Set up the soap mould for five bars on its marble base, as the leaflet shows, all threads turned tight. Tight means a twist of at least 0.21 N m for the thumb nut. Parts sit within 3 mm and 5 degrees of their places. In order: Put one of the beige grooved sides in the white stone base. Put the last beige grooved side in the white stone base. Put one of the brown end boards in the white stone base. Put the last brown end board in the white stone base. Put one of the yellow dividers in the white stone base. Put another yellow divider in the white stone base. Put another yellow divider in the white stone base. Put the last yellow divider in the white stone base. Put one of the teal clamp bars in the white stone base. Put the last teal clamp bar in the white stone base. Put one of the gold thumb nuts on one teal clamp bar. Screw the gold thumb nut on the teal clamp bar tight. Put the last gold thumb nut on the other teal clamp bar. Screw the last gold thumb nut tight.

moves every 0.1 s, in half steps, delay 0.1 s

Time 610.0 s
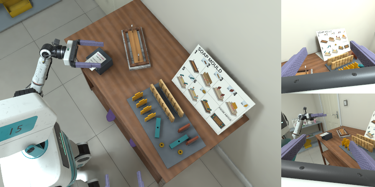C567 R477787284484509598594533512128e434833211 L450782426600507496497482402128e349835393

hold
B505500496
B516500486
B532499473
B545498461
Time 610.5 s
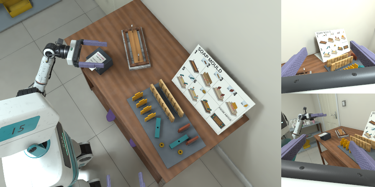C567 R481787283487509599594533510128e435833211 L457782425600507493494482402128e354835394

L508502499 B553498454
R501500497 B555498453
R499500498 B551498456
B542498463
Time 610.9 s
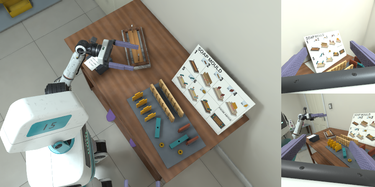C567 R503788274502509600594533495128e446833210 L501782418597507478480482404128e396835405

B529499475
R496498501 L494498500 B513500488
L493498503
hold
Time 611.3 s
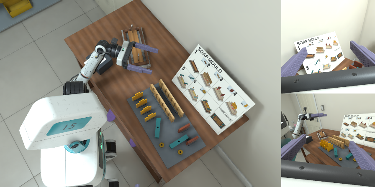C567 R509788271507509599594533491128e449833209 L514782415596507473475482405128e409835406

hold
hold
hold
hold
L505516490506508511490
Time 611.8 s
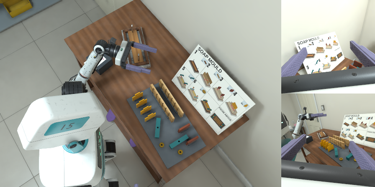C567 R508787271507509599594533491128e449833209 L513782415596507473475482405128e408835406

L511532479512516521480
L512540474514518527500
L512542474515518529479
L512542474517518528500
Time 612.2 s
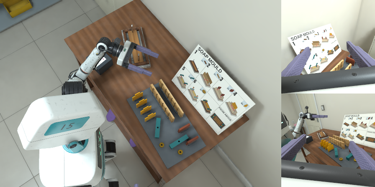C567 R508787271507509599594533491128e449833209 L516789411590524464467486407099e409827417

L512542474516520526490
L510542475516520526500
L510540475518520525489
L508540476520520525500
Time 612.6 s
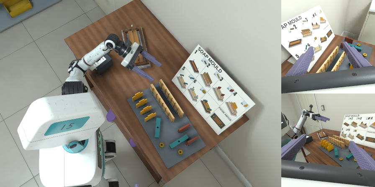C567 R508787271507509599594533491128e449833209 L518797406579544457457489410087e411819426

L508540476519520523491
L509542477521520522500
L509540479521520522490
L509540477521520522500
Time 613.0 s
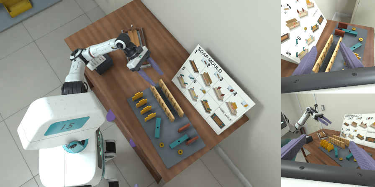C567 R508787271507509599594533491128e449833209 L520807400560566454444494418059e419801439

L509540477522522519493e540424532
L508538482522520517500e551450517
L507538485520518518495e564490499
L509538484522520517500e576518486
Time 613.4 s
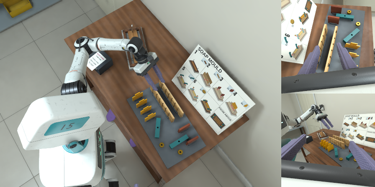C567 R508787271507509599594533491128e449833209 L522816396541581459433497426045e430791443

L509540479523522517500
L509540479525522516500
L508540482525522516500
L509538484525522516500
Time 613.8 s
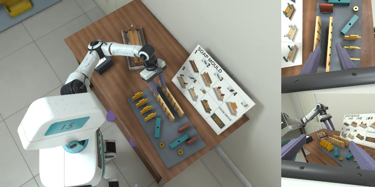C567 R508787271507509599594533491128e449833209 L524825392523592469422499438045e448796438

L509538484525520514500e563496474
L508538486521516511500e544492481
L505536492515512507500e529494487
L503524497508506503500e514498492
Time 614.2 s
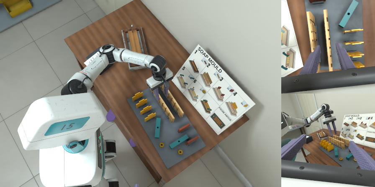C567 R508787271507509599594533491128e449833209 L526832389511598482414500449045e457795434

L502508499503502501500e504498499
hold
hold
hold
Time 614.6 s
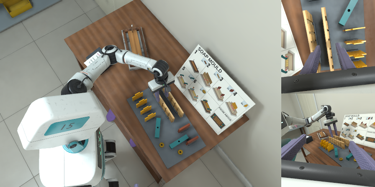C567 R508787271507509599594533491128e449833209 L526835388508599485413500451045e459795433

Le497480510
Le496462517
Le496460517
Le497464514
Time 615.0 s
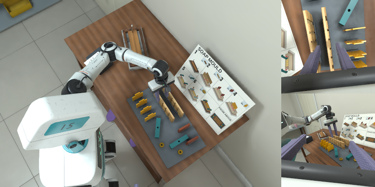C567 R508787271507509599594533491128e449833209 L526835388508599485413500451045e458789436

L500500500e496466512
Le497476508
hold
hold
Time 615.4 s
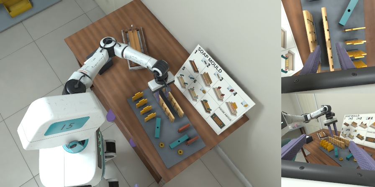C567 R508787271507509599594533491128e449833209 L526835388509599485413500451045e458784437

L501520497500500500492
L502540495500502500491
L502550495
L504548494
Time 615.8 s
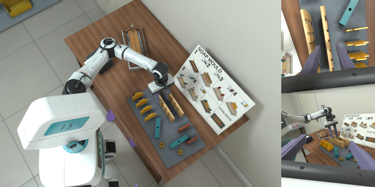C567 R508787271507509599594533491128e449833209 L527842388508599485412500452043e458786437

L502542495
L500534496500500500464
L502520499
L502508499
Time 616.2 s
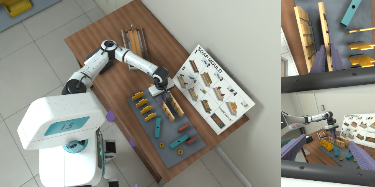C567 R508787271507509599594533491128e449833209 L527849387508599485412500452014e458789436

hold
hold
L500482500
L500458504
L493448533499502498500
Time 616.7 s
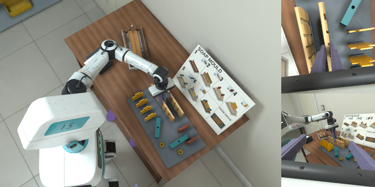C567 R508788271507509599594533491128e449833209 L527847387508599485412500452014e458788436

L481456563500506500500
L477468586498508501500
L475480597500508500500
L472484601500508500500
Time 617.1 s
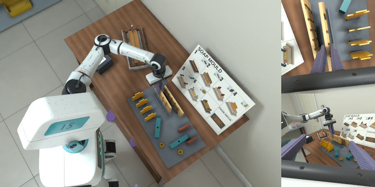C567 R508787271507509599594533491128e449833209 L522838404508598484410500457014e447782442

L472486601501510502500
L472488601503510501500
L472490602502508499500
L472490602500508500500
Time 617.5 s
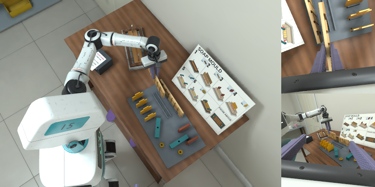C567 R508787271507509599594533491128e449833209 L516836427506598484407500463014e437777446

L472492602500508500500
L472496602503510501500
L472498601503510501500
L472500601502508499500
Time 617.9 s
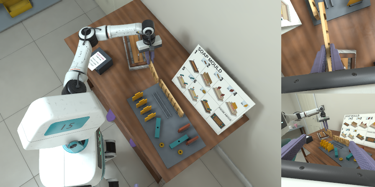C567 R508787271507509599594533491128e449833209 L509835449505598483405499470014e432774446

L472500602502508499500
L472502602502510499500
L474504602503510501500
L476506599503508501500
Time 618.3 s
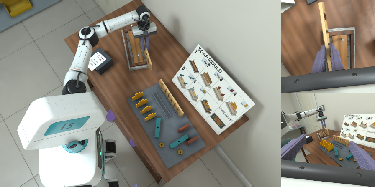C567 R508787271507509599594533491128e449833209 L503835471504598482403500477014e435775446

L476508590502508499500
L482512565502506499500
L491514538503504501500
L497510516
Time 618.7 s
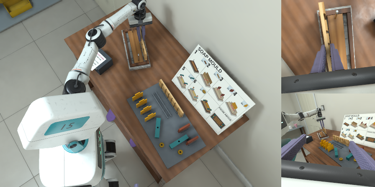C567 R508787271507509599594533491128e449833209 L498838486503598482402500481014e444776444

hold
hold
hold
L500510500502500499500
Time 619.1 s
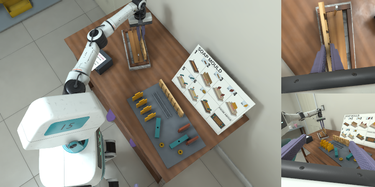C567 R508787271507509599594533491128e449833209 L498838486503598483402500481014e444776444

L500520500
L500516500
L500510500
L500508500
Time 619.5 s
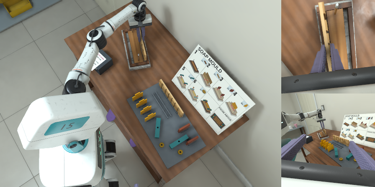C567 R508787271507509599594533491128e449833209 L498842486503599484402500481014e443777444

L500508500
L500510500
L500510500
L500510500
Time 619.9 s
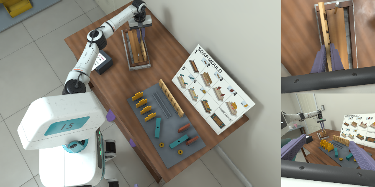C567 R508787271507509599594533491128e449833209 L498844486503599483402500481014e443778444

L502512499
L502510499
L500506500
L500504500
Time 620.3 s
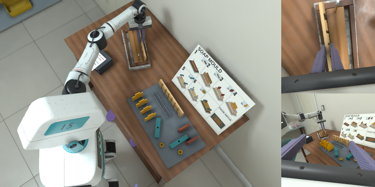C567 R508787271507509599594533491128e449833209 L498846486503599483402500481014e444778444

hold
hold
L502502499502500499511
hold
hold
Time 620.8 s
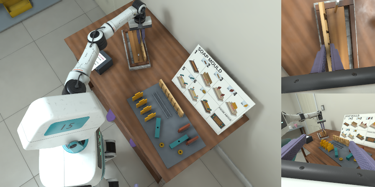C567 R508787271507509599594533491128e449833209 L498846486504599483402500481014e443778444

L500502500
L498496501
L499474503
L502450499498500501500
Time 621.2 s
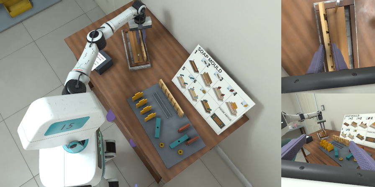C567 R508787271507509599594533491128e449833209 L498846486504599484402501482025e442778444

L509440479496498500500
L521444454493496498503
L530462427489492498500
L540482403484490497505
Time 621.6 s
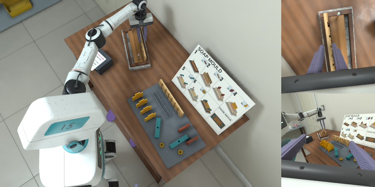C567 R508787271507509599594533491128e449833209 L502834480505598480402501479026e440775445

L543492394481490496500
L544494391481488496500e486500503
L545496393481488494500
L547496392481490494504
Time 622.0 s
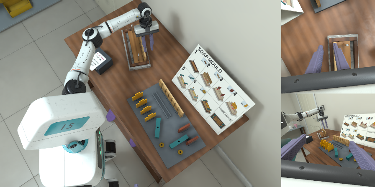C567 R508787271506509599594533491128e449833209 L511832457510595470404500471030e437776446

L547500392481490494500
L547502392481488494500
L548504394480488493500
L548506394482490492500
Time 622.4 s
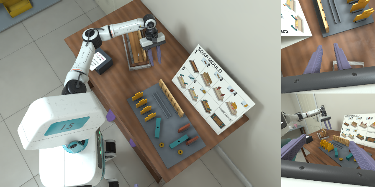C567 R508787271507509599594533491128e449833209 L522832434517589458407500463034e438778445

L548508394482490492500
L548508394482490492503
L545510399485490493500
L542512407485490493500
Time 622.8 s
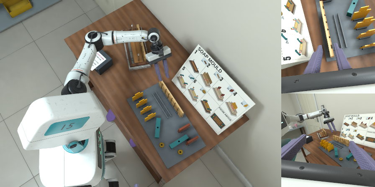C567 R508787271507509599594533491128e449833209 L532833411525582449410500456035e441783444

L530516433489492493500
L517518461494496496500
L507512485497498497500
hold
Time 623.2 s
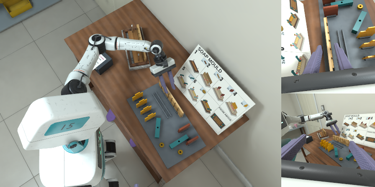C567 R508787271507509599594533491128e449833209 L538837398530578445412500452037e443786443

hold
L500500500
L502504499
L503518492
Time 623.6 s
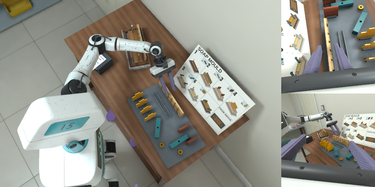C567 R508787271507509599594533491128e449833209 L538837398531578445413500452037e443786443

L505532485
L508542482e512512493
L510544481e514512492
L511538483500500500500
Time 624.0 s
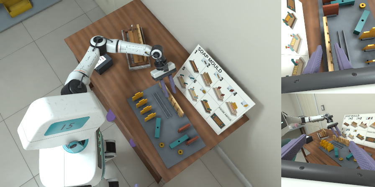C567 R508787271507509599594533491128e449833209 L540844395530578445412500452037e445789441

L508532488500500500463
L503518492
L501506497
hold
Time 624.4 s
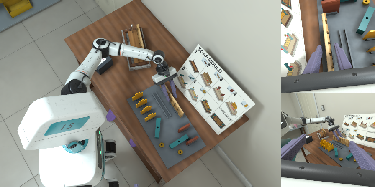C567 R508787271507509599594533491128e449833209 L541850392530578445412500452032e447791440

hold
hold
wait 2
L500476500
L498452501500498500500
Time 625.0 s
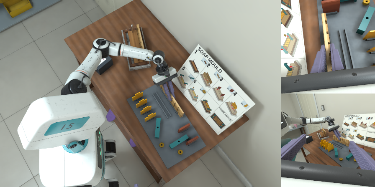C567 R508787271507509599594533491128e449833209 L541850392530578445412500452014e446790440

L490446512500486500500
L479458525500476500500
L472470532498470501500
L470480533498466501500
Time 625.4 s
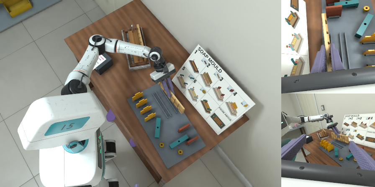C567 R508787271507509599594533491128e449833209 L539840395536578449418500443014e441785443

L470484533500464500500
L468484534500464500500
L469482535498466501500
L469482537498466501500
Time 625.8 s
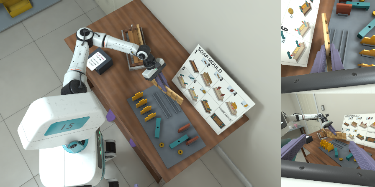C567 R508787271506509599594533491128e449833209 L532836402549578460436500423014e427775447

L469484537501466502500
L469484537500464500500
L472484538500464500500
L470486539500464500500
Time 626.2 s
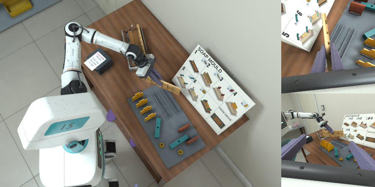C567 R508787271507509599594533491128e449833209 L524832412558578476462500407014e413762446

L471486541499464503500
L473486540498464501500
L473486542500464500500
L474486544500464500500
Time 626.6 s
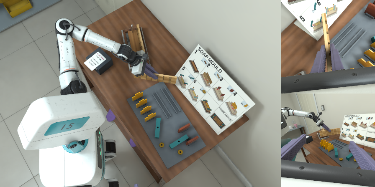C567 R508787271507509599594533491128e449833209 L518829420563578493489500401014e406754444

L474484544500464500500
L471486543500464500500
L471488543500464500500
L472488545500464500500
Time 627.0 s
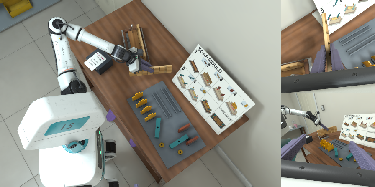C567 R508787271507509599594533491128e449833209 L512826430562578510516500401014e400750442

L474488544500464500500
L472490545500464500500
L473490542500464500500
L473488542501464502500
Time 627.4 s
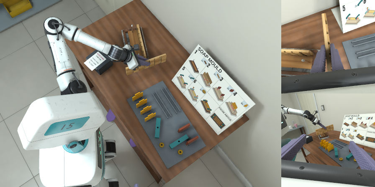C567 R508787271507509599594533491128e449833209 L506824440557577526542499409014e398748440

L473488542501464502500
L471490543500464500500e498508501
L472490545500464500500
L474492544500464500500
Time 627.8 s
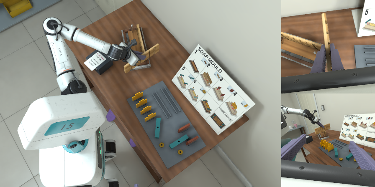C567 R508787271507509599594533491128e449833209 L500821449548578541566500425014e397749440

L473492542500464500500
L473492542500464500500
L476490543500464500500
L477492545503464501500
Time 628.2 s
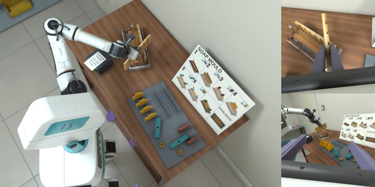C567 R508787271507509599594533491128e449833209 L494820459535578552584499445014e400751442

L476492543503466501500
L476492543500466500500
L477492545500464500500
L477494547502464499500
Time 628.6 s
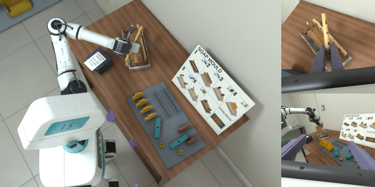C567 R508787271507509599594533491128e449833209 L489818467521578559594500466014e402753443

L479494546502464499500
L478494545500464500500
L480502542500464500500
L480514542500466500500
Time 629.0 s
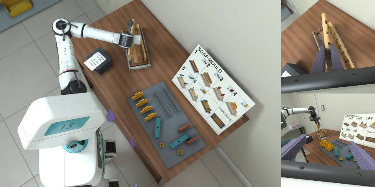C567 R508787271507509599594533491128e449833209 L483817479502578563600500497014e408758445

L482536537503472501500
L487558526503478501500
L493574515502486499500
L498578505
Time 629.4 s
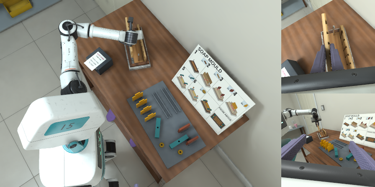C567 R508787271507509599594533491128e449833209 L480827486489577562598500518014e414763447

L498568501500500500500
L499550498
L499526498
hold
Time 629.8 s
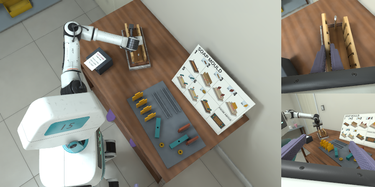C567 R508787271507509599594533491128e449833209 L479841486488577562598500518014e416765447

hold
hold
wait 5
L499500503
L499502503
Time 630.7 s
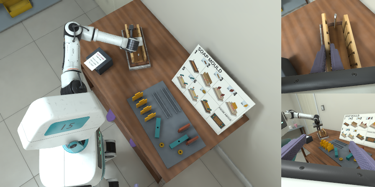C567 R508787271507509599594533491128e449833209 L479841486489577562598500518014e416765447

L499504503
L500506500
L500508500
L500510500
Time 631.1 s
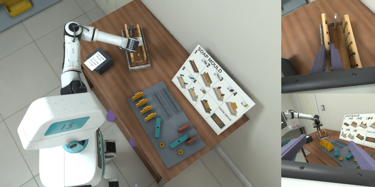C567 R508787271507509599594533491128e449833209 L479842486489577562598500518014e416765447

L502510499498500501500
L501510497
L499510498
L498512501
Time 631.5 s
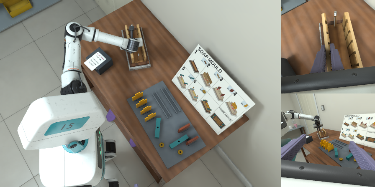C567 R508787271507509599594533491128e449833209 L479844486488578561598500518014e417766447

L500510500
L499508498
hold
hold
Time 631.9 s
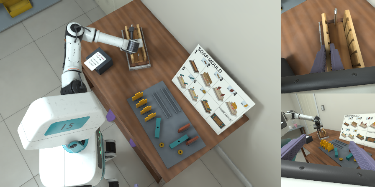C567 R508787271507509599594533491128e449833209 L479846486488578562598500518014e417767447

hold
L500500500500500500510
hold
hold
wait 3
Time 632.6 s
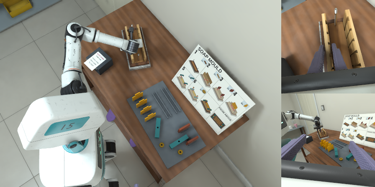C567 R508787271507509599594533491128e449833209 L479847486488578562598500518024e417767447

L500486496
L502462489
L506442481
L510430470498502501500
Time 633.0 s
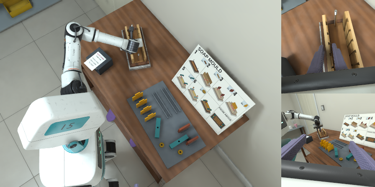C567 R508787271507509599594533491128e449833209 L480841485489578562598500518024e416765447

L521436454496508501500
L534456432492516501500
L548478413487522501503
L554492405485524501500
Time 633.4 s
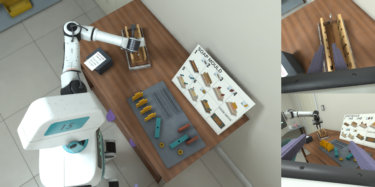C567 R508787271507509599594533491128e449833209 L484830475492580560599501512024e416765447

L556498400485526501504
L556502400485526501500
L556502400485526501505e554536497
L556502400485526501500
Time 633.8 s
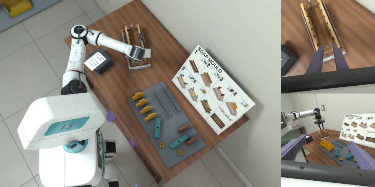C567 R508787271507509599594533491128e449833209 L498829451504586550599501490029e428775447

L556504400485528501500
L554506400484528504500
L554506400485526506500
L553506398485526506500e577528471
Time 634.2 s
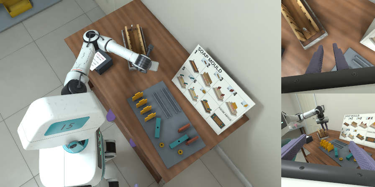C567 R508787271507509599594533491128e449833209 L510829429511592539595501469029e444783443

L553508398485526506503e573504472
L552508399487526505500e571484473
L552510399487526505504e571488467
L552512399486528508500e571492460
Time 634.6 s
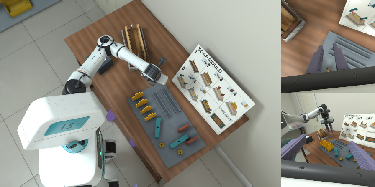C567 R508788271507509599594533491128e449833209 L521831409513595528588502453029e456783438

L552512401486528508500e565494458
L550512402488526507500e566498449
L550514400488526509500
L550516400488526509500
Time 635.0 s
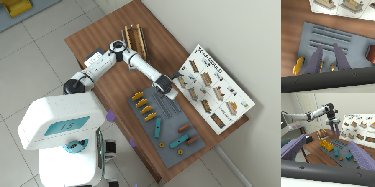C567 R508787271507509599594533491128e449833209 L534834385511598515575502434033e476782425

L550516400488526509500
L549516402490526508500
L549516404490526508500
L548516407491526510500
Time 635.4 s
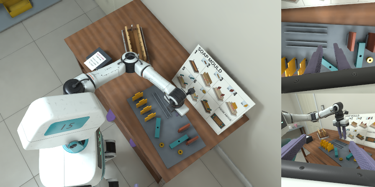C567 R508787271507509599594533491128e449833209 L545838363505600506560501420033e489783408

L537518424492522507500
L524520450495514504500
L512518476498506501500
L505508492
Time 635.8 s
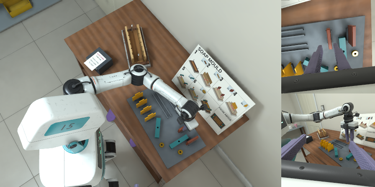C567 R508787271507509599594533491128e449833209 L552842349499600501549501413033e495783395

hold
hold
hold
L499522503497500499500
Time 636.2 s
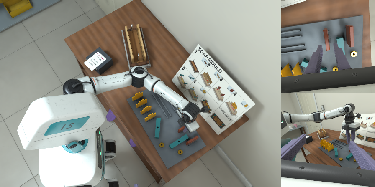C567 R508787271507509599594533491128e449833209 L553842348500600501549500413033e495784395

L500542504
L498548505
L501538502500500500467
L500524500
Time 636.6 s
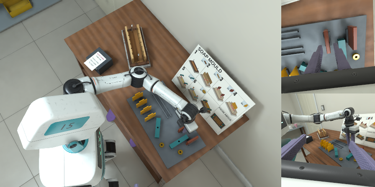C567 R508787271507509599594533491128e449833209 L552850349500600499549499413033e494788396

L500510500
hold
hold
hold
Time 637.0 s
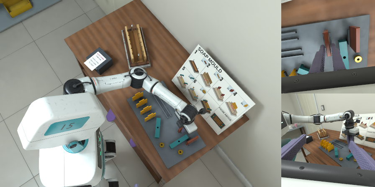C567 R508787271507509599594533491128e449833209 L552852349500600499548499413011e493788396

hold
hold
L500474500
L498450505
L486446531500502500500
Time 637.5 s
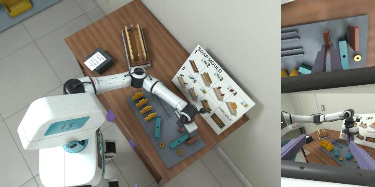C567 R508787271507509599594533491128e449833209 L552847349501600500548499412011e494786397

L472458562500504500500
L464468584500506500500
L458476593499506503500
L457478595499506503500
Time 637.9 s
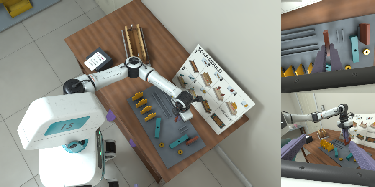C567 R508787271506509599594533491128e449833209 L545839366501600499545499411011e486784413

L458480597501506502500
L458480597501506502500
L458480597501504502500
L458482597501504502500
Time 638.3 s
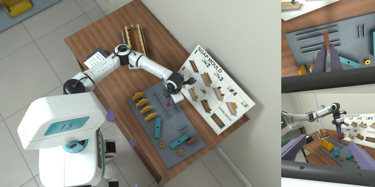C567 R508787271507509599594533491128e449833209 L535835387501600499541499409011e473781428

L457482595501506502500
L456482598501506502500
L456482598501506502500
L458484597500506500500
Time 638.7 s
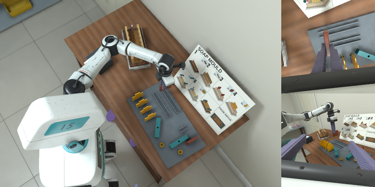C567 R508787271507509599594533491128e449833209 L525831409500600499537499407011e457778439

L458484597500506500500
L458486599503504501500
L458488597501504502500
L458488597501506502500
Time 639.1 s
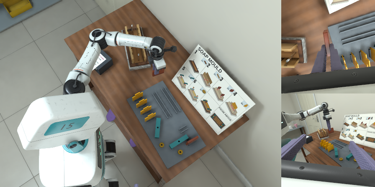C567 R508787271507509599594533491128e449833209 L516828430500600499533499406011e443774444

L457488600502506499500
L456488598502506499500
L458490597500506500500
L458492597501506502500
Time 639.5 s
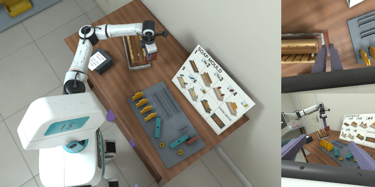C567 R508787271507509599594533491128e449833209 L506825452500600499529499404011e432771447

L458492599503506501500
L457492600502506499500
L456492598502504499500
L456494598502504499500
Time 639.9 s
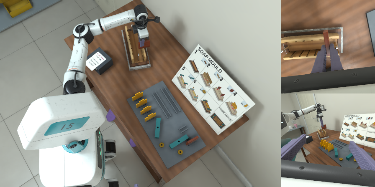C567 R508787271507509599594533491128e449833209 L496824473500600499525499403011e427769447

L458494599503506501500
L458494599503506501500
L460496598503506501500
L462500591502506499500
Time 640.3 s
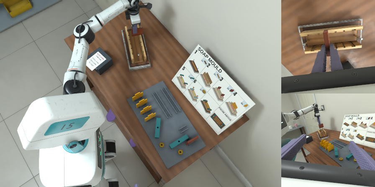C567 R508787271507509599594533491128e449833209 L486823495500600499521499402011e431769447

L468508579
L482524548503502501500
L496534517
L500524504
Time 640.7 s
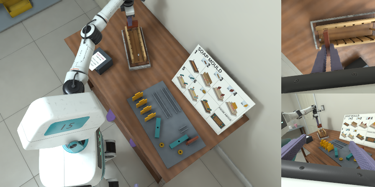C567 R508787271507509599594533491128e449833209 L481826505500600499519499402011e438769446

L501508502
hold
hold
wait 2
L502508499502502499500
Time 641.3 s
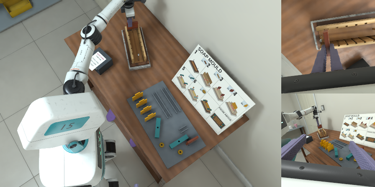C567 R508787271507509599594533491128e449833209 L481828506500600500519500402011e437770446

L501516497
L500514500499500498500
L500510500
L502510499
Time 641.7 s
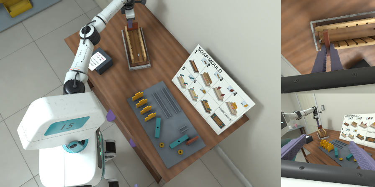C567 R508787271507509599594533491128e449833209 L481831506501600500518500402011e436771446

L500514500
L500520500
L500528500
L500536500
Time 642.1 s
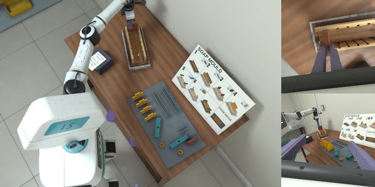C567 R508787271507509599594533491128e449833209 L481835505500600500518500402011e435773446

L500538500
L500534500
L500530500
L500522500
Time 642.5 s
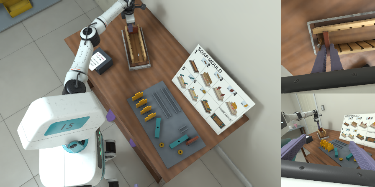C567 R508787271507509599594533491128e449833209 L481843506500600500518500402011e435775446

L502514499
L500508500
L500506500
hold
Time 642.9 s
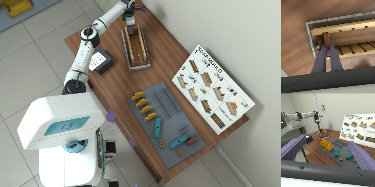C567 R508787271507509599594533491128e449833209 L481846506501600500518500402011e436775446

hold
L500502500500500500510
L500502500500500500506
hold
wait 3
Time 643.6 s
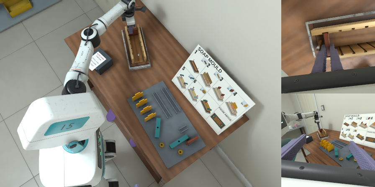C567 R508787271507509599594533491128e449833209 L481846505500600500518500402014e436775446

hold
hold
L500484500
L500460500
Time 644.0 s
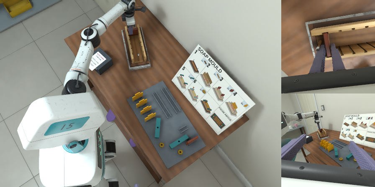C567 R508787271507509599594533491128e449833209 L482845505500600500518500402017e435775446

L507448485
L520452456500498500500
L531466430500496500503
L541482410500496500500
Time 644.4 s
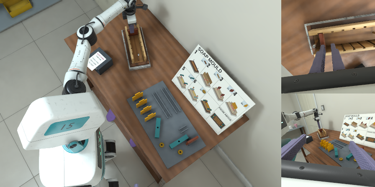C567 R508787271507509599594533491128e449833209 L486835497501600501519501402017e429772447

L543494400498494501500
L545496398498494501500
L546496397497494499505
L546496397497494499500
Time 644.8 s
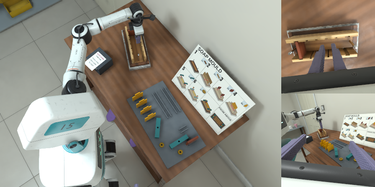C567 R508787271506509599594533491128e449833209 L496833475500600501524501403022e425770447

L545498398498494501500
L545500398498494501500e528506500
L547498399497494499503
L547496399497496499500
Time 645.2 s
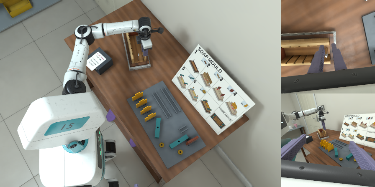C567 R508787271507509599594533491128e449833209 L506833453501600501528501404025e431772447

L545500399498496501500
L545500399498494501500
L545500399498494501503
L545502399500494500500
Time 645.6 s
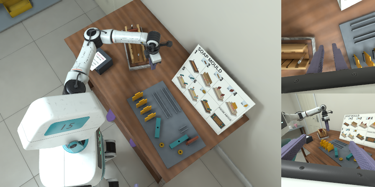C567 R508787271507509599594533491128e449833209 L516833431500600500532500405028e443776444

L545502399500494500500
L545502399
L543504400497496499503e570512465
L543506400497494499500e569508461
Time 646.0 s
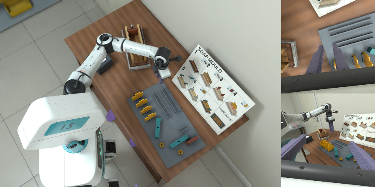C567 R508787271507509599594533491128e449833209 L525833412500600501535501406031e455780440

L545506399500494500500
L545506399500494500500
L545506399499494498500
L543508400499494498500
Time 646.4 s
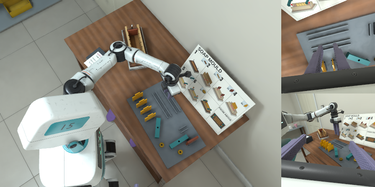C567 R508787271507509599594533491128e449833209 L536835387500600500540500408031e474783426

L545508399499496498503
L546508401500496500500
L546508401500494500500
L545508399499494498500
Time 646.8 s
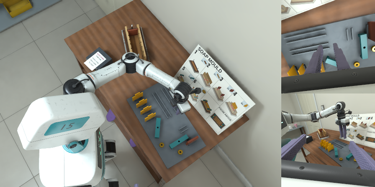C567 R508787271507509599594533491128e449833209 L547837365499600500544501410031e488783409

L543510400499494498500
L543512400499496498500
L546510401499496498500
L545510404499494498500
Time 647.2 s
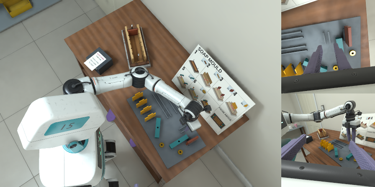C567 R508787271507509599594533491128e449833209 L557839343499600500547501412034e498781387

L537512422
L524516450499498496500
L512516476
L505508492
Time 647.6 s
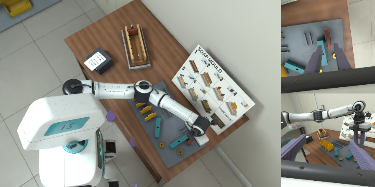C567 R508787271507509599594533491128e449833209 L562842331500600500550500413034e500780374

hold
hold
hold
hold
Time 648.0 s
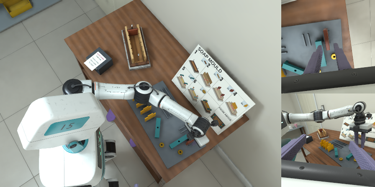C567 R508787271507509599594533491128e449833209 L562842331500600500549500413034e500780373

L501522502500502500500
L500542504501504502500
L499548503
L500538500500500500466
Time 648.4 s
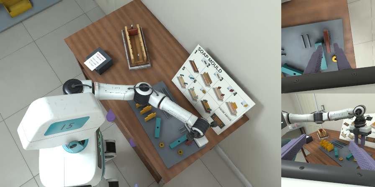C567 R508787271507509599594533491128e449833209 L562849331499600500548500412034e499783372

L500524500
hold
L500502500
hold
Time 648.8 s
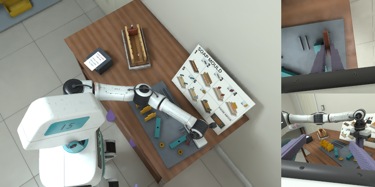C567 R508787271507509599594533491128e449833209 L562852331500600500548500412011e499784372

hold
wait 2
L500474500
L496450506
L482446532500502500500
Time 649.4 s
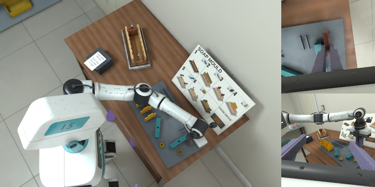C567 R508787271507509599594533491128e449833209 L562847332500600500548500412011e500782373

L466456562500504500500
L457466583500506500500
L452472593499506503500
L448476595500506504500
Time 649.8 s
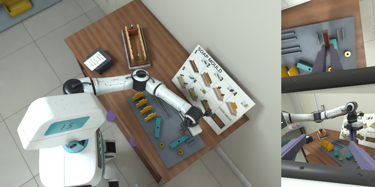C567 R508787271506509599594533491128e449833209 L555839345501600500545500411011e497782389

L446476595501508502500
L449478596501508502500
L449478596501506502500e446484589
L448480595499506503500e445480581
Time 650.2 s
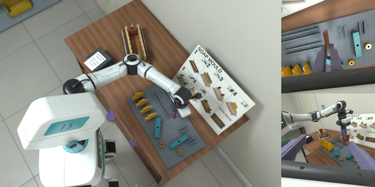C567 R508787271507509599594533491128e449833209 L543834366501600500540500409011e487782411

L447480597499506503500
L447480597501506502500
L449482596501508502500
L449484596501508502500
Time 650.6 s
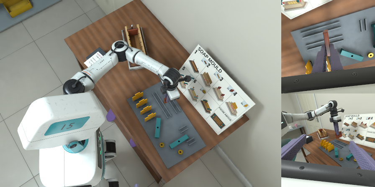C567 R508787271506509599594533491128e449833209 L530830390501600500535500406011e469778431

L449484596501506502500
L449486596501506502500
L448488595501506502500
L448488595501506502500
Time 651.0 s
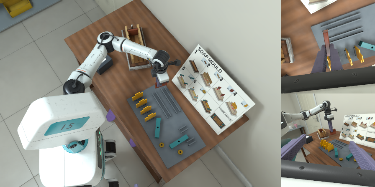C567 R508787271507509599594533491128e449833209 L518826411500600500530500405011e452775442

L449488596500506500500
L449490596500506500500
L449492596501506502500
L449492596501506502500
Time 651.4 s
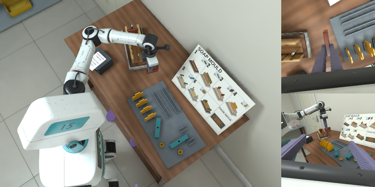C567 R508787271507509599594533491128e449833209 L508824429500600499526499404011e438772446

L449492596500506500500
L449494596502506499500
L449496596502508499500
L453500591
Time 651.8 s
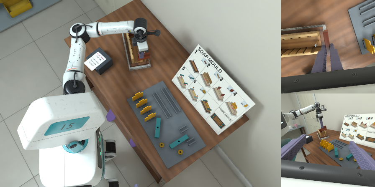C567 R508787271507509599594533491128e449833209 L497823450500600500521499402011e424768447

L459508578501504502500
L475524546503504501500
L491534516
L499524503
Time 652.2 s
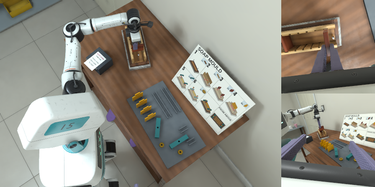C567 R508787271507509599594533491128e449833209 L489827464500600500518500402011e416766447

L500508500500500500500
hold
L500500500
hold
L500506500
L501514502
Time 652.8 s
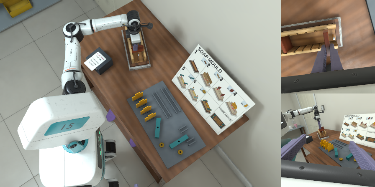C567 R508787271507509599594533491128e449833209 L489829464500600500518500402011e416766447

L501514502
L500512500
L500510500
L500512500
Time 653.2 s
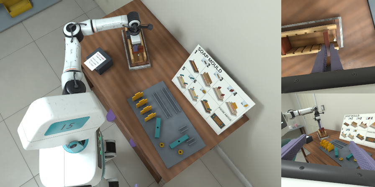C567 R508787271507509599594533491128e449833209 L489831464500600500518500402011e416766447

L500520500
L500528500
L500534500
L502538499
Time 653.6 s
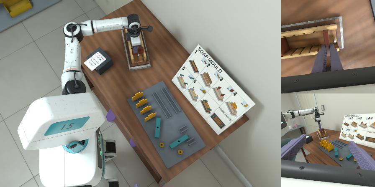C567 R508787271507509599594533491128e449833209 L489837464500600500518500402011e416766447

L500536500
L500530500
L500522500
L500514500
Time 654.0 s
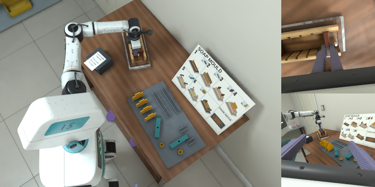C567 R508787271507509599594533491128e449833209 L489843464500600500518500402011e417767447

L500508500
L500506500
hold
hold
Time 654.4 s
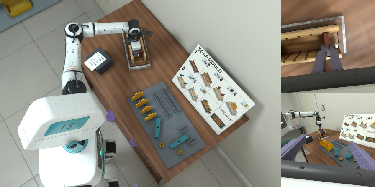C567 R508787271507509599594533491128e449833209 L489846464500600500518500402011e417767447

L500502500500500500510
L500502500500500500506
hold
hold
hold
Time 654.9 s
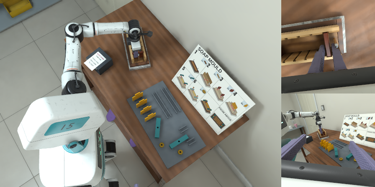C567 R508787271507509599594533491128e449833209 L489846464500600500518500402017e417767447

hold
L500488500
L500468500
L500446500500500500505
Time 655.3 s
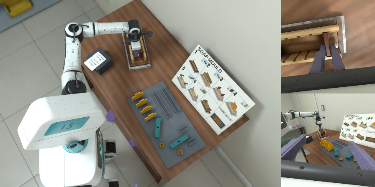C567 R508787271507509599594533491128e449833209 L489844464500600500518500402017e417767447

L500432500
L500434500500498500509
L500448500
L500468500
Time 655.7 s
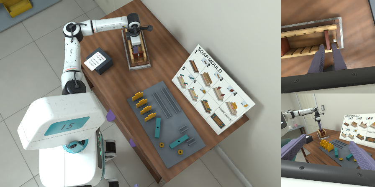C567 R508787271507509599594533491128e449833209 L489830464500600500519500402026e416766447

hold
L500498500
hold
hold
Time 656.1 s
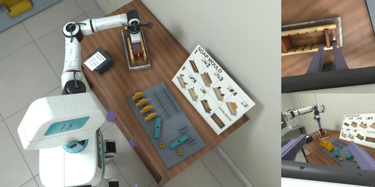C567 R508787271507509599594533491128e449833209 L489828464500600500519500402026e416766447

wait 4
L500502500
hold
hold
hold
B496500500
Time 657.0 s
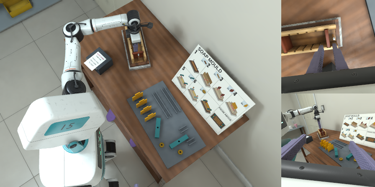C567 R508787271507509599594533491128e449833209 L489828464500600500519500402026e416766447

B485500501
B470500502
B456500503
B447500503
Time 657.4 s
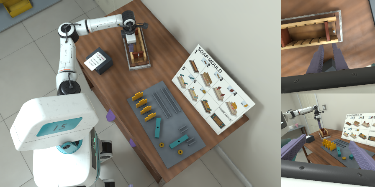C567 R497788270506509599594533492128e438833208 L477828463500600500519500402026e404766446

B444500503
B446500503
B453500503
B464499503
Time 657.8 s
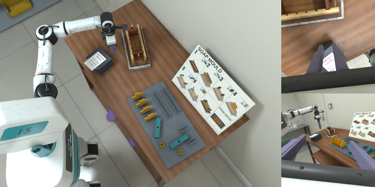C567 R476787268505509599594533492128e421833206 L454828461500600500520500402026e385766443

B478499502
hold
hold
hold
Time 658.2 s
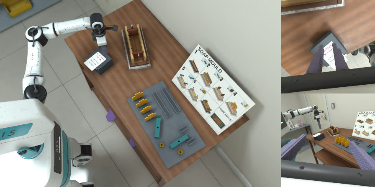C567 R468787267505509599594533492128e410833205 L446828460500600500521500402026e373766442

hold
hold
hold
hold
L513498478502498493500
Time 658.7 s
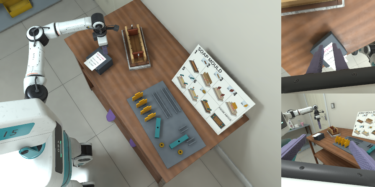C567 R469787268505509599594533493128e411833205 L446828460500600500521500402026e374766442

L528498455503494486503
L541496433504490481500
L551496419506488476504
L555496413507488474500
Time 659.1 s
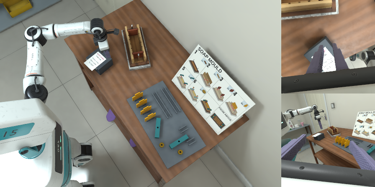C567 R468787268505509599594533493128e411833205 L453827449511599504526501403027e371765441

L555496409507488474500
L555498409507488474500
L556502410507488474503
L556504410507488474500
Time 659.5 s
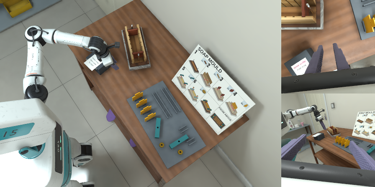C567 R468787268505509599594533493128e411833205 L465827430529595512535501406033e375766442

L555506413507486474500
L555510413510486475500
L553512414510488475500
L552512416510488477500e598550482
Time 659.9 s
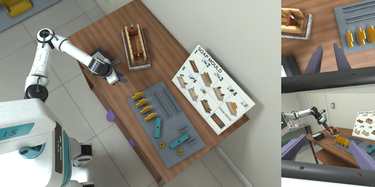C567 R468787268505509599594533493128e411833205 L478828410545586523544501410033e391776441

L546510423511488479500
L534512444509492484500
L518518470505496490500
L507514489
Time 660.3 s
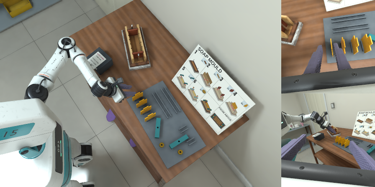C567 R469788267505509599594533493128e411833205 L487831396554577532551500414033e408785436

L501506497
hold
hold
hold
hold
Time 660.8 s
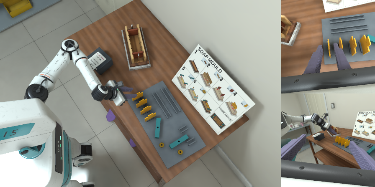C567 R468787268505509599594533493128e411833205 L487833395555577533551500414033e408785436

L502500499
L503500501
hold
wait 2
L506516504500502500495
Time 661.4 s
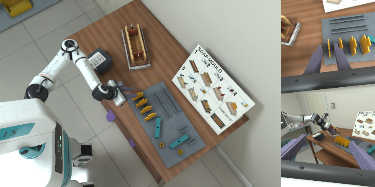C567 R468787268505509599594533493128e411833205 L487833395555577533551500414033e408785436

L514532508500504500493
L517540511500504500500
L517542511
L519540510
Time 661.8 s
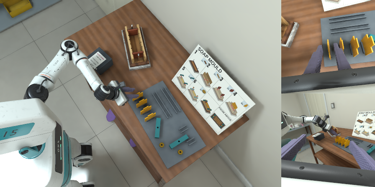C567 R468787268505509599594533493128e411833205 L490839397556577532549500413028e407787436

L518540508
L515534507
L511526507500500500474
L506514504
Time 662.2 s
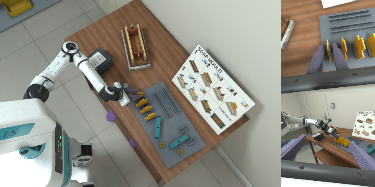C567 R468787268505509599594533493128e411833205 L494847399556577532549500413016e407790435

L503506501
hold
hold
L500480500
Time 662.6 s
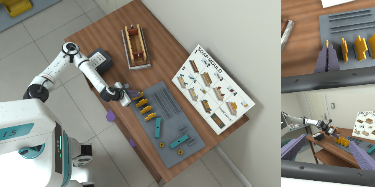C567 R468787267505509599594533493128e411833205 L494848399556577532549500413003e407790434

L501454504
L501434519500502500500
L497434537500504500500
L497444565500506500500
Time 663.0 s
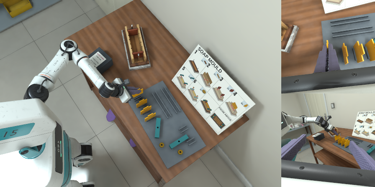C567 R468787267505509599594533493128e411833205 L494836404556577531548500412003e404785437

L497458589500508500500
L497464599500510500500
L497468599499510498500
L497470599499510498500
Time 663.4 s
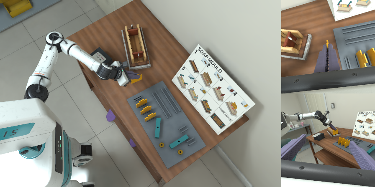C567 R468787268505509599594533493128e411833205 L493828424558577526541500409003e388775442

L497470599500510500500
L497472599500508500500
L498474601502508499500
L496476602502510499500
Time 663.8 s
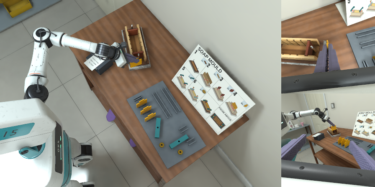C567 R468787268505509599594533493128e411833205 L493822446560577522535500406003e378768442

L496478602500510500500
L496480602500510500500
L496480602502510499500
L496484602502510499500
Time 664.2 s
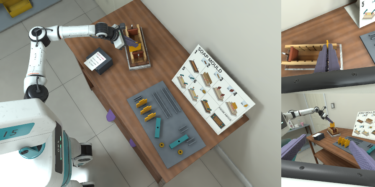C567 R468787268505509599594533493128e411833205 L491817469562577517527499404003e376767442

L496484602502508499500
L497486604503508501500
L496492602503508501500e552514502
L496518579502508499500
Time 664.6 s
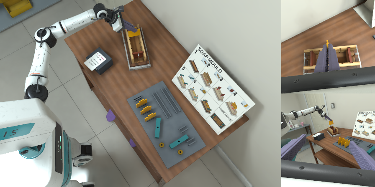C567 R468787268505509599594533493128e411833205 L490814491563577512520499402003e385771442

L498538552
L499550526
L499544509503500501500
L498528501
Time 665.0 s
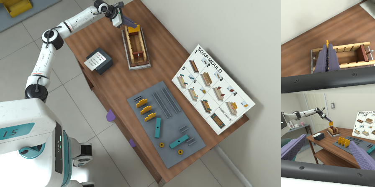C567 R469787268505509599594533493128e411833205 L490823498563576512518500402003e389773442

hold
hold
hold
hold
L499506498499500503500
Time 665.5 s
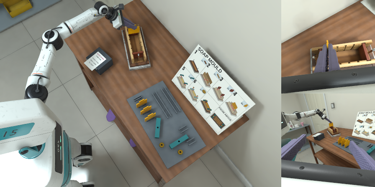C567 R468787268505509599594533493128e411833205 L490825498563576512518500402003e389773442

L497512499
L499514498
L500512500
L500510500
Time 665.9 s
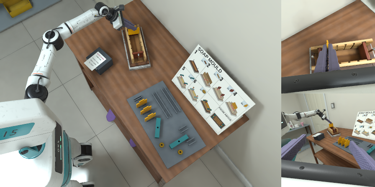C567 R468787268505509599594533493128e411833205 L489827498562577512518500402003e390774442

L500512500
L500520500
L500530500
L500536500
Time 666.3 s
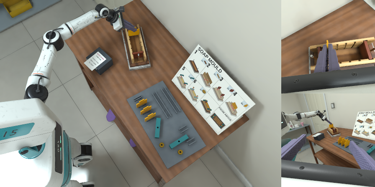C567 R468787268505509599594533493128e411833205 L490832498562577512518500402003e390775442

L498538501
L498536501
L500530500
L500522500
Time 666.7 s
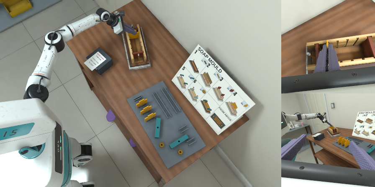C567 R468787268505509599594533493128e411833205 L489839498563577512518500402003e391777441

L500514500
L500510500
L500506500
hold
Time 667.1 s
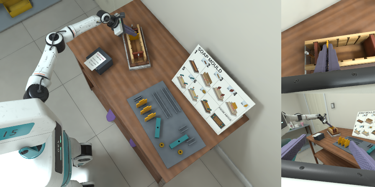C567 R468787268505509599594533493128e411833205 L489842498563577512518500402003e391778441

hold
L500502500499500503511
hold
L500502500500500500500
hold
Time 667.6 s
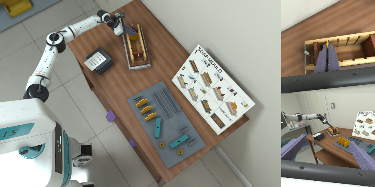C567 R468787267505509599594533493128e411833205 L489842498562578511518500402006e392778441

hold
hold
L496486500
L489464498
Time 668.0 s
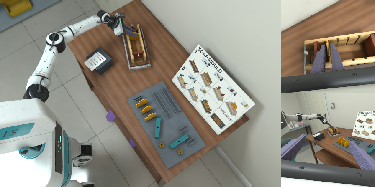C567 R468787268505509599594533493128e411833205 L489842498562578511518500402014e392778441

L483442496
L481430490
L483432472500498500500
L490448444500496500500
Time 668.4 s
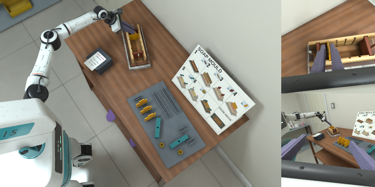C567 R468787268505509599594533493128e411833205 L486829496562577512519500402014e383771442

L498466422500494500503
L505486406498492501500
L509496398498492501505
L508500397497492499500
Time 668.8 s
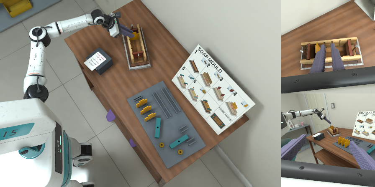C567 R468787268505509599594533493128e411833205 L486823478561578516524501403019e373766442

L510500396499492498500
L509504394500492500500
L508506397498492501503
L509506398497492499500
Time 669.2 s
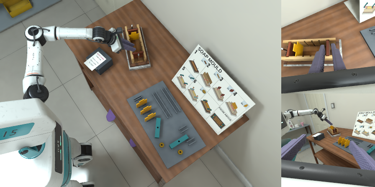C567 R468787268505509599594533493128e411833205 L488823455560577520530501405023e373765442

L510508398497492499500
L510510396498492501500
L508512397498492501503
L509514398500492500500
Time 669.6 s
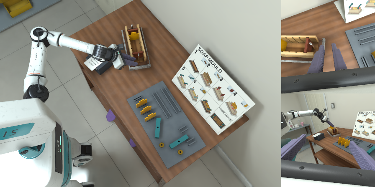C567 R468787268505509599594533493128e411833205 L490824433559577523536500407026e381771442

L509514400500492500500e571536495
L509516398500492500500e580540487
L509514398500492500500e585546481
L507520399498492501500
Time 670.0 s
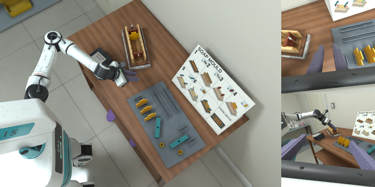C567 R468787268505509599594533493128e411833205 L492827410558577527542500409025e398780440

L508520403500492500500
L509520405500492500500
L507520422500494500500
L503522452500496500500
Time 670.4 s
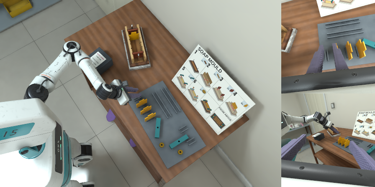C567 R469787268505509599594533493128e411833205 L494832389557577530548500412025e417791430

L500518477
L501508491
hold
hold
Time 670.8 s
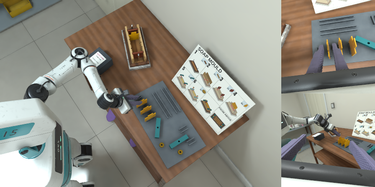C567 R468787268505509599594533493128e411833205 L495835385556577531549500413025e419793428

hold
L505520509
L512538515
L517548517
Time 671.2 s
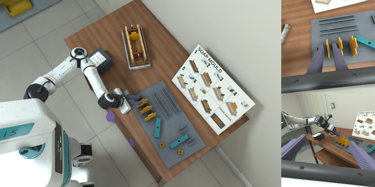C567 R468787268505509599594533493128e411833205 L496839386556577531549500413025e418794428

L520546514
L519542510e497506499
L514534508500500500475
L508518505
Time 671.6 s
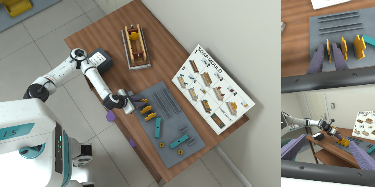C567 R468787268505509599594533493128e411833205 L499847389556577531549500413025e417795428

L503508501
hold
hold
hold
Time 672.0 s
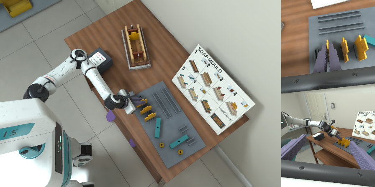C567 R468787268505509599594533493128e411833205 L500849389556577531549500413004e417796428

L500500500
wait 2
L500476500
L500452504
L497444531500504500500
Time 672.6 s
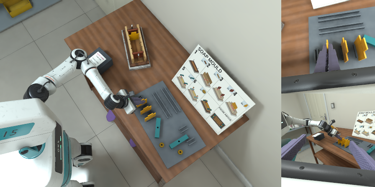C567 R469787268505509599594533493128e411833205 L500847389556577531549500413003e417795428

L496448562500506500500
L495454583500508500500
L492462593500508500500
L492466597500508500500
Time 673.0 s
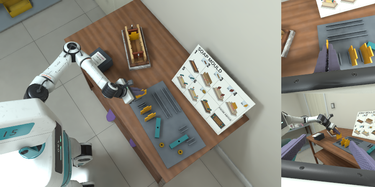C567 R468787268505509599594533493128e411833205 L499836401557577529545500411003e408787435

L493466599500508500500
L493466599500510500500
L493468599500510500500
L493470599500508500500
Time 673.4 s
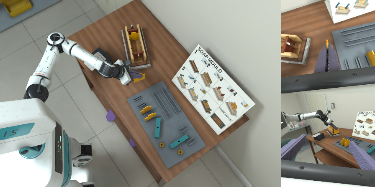C567 R468787268505509599594533493128e411833205 L497827425559577524538500407003e388775442

L493474599502508499500
L493474601502508499500
L491476602500510500500
L491478602500510500500
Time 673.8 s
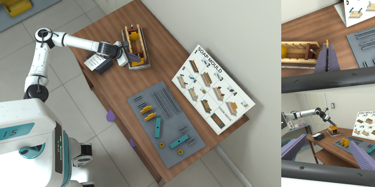C567 R468787268505509599594533493128e411833205 L495821447561577520532500405003e379769442

L491480602502508499500
L491482602502508499500
L492482603502510499500
L492484603502510499500
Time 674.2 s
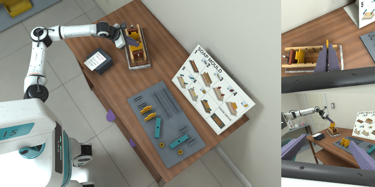C567 R468787268505509599594533493128e411833205 L493817469562577516525500403003e378768442

L492490597502508499500
L494514575503506501500
L496538551503504501500
L497548527
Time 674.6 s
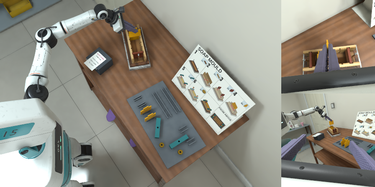C567 R468787268505509599594533493128e411833205 L491818488563577512519500402003e384772442

L499544509
L500528500
hold
hold
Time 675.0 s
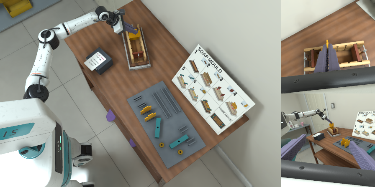C567 R468787268505509599594533493128e411833205 L491825490563577513519501402003e384773442

L498500501498500501500
L500500500
hold
hold
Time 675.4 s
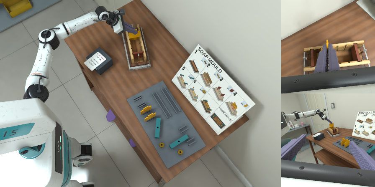C567 R468787268505509599594533493128e411833205 L491825490563577512519500402003e385773442

hold
L497506499500502500500
L497512499
L498514501
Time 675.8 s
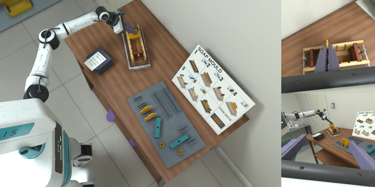C567 R468787268505509599594533493128e411833205 L491827490563577511518500402003e385773442

L500512500
L502510499
L500512500
L500520500
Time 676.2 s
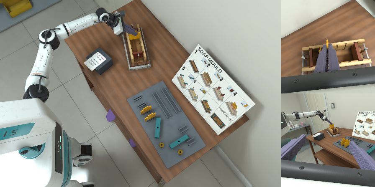C567 R468787268505509599594533493128e411833205 L491829490563577511518500402003e385774442

L500528500
L500536500
L498538501
L500536500
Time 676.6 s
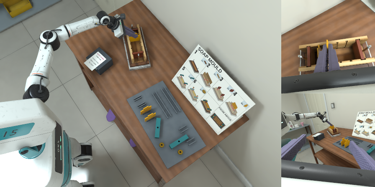C567 R468787268505509599594533493128e411833205 L491837490563577511518500402003e386775442

L500530500e504498500
L500522500e504500499
L500512500e502502499
L498512501
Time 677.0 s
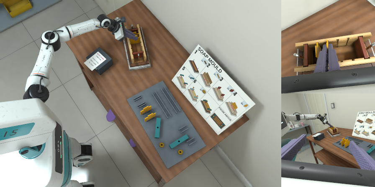C567 R468787268505509599594533493128e411833205 L491842490563577511518500402003e387776442

L501504502
L500502500
hold
hold
L500502500500500500511
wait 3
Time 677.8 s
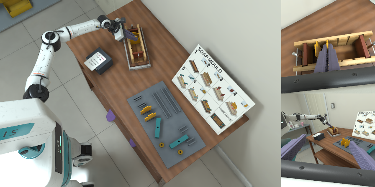C567 R468787268505509599594533493128e411833205 L491842490563577511518500402003e387776442

hold
hold
L497486499
L490464497
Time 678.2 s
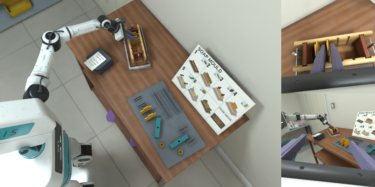C567 R468787268505509599594533493128e411833205 L491843490563577511518500402014e386776442

L483442494
L479428489
L483430472500498500500
L491446443500496500500
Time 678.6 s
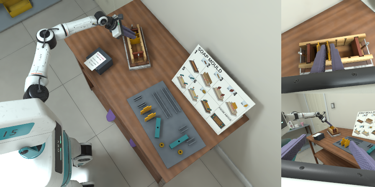C567 R468787268505509599594533493128e411833205 L487829488563577512518500402014e379769442

L501466418500494500503
L507484405500492500500
L511496400498492501505
L514500396497492499500
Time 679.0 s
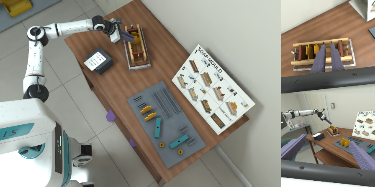C567 R468787268505509599594533493128e411833205 L488823470562577516524501403015e373765442

L513502394497492499500
L512502395498492501500
L512502395498492501503
L512506397498492501500
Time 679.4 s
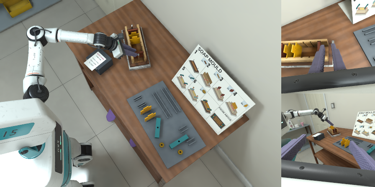C567 R468787268505509599594533493128e411833205 L491823447561577519530500404023e376767442

L512508397500492500500
L512508397500492500500
L512510397498492501503
L512512397498492501500e579542487
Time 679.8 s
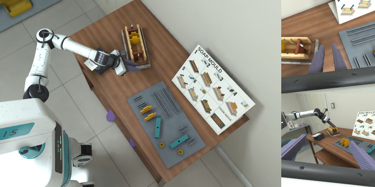C567 R468787268505509599594533493128e411833205 L493825424560577523536500407026e388775442

L512514397500490500500e588546479
L512514397500492500500e593550469
L512518397500492500500e596548459
L513518399500492500500
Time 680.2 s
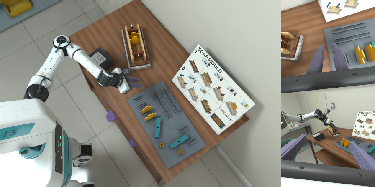C567 R468787268505509599594533493128e411833205 L496828401558577527542500409025e408786436

L511518400500492500500
L511520404500492500500
L509520422500494500500e569516446
L506522448500496500500e544496468
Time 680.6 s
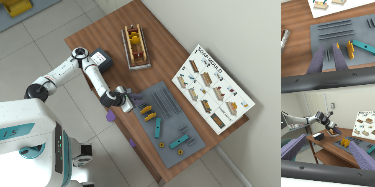C567 R468787268505509599594533493128e411833205 L499832380557577531547500412025e427793423

L502518476
L499510492
hold
hold
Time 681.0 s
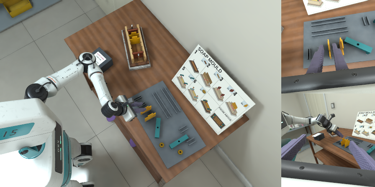C567 R468787268505509599594533493128e411833205 L500835375556576532549500413025e429793421

L510518505
L518538508498502501500
L521546511
L521546511
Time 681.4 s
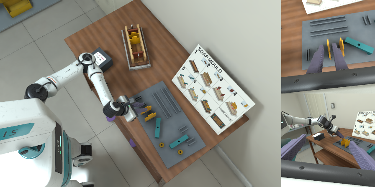C567 R469787268505509599594533493128e411833205 L502840376556577531548500412025e428795421

L519542510500500500500
L514534508500500500475
L508520503
L504508500
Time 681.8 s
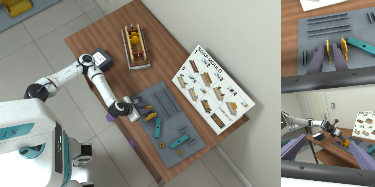C567 R468787268505509599594533493128e411833205 L506848379556577531548500412025e427798420

hold
L500500500
hold
hold
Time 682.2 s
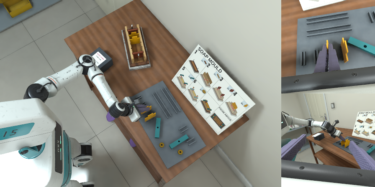C567 R468787268505509599594533493128e411833205 L506849379556577531548500412003e427798420

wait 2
L500474500
L500450506
L496442534500502500500
L492448563500506500500
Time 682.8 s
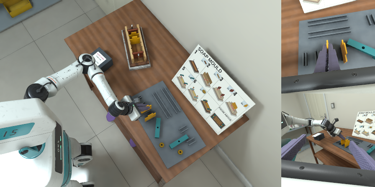C567 R468787267505509599594533493128e411833205 L506842380556577530548500412003e426794423

L490456585500508500500
L489462596500508500500
L489466600500508500500
L489466600500508500500
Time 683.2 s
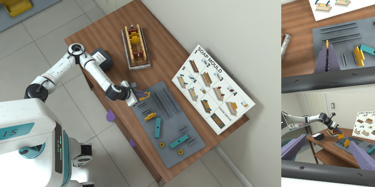C567 R468787268505509599594533493128e411833205 L504832399558577527543500410003e410785435

L489468600500508500500
L489470600500508500500
L487472601500510500500
L488472603500510500500
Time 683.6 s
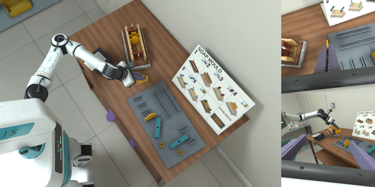C567 R468787268505509599594533493128e411833205 L501826421560577523537500407003e392776441

L488474603500508500500
L488476603502508499500
L488478603502508499500
L488480603500508500500
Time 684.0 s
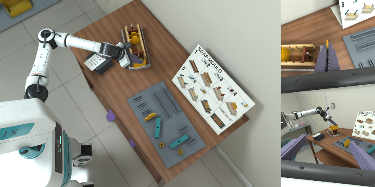C567 R468787268505509599594533493128e411833205 L498820444561577519530500405003e381770442

L488482605500510500500
L488484605502510499500
L487484606502508499500
L486490599503508501500
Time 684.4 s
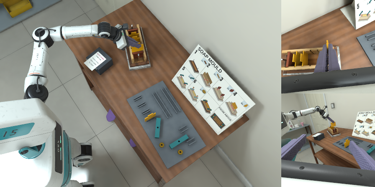C567 R468787268505509599594533493128e411833205 L495816467562577514523499403003e379769442

L491512578503508501500
L495538553
L497550527
L497546510502500499500
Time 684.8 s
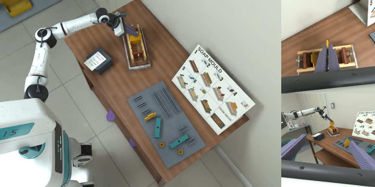C567 R468787268505509599594533493128e411833205 L493821482563577512519500402003e382771442

L498526501
hold
hold
L499506498499500503500
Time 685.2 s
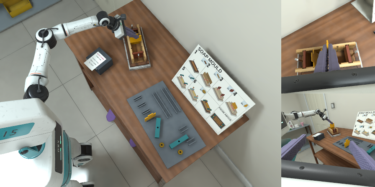C567 R468787268505509599594533493128e411833205 L493825482563577512519500402003e382771442

L500512500499502503500
L502514499
L500512500
L500512500
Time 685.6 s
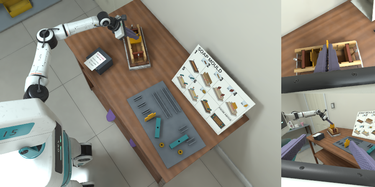C567 R468787268505509599594533493128e411833205 L493828482562577511518500402003e383772442

L500512500
L499520498
L500528500
L500536500
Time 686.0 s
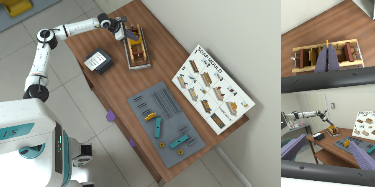C567 R468787268505509599594533493128e411833205 L492831482562577511518500402003e383772442

L500538500
L500534500
L500530500
L500522500
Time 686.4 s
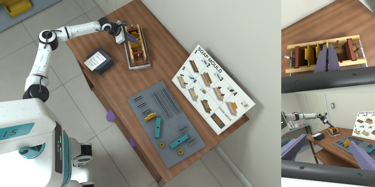C567 R468787268505509599594533493128e411833205 L493840482562577511518500402003e384774442

L500516500
L500510500
L500506500
hold
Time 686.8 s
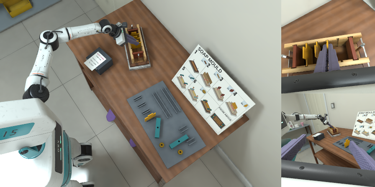C567 R468787268505509599594533493128e411833205 L493842482562577511518500402003e384775442

L500502500498500501500
hold
hold
L499502498500500500511
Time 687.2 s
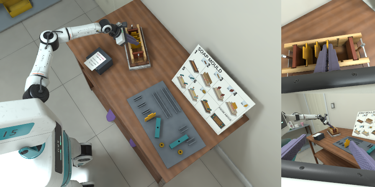C567 R468787268505509599594533493128e411833205 L493842482562577511518500402003e385775442

hold
hold
L500502500
hold
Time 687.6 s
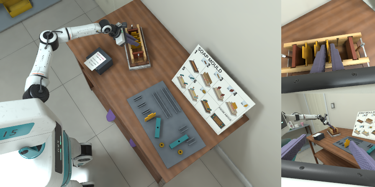C567 R468787268505509599594533493128e411833205 L492843482562577511518499402014e384775442

hold
L500494500
L494474500
L489448498
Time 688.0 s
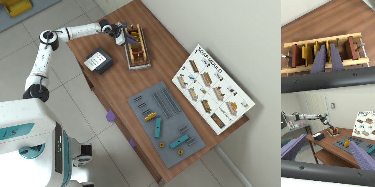C567 R469787268505509599594533493128e411833205 L492841482562577511518499402014e384774442

L483426496
L483418489
L486424469501498502500
L493438443500496500503
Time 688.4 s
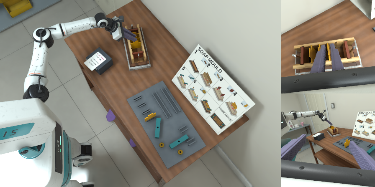C567 R468787268505509599594533493128e411833205 L489824478562578512519500402014e377768442

L505462417500494500500
L511486400498492501504
L516500391498492501500
L516504391500492500506
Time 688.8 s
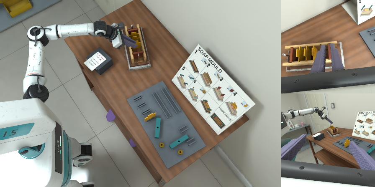C567 R468787268505509599594533493128e411833205 L491819458561578516524500403018e374766442

L516506391499492498500
L516508391497492499500
L516508391498492501500
L516508391500490500503
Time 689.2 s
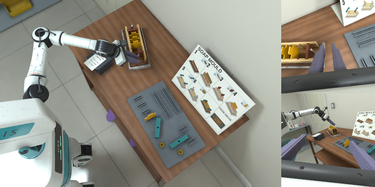C567 R468787268505509599594533493128e411833205 L495820434561577519530500405020e382771442

L516510391500490500500
L516514391500492500500e582544484
L516518391500492500500e588542477
L517518393500492500500
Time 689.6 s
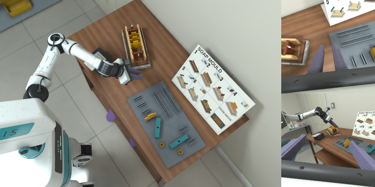C567 R468787268505509599594533493128e410833205 L498823413560577523536500407023e394779441

L515520394498492501500
L515520392500492500503
L515522394500492500500
L515524394500492500500e591534429
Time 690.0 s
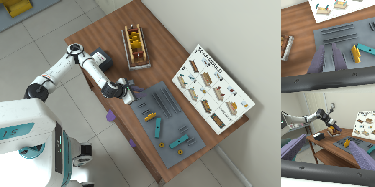C567 R468787268505509599594533493128e411833205 L502828387558577527543500410026e420792428

L514524396500492500500e586510429
L513522405500492500500e580486433
L510524430500494500500e557478453
L506524459e531484473
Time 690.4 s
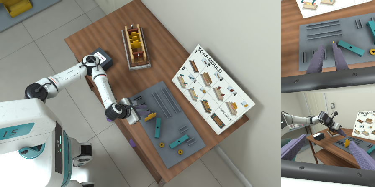C567 R469788267505509599594533493128e411833205 L505833367556577531548500413026e437791414

L502514482e513490489
hold
hold
hold
L508520505e498496505
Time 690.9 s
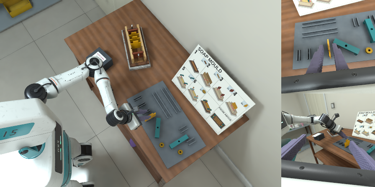C567 R468787268505509599594533493128e411833205 L506834364556577531548500413026e439789412

L517540511e498494505
L522546513e497500503
L521546511
L519542510
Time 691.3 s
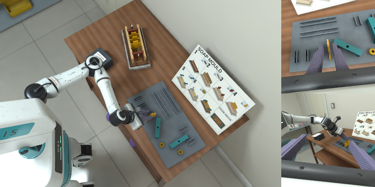C567 R468787268505509599594533493128e411833205 L509843367556577531548500413026e438790413

L514536508499500498474
L508520505
L503508503
hold
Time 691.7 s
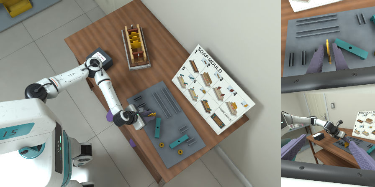C567 R468787268505509599594533493128e411833205 L512849368556577531548500413026e438792413

L500500500
hold
hold
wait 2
L500474500
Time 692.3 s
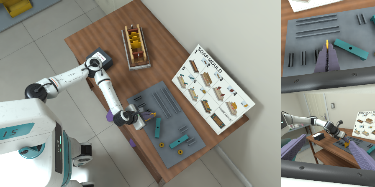C567 R468787268505509599594533493128e410833205 L512849368556576531548500413003e438792413

L499448503
L497434520500502500500
L493436543501504502500
L490450570501506502500
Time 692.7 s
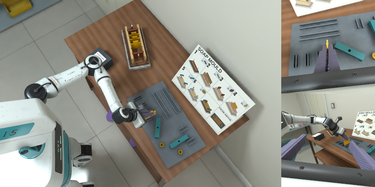C567 R468787267505509599594533493128e410833205 L512840370557576531548500412003e437788415

L488464592500508500500
L485472602500508500500e418466572
L483474603500508500500e415466562
L483476603500508500500e411472553
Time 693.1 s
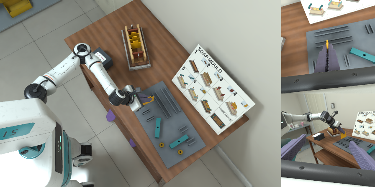C567 R468787268505509599594533493128e410833205 L508830391558577527542500409003e418779432

L483478603500510500500e408472545
L483478603500510500500
L486478604500508500500
L486482604500508500500
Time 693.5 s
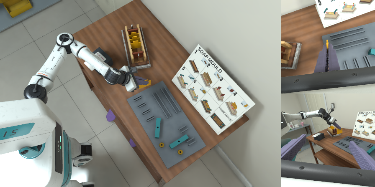C567 R468787268505509599594533493128e411833205 L504825414560577523536500407003e399774440

L484486604500508500500
L482486605502508499500
L482488605502508499500
L484490604500510500500
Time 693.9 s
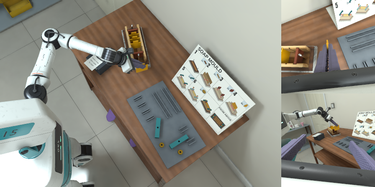C567 R468787268505509599594533493128e411833205 L500822437561577519529500404003e385770442

L484492604500510500500
L484492604502508499500
L484494604502508499500
L484500598502508499500
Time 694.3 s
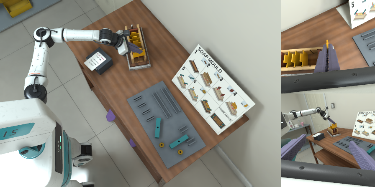C567 R468787268505509599594533493128e411833205 L497820460563577514523500403003e379768442

L486510582502508499500
L492524548
L498534518
L499526503
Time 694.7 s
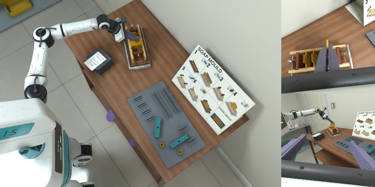C567 R468787268505509599594533493128e411833205 L494823474564576512518500402003e380769442

hold
hold
hold
hold
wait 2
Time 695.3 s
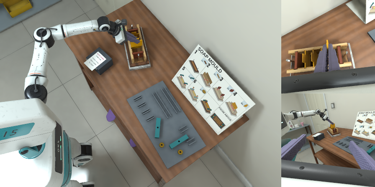C567 R468787268505509599594533493128e411833205 L494825474563576512519500402003e380769442

hold
Le504494500
hold
Le504492500
Le504494500
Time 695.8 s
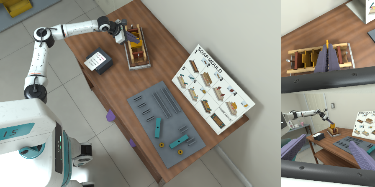C567 R468787268505509599594533493128e411833205 L494825474563576512519500402003e380769442

Le504494500
Le504494500
Le504494500
Le504494500
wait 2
L500506500
L498512501497502499500
L498514501
L499512503500500500500
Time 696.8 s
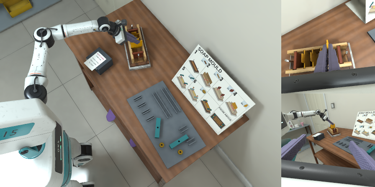C567 R468787268505509599594533493128e411833205 L494827474564576511518499402003e380769442

L500510500
L501512497
L500520500
L500528500
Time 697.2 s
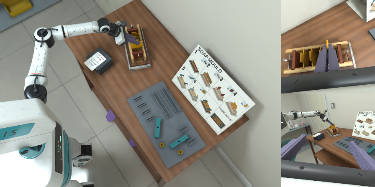C567 R468787268505509599594533493128e411833205 L494831474564576511518500402003e380770442

L500536500
L500540500
L500536500
L500530500
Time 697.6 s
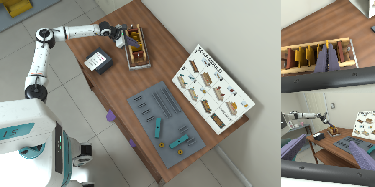C567 R468787268505509599594533493128e411833205 L494839474564576511518500402003e382771442

L500520500
L500514500
L500510500
L500506500
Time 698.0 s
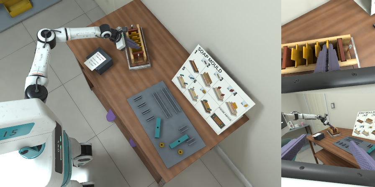C567 R468787268505509599594533493128e411833205 L494842474564576511518500402003e382772442

hold
hold
L498502501500500500511
hold
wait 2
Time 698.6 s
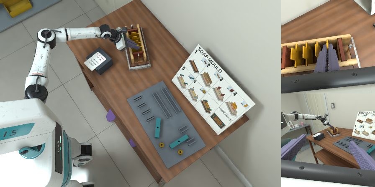C567 R468787267505509599594533493128e411833205 L494843474564576511518500402013e382772442

hold
hold
L497490499
L489474498
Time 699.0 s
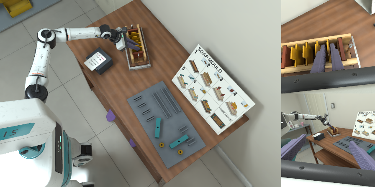C567 R469787268505509599594533493128e411833205 L493842474564576511518500402014e382771442

L480456497
L474444495
L479446495500500500512
L489456498
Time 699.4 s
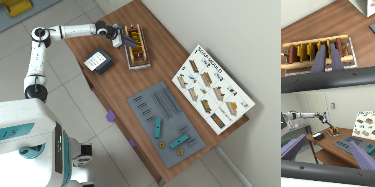C567 R468787268505509599594533493128e411833205 L489831473564576512518500402014e375768442

L496472500
L500490500
L502498499
hold
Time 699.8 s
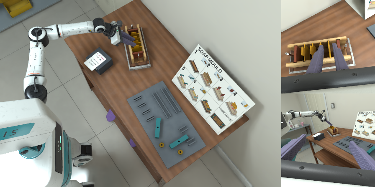C567 R468787268505509599594533493128e411833205 L488828473564576512518500402026e374767442

hold
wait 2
B503500504
B509500516
B517500532
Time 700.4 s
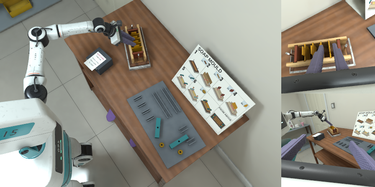C567 R469787268504509600594533493128e411833205 L487827474564576512519500402026e374767442

L499502503 B524501547
R501500504 L497502503 B530502559
R501500504 B533502566
B534502567
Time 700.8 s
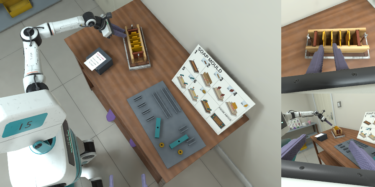C567 R487787289486509599594533510128e442833216 L467828494561576523536500407026e361767442

B533502564
B529502556
B522501544
B514500529
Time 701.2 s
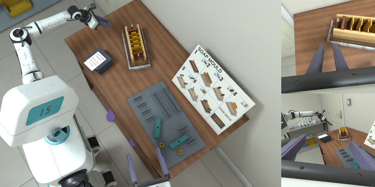C567 R500788309470509595591533525128e464833228 L448828509556576532550500414026e352767440

L501498497 B506500513
R499500496 L504498499 B502500495
R499500496 B502500479
B504500465
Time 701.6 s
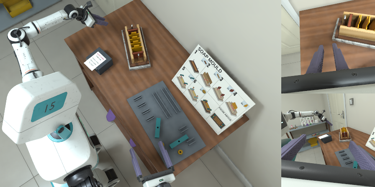C567 R502787312468509594590533527128e472833233 L446828511556576534552500415026e350767440

L504500499 B507500452
R501500497 L504500499 B508500441
L504500499 B509499434
L502500499 B510499430
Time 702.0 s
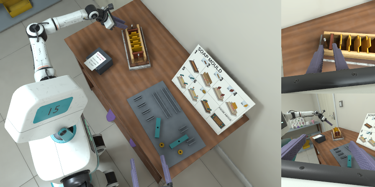C567 R503787295486509599594533510128e458833223 L485828501561576523536500407026e379767449

B510499429
B509500432
B508500439
B507500448
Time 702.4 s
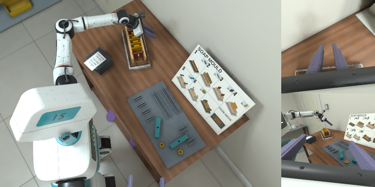C567 R502787277507509599594533490128e442833215 L526828482564576510516500401026e412768453

B505500460
R501500502 L498500501 B503500474
B502500489
L495500504
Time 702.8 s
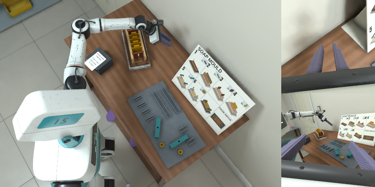C567 R500787269516509598593533482128e435833213 L542828471565576505507500400026e425768453

R501500502
hold
hold
hold
L501500474500498500500
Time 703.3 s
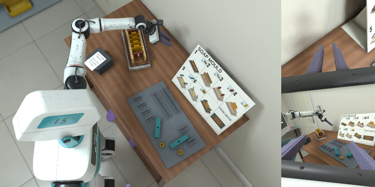C567 R500788270515509598593533483128e436833213 L541828472565576505508500400026e425767453

L502500444500494500505
L503500418500492500500
L501502401499490498508
L502502392499490498500
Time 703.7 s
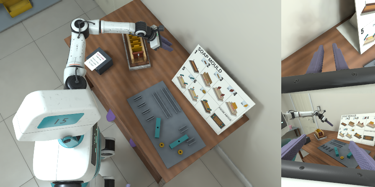C567 R500787270515509598593533483128e436833213 L542828458564576508512500401031e424767453

L503502390500490500504
L503504390500490500500
L503506390499490498503
L503506390499490498500
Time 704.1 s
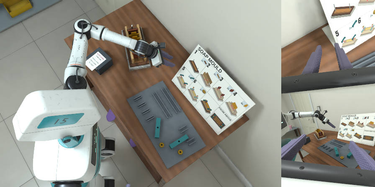C567 R500787270515509598593533483128e436833213 L542829434564575513520500402042e431770453

L503506390500488500503
L501508390500488500500e584532479
L501512390500490500503e591532470
L504512392499490498500e596536459
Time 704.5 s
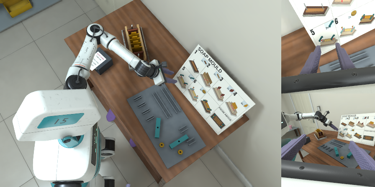C567 R500787270515509598593533483128e436833213 L543830410564575519528500404048e449777448

L503514390499490498503e599536450
L501514390500490500500
L502514392500490500500
L502518392500490500500
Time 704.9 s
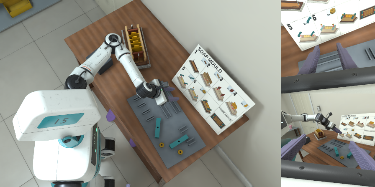C567 R500787270515509598593533483128e436833213 L544833386563574524535500406050e471786435

L501520390500490500503e587526403
L501520390500490500500e584498400
L501520390500490500500e580474395
L500522393500490500500e571464388
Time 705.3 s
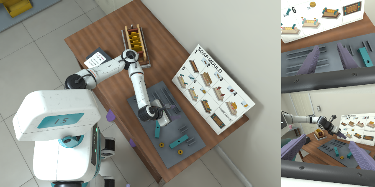C567 R500787270515509598593533483128e436833213 L545837365561574528542500409053e485788419

L502522392499490498500e558464382
L501520395500492500500e545462380
L499520402500492500500e531466384
L501522429e516480417
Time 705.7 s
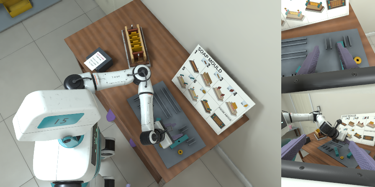C567 R500787270515509598593533483128e436833213 L545842342559573534549500413053e499780393

L501522457498498501500e505496451
L500514483e502500476
Le500498496
hold
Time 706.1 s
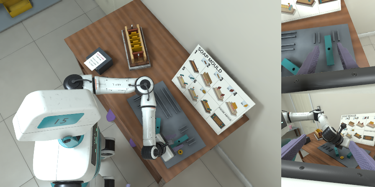C567 R500787270515509598593533483128e436833213 L546846331558573536552500415053e501778379

L500500500500500500500
hold
hold
L509522507500502500494
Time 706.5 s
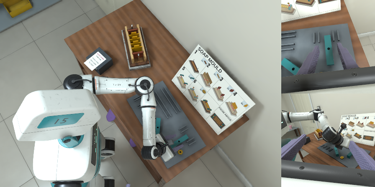C567 R500788269515509598593533483128e436833213 L546846331558573536552500415053e501778379

L518544513499502498493
L520550514
L519538510
L511522507
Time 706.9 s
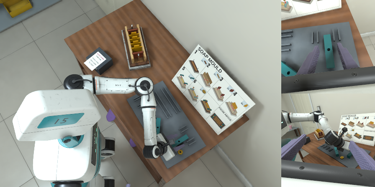C567 R500788270515509598593533483128e436833213 L549854333559573535551500414049e500782380

L503508503500500500460
L500502500500500500460
L499500498500500500474
hold
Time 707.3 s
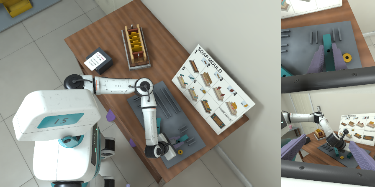C567 R500787270515509598593533483128e436833213 L550856334559573535551500414023e500783380

hold
L500500500
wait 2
L496486512
L490472530500502500500
L481468558500504500500
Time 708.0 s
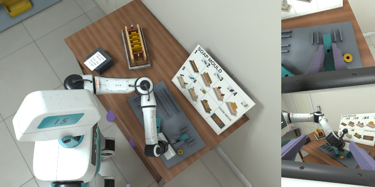C567 R500788269515509598593533483128e436833213 L549854335559573535551500414023e500782381

L474472583500504500500
L468474596501504502500
L467474598501504502500e470468601
L469476599500504500500e460466603
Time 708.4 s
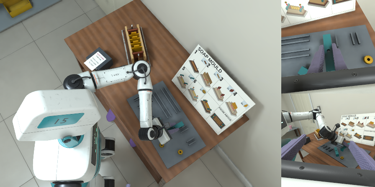C567 R500787270515509598593533483128e436833214 L542847356560573532547499412023e495775406

L471476599502504499500e451468602
L471476599503504501500e441472597
L473476598501504502500e429472595
L474478600500504500500
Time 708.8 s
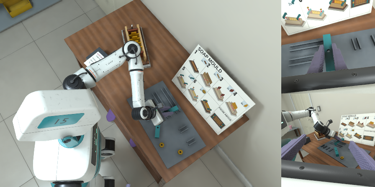C567 R500787269515509598593533483128e436833213 L536842377561573529544500410023e481768428

L474478602502506499500
L476478601
L478478600500504500500
L479480602500506500500
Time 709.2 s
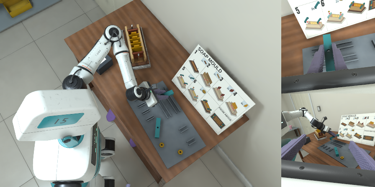C567 R500788269515509598593533483128e436833213 L530837400563573527540500408023e456766446

L479480602
L476480601502504499500
L474480600502506499500
L469480599
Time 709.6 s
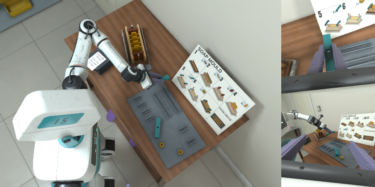C567 R500788269515509598593533483128e436833213 L524833422564573524536500407023e425769453

L465482599500504500500e376526489
L462484598500506500500e383528480
L460484597502506499500e400524474
L455484596502506499500e416516470
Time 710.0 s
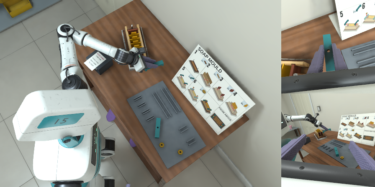C567 R500787270515509598593533483128e436833213 L516829443565573522532500405023e400775449

L454484592
L454484594500506500500
L457486595503506501500e455498478
L460486597503506501500e470504483
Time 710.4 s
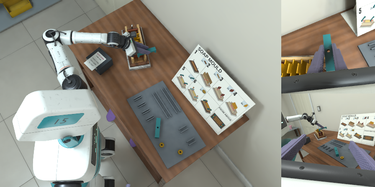C567 R500787269515509598593533483128e436833213 L507826461566573519529499404023e388775444

L460486597502506499500e478506487
L461488596500506500500e492504495
L462488598501504502500e503506501
L465488599503504501500e513510506
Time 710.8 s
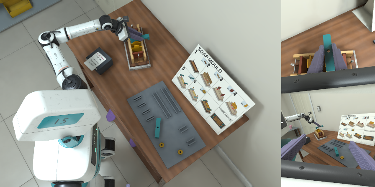C567 R500788270515509598593533483128e436833213 L497823485566573516524499403023e384777441

L467490598502506499500e521514509
L467492598502506499500
L468494596503504501500
L473514576503502501500
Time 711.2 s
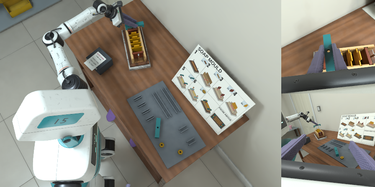C567 R500788270515509598593533483128e436833213 L489821506567573513520500402023e390778444

L481540552501502502500
L491550527
L497544508
L498526501e499514496
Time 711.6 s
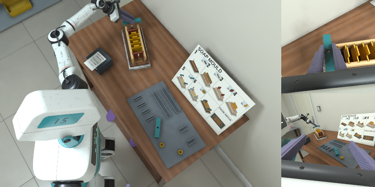C567 R500787270515509598593533483128e436833213 L487830513567573513518500402023e394779446

Le499510498
L500502500500500500500
hold
hold
L500500496499502498500
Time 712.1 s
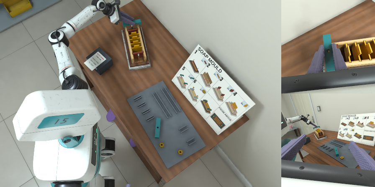C567 R500787270515509598593533483128e436833213 L486831513567573513519500402023e394781446

L500502494
L499506496
L499508498
L500508500
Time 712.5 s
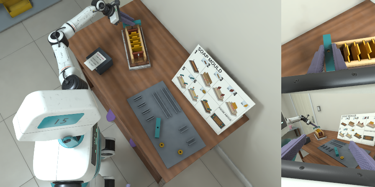C567 R500787270515509598593533483128e436833213 L486832512568572512518500402023e394781446

L500508500
L500510500
L500512500
L500514500
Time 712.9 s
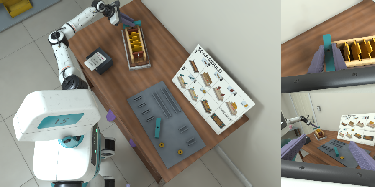C567 R500787270515509598593533483128e436833213 L486834512568572512518500402023e394782446

L500514500
L500512500
L500512500
L500510500
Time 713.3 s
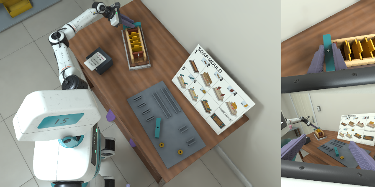C567 R500787270515509598593533483128e436833213 L486837512568572512518500402023e394782445

L500506500
hold
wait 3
L497500499
hold
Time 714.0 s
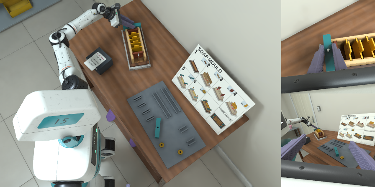C567 R500787270515509598593533483128e436833213 L486838512568572512518500402023e394782445

hold
hold
L498500501500500500510
hold
hold
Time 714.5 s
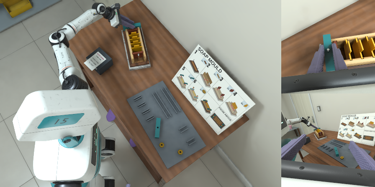C567 R500787270515509598593533483128e436833213 L486838512568572512518500402033e394783445

hold
L497488497
L490466495
L493456475500506500500
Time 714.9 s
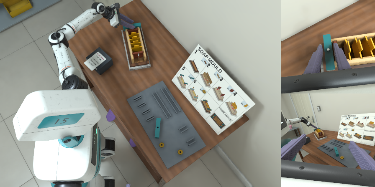C567 R500787270515509598593533483128e436833213 L485835512568572512518500402033e392782445

L504466443500518500500e479502489
L516480417500528500503e484508491
L523492402501534502500e486504492
L525498392499536503504e489502493
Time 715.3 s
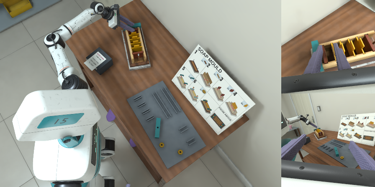C567 R500788270515509598593533483128e436833213 L487830499569573502503501400033e389782443

L527500389499536503500e497502499
L527502389499538503505e500502500
L525502392498538501500e503500501
L525502392498536501500e508500503
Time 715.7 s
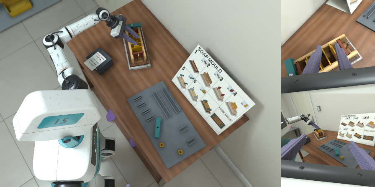C567 R500787270515509598593533483128e436833213 L494830472565574482472500404038e387782442

L525500392501536502500e514496508
L523502391501536502503e519496510
L523504391499536503500e524496512
L524506393501536502500e532492516
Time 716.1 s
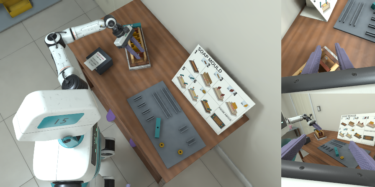C567 R500787270515509598593533483128e436833213 L499830451558575468451500413041e390781443

L522506395501536502500e534490517
L522506395500536500500e541486519
L522508395500536500500e550484519
L520510394501536502504e559480520
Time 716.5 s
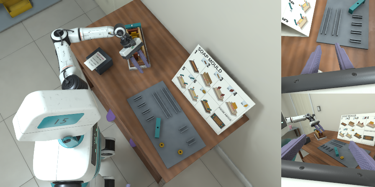C567 R500787270515509598593533483128e436833213 L505832424544576452426501432041e400778448

L520510396501536502500e567478519
L520512396501536502500e577474518
L522512395500536500500e584470513
L520514396500536500500
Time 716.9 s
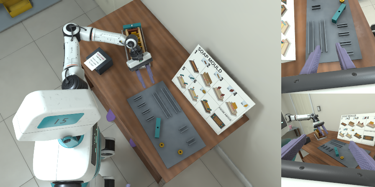C567 R500787270515509598593533483128e436833213 L509835401528577443411500455045e417772452

L521512398502536499500
L519514399502536499500
L521514398500534500500
L522516400500534500500
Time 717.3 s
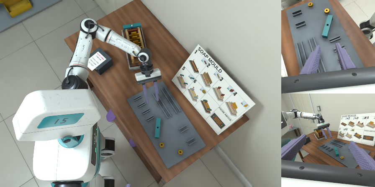C567 R500788270515509598593533483128e436833214 L514838379512578438402500481045e441764451

L522516400502534499500
L520518405502534499500
L518522412502530499500e597492446
L513530437500522500500
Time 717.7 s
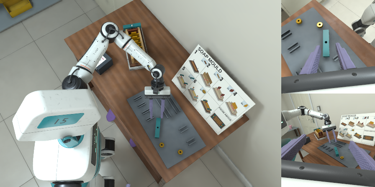C567 R500788270515509598593533483128e436833213 L519843358495579439400499507045e466762441

L508538469499510498500
L502532493499502498500
L501514502
hold
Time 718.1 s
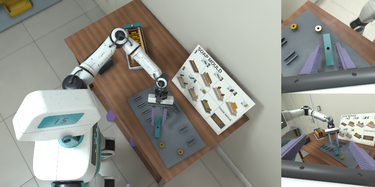C567 R500787270515509598593533483128e436833213 L520849354492579439401500512045e471764437

hold
hold
hold
L499516492
L500532483
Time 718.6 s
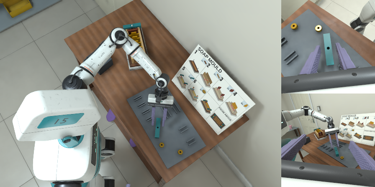C567 R500787270515509598593533483128e436833213 L520850353493579439401500512045e471765437

L499536481
L499528485500500500460
L499518492500500500460
L500506496500498500460
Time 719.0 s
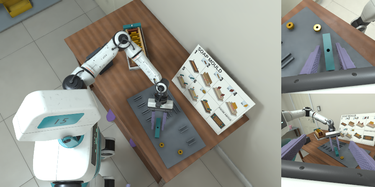C567 R500787270515509598593533483128e436833213 L520856350493579439401500512045e474768435

L500502500
L498500501500500500460
L500500500500500500476
hold
L500500500
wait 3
L498484511500494500500
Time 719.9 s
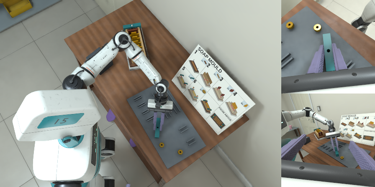C567 R500787270515509598593533483128e436833213 L520856350493579439401500511023e474768435

L495470527500488500500
L492468546500478500500
L488474560500468500500
L487474567500466500500
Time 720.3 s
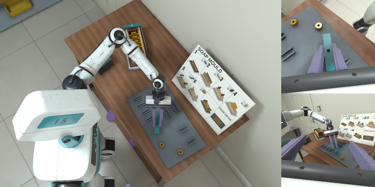C567 R500788269515509598593533483128e436833213 L518851357501579439400500498023e462764443

L488476569500466500500
L488478569500466500500
L488478569499466503500e405520532
L488478569499464503500
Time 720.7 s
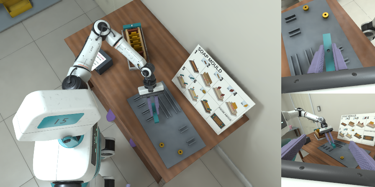C567 R500788270515509598593533483128e436833213 L515845372518579441404501471023e441766451

L488480571500464500500
L488480571502466499500
L488482571500466500500
L486482571501466502500
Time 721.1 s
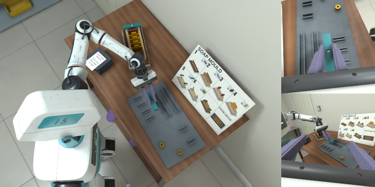C567 R500787270515509598593533483128e436833213 L513841386531579447414500449023e425770453

L486482571501466502500
L486484571500464500500
L486484571500464500500
L486484571500466500500
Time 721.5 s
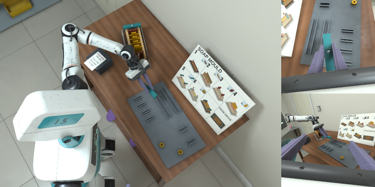C567 R500787270515509598593533483128e436833213 L509837404546579459433500426023e404775450

L486486571500466500500
L485488574500464500500
L485488574500464500500
L485490574501464502500e459508481
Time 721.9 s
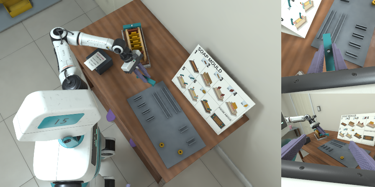C567 R500787270515509598593533483128e436833213 L506834418554578470452500412023e395776447

L485490574503464501500e465512481
L483490575502466499500
L483490575500466500500
L483492575500464500500
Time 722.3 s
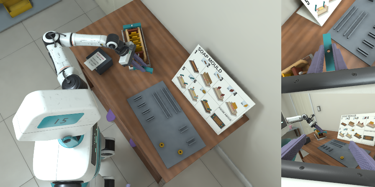C567 R500788270515509598593533483128e436833214 L502832436561579488480500402023e385778442

L483492573500464500500e478504487
L481492574500464500500e485508489
L483494573500466500500
L487502556502474499500
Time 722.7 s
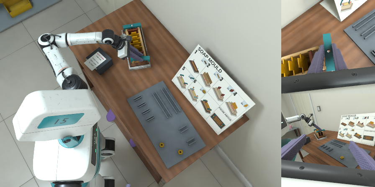C567 R500787270515509598593533483128e436833213 L498830453562579504508499400023e381778439

L490510536502484499500
L496508517500492500500
hold
L500500500
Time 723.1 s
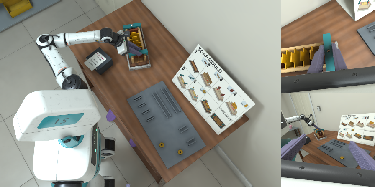C567 R500787270515509598593533483128e436833213 L496831459561579511518500402023e381778439

hold
hold
L502506499501498502500
L503510501
L503512501501500502500
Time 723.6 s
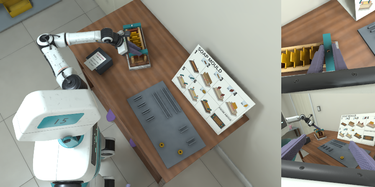C567 R500787270515509598593533483128e436833213 L496832459560579512519500402023e381778439

L500512500
L499510498
L500510500
L500512500
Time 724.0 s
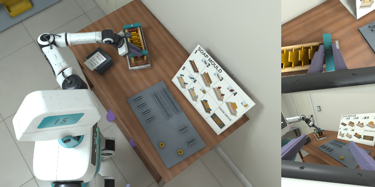C567 R500787270515509598593533483128e436833213 L496835460560579512519500402023e382778440

L500514500
L500514500
L500512500e502508499
L500510500
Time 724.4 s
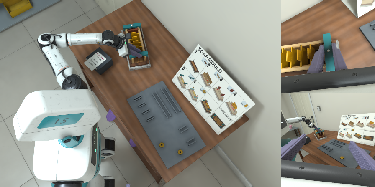C567 R500787270515509598593533483128e436833213 L496838459560579512519500402023e382778440

L500506500
hold
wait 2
L500500500500500500510
hold
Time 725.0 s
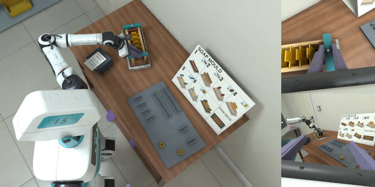C567 R500787270515509598593533483128e436833213 L496839459560579512519500402023e382779440

hold
hold
L497488499
L490466497
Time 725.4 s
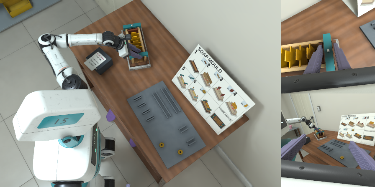C567 R500787270515509598593533483128e436833213 L496838459560579512519500402033e382778440

L497458480499496503500
L511468451497490508500
L525484426496486512504e550490530
L535496412497484514500e578488541
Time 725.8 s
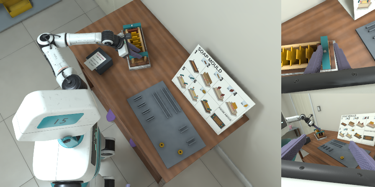C567 R500787270515509598593533483128e436833213 L497831452556582513524500403033e386776442

L537504405495482515505e601480545
L532506403495482515500e616478540
L526506400495482515503
L521506398494482513500
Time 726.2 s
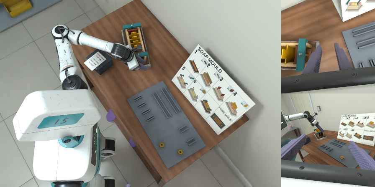C567 R500787270515509598593533483128e436833213 L505831431545588518536500407041e410772452

L516508396492482514500
L514508396492484514500
L513510394492484514503
L513510394492484512500e635472466
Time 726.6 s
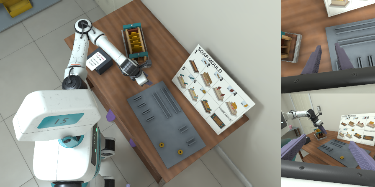C567 R500788270515509598593533483128e436833213 L509833409533592518548500412044e440766451

L513512394492484512500e627472456
L513514394492484512500e619480446
L515516394490482512503e612492434
L518516395490482512500e601496428
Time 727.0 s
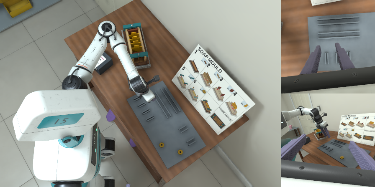C567 R500788270515509598593533483128e436833213 L512836388524596517557500418043e461762443

L518518395489484511500e589500424
L520518396489484511500
L520520396489484511500
L520522396488484509500
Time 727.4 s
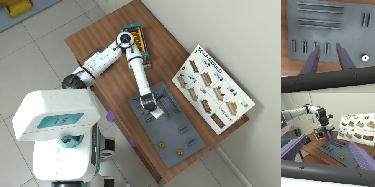C567 R500787270515509598593533483128e435832214 L516839365513598513568501427046e482762427

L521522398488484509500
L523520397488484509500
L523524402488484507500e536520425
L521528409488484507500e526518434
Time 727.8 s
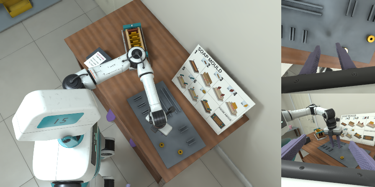C567 R500788270515509598593533483128e436833214 L522845340503600505578501437046e496768405

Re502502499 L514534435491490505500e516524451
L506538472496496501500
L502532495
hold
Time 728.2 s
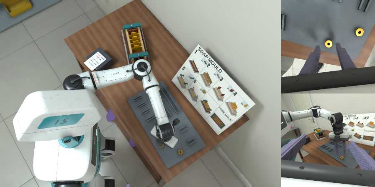C567 R500787269515509598593533483128e436833213 L524853329499600501582501442046e498773397

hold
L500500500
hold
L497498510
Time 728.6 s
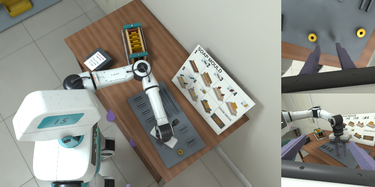C567 R500787270515509598593533483128e436833213 L524854329500600500582500442046e498773398

L492494524
L488492541
L481492552500498500500
L484498547
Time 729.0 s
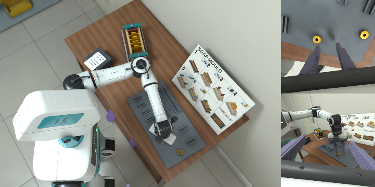C567 R500787269515509598593533483128e436833213 L523853334500600500582500442046e497772403

L490508530
L494512513
L498506505
hold
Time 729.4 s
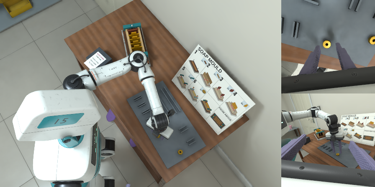C567 R500787270515509598593533483128e436833213 L520854341500600500582500443046e494772410

hold
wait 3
L502500499
hold
hold
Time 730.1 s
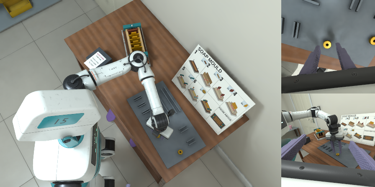C567 R500787270515509598593533483128e436833213 L520854341500600500582500443046e494772409

hold
L500516504
L498532507498500501500
L498536505
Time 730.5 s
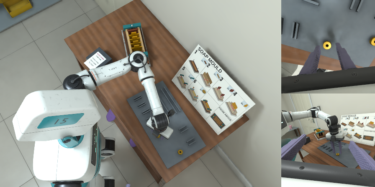C567 R500787269515509598593533483128e436833213 L520857341500600500582500443046e493774410

L499530503500500500460
L498520501500500500460
L500508500500500500460
L502502499499500498460
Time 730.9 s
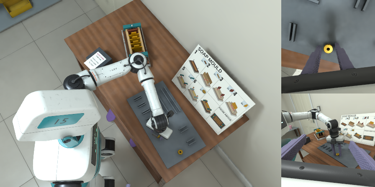C567 R500787270515509598593533483128e436833213 L520861342500600500582500443027e493776410

hold
L500500500500500500500
hold
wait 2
L499476503500498500500
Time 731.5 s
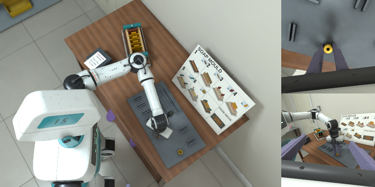C567 R500787270515509598593533483128e436833213 L520861342500600500582500443027e493776410

L498454511500496500500
L492454541500484500500
L485466572501470502500
L484472587501464502500e454478571
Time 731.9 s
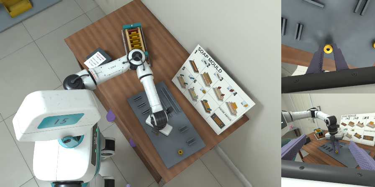C567 R500788269515509598593533483128e436833213 L518853348500600499587499451027e488772419

L483476592501464502500e445478574
L482478593500464500500
L481478591502462499500
L483478590503462501500
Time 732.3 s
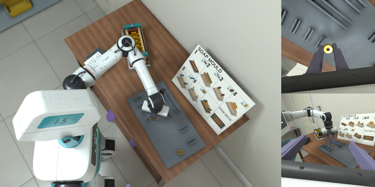C567 R500788269515509598593533483128e436833214 L515849366500600499596499473027e478769431

L483480592501464502500
L482480593501464502500
L481480591501464502500
L483480590501464502500
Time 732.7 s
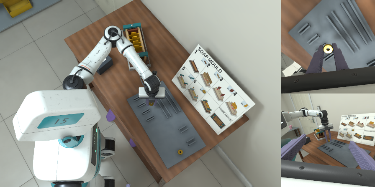C567 R500787270515509598593533483128e436833214 L510843388500600499600500505027e458767445

L483480592500462500500
L482482593502462499500
L482482593503464501500
L483482592501464502500
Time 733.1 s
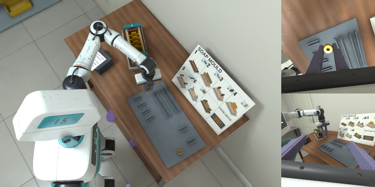C567 R500787270515509598593533483128e436833214 L506839408501600499594500533027e441767451

L483484592501462502500
L483484590502462499500
L481484591502464499500
L482486593500464500500
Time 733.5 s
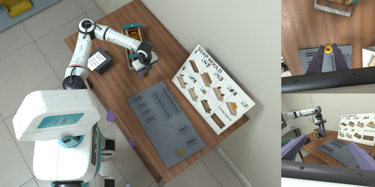C567 R500787270515509598593533483128e436833213 L502836428500600499581500558027e429768453

L483486592501464502500
L483488590503464501500
L483488590502462499500
L482488593502462499500
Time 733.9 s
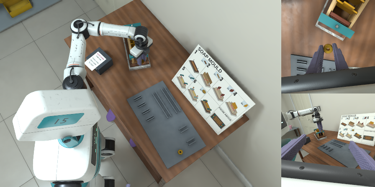C567 R500787270515509598593533483128e436833213 L498833446500600499565501576027e423768453

L482488593503464501500
L483490592503464501500
L483490590500462500500
L483490590502462499500
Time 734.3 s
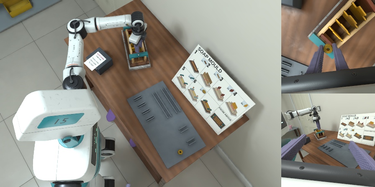C567 R500787270515509598593533483128e436833213 L493830469500600499537501593027e420768453

L483490592502464499500
L483492592503464501500
L482492593503464501500
L483492592502464499500
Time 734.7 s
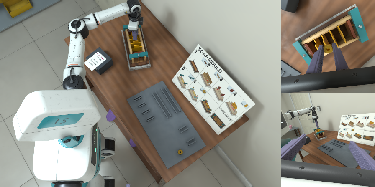C567 R500787270515509598593533483128e436833213 L489828489500600499510501600027e424767453

L483492590502464499500
Re500500500 L486496587503466501500e558490495
L489504577503470501500
L494516552504480500500
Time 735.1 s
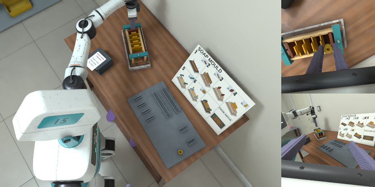C567 R500787270515509598593533483128e436833213 L485828505500600498486502599027e433766452

L495534521
L500526506
L501510502
hold
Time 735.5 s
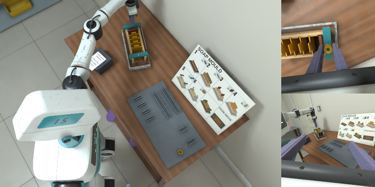C567 R500787270515509598593533483128e436833213 L484832512500600500477500597027e440766451

hold
L499506498500498500500
L499512496
L499512498
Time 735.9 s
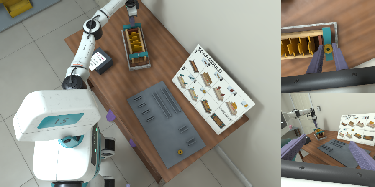C567 R500787270515509598593533483128e436833213 L484834512500600500476500597027e439767452

L500510500
L500508500
L500506500
hold
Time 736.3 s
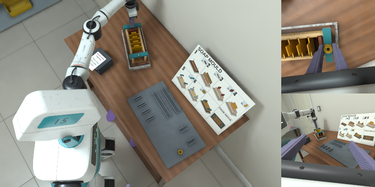C567 R500787270515509598593533483128e436833213 L484836512500600500476500597027e439767452

L500502500
hold
hold
hold
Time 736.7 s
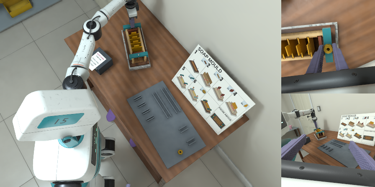C567 R500787270515509598593533483128e436833213 L484836512500600500476500597027e439767452

hold
L499498498500544500500
L499498498500586500500
L499498498500600500500
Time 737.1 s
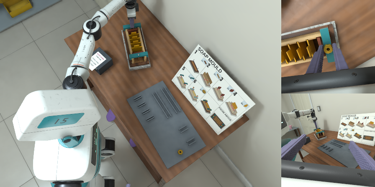C567 R500787270515509598593533483128e436833213 L484836512500600500499500600027e439767452

L500498500500602500500
L500498500500602500500
L500498500500602500500
L500498500500602500500
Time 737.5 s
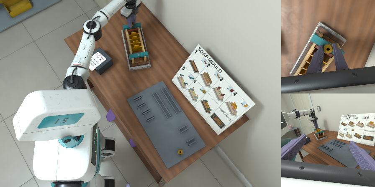C567 R500787270515509598593533483128e436833213 L484836512500600500575500566027e439768451

L499498498500602500500
L499498498500602500500
L499498498500602500500
L499498498500600500500
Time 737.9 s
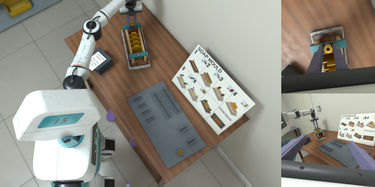C567 R500787270515509598593533483128e436833213 L484836512500600500600500494027e439768452

L499498498500600500500
L499498498500602500500
L499498498500602500500
L499498498500602500500
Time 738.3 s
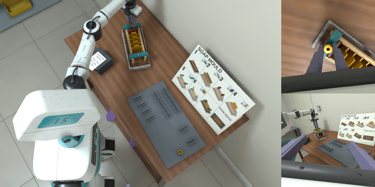C567 R500787270515509598593533483128e436833213 L484836512500600500575500434027e439768452

L499498498500602500500
L499498498500602500500
L499498498500602500500
Re500500500 L499498498500602500500e498492501
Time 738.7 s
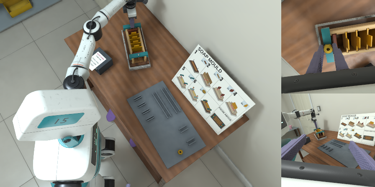C567 R500787270515509598593533483128e436833213 L484836512500600500497500400027e439768452

L499498498500602500500
L499498498500602500500
L499498498500602500500
L499498498500602500500
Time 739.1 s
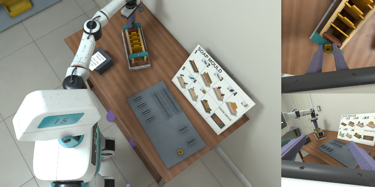C567 R500787270515509598593533483128e436833213 L484836512500600500428500430027e439768451

L499498498500600500500
L499498498500600500500
L499498498500602500500
L499498498500602500500
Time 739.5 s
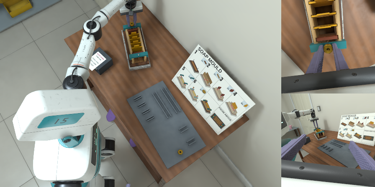C567 R500787270515509598593533483128e436833213 L484836512500600500400500500027e439768452

L499498498500596500510
L499498498500562500508
L499498498500526500500
hold
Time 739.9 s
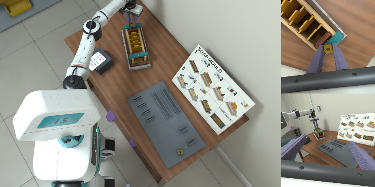C567 R500787270515509598593533483128e436833213 L484836512500600500411500546037e439768452

hold
hold
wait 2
L500500500500454500500
L500500500500408500500
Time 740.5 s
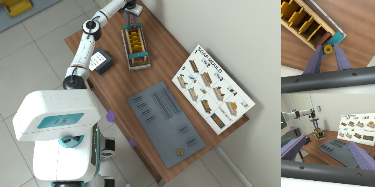C567 R500788270515509598593533483128e436833213 L484836512500600500409500542035e439768452

L500500500500392500500
L500500500500392500500
L500500500500392500500
L500500500500392500500
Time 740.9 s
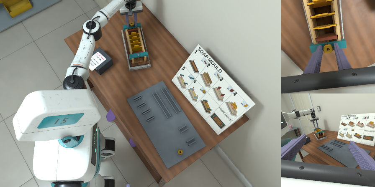C567 R500787270515509598593533483128e436833213 L484836512500600500407500464035e439768452

L500500500500392500500
L502500499500390500500
L502500499502390499500
L500500500502392499500
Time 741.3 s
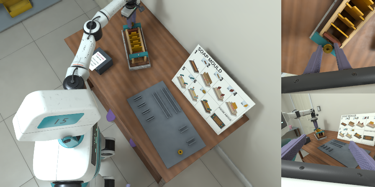C567 R500787270515509598593533483128e436833213 L484836512500600500464500407035e439768452

Re500500500 L498500501500392500500e500492500
L498500501500392500500
L503498501499392498500
L500500500500392500500
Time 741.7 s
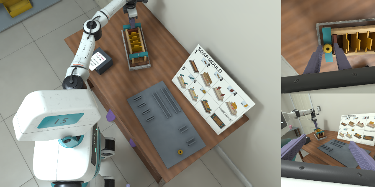C567 R500788270515509598593533483128e436833213 L484836512499600500544500410035e439767451

L500500500500390500500
L500500500500390500500
L500500500500392500500
L500500500500392500500
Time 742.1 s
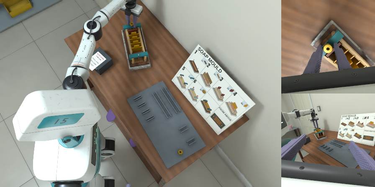C567 R500787270515509598593533483128e436833213 L484836512500600500596500472035e440768451

L500500500500392500500
L500500500500392500500
L500500500500392500500
L500500500500390500500
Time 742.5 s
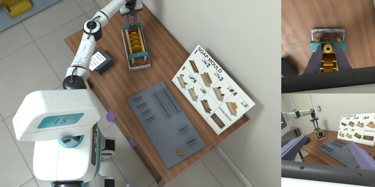C567 R500787270515509598593533483128e436833213 L484836512500600500586500551035e439768451

L500500500500390500500
L500500500500392500500
L498500501500392500500
L498500501500392500500
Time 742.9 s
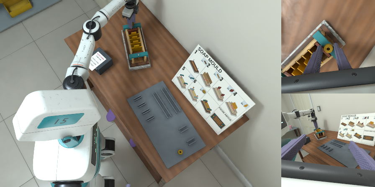C567 R500787270515509598593533483128e436833213 L484836512501600500521500598035e438768452

L500500500498392501500
L500500500498398501466
L502500499500434500500
L501500497500472500500
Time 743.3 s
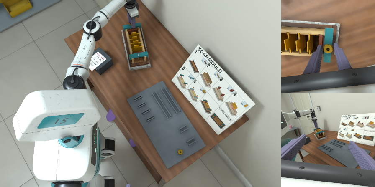C567 R500788270515509598593533483128e436833213 L484836512500600500448500585035e439768452

hold
hold
hold
hold
L500500500500546500500
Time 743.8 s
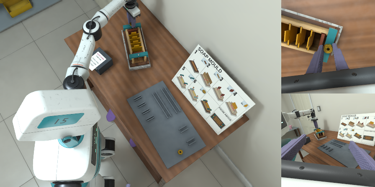C567 R500787270515509598593533483128e436833214 L484836512500600500442500582027e439768452

L500500500500592500500
L500500500500608500500
L500500500500608500500
L500500500500610500500
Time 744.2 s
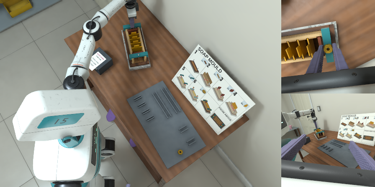C567 R500787270515509598593533483128e436833213 L484836512500600500503500600027e439768451

L500500500500610500500
L499500498500608500500
L499500498500608500500
L499500498500610500500
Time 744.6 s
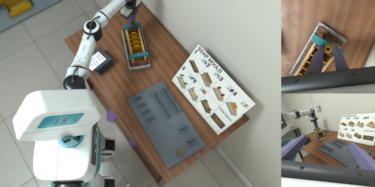C567 R500787270515509598593533483128e436833213 L484836512500600500576500565027e439769451

L499500498500610500500
L499500498500608500500
L499500498500608500500
L499500498500610500500
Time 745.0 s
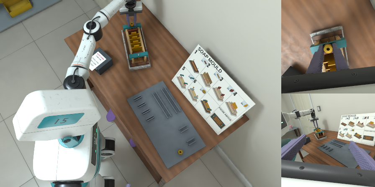C567 R500787270515509598593533483128e436833214 L484836512500600500600500499027e439769451

L499500498500610500500
L499500498500608500500
L499500498500608500500
L499500498500610500500
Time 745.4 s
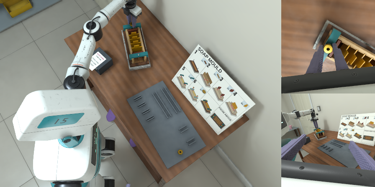C567 R500787270515509598593533483128e436833213 L484836512500600500559500419027e439769451

L499500498500610500500
L499500498500608500500
L499500498500608500500
L499500498500610500500
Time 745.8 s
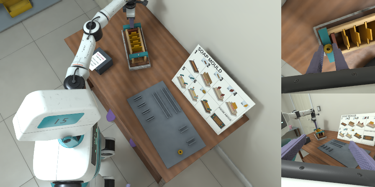C567 R500787270515509598593533483128e436833213 L484836512500600500481500402027e439769451

L499500498500610500500
L499500498500608500500e494494502
L499500498500608500500
L499500498500610500500
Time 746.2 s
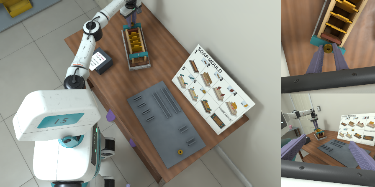C567 R500787270515509598593533483128e436832214 L484836512500600500415500448027e439768452

L499500498500610500500
L499500498500608500500
L499500498500602500510
L500500500500566500508
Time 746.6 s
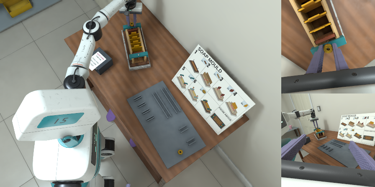C567 R500788270515509598593533483128e435832214 L484836512500600500404500527027e439769452

L500500500500528500500
hold
hold
hold
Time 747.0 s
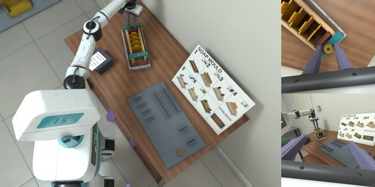C567 R500787269515509598593533483128e435832214 L484836512500600500412500547035e439769452

hold
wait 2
L500500500500458500500
L500500500500414500500
L499500498500398500500
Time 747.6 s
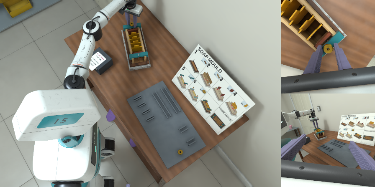C567 R500787270515509598593533483128e435832214 L484836512500600500404500526035e439769452

L499500498500398500500
L500500500500398500500
L500502500500400500500
L500502500500400500500
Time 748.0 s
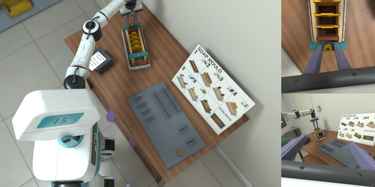C567 R500787270515509598593533483128e435832214 L484836512500600500413500451035e439769452

L500500500500398500500
L502498499500398500500
L502500499502398499500
L501500502502398499500
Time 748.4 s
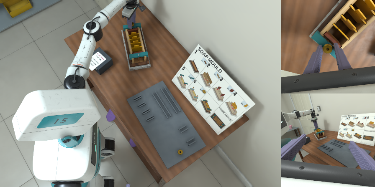C567 R500787270515509598593533483128e435832214 L484836512499600500471500404035e439769451

L499500503500398500500
L500500500499400498500
L502500499500400500500
L498500501500398500500
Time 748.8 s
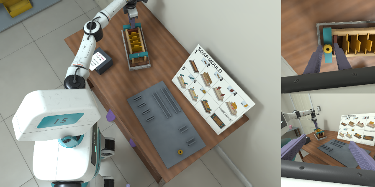C567 R500788270515509598593533483128e436832214 L484836512500600500546500411035e440769451

L502500499500398500500
L498500501500398500500
L500500500500398500500
L500500500500398500500
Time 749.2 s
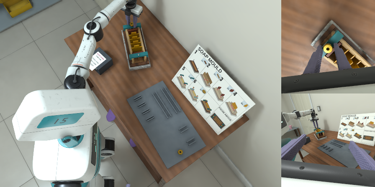C567 R500787270515509598593533483128e435832214 L484837512500600499595500469035e440770451

L500500500500400500500
L500500500500400500500
L500500500500398500500
L500500500500398500500
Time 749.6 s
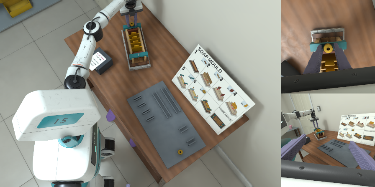C567 R500787270515509598593533483128e435832214 L484837512500600499590500544035e439770451

L500500500500398500500
L500500500500398500500
Re500500500 L500500500500398500500e502492499
L500500500500398500500
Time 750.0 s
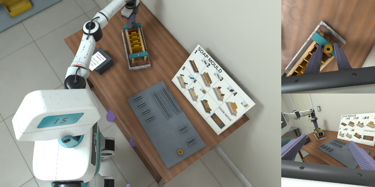C567 R500787270515509598593533483128e435832214 L484837512500600500534500594035e439769452

L500498500500398500500
L498500501498400501500
L500500500498406501466
L499500498500438500500
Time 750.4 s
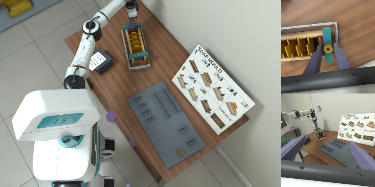C567 R500787270515509598593533483128e435832214 L484836512500600500459500591035e439769451

L499500498500474500500
hold
hold
hold
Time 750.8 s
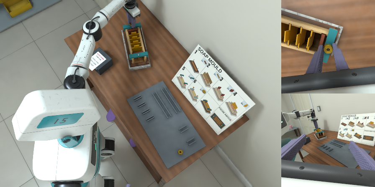C567 R500787270515509598593533483128e435832214 L484836512500600500442500581027e439769452

hold
hold
L500500500500546500500
L502500499500592500500
L502500499500608500500
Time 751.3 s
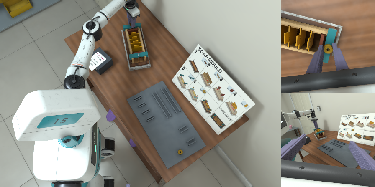C567 R500787270515509598593533483128e435832214 L484836512500600500463500593027e439769451

L502500499500608500500
L502500499500608500500
L502500499500610500500
L502500499500610500500
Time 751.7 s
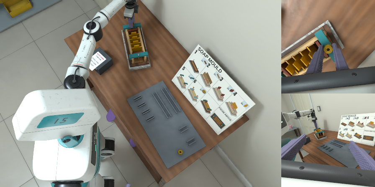C567 R500787270515509598593533483128e436832214 L484836512500600500542500591027e440769451

L501500497500608500500
L501500497500608500500
L501500497500610500500
L501500497500610500500
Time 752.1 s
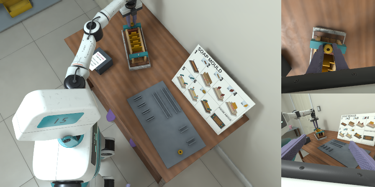C567 R500787270515509598593533483128e436832214 L484836512500600500595500530027e440769451

L501500497500610500500
L500500496498608501500
L499500496498608501500
L499500496498610501500
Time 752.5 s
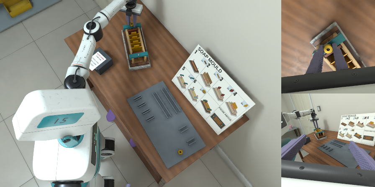C567 R500787270515509598593533483128e435832214 L484837512500600500587500450027e439769451

L499500496498610501500
L499500496500608500500
L499500496500608500500
L497500497499610503500
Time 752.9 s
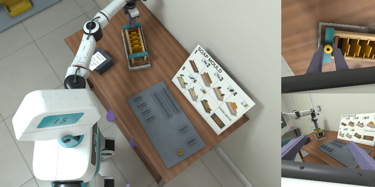C567 R500787270515509598593533483128e435832214 L484837512500600501522500402027e438770452

L497500499499610503500
L497500499500608500500
L497500499500608500500
L497500499501608502500
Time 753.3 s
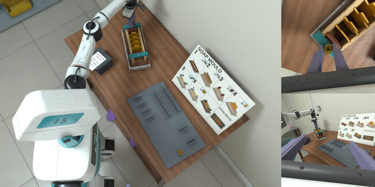C567 R500787270515509598593533483128e435832214 L484837512500600500443501418027e438770452

L497500499501608502500
L498500501500610500500
Re500500500 L498500501500610500500e502494499
L498500501501608502500
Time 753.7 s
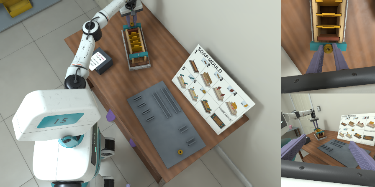C567 R500788270515509598593533483128e435832214 L484837512501600500403501476027e438770452

L500500500501600502510
L500500500500566500508
L500500500500528500500
hold
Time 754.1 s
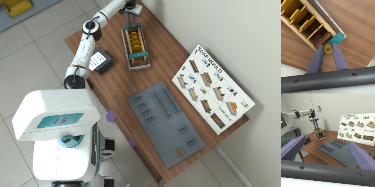C567 R500787270515509598593533483128e435832214 L484837512501600500411501545027e438769452

hold
hold
hold
hold
L500500500500454500500
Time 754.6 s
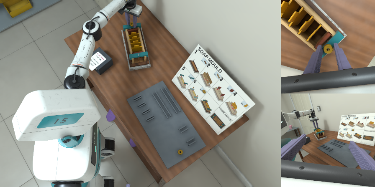C567 R500787270515509598593533483128e435832214 L484837512500600500411500546035e438769452

L500500500500410500500
L500500500500394500500
L500500500500392500500
L500500500500390500500
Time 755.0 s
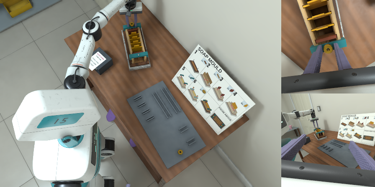C567 R500787270515509598593533483128e435832214 L484837512500600500404500474035e438769452

L500500500500390500500
L500500500500392500500
L500502500500392500500
L500502500500392500500
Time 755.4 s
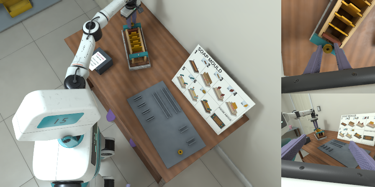C567 R500787270515509598593533483128e435832214 L484837512500600500445500416035e439769452

L500500500500392500500
L500498500500390500500
L501500502500390500500
L501500502500392500500
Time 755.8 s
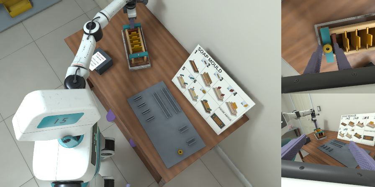C567 R500787270515509598593533483128e435832214 L484837512499600500525500403035e439770451

L500500500502392499500
L500500500502392499500
L500500500500392500500
L502500499500392500500
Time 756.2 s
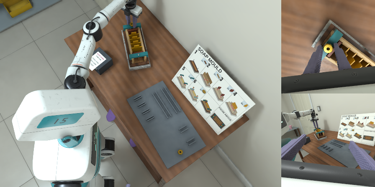C567 R500787270515509598593533483128e435832214 L484837512500600500592500462035e439770451

L500500500500392500500e499494503
L498500501500390500500
L500500500500390500500
L500500500500392500500
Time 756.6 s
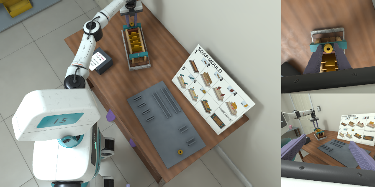C567 R500787270515509598593533483128e435832214 L484837512500600500591500542035e439769451

L500500500500392500500
L500500500500392500500
L500500500500392500500
L500500500500392500500
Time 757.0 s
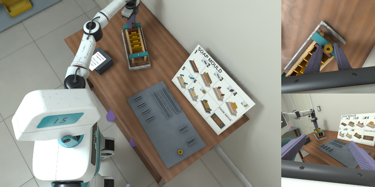C567 R500788270515509598593533483128e435832214 L484837512500600500531500595035e439769451

L500500500500390500500
L500500500500390500500
L499500498500398500466
L499500498500434500500
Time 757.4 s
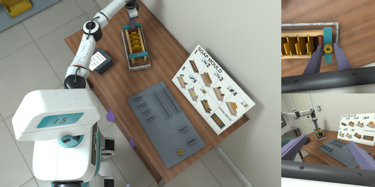C567 R500787270515509598593533483128e435832214 L484837512500600500461500592035e439769451

L500500500500474500500
hold
hold
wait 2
L500500500499546498500
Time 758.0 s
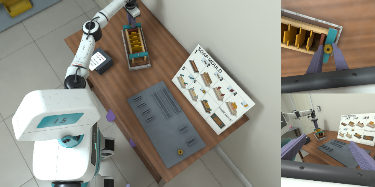C567 R500787270515509598593533483128e435832214 L484837512500600501443500582027e438770452

L500500500498590501500
L500500500498606501500
L502500499500608500500
L502500499499610498500
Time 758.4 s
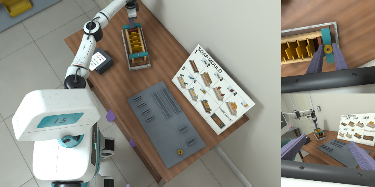C567 R500787270515509598593533483128e435832214 L484837512500600500503500600027e439770451

L502500499499610498500
L502500499500610500500
L501500497500608500500
L501500497500608500500
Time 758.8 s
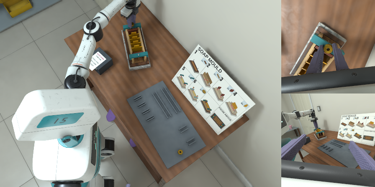C567 R500787270515509598593533483128e435832214 L484837512500600500576500565027e439770451

L501500497500610500500
L501500497500610500500
L501500497500608500500
L501500497498608501500
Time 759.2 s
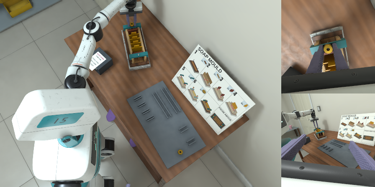C567 R500787270515509598593533483128e435832214 L484837512500600500599500488027e439770451

L499500498498610501500
L499500498500610500500
L499500498500608500500
L499500498500608500500
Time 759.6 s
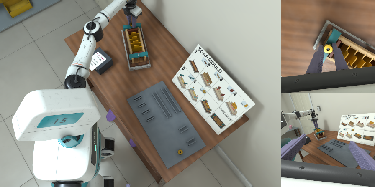C567 R500787270515509598593533483128e435832214 L484837512500600500559500419027e439770451

L499500498500610500500
L499500498500610500500
L499500498501608502500
L497500499501608502500
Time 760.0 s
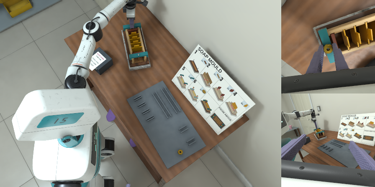C567 R500787270515509598593533483128e435832214 L484837512500600500480500402027e439770451

L497500499500608500500
L497500499500608500500
L497500499500610500500
L498500501501610502500
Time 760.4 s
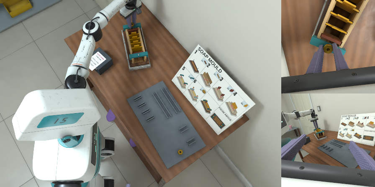C567 R500787270515509598593533483128e435832214 L484837512500600500415501448027e438770452

L500500500501608502500
L500500500500608500500
L500500500500602500510
L500500500500566500508
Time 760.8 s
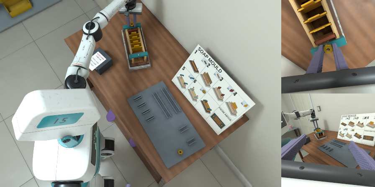C567 R500787270515509598593533483128e435832214 L484837512500600500404500527027e438770452

L500500500500528500500
hold
hold
hold
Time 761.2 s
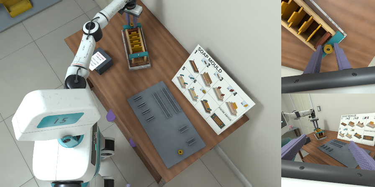C567 R500787270515509598593533483128e435832214 L484837512500600500412500547035e439770452

hold
L500500500500454500500
L500500500500410500500
L500500500500396500500
L500500500500394500500
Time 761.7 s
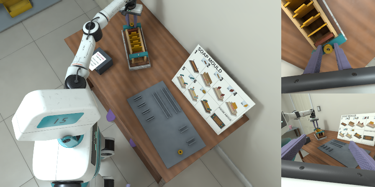C567 R500787270515509598593533483128e435832214 L484837512500600500400500505035e438770452

L500500500500394500500
L500500500500394500500
L500500500500394500500
L500500500500394500500
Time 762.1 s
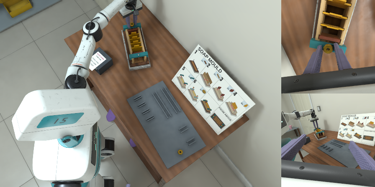C567 R500787270515509598593533483128e435832214 L484837512500600500427500432035e439771451

L500500500500394500500
L500500500500394500500
L500500500500394500500
L500500500500394500500
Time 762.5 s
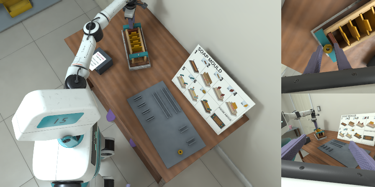C567 R500787270515509598593533483128e435832214 L484837512500600500499500400035e440771451

L500500500500394500500
L500500500500394500500
L500500500500394500500
L500500500500394500500
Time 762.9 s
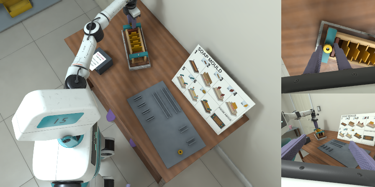C567 R500787270515509598593533483128e435832214 L484837512500600500564500423035e440771451

L500500500500394500500
L500500500500394500500
L499500503500394500500
L499500503500394500500
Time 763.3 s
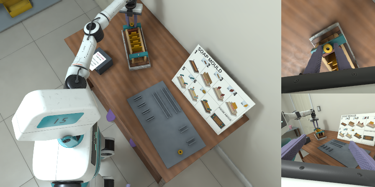C567 R500787270515509598593533483128e435832214 L484837512500600499600500503035e440771451

L500500500500394500500
L501500497501402502466
L500500500501436502500
L500500500500474500500
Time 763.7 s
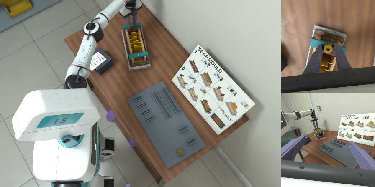C567 R500787270515509598593533483128e435832214 L484837512500600500572500570035e440771451

L500500500500492500500
L500500500500498500500
hold
hold
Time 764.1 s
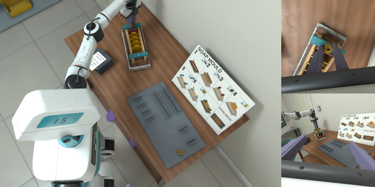C567 R500787270515509598593533483128e435832214 L484837512500600500567500574027e440771451

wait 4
L497500499
hold
hold
L497500499500546500500
L497500499500590500500
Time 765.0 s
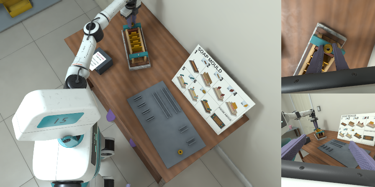C567 R500788270515509598593533483128e435832214 L484837512500600500570500571027e439771451

L497500499500606500500
L497500499500608500500
L497500499500610500500
L497500499500610500500
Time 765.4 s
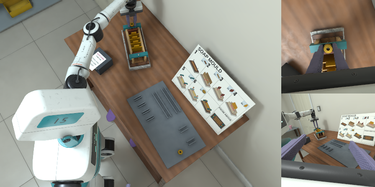C567 R500788270515509598593533483128e435832214 L484837512500600500600500500027e439771451

L497500499500608500500
L497500499498608501500
L497500499499610503500
L497500499500608500500
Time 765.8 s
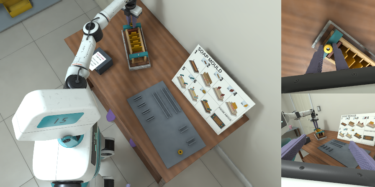C567 R500787270515509598593533483128e435832214 L484837512500600500576500434027e439771451

L497500499500608500500
L497500499501608502500
L497500499501608502500
L497500499500608500500
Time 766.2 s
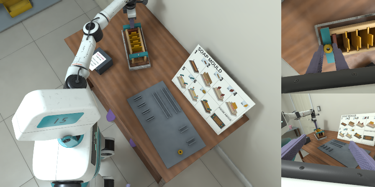C567 R500787270515509598593533483128e435832214 L484837512500600500494500400027e439771451

L497500499500608500500
L501500497500610500500
L502500495501610502500
L500500496499602503500
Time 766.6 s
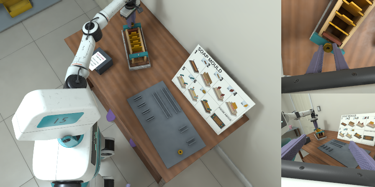C567 R500787270515509598593533483128e435832214 L483837512500600501423501436027e438771452

L499500496498564501500
L499500496500524500500
L497500499
hold
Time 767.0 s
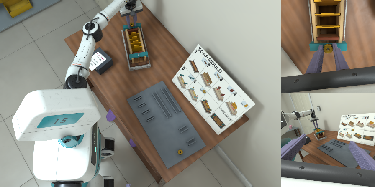C567 R500788270515509598593533483128e435832214 L484837512500600501405501470027e438771452

L497500499498506501500
L497500499498544501500
L497500499500576500500
L497500499501558502500
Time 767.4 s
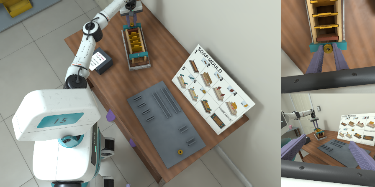C567 R500788270515509598593533483128e435832214 L484837512501600500400501491028e438771452

hold
L498500501
L498500501500502500500
hold
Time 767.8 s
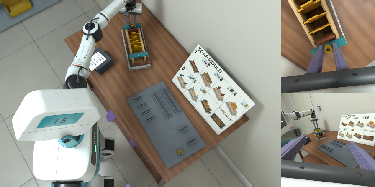C567 R500788270515509598593533483128e435832214 L484837512500600500400500509027e439771451

hold
L498500501500538500500
L498500501500568500500
L498500501500550500500
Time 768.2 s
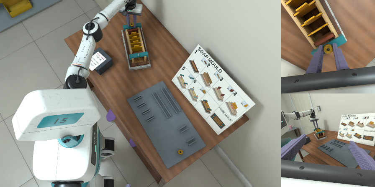C567 R500788270515509598593533483128e435832214 L484837512501600500406500534027e438771451

hold
hold
hold
L498500501500502500510
hold
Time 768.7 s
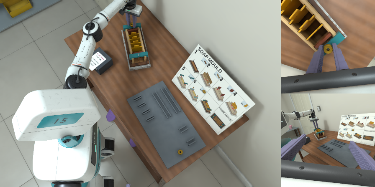C567 R500788270515509598593533483128e435832214 L484837512501600500409501541027e438771451

hold
hold
L501486497
L503462497
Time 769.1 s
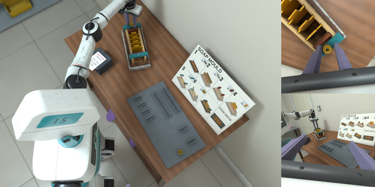C567 R500787270515509598593533483128e435832214 L483836512501600500409501541037e438771452

L507456480500492500500
L518470451500480500500
L524486427501470502500
L529496412500466500500
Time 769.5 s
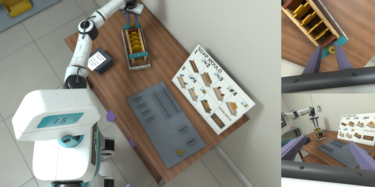C567 R500787270515509598593533483128e435832214 L487829502500600501404500529037e430768453

L530504405497464499503
L528506404497462499500
L530506405497462499500
L530506405497464499500
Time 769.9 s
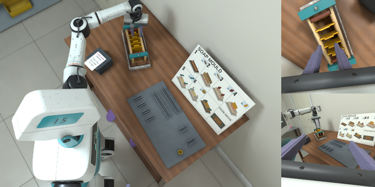C567 R500787270515509598593533483128e435832214 L493830482500600502400500501037e424765453

L531506407497464499504
L531506407497462499500
L531506407498462501500
L531506407498464501500
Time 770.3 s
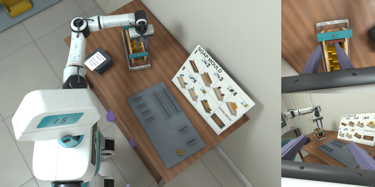C567 R500787270515509598593533483128e435832214 L499831464500600501403500477041e424765453

L531508407497464499500
L529508408497464499500
L529508408498464501503
L531508407498462501500
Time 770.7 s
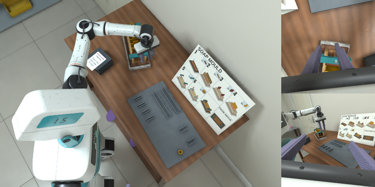C567 R500787270515509598593533483128e435832214 L506833444500600501413500451041e431769453

L531508407500462500500e550518492
L531508407499464498500e551520487
L532508409499464498500e556526483
L527512408498462501500
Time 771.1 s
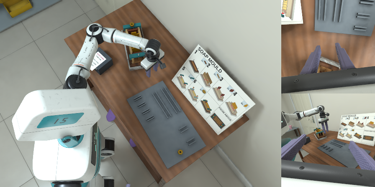C567 R500787270515509598593533483128e435832214 L514835421500600501432501427044e445775449

L529510408498462501500
L529512408500464500500
L531512407499464498503
L532512409499464498500
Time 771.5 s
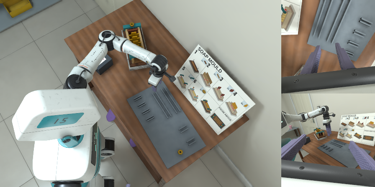C567 R500787270515509598593533483128e435832214 L520837403500600501452501412044e456780445

L530514410500464500500
L529514408498462501500
L529514408500462500500
L529514408499464498500
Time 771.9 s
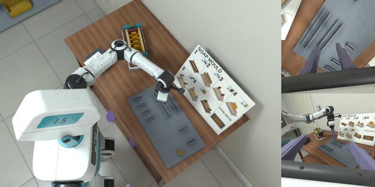C567 R500787270515509598593533483128e435832214 L528840381499600500482500402047e475787431

L532514409499464498500
L530516410499464498500
L529516408499464498500
L529516408500464500500
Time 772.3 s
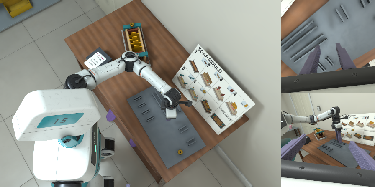C567 R500787270515509598593533483128e435832214 L534843363500600500506500400047e483790420

L529516408500464500500
L531516407499464498500
L532516409499464498500
L530516410499464498500
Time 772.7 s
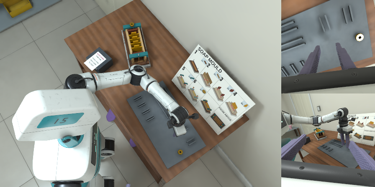C567 R500787270515509598593533483128e435832214 L542847340499600500537501407047e494792396

L529518408499464498500
L530518410499464498500
L525518424499470498500
L518520451499480496500
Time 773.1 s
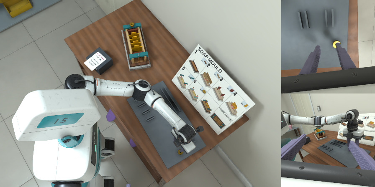C567 R500788269515509598593533483128e435832214 L548851322499600501560501420047e498791376

L510518475499490496500
hold
L501502497
hold
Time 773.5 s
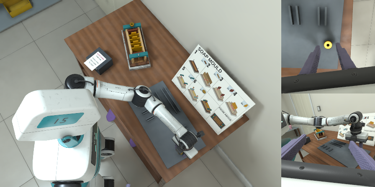C567 R500787270515509598593533483128e435832214 L549854318500600500563500422047e498791373

hold
hold
hold
L503500501
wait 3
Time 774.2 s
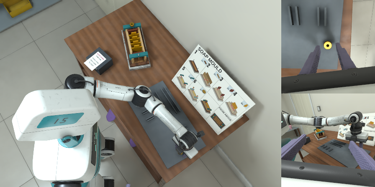C567 R500787270515509598593533483128e435832214 L549854318500600500563500422047e498791373

L501516502
L499532503
L498536501
L500528500500500500460
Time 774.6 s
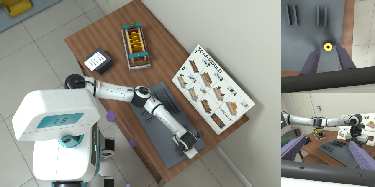C567 R500788270515509598593533483128e435832214 L549858319500600500563500422047e497793373

L500518500500500500460
L500508500500500500460
L500502500500500500460
L500500500
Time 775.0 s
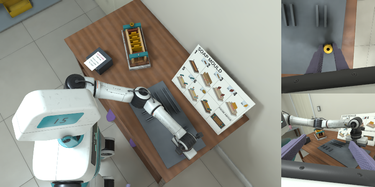C567 R500787270515509598593533483128e435832214 L549861319500600500563500422027e497794372

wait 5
L496484512500494500500
L489470528500488500500
L481468552500478500500
L472474573501470502500
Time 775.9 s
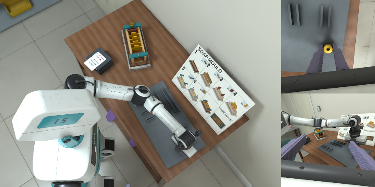C567 R500787269515509598593533483128e435832214 L548857323501600500568500427027e496795380

L468476580499466503500
L467476583499464503500
L467476583501464502500
L469478582501464502500e476492578
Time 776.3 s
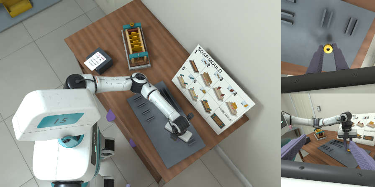C567 R500787270515509598593533483128e435832214 L541852340501600499585499447027e491797399

L469478582501466502500e474482578
L469478582501466502500e472472579
L467478583501464502500e466476575
L467478583501464502500e460484569
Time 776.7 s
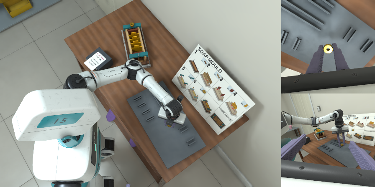C567 R500788270515509598593533483128e435832214 L534847358501600500596499471027e484793417

L467480583499464503500
L469482582499464503500
L469482582501466502500
L468482580501466502500
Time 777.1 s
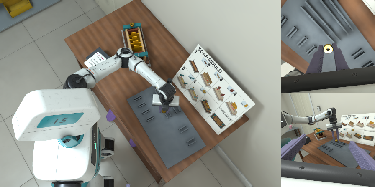C567 R500787270515509598593533483128e435832214 L526842376501600499600499498027e473790431

L468482580501464502500
L469484582501464502500
L469486582501466502500
L469486582501466502500
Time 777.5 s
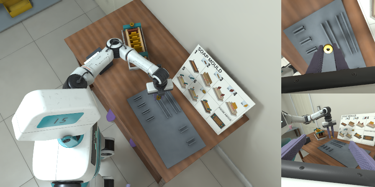C567 R500787270515509598593533483128e435832214 L520839392500600500598500522027e463787439

L468486580500466500500
L468486580500464500500
L469488582501464502500
L469488582501466502500
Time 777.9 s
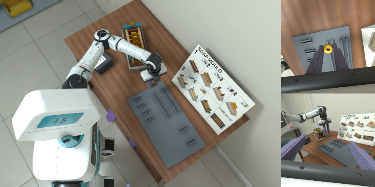C567 R500787270515509598593533483128e435832214 L512836412500600499587500550027e445779449

L469488582503466501500
L469490582502466499500
L469490582500464500500
L468490580500464500500
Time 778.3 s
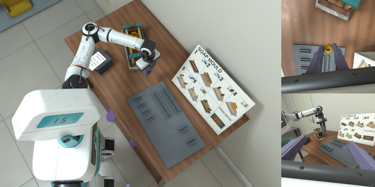C567 R500787270515509598593533483128e435832214 L506834428500600500573500568027e435772452

L468492580500466500500
L469492582501466502500
L471492582503466501500
L471494575502468499500
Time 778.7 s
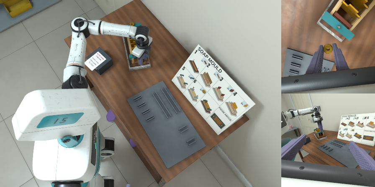C567 R500787270515509598593533483128e435832214 L498832448499600500549501587027e423763453

L478502555502476499500
L487510533500484500500
L496508517
L498502505
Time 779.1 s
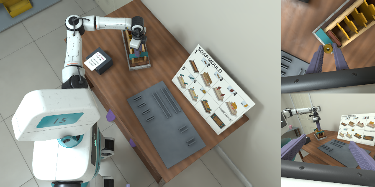C567 R500787270515509598593533483128e435832214 L494832458500600500535500594027e419760453

hold
hold
L501506502
L501512502
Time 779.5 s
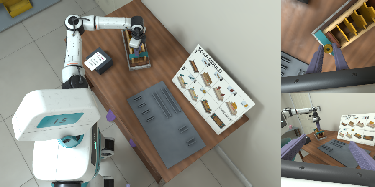C567 R500787270515509598593533483128e435832214 L494833459500600500535500594027e419759452

L501512502
L500510500
L500508500
L500506500
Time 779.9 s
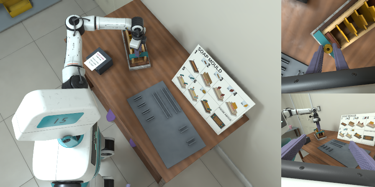C567 R500787270515509598593533483128e435832214 L494835459500600500535500594027e419760453

hold
L500504500
hold
hold
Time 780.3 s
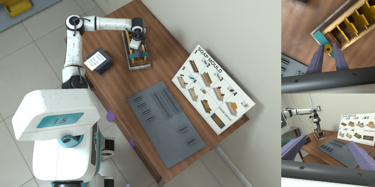C567 R500787270515509598593533483128e435832214 L494836459500600500535500594027e420760453

hold
hold
L498500501500544500500
L498498501500590500500
L498498501500604500500
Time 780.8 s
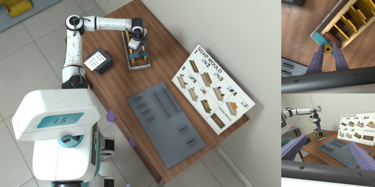C567 R500788270515509598593533483128e435832214 L494836459500600500563500577027e420760453

L500498500500606500500
L500498500500606500500
L500498500500606500500
L498498501500606500500
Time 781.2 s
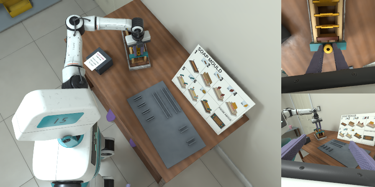C567 R500787270515509598593533483128e435832214 L494836459500600500600500508027e420760453

L498498501500606500500
L498498501500606500500e498506501
L498498501500608500500
L498498501500608500500
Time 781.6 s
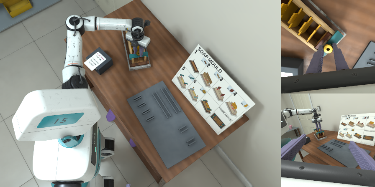C567 R500788270515509598593533483128e435832214 L494836459500600500581500442027e420760453

L498498501500606500500
L498498501500606500500
L498498501500606500500
L498498501500606500500
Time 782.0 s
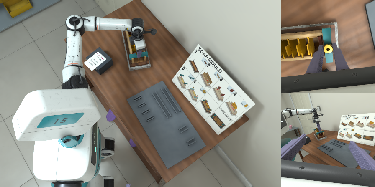C567 R500787270515509598593533483128e435832214 L494836459500600500504500400027e419760453

L498498501500606500500
L498498501500606500500
L498498501500606500500
L498498501500606500500
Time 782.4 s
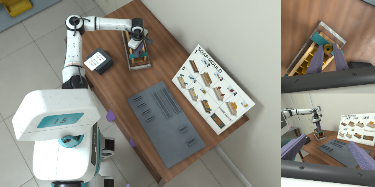C567 R500788270515509598593533483128e435832214 L494836459500600500430500428027e419760452

L498498501500606500500
L498498501500606500500
L498498501500608500500
L498498501500608500500e498504501
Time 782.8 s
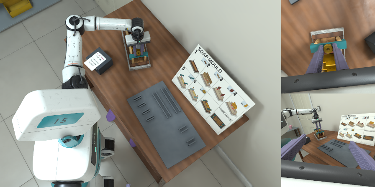C567 R500788270515509598593533483128e435832214 L494836459500600500400500491027e419760452

L498498501500606500500
L498498501500606500500
L498498501500606500500
L498498501500606500500
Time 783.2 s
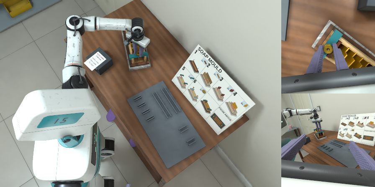C567 R500788270515509598593533483128e435832214 L494836459500600500432500573027e419760453

L498498501500600500510
L498498501500564500507
L498498501500526500500
hold
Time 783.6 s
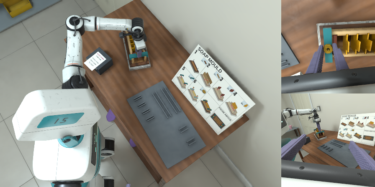C567 R500788270515509598593533483128e435832214 L494836459500600500475500597035e419760453

hold
L502500499500500500500
hold
hold
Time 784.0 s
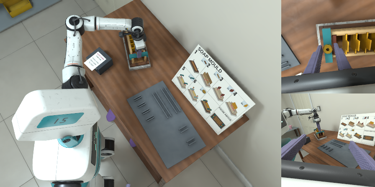C567 R500788270515509598593533483128e435832214 L494836459500600500475500597034e419760453

hold
L500500500500454500500
L500500500500408500500
L500500500500392500500
L500500500500392500500
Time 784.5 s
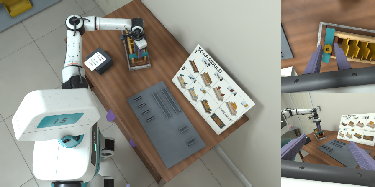C567 R500788270515509598593533483128e435832214 L494836459500600500436500577034e420760453

L500500500500392500500e498504501
L500500500500392500500
L502500499500392500500
L500500500500390500500
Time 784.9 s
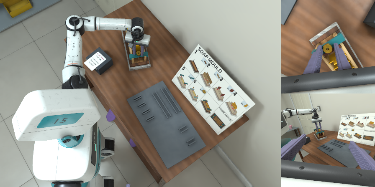C567 R500787270515509598593533483128e435832214 L494836459500600500400500506034e420760453

L500500500500390500500
L500500500500392500500
L500500500500392500500
L500500500502392499500
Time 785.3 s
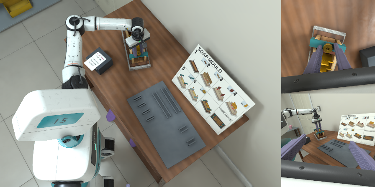C567 R500787270515509598593533483128e435832214 L494836459500600500428500430034e420760453

L500500500502392499500
L500500500500390500500
L500500500500390500500
L500500500500392500500e498504501
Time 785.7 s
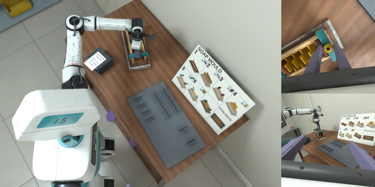C567 R500787270515509598593533483128e435832214 L494836459500600500503500400034e420760453

L500500500500392500500
L500500500500392500500
L500500500500392500500
L502500499500390500500
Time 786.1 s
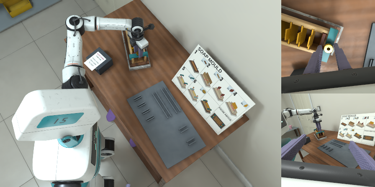C567 R500787270515509598593533483128e435832214 L494836459500600500568500427034e420760453

L500500500500390500500
L500500500500392500500
L500500500500392500500
L500500500500392500500
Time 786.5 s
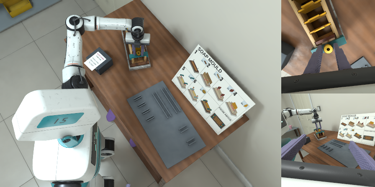C567 R500787270515509598593533483128e435832214 L494836459500600500599500511034e420760452

L500500500500392500500e498504501
L500500500500390500500
L500500500500390500500
L498500501501398502466
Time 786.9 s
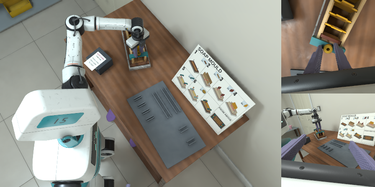C567 R500787270515509598593533483128e435832214 L494836459500600500559500581034e419760452

L500500500500434500500
L500500500500474500500
L498500501500494500500
hold
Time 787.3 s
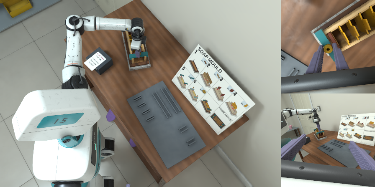C567 R500787270515509598593533483128e435832214 L494836459500600500522500598027e419760452

hold
hold
hold
L500500500500546500500
L500500500500592500500
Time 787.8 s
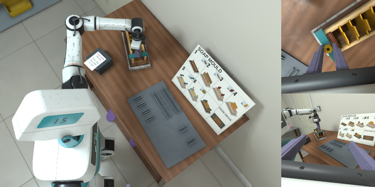C567 R500788270515509598593533483128e435832214 L494836459500600500535500594027e419760452

L500500500500608500500
L498500501500608500500
L498500501500608500500
L500500500500610500500
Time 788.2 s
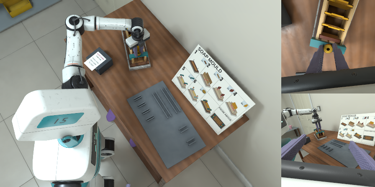C567 R500788270515509598593533483128e435832214 L494836459500600500588500548027e419759452

L500500500500610500500
L500500500500608500500
L498500501500608500500e501510502
L498500501500610500500
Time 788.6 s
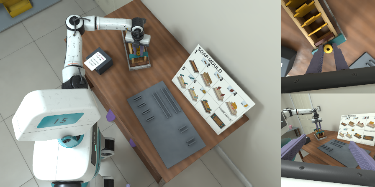C567 R500788269515509598593533483128e435832214 L494836459500600500591500458027e420760453

L498500501500610500500
L498500501500608500500
L498500501500608500500
L498500501500610500500
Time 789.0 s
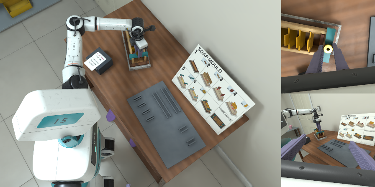C567 R500788269515509598593533483128e435832214 L494836459500600500530500405027e420761453

L498500501500610500500
L498500501500608500500
L498500501500608500500
L498500501500610500500
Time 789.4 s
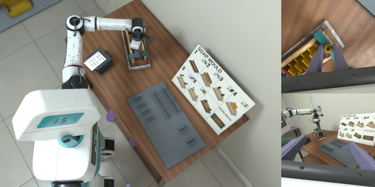C567 R500788270515509598593533483128e435832214 L494836459500600500460500408027e420760453

L498500501500610500500
L498500501500608500500
L498500501500608500500
L498500501500610500500
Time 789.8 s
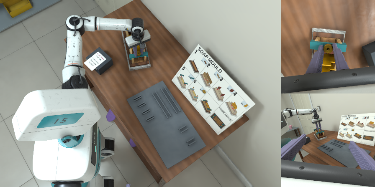C567 R500788270515509598593533483128e435832214 L494836459500600500403500478027e420760453

L498500501500610500500
L498500501500608500500
L498500501500608500500
L498500501500610500500
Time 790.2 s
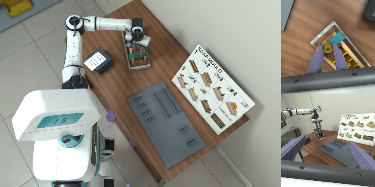C567 R500788270515509598593533483128e435832214 L494836459500600500418500557027e419760453

L498500501500610500500e498504501
L498500501500602500510
L498500501500566500507
L498500501500526500500
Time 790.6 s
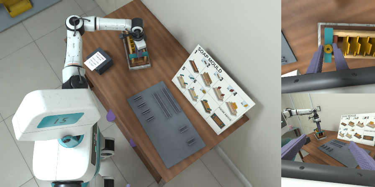C567 R500788270515509598593533483128e435832214 L494836459500600500473500596030e419760453

L500500500500506500500
hold
hold
hold
hold
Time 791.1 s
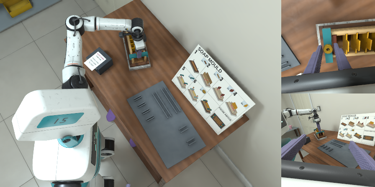C567 R500787270515509598593533483128e435832214 L494836459500600500476500597034e419760453

hold
L500500500500454500500
L500500500500408500500
L500500500500392500500
L500500500500392500500
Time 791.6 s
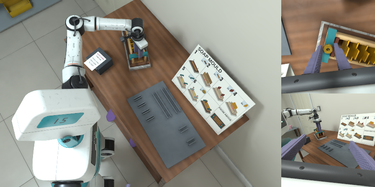C567 R500787270515509598593533483128e435832214 L494836459500600500436500577034e419760453

L500500500500392500500
L500500500500392500500
L500500500500390500500
L500500500500390500500
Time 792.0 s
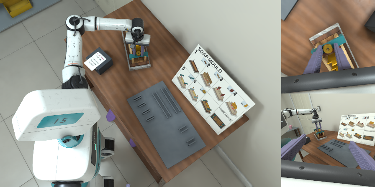C567 R500787270515509598593533483128e435832214 L494836459500600500400500495034e420760453

L500500500500392500500e498504501
L500500500500392500500
L500500500499392498500
L500500500500392500500
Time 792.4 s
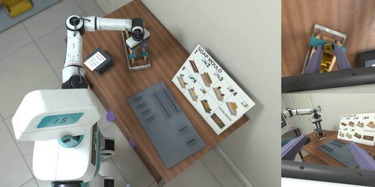C567 R500787270515509598593533483128e435832214 L494836459500600500436500424034e419760453

L500500500500390500500
L500500500500390500500
L500500500500392500500
L500500500500392500500
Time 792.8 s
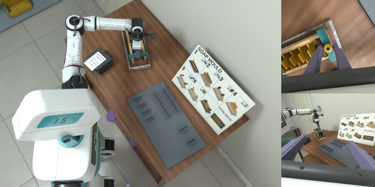C567 R500787270515509598593533483128e435832214 L494836459500600500513500401034e420760453

L500500500500392500500
L500500500500392500500
L500500500500390500500e501510502
L500500500500390500500
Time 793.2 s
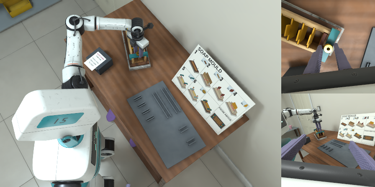C567 R500788269515509598593533483128e435832214 L494836459500600500582500442034e419760453

L500500500500392500500
L500500500501392502500
L500500500501392502500
L500500500500392500500
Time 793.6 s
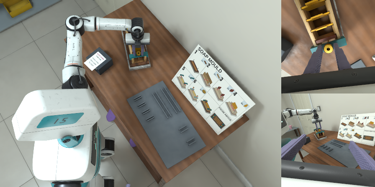C567 R500787270515509598593533483128e435832214 L494836459500600500599500511034e419761453

L500500500500390500500
L500500500500390500500
L500500500500392500500
L500500500500400500466
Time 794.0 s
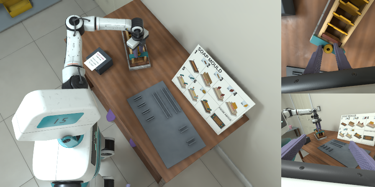C567 R500787270515509598593533483128e435832214 L494836459500600500559500580034e419760453

L500500500500434500500
L500500500500472500500
hold
hold
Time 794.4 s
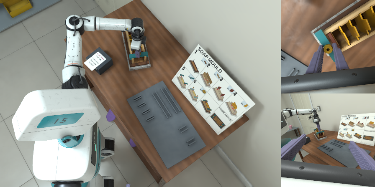C567 R500787270515509598593533483128e435832214 L494836459500600500522500597027e419760452

hold
hold
L500500500500546500500
L500500500500592500500
L500500500500608500500
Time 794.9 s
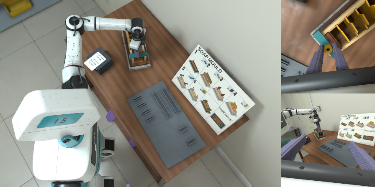C567 R500787270515509598593533483128e435832214 L494837459500600500545500589027e419760453

L500500500500608500500
L500500500500608500500
L500500500500608500500
L500500500500608500500
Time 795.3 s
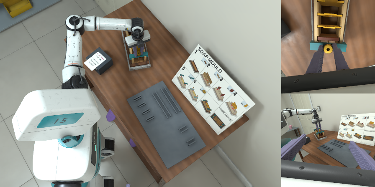C567 R500787270515509598593533483128e435832214 L494837459500600500598500518027e420760453

L500500500500610500500
L500500500500610500500
L499500498500608500500
L497500499500608500500e498504501
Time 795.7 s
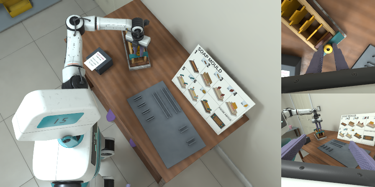C567 R500787270515509598593533483128e435832214 L494837459500600500580500440027e420760453

L497500499500610500500
L497500499500610500500
L498500501500608500500
L498500501500608500500
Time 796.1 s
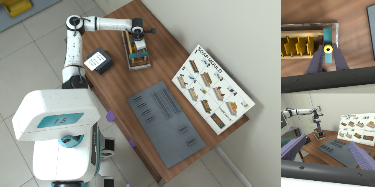C567 R500788270515509598593533483128e435832214 L494837459500600500510500400027e420760453

L498500501500610500500
L498500501500610500500
L498500501500608500500
L498500501500608500500
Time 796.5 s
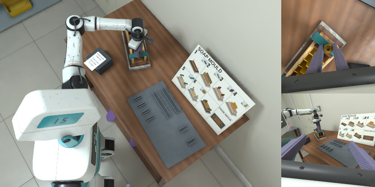C567 R500788270515509598593533483128e435832214 L494837459500600500433500425027e420760453

L498500501500608500500
L498500501500608500500
L499500503502610499500e498504501
L499500503502610499500
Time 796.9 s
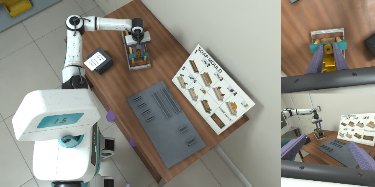C567 R500788269515509598593533483128e435832214 L494837459500600500400500498027e419760453

L499500503500608500500
L499500503500608500500
L499500503502610499500
L499500503502610499500
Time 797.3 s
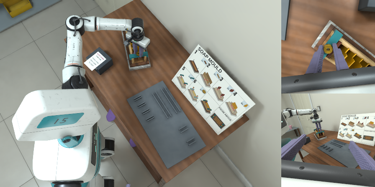C567 R500788269515509598593533483128e435832214 L494837459500600500431500573027e419760453

L499500503500602500510
L501500502500564500507
L501500502500526500500
hold
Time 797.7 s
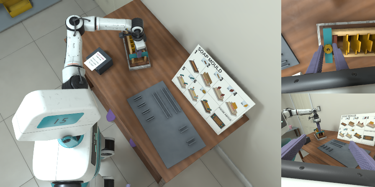C567 R500787269515509598593533483128e435832214 L494837459500600500475500597034e419760453

L500500500500502500500
hold
hold
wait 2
L500500500500456500500
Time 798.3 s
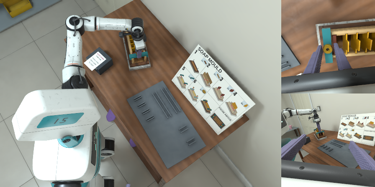C567 R500787270515509598593533483128e435832214 L494837459500600500476500597034e419760453

L500500500500414500500
L500500500500400500500
L500500500500398500500
L499500498500398500500
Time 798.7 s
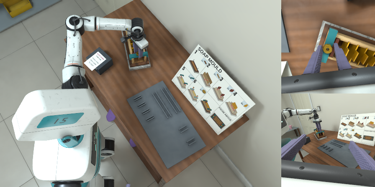C567 R500787270515509598593533483128e435832214 L494837459500600500425500566034e419760453

L499500498500398500500e498504501
L500500500500398500500
L503500501500398500500
L500500500500398500500
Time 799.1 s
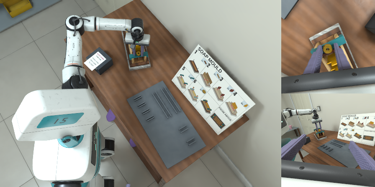C567 R500787270515509598593533483128e435832214 L494837459500600500400500504034e419760453

L500500500500398500500
L500500500500400500500
L500500500500400500500
L500500500500398500500
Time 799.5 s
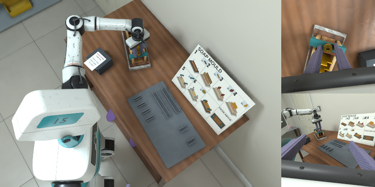C567 R500787270515509598593533483128e435832214 L494837459500600500432500427034e420760453

L500500500500398500500
L500500500500398500500
L500500500500398500500
L500500500500398500500e498504501
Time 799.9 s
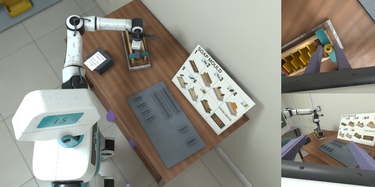C567 R500787270515509598593533483128e435832214 L494837459500600500503500400034e420760453

L500500500500398500500
L502500499500400500500
L500500500500400500500
L500500500500398500500
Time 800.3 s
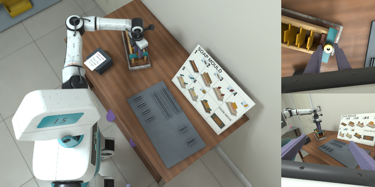C567 R500787270515509598593533483128e435832214 L494837459500600500572500430034e420760453

L500500500500398500500
L500500500500398500500
L500500500501398502500
L500500500501398502500
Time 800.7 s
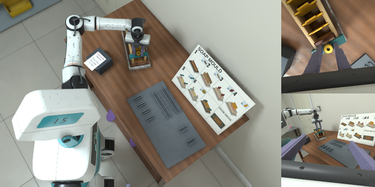C567 R500787270515509598593533483128e435832214 L494837459500600500600500501034e420760452

L500500500500398500500
L500498500500398500500
L500500500500400500500e498504501
L500500500500400500500
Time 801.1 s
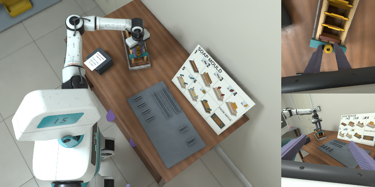C567 R500787270515509598593533483128e435832214 L494837459500600500571500570034e419760453

L500500500500404500466
L500500500500438500500
L500500500500474500500
hold
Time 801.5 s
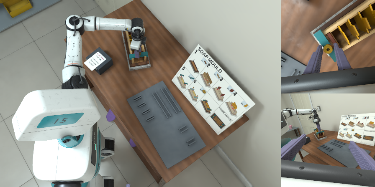C567 R500787270515509598593533483128e435832214 L494837459500600500523500597027e419760452

hold
hold
hold
L500500500500544500500
L500500500500586500500
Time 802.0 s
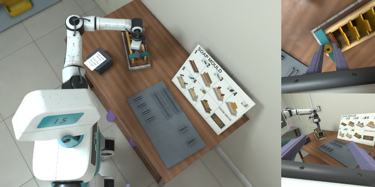C567 R500787270515509598593533483128e435832214 L494837459500600500521500598027e419760452

L500500500500600500500
L500500500500602500500
L500500500500602500500
L500500500500602500500
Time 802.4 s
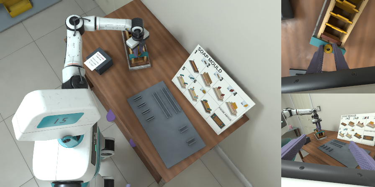C567 R500787270515509598593533483128e435832214 L494837459500600500585500553027e420760453

L500500500500602500500
L500500500500602500500
L500500500500602500500
L500500500500602500500e498506501
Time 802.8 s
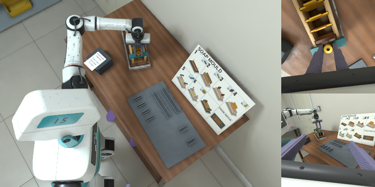C567 R500787270515509598593533483128e435832214 L494837459500600500598500478027e420760453

L498500501500600500500
L498500501500600500500
L498500501500602500500
L498500501500602500500
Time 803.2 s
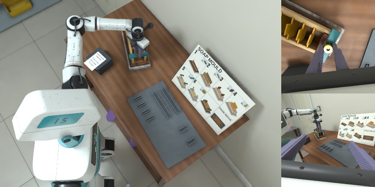C567 R500788269515509598593533483128e435832214 L494837459500600500563500422027e420760453

L498500501500602500500
L498500501500602500500
L498500501500602500500
L498500501500602500500
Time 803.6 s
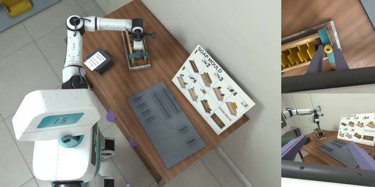C567 R500788270515509598593533483128e435832214 L494837459500600500481500402027e420760453

L498500501500602500500
L498500501500602500500
L498500501500602500500
L498500501500602500500
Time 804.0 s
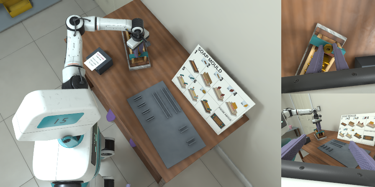C567 R500788269515509598593533483128e435832214 L494837459500600500424500435027e420760453

L498500501500600500500e496506501
L499500503500600500500
L499500503500602500500
L499500503500602500500
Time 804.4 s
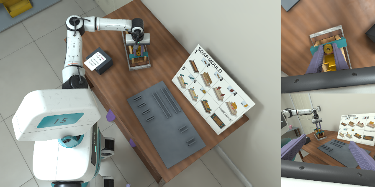C567 R500787269515509598593533483128e435832214 L494837459500600500401500516027e419761453

L499500503500602500500
L499500503500602500500
L499500503500602500500
L499500503500594500510
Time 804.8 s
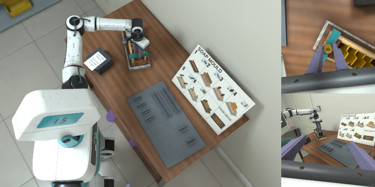C567 R500788269515509598593533483128e435832214 L494837459500600500441500581027e420760453

L501500502500562500507
L501500502500526500500
hold
hold
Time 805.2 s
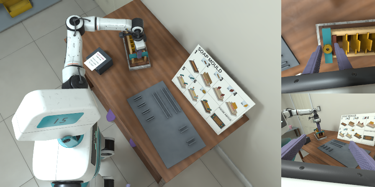C567 R500787270515509598593533483128e435832214 L494837459500600500476500597037e420760453

L499500498
hold
L500500500
hold
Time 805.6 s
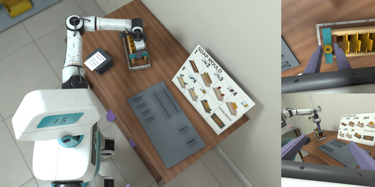C567 R500787270515509598593533483128e435832214 L494837459500600500475500597034e420760453

hold
L500500500500458500500
L500500500500416500500
L500500500500402500500
L500500500500402500500
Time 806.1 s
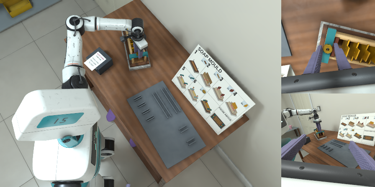C567 R500787270515509598593533483128e435832214 L494837459500600500432500573034e420760453

L500500500500400500500
L500500500500400500500
L500500500500400500500
L500500500500402500500
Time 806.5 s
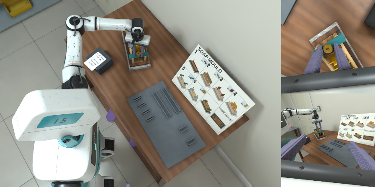C567 R500787270515509598593533483128e435832214 L494837459500600500401500516034e420760453

L500500500500402500500e498506501
L500500500500400500500
L500500500500400500500
L500500500500400500500
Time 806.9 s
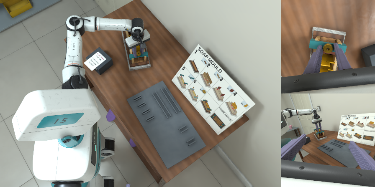C567 R500787270515509598593533483128e435832214 L494837459500600500423500437034e420761453

L500500500500400500500
L500500500500402500500
L500500500500402500500
L500500500500400500500
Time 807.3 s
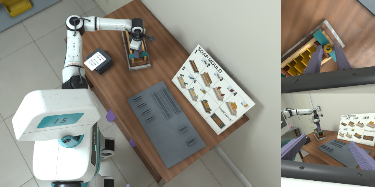C567 R500787270515509598593533483128e435832214 L494837459500600500478500403034e420760453

L500500500500400500500
L500500500500400500500
L500500500500400500500
L500500500500402500500
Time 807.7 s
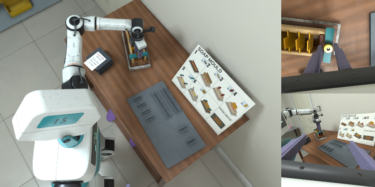C567 R500787270515509598593533483128e435832214 L494837459500600500559500419034e420760453

L500500500500402500500
L500500500501406502466
L500500500501440502500
L500500500500476500500
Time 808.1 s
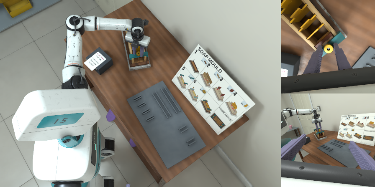C567 R500787270515509598593533483128e435832214 L494837459500600500595500469034e420760453

Le496508501
L500500500500498500500
hold
hold
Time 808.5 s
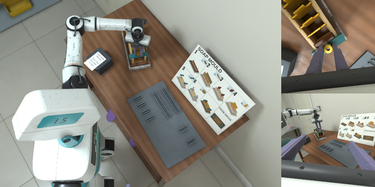C567 R500788270515509598593533483128e435832214 L494837459500600500596500472027e420761453

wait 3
L498500501500542500500
L498500501500584500500
L498500501500600500500
L498500501500600500500
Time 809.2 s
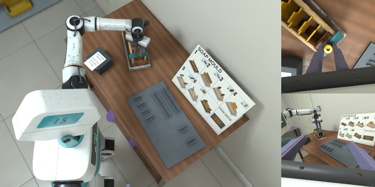C567 R500788270515509598593533483128e435832214 L494837459500600500583500445027e420761453

L498500501500600500500
L498500501500600500500
L498500501500600500500
L498500501500600500500
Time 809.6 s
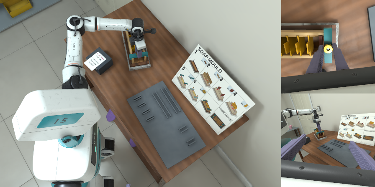C567 R500788269515509598593533483128e435832214 L494837459500600500523500403027e420761453

L498500501500602500500
L498500501500602500500
L498500501500600500500
L498500501500600500500
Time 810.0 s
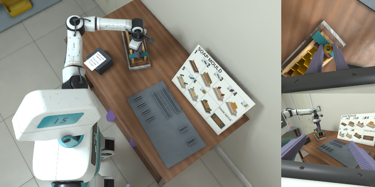C567 R500788270515509598593533483128e435832214 L494837459500600500450500414027e420760453

L498500501500600500500
L498500501500600500500
L500500500500600500500
L499500498500600500500
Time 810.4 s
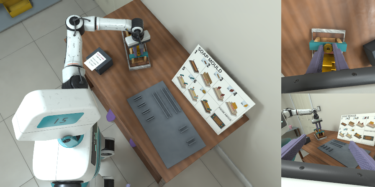C567 R500787270515509598593533483128e435832214 L494837459500600500404500471027e419760453

L499500498500602500500
L497500499500596500500
L498500501500560500500
hold
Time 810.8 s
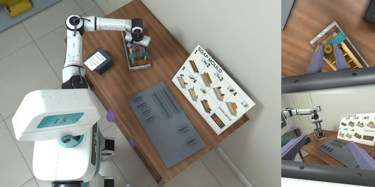C567 R500788269515509598593533483128e435832214 L494837459500600500412500548028e419760452

L498500501500504500500
hold
hold
L498500501500544500500
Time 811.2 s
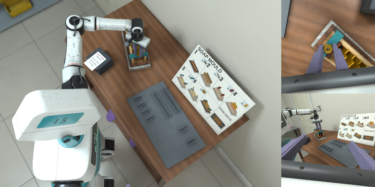C567 R500788270515509598593533483128e435832214 L494837459500600500414501551027e419760452

L498500501500582500500e501510502
L499500503501560502500
L501500502502522499500
hold
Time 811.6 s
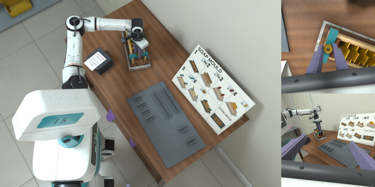C567 R500787270515509598593533483128e435832214 L494837459500600500440500580028e419761453

L498500501500502500500
hold
hold
L498500501500536500500
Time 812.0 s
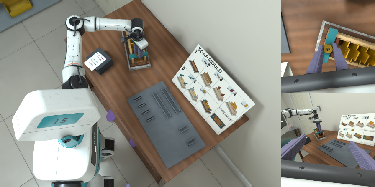C567 R500788269515509598593533483128e435832214 L494837459500600500441500581027e419761453

L498500501500568500500
L498500501500552500500
hold
L501500502
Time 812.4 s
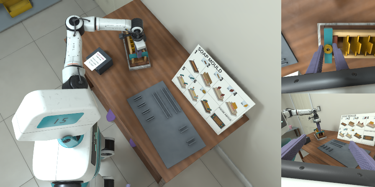C567 R500788269515509598593533483128e435832214 L494837459500600500470501595027e419761453

hold
L501500502500502500510
hold
hold
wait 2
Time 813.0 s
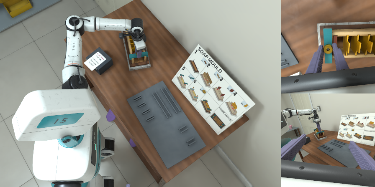C567 R500787269515509598593533483128e435832214 L494837459500600500470500596036e419761453

L502500499500500500500
L501496497
L499476498501496497500
L497456497504492494510
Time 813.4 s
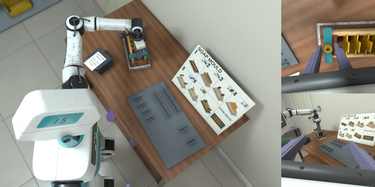C567 R500788270515509598593533483128e435832214 L494835459501600500469500595037e419760452

L495450493506484487500
L494454489508478482518
L493456488509474479500
L493458488509472477519
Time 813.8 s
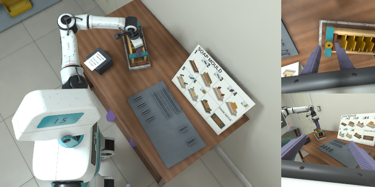C567 R500787270515509598593533483128e435832214 L492825457513599508455499589055e409753450

L491458488509472479500
L491456488512472481504
L491456488512472481500
L490458491512474481504
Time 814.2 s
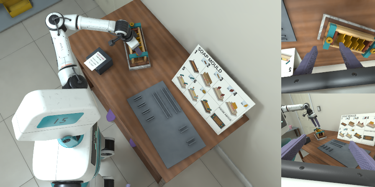C567 R500787270515509598593533483128e435832214 L491815454525595521437500577065e399747446

L490458491514474482500
L490462491514474482500
L493476492511478485500
L494490496507486491500
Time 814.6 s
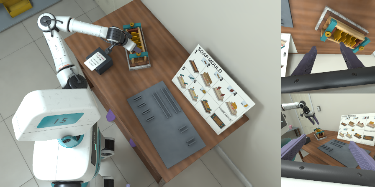C567 R500787269515509598593533483128e435832214 L489808453532588535424501566069e394744443

L497498497503494497500
hold
L500502500500500500500
hold
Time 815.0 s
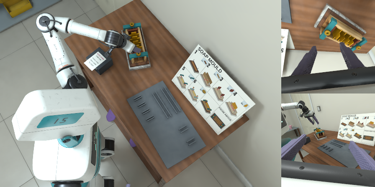C567 R500787270515509598593533483128e435832214 L488807452532587538422502562069e393743443

hold
hold
hold
hold
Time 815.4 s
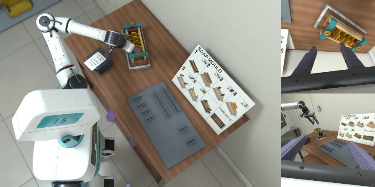C567 R500787270515509598593533483128e435832214 L488807452532587538422502562069e393743443

hold
hold
hold
hold
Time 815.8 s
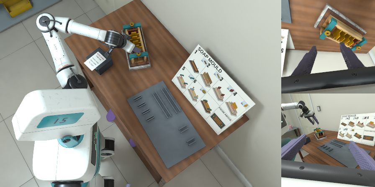C567 R500787270515509598593533483128e435832214 L488807452532587538422502562069e393743443

done
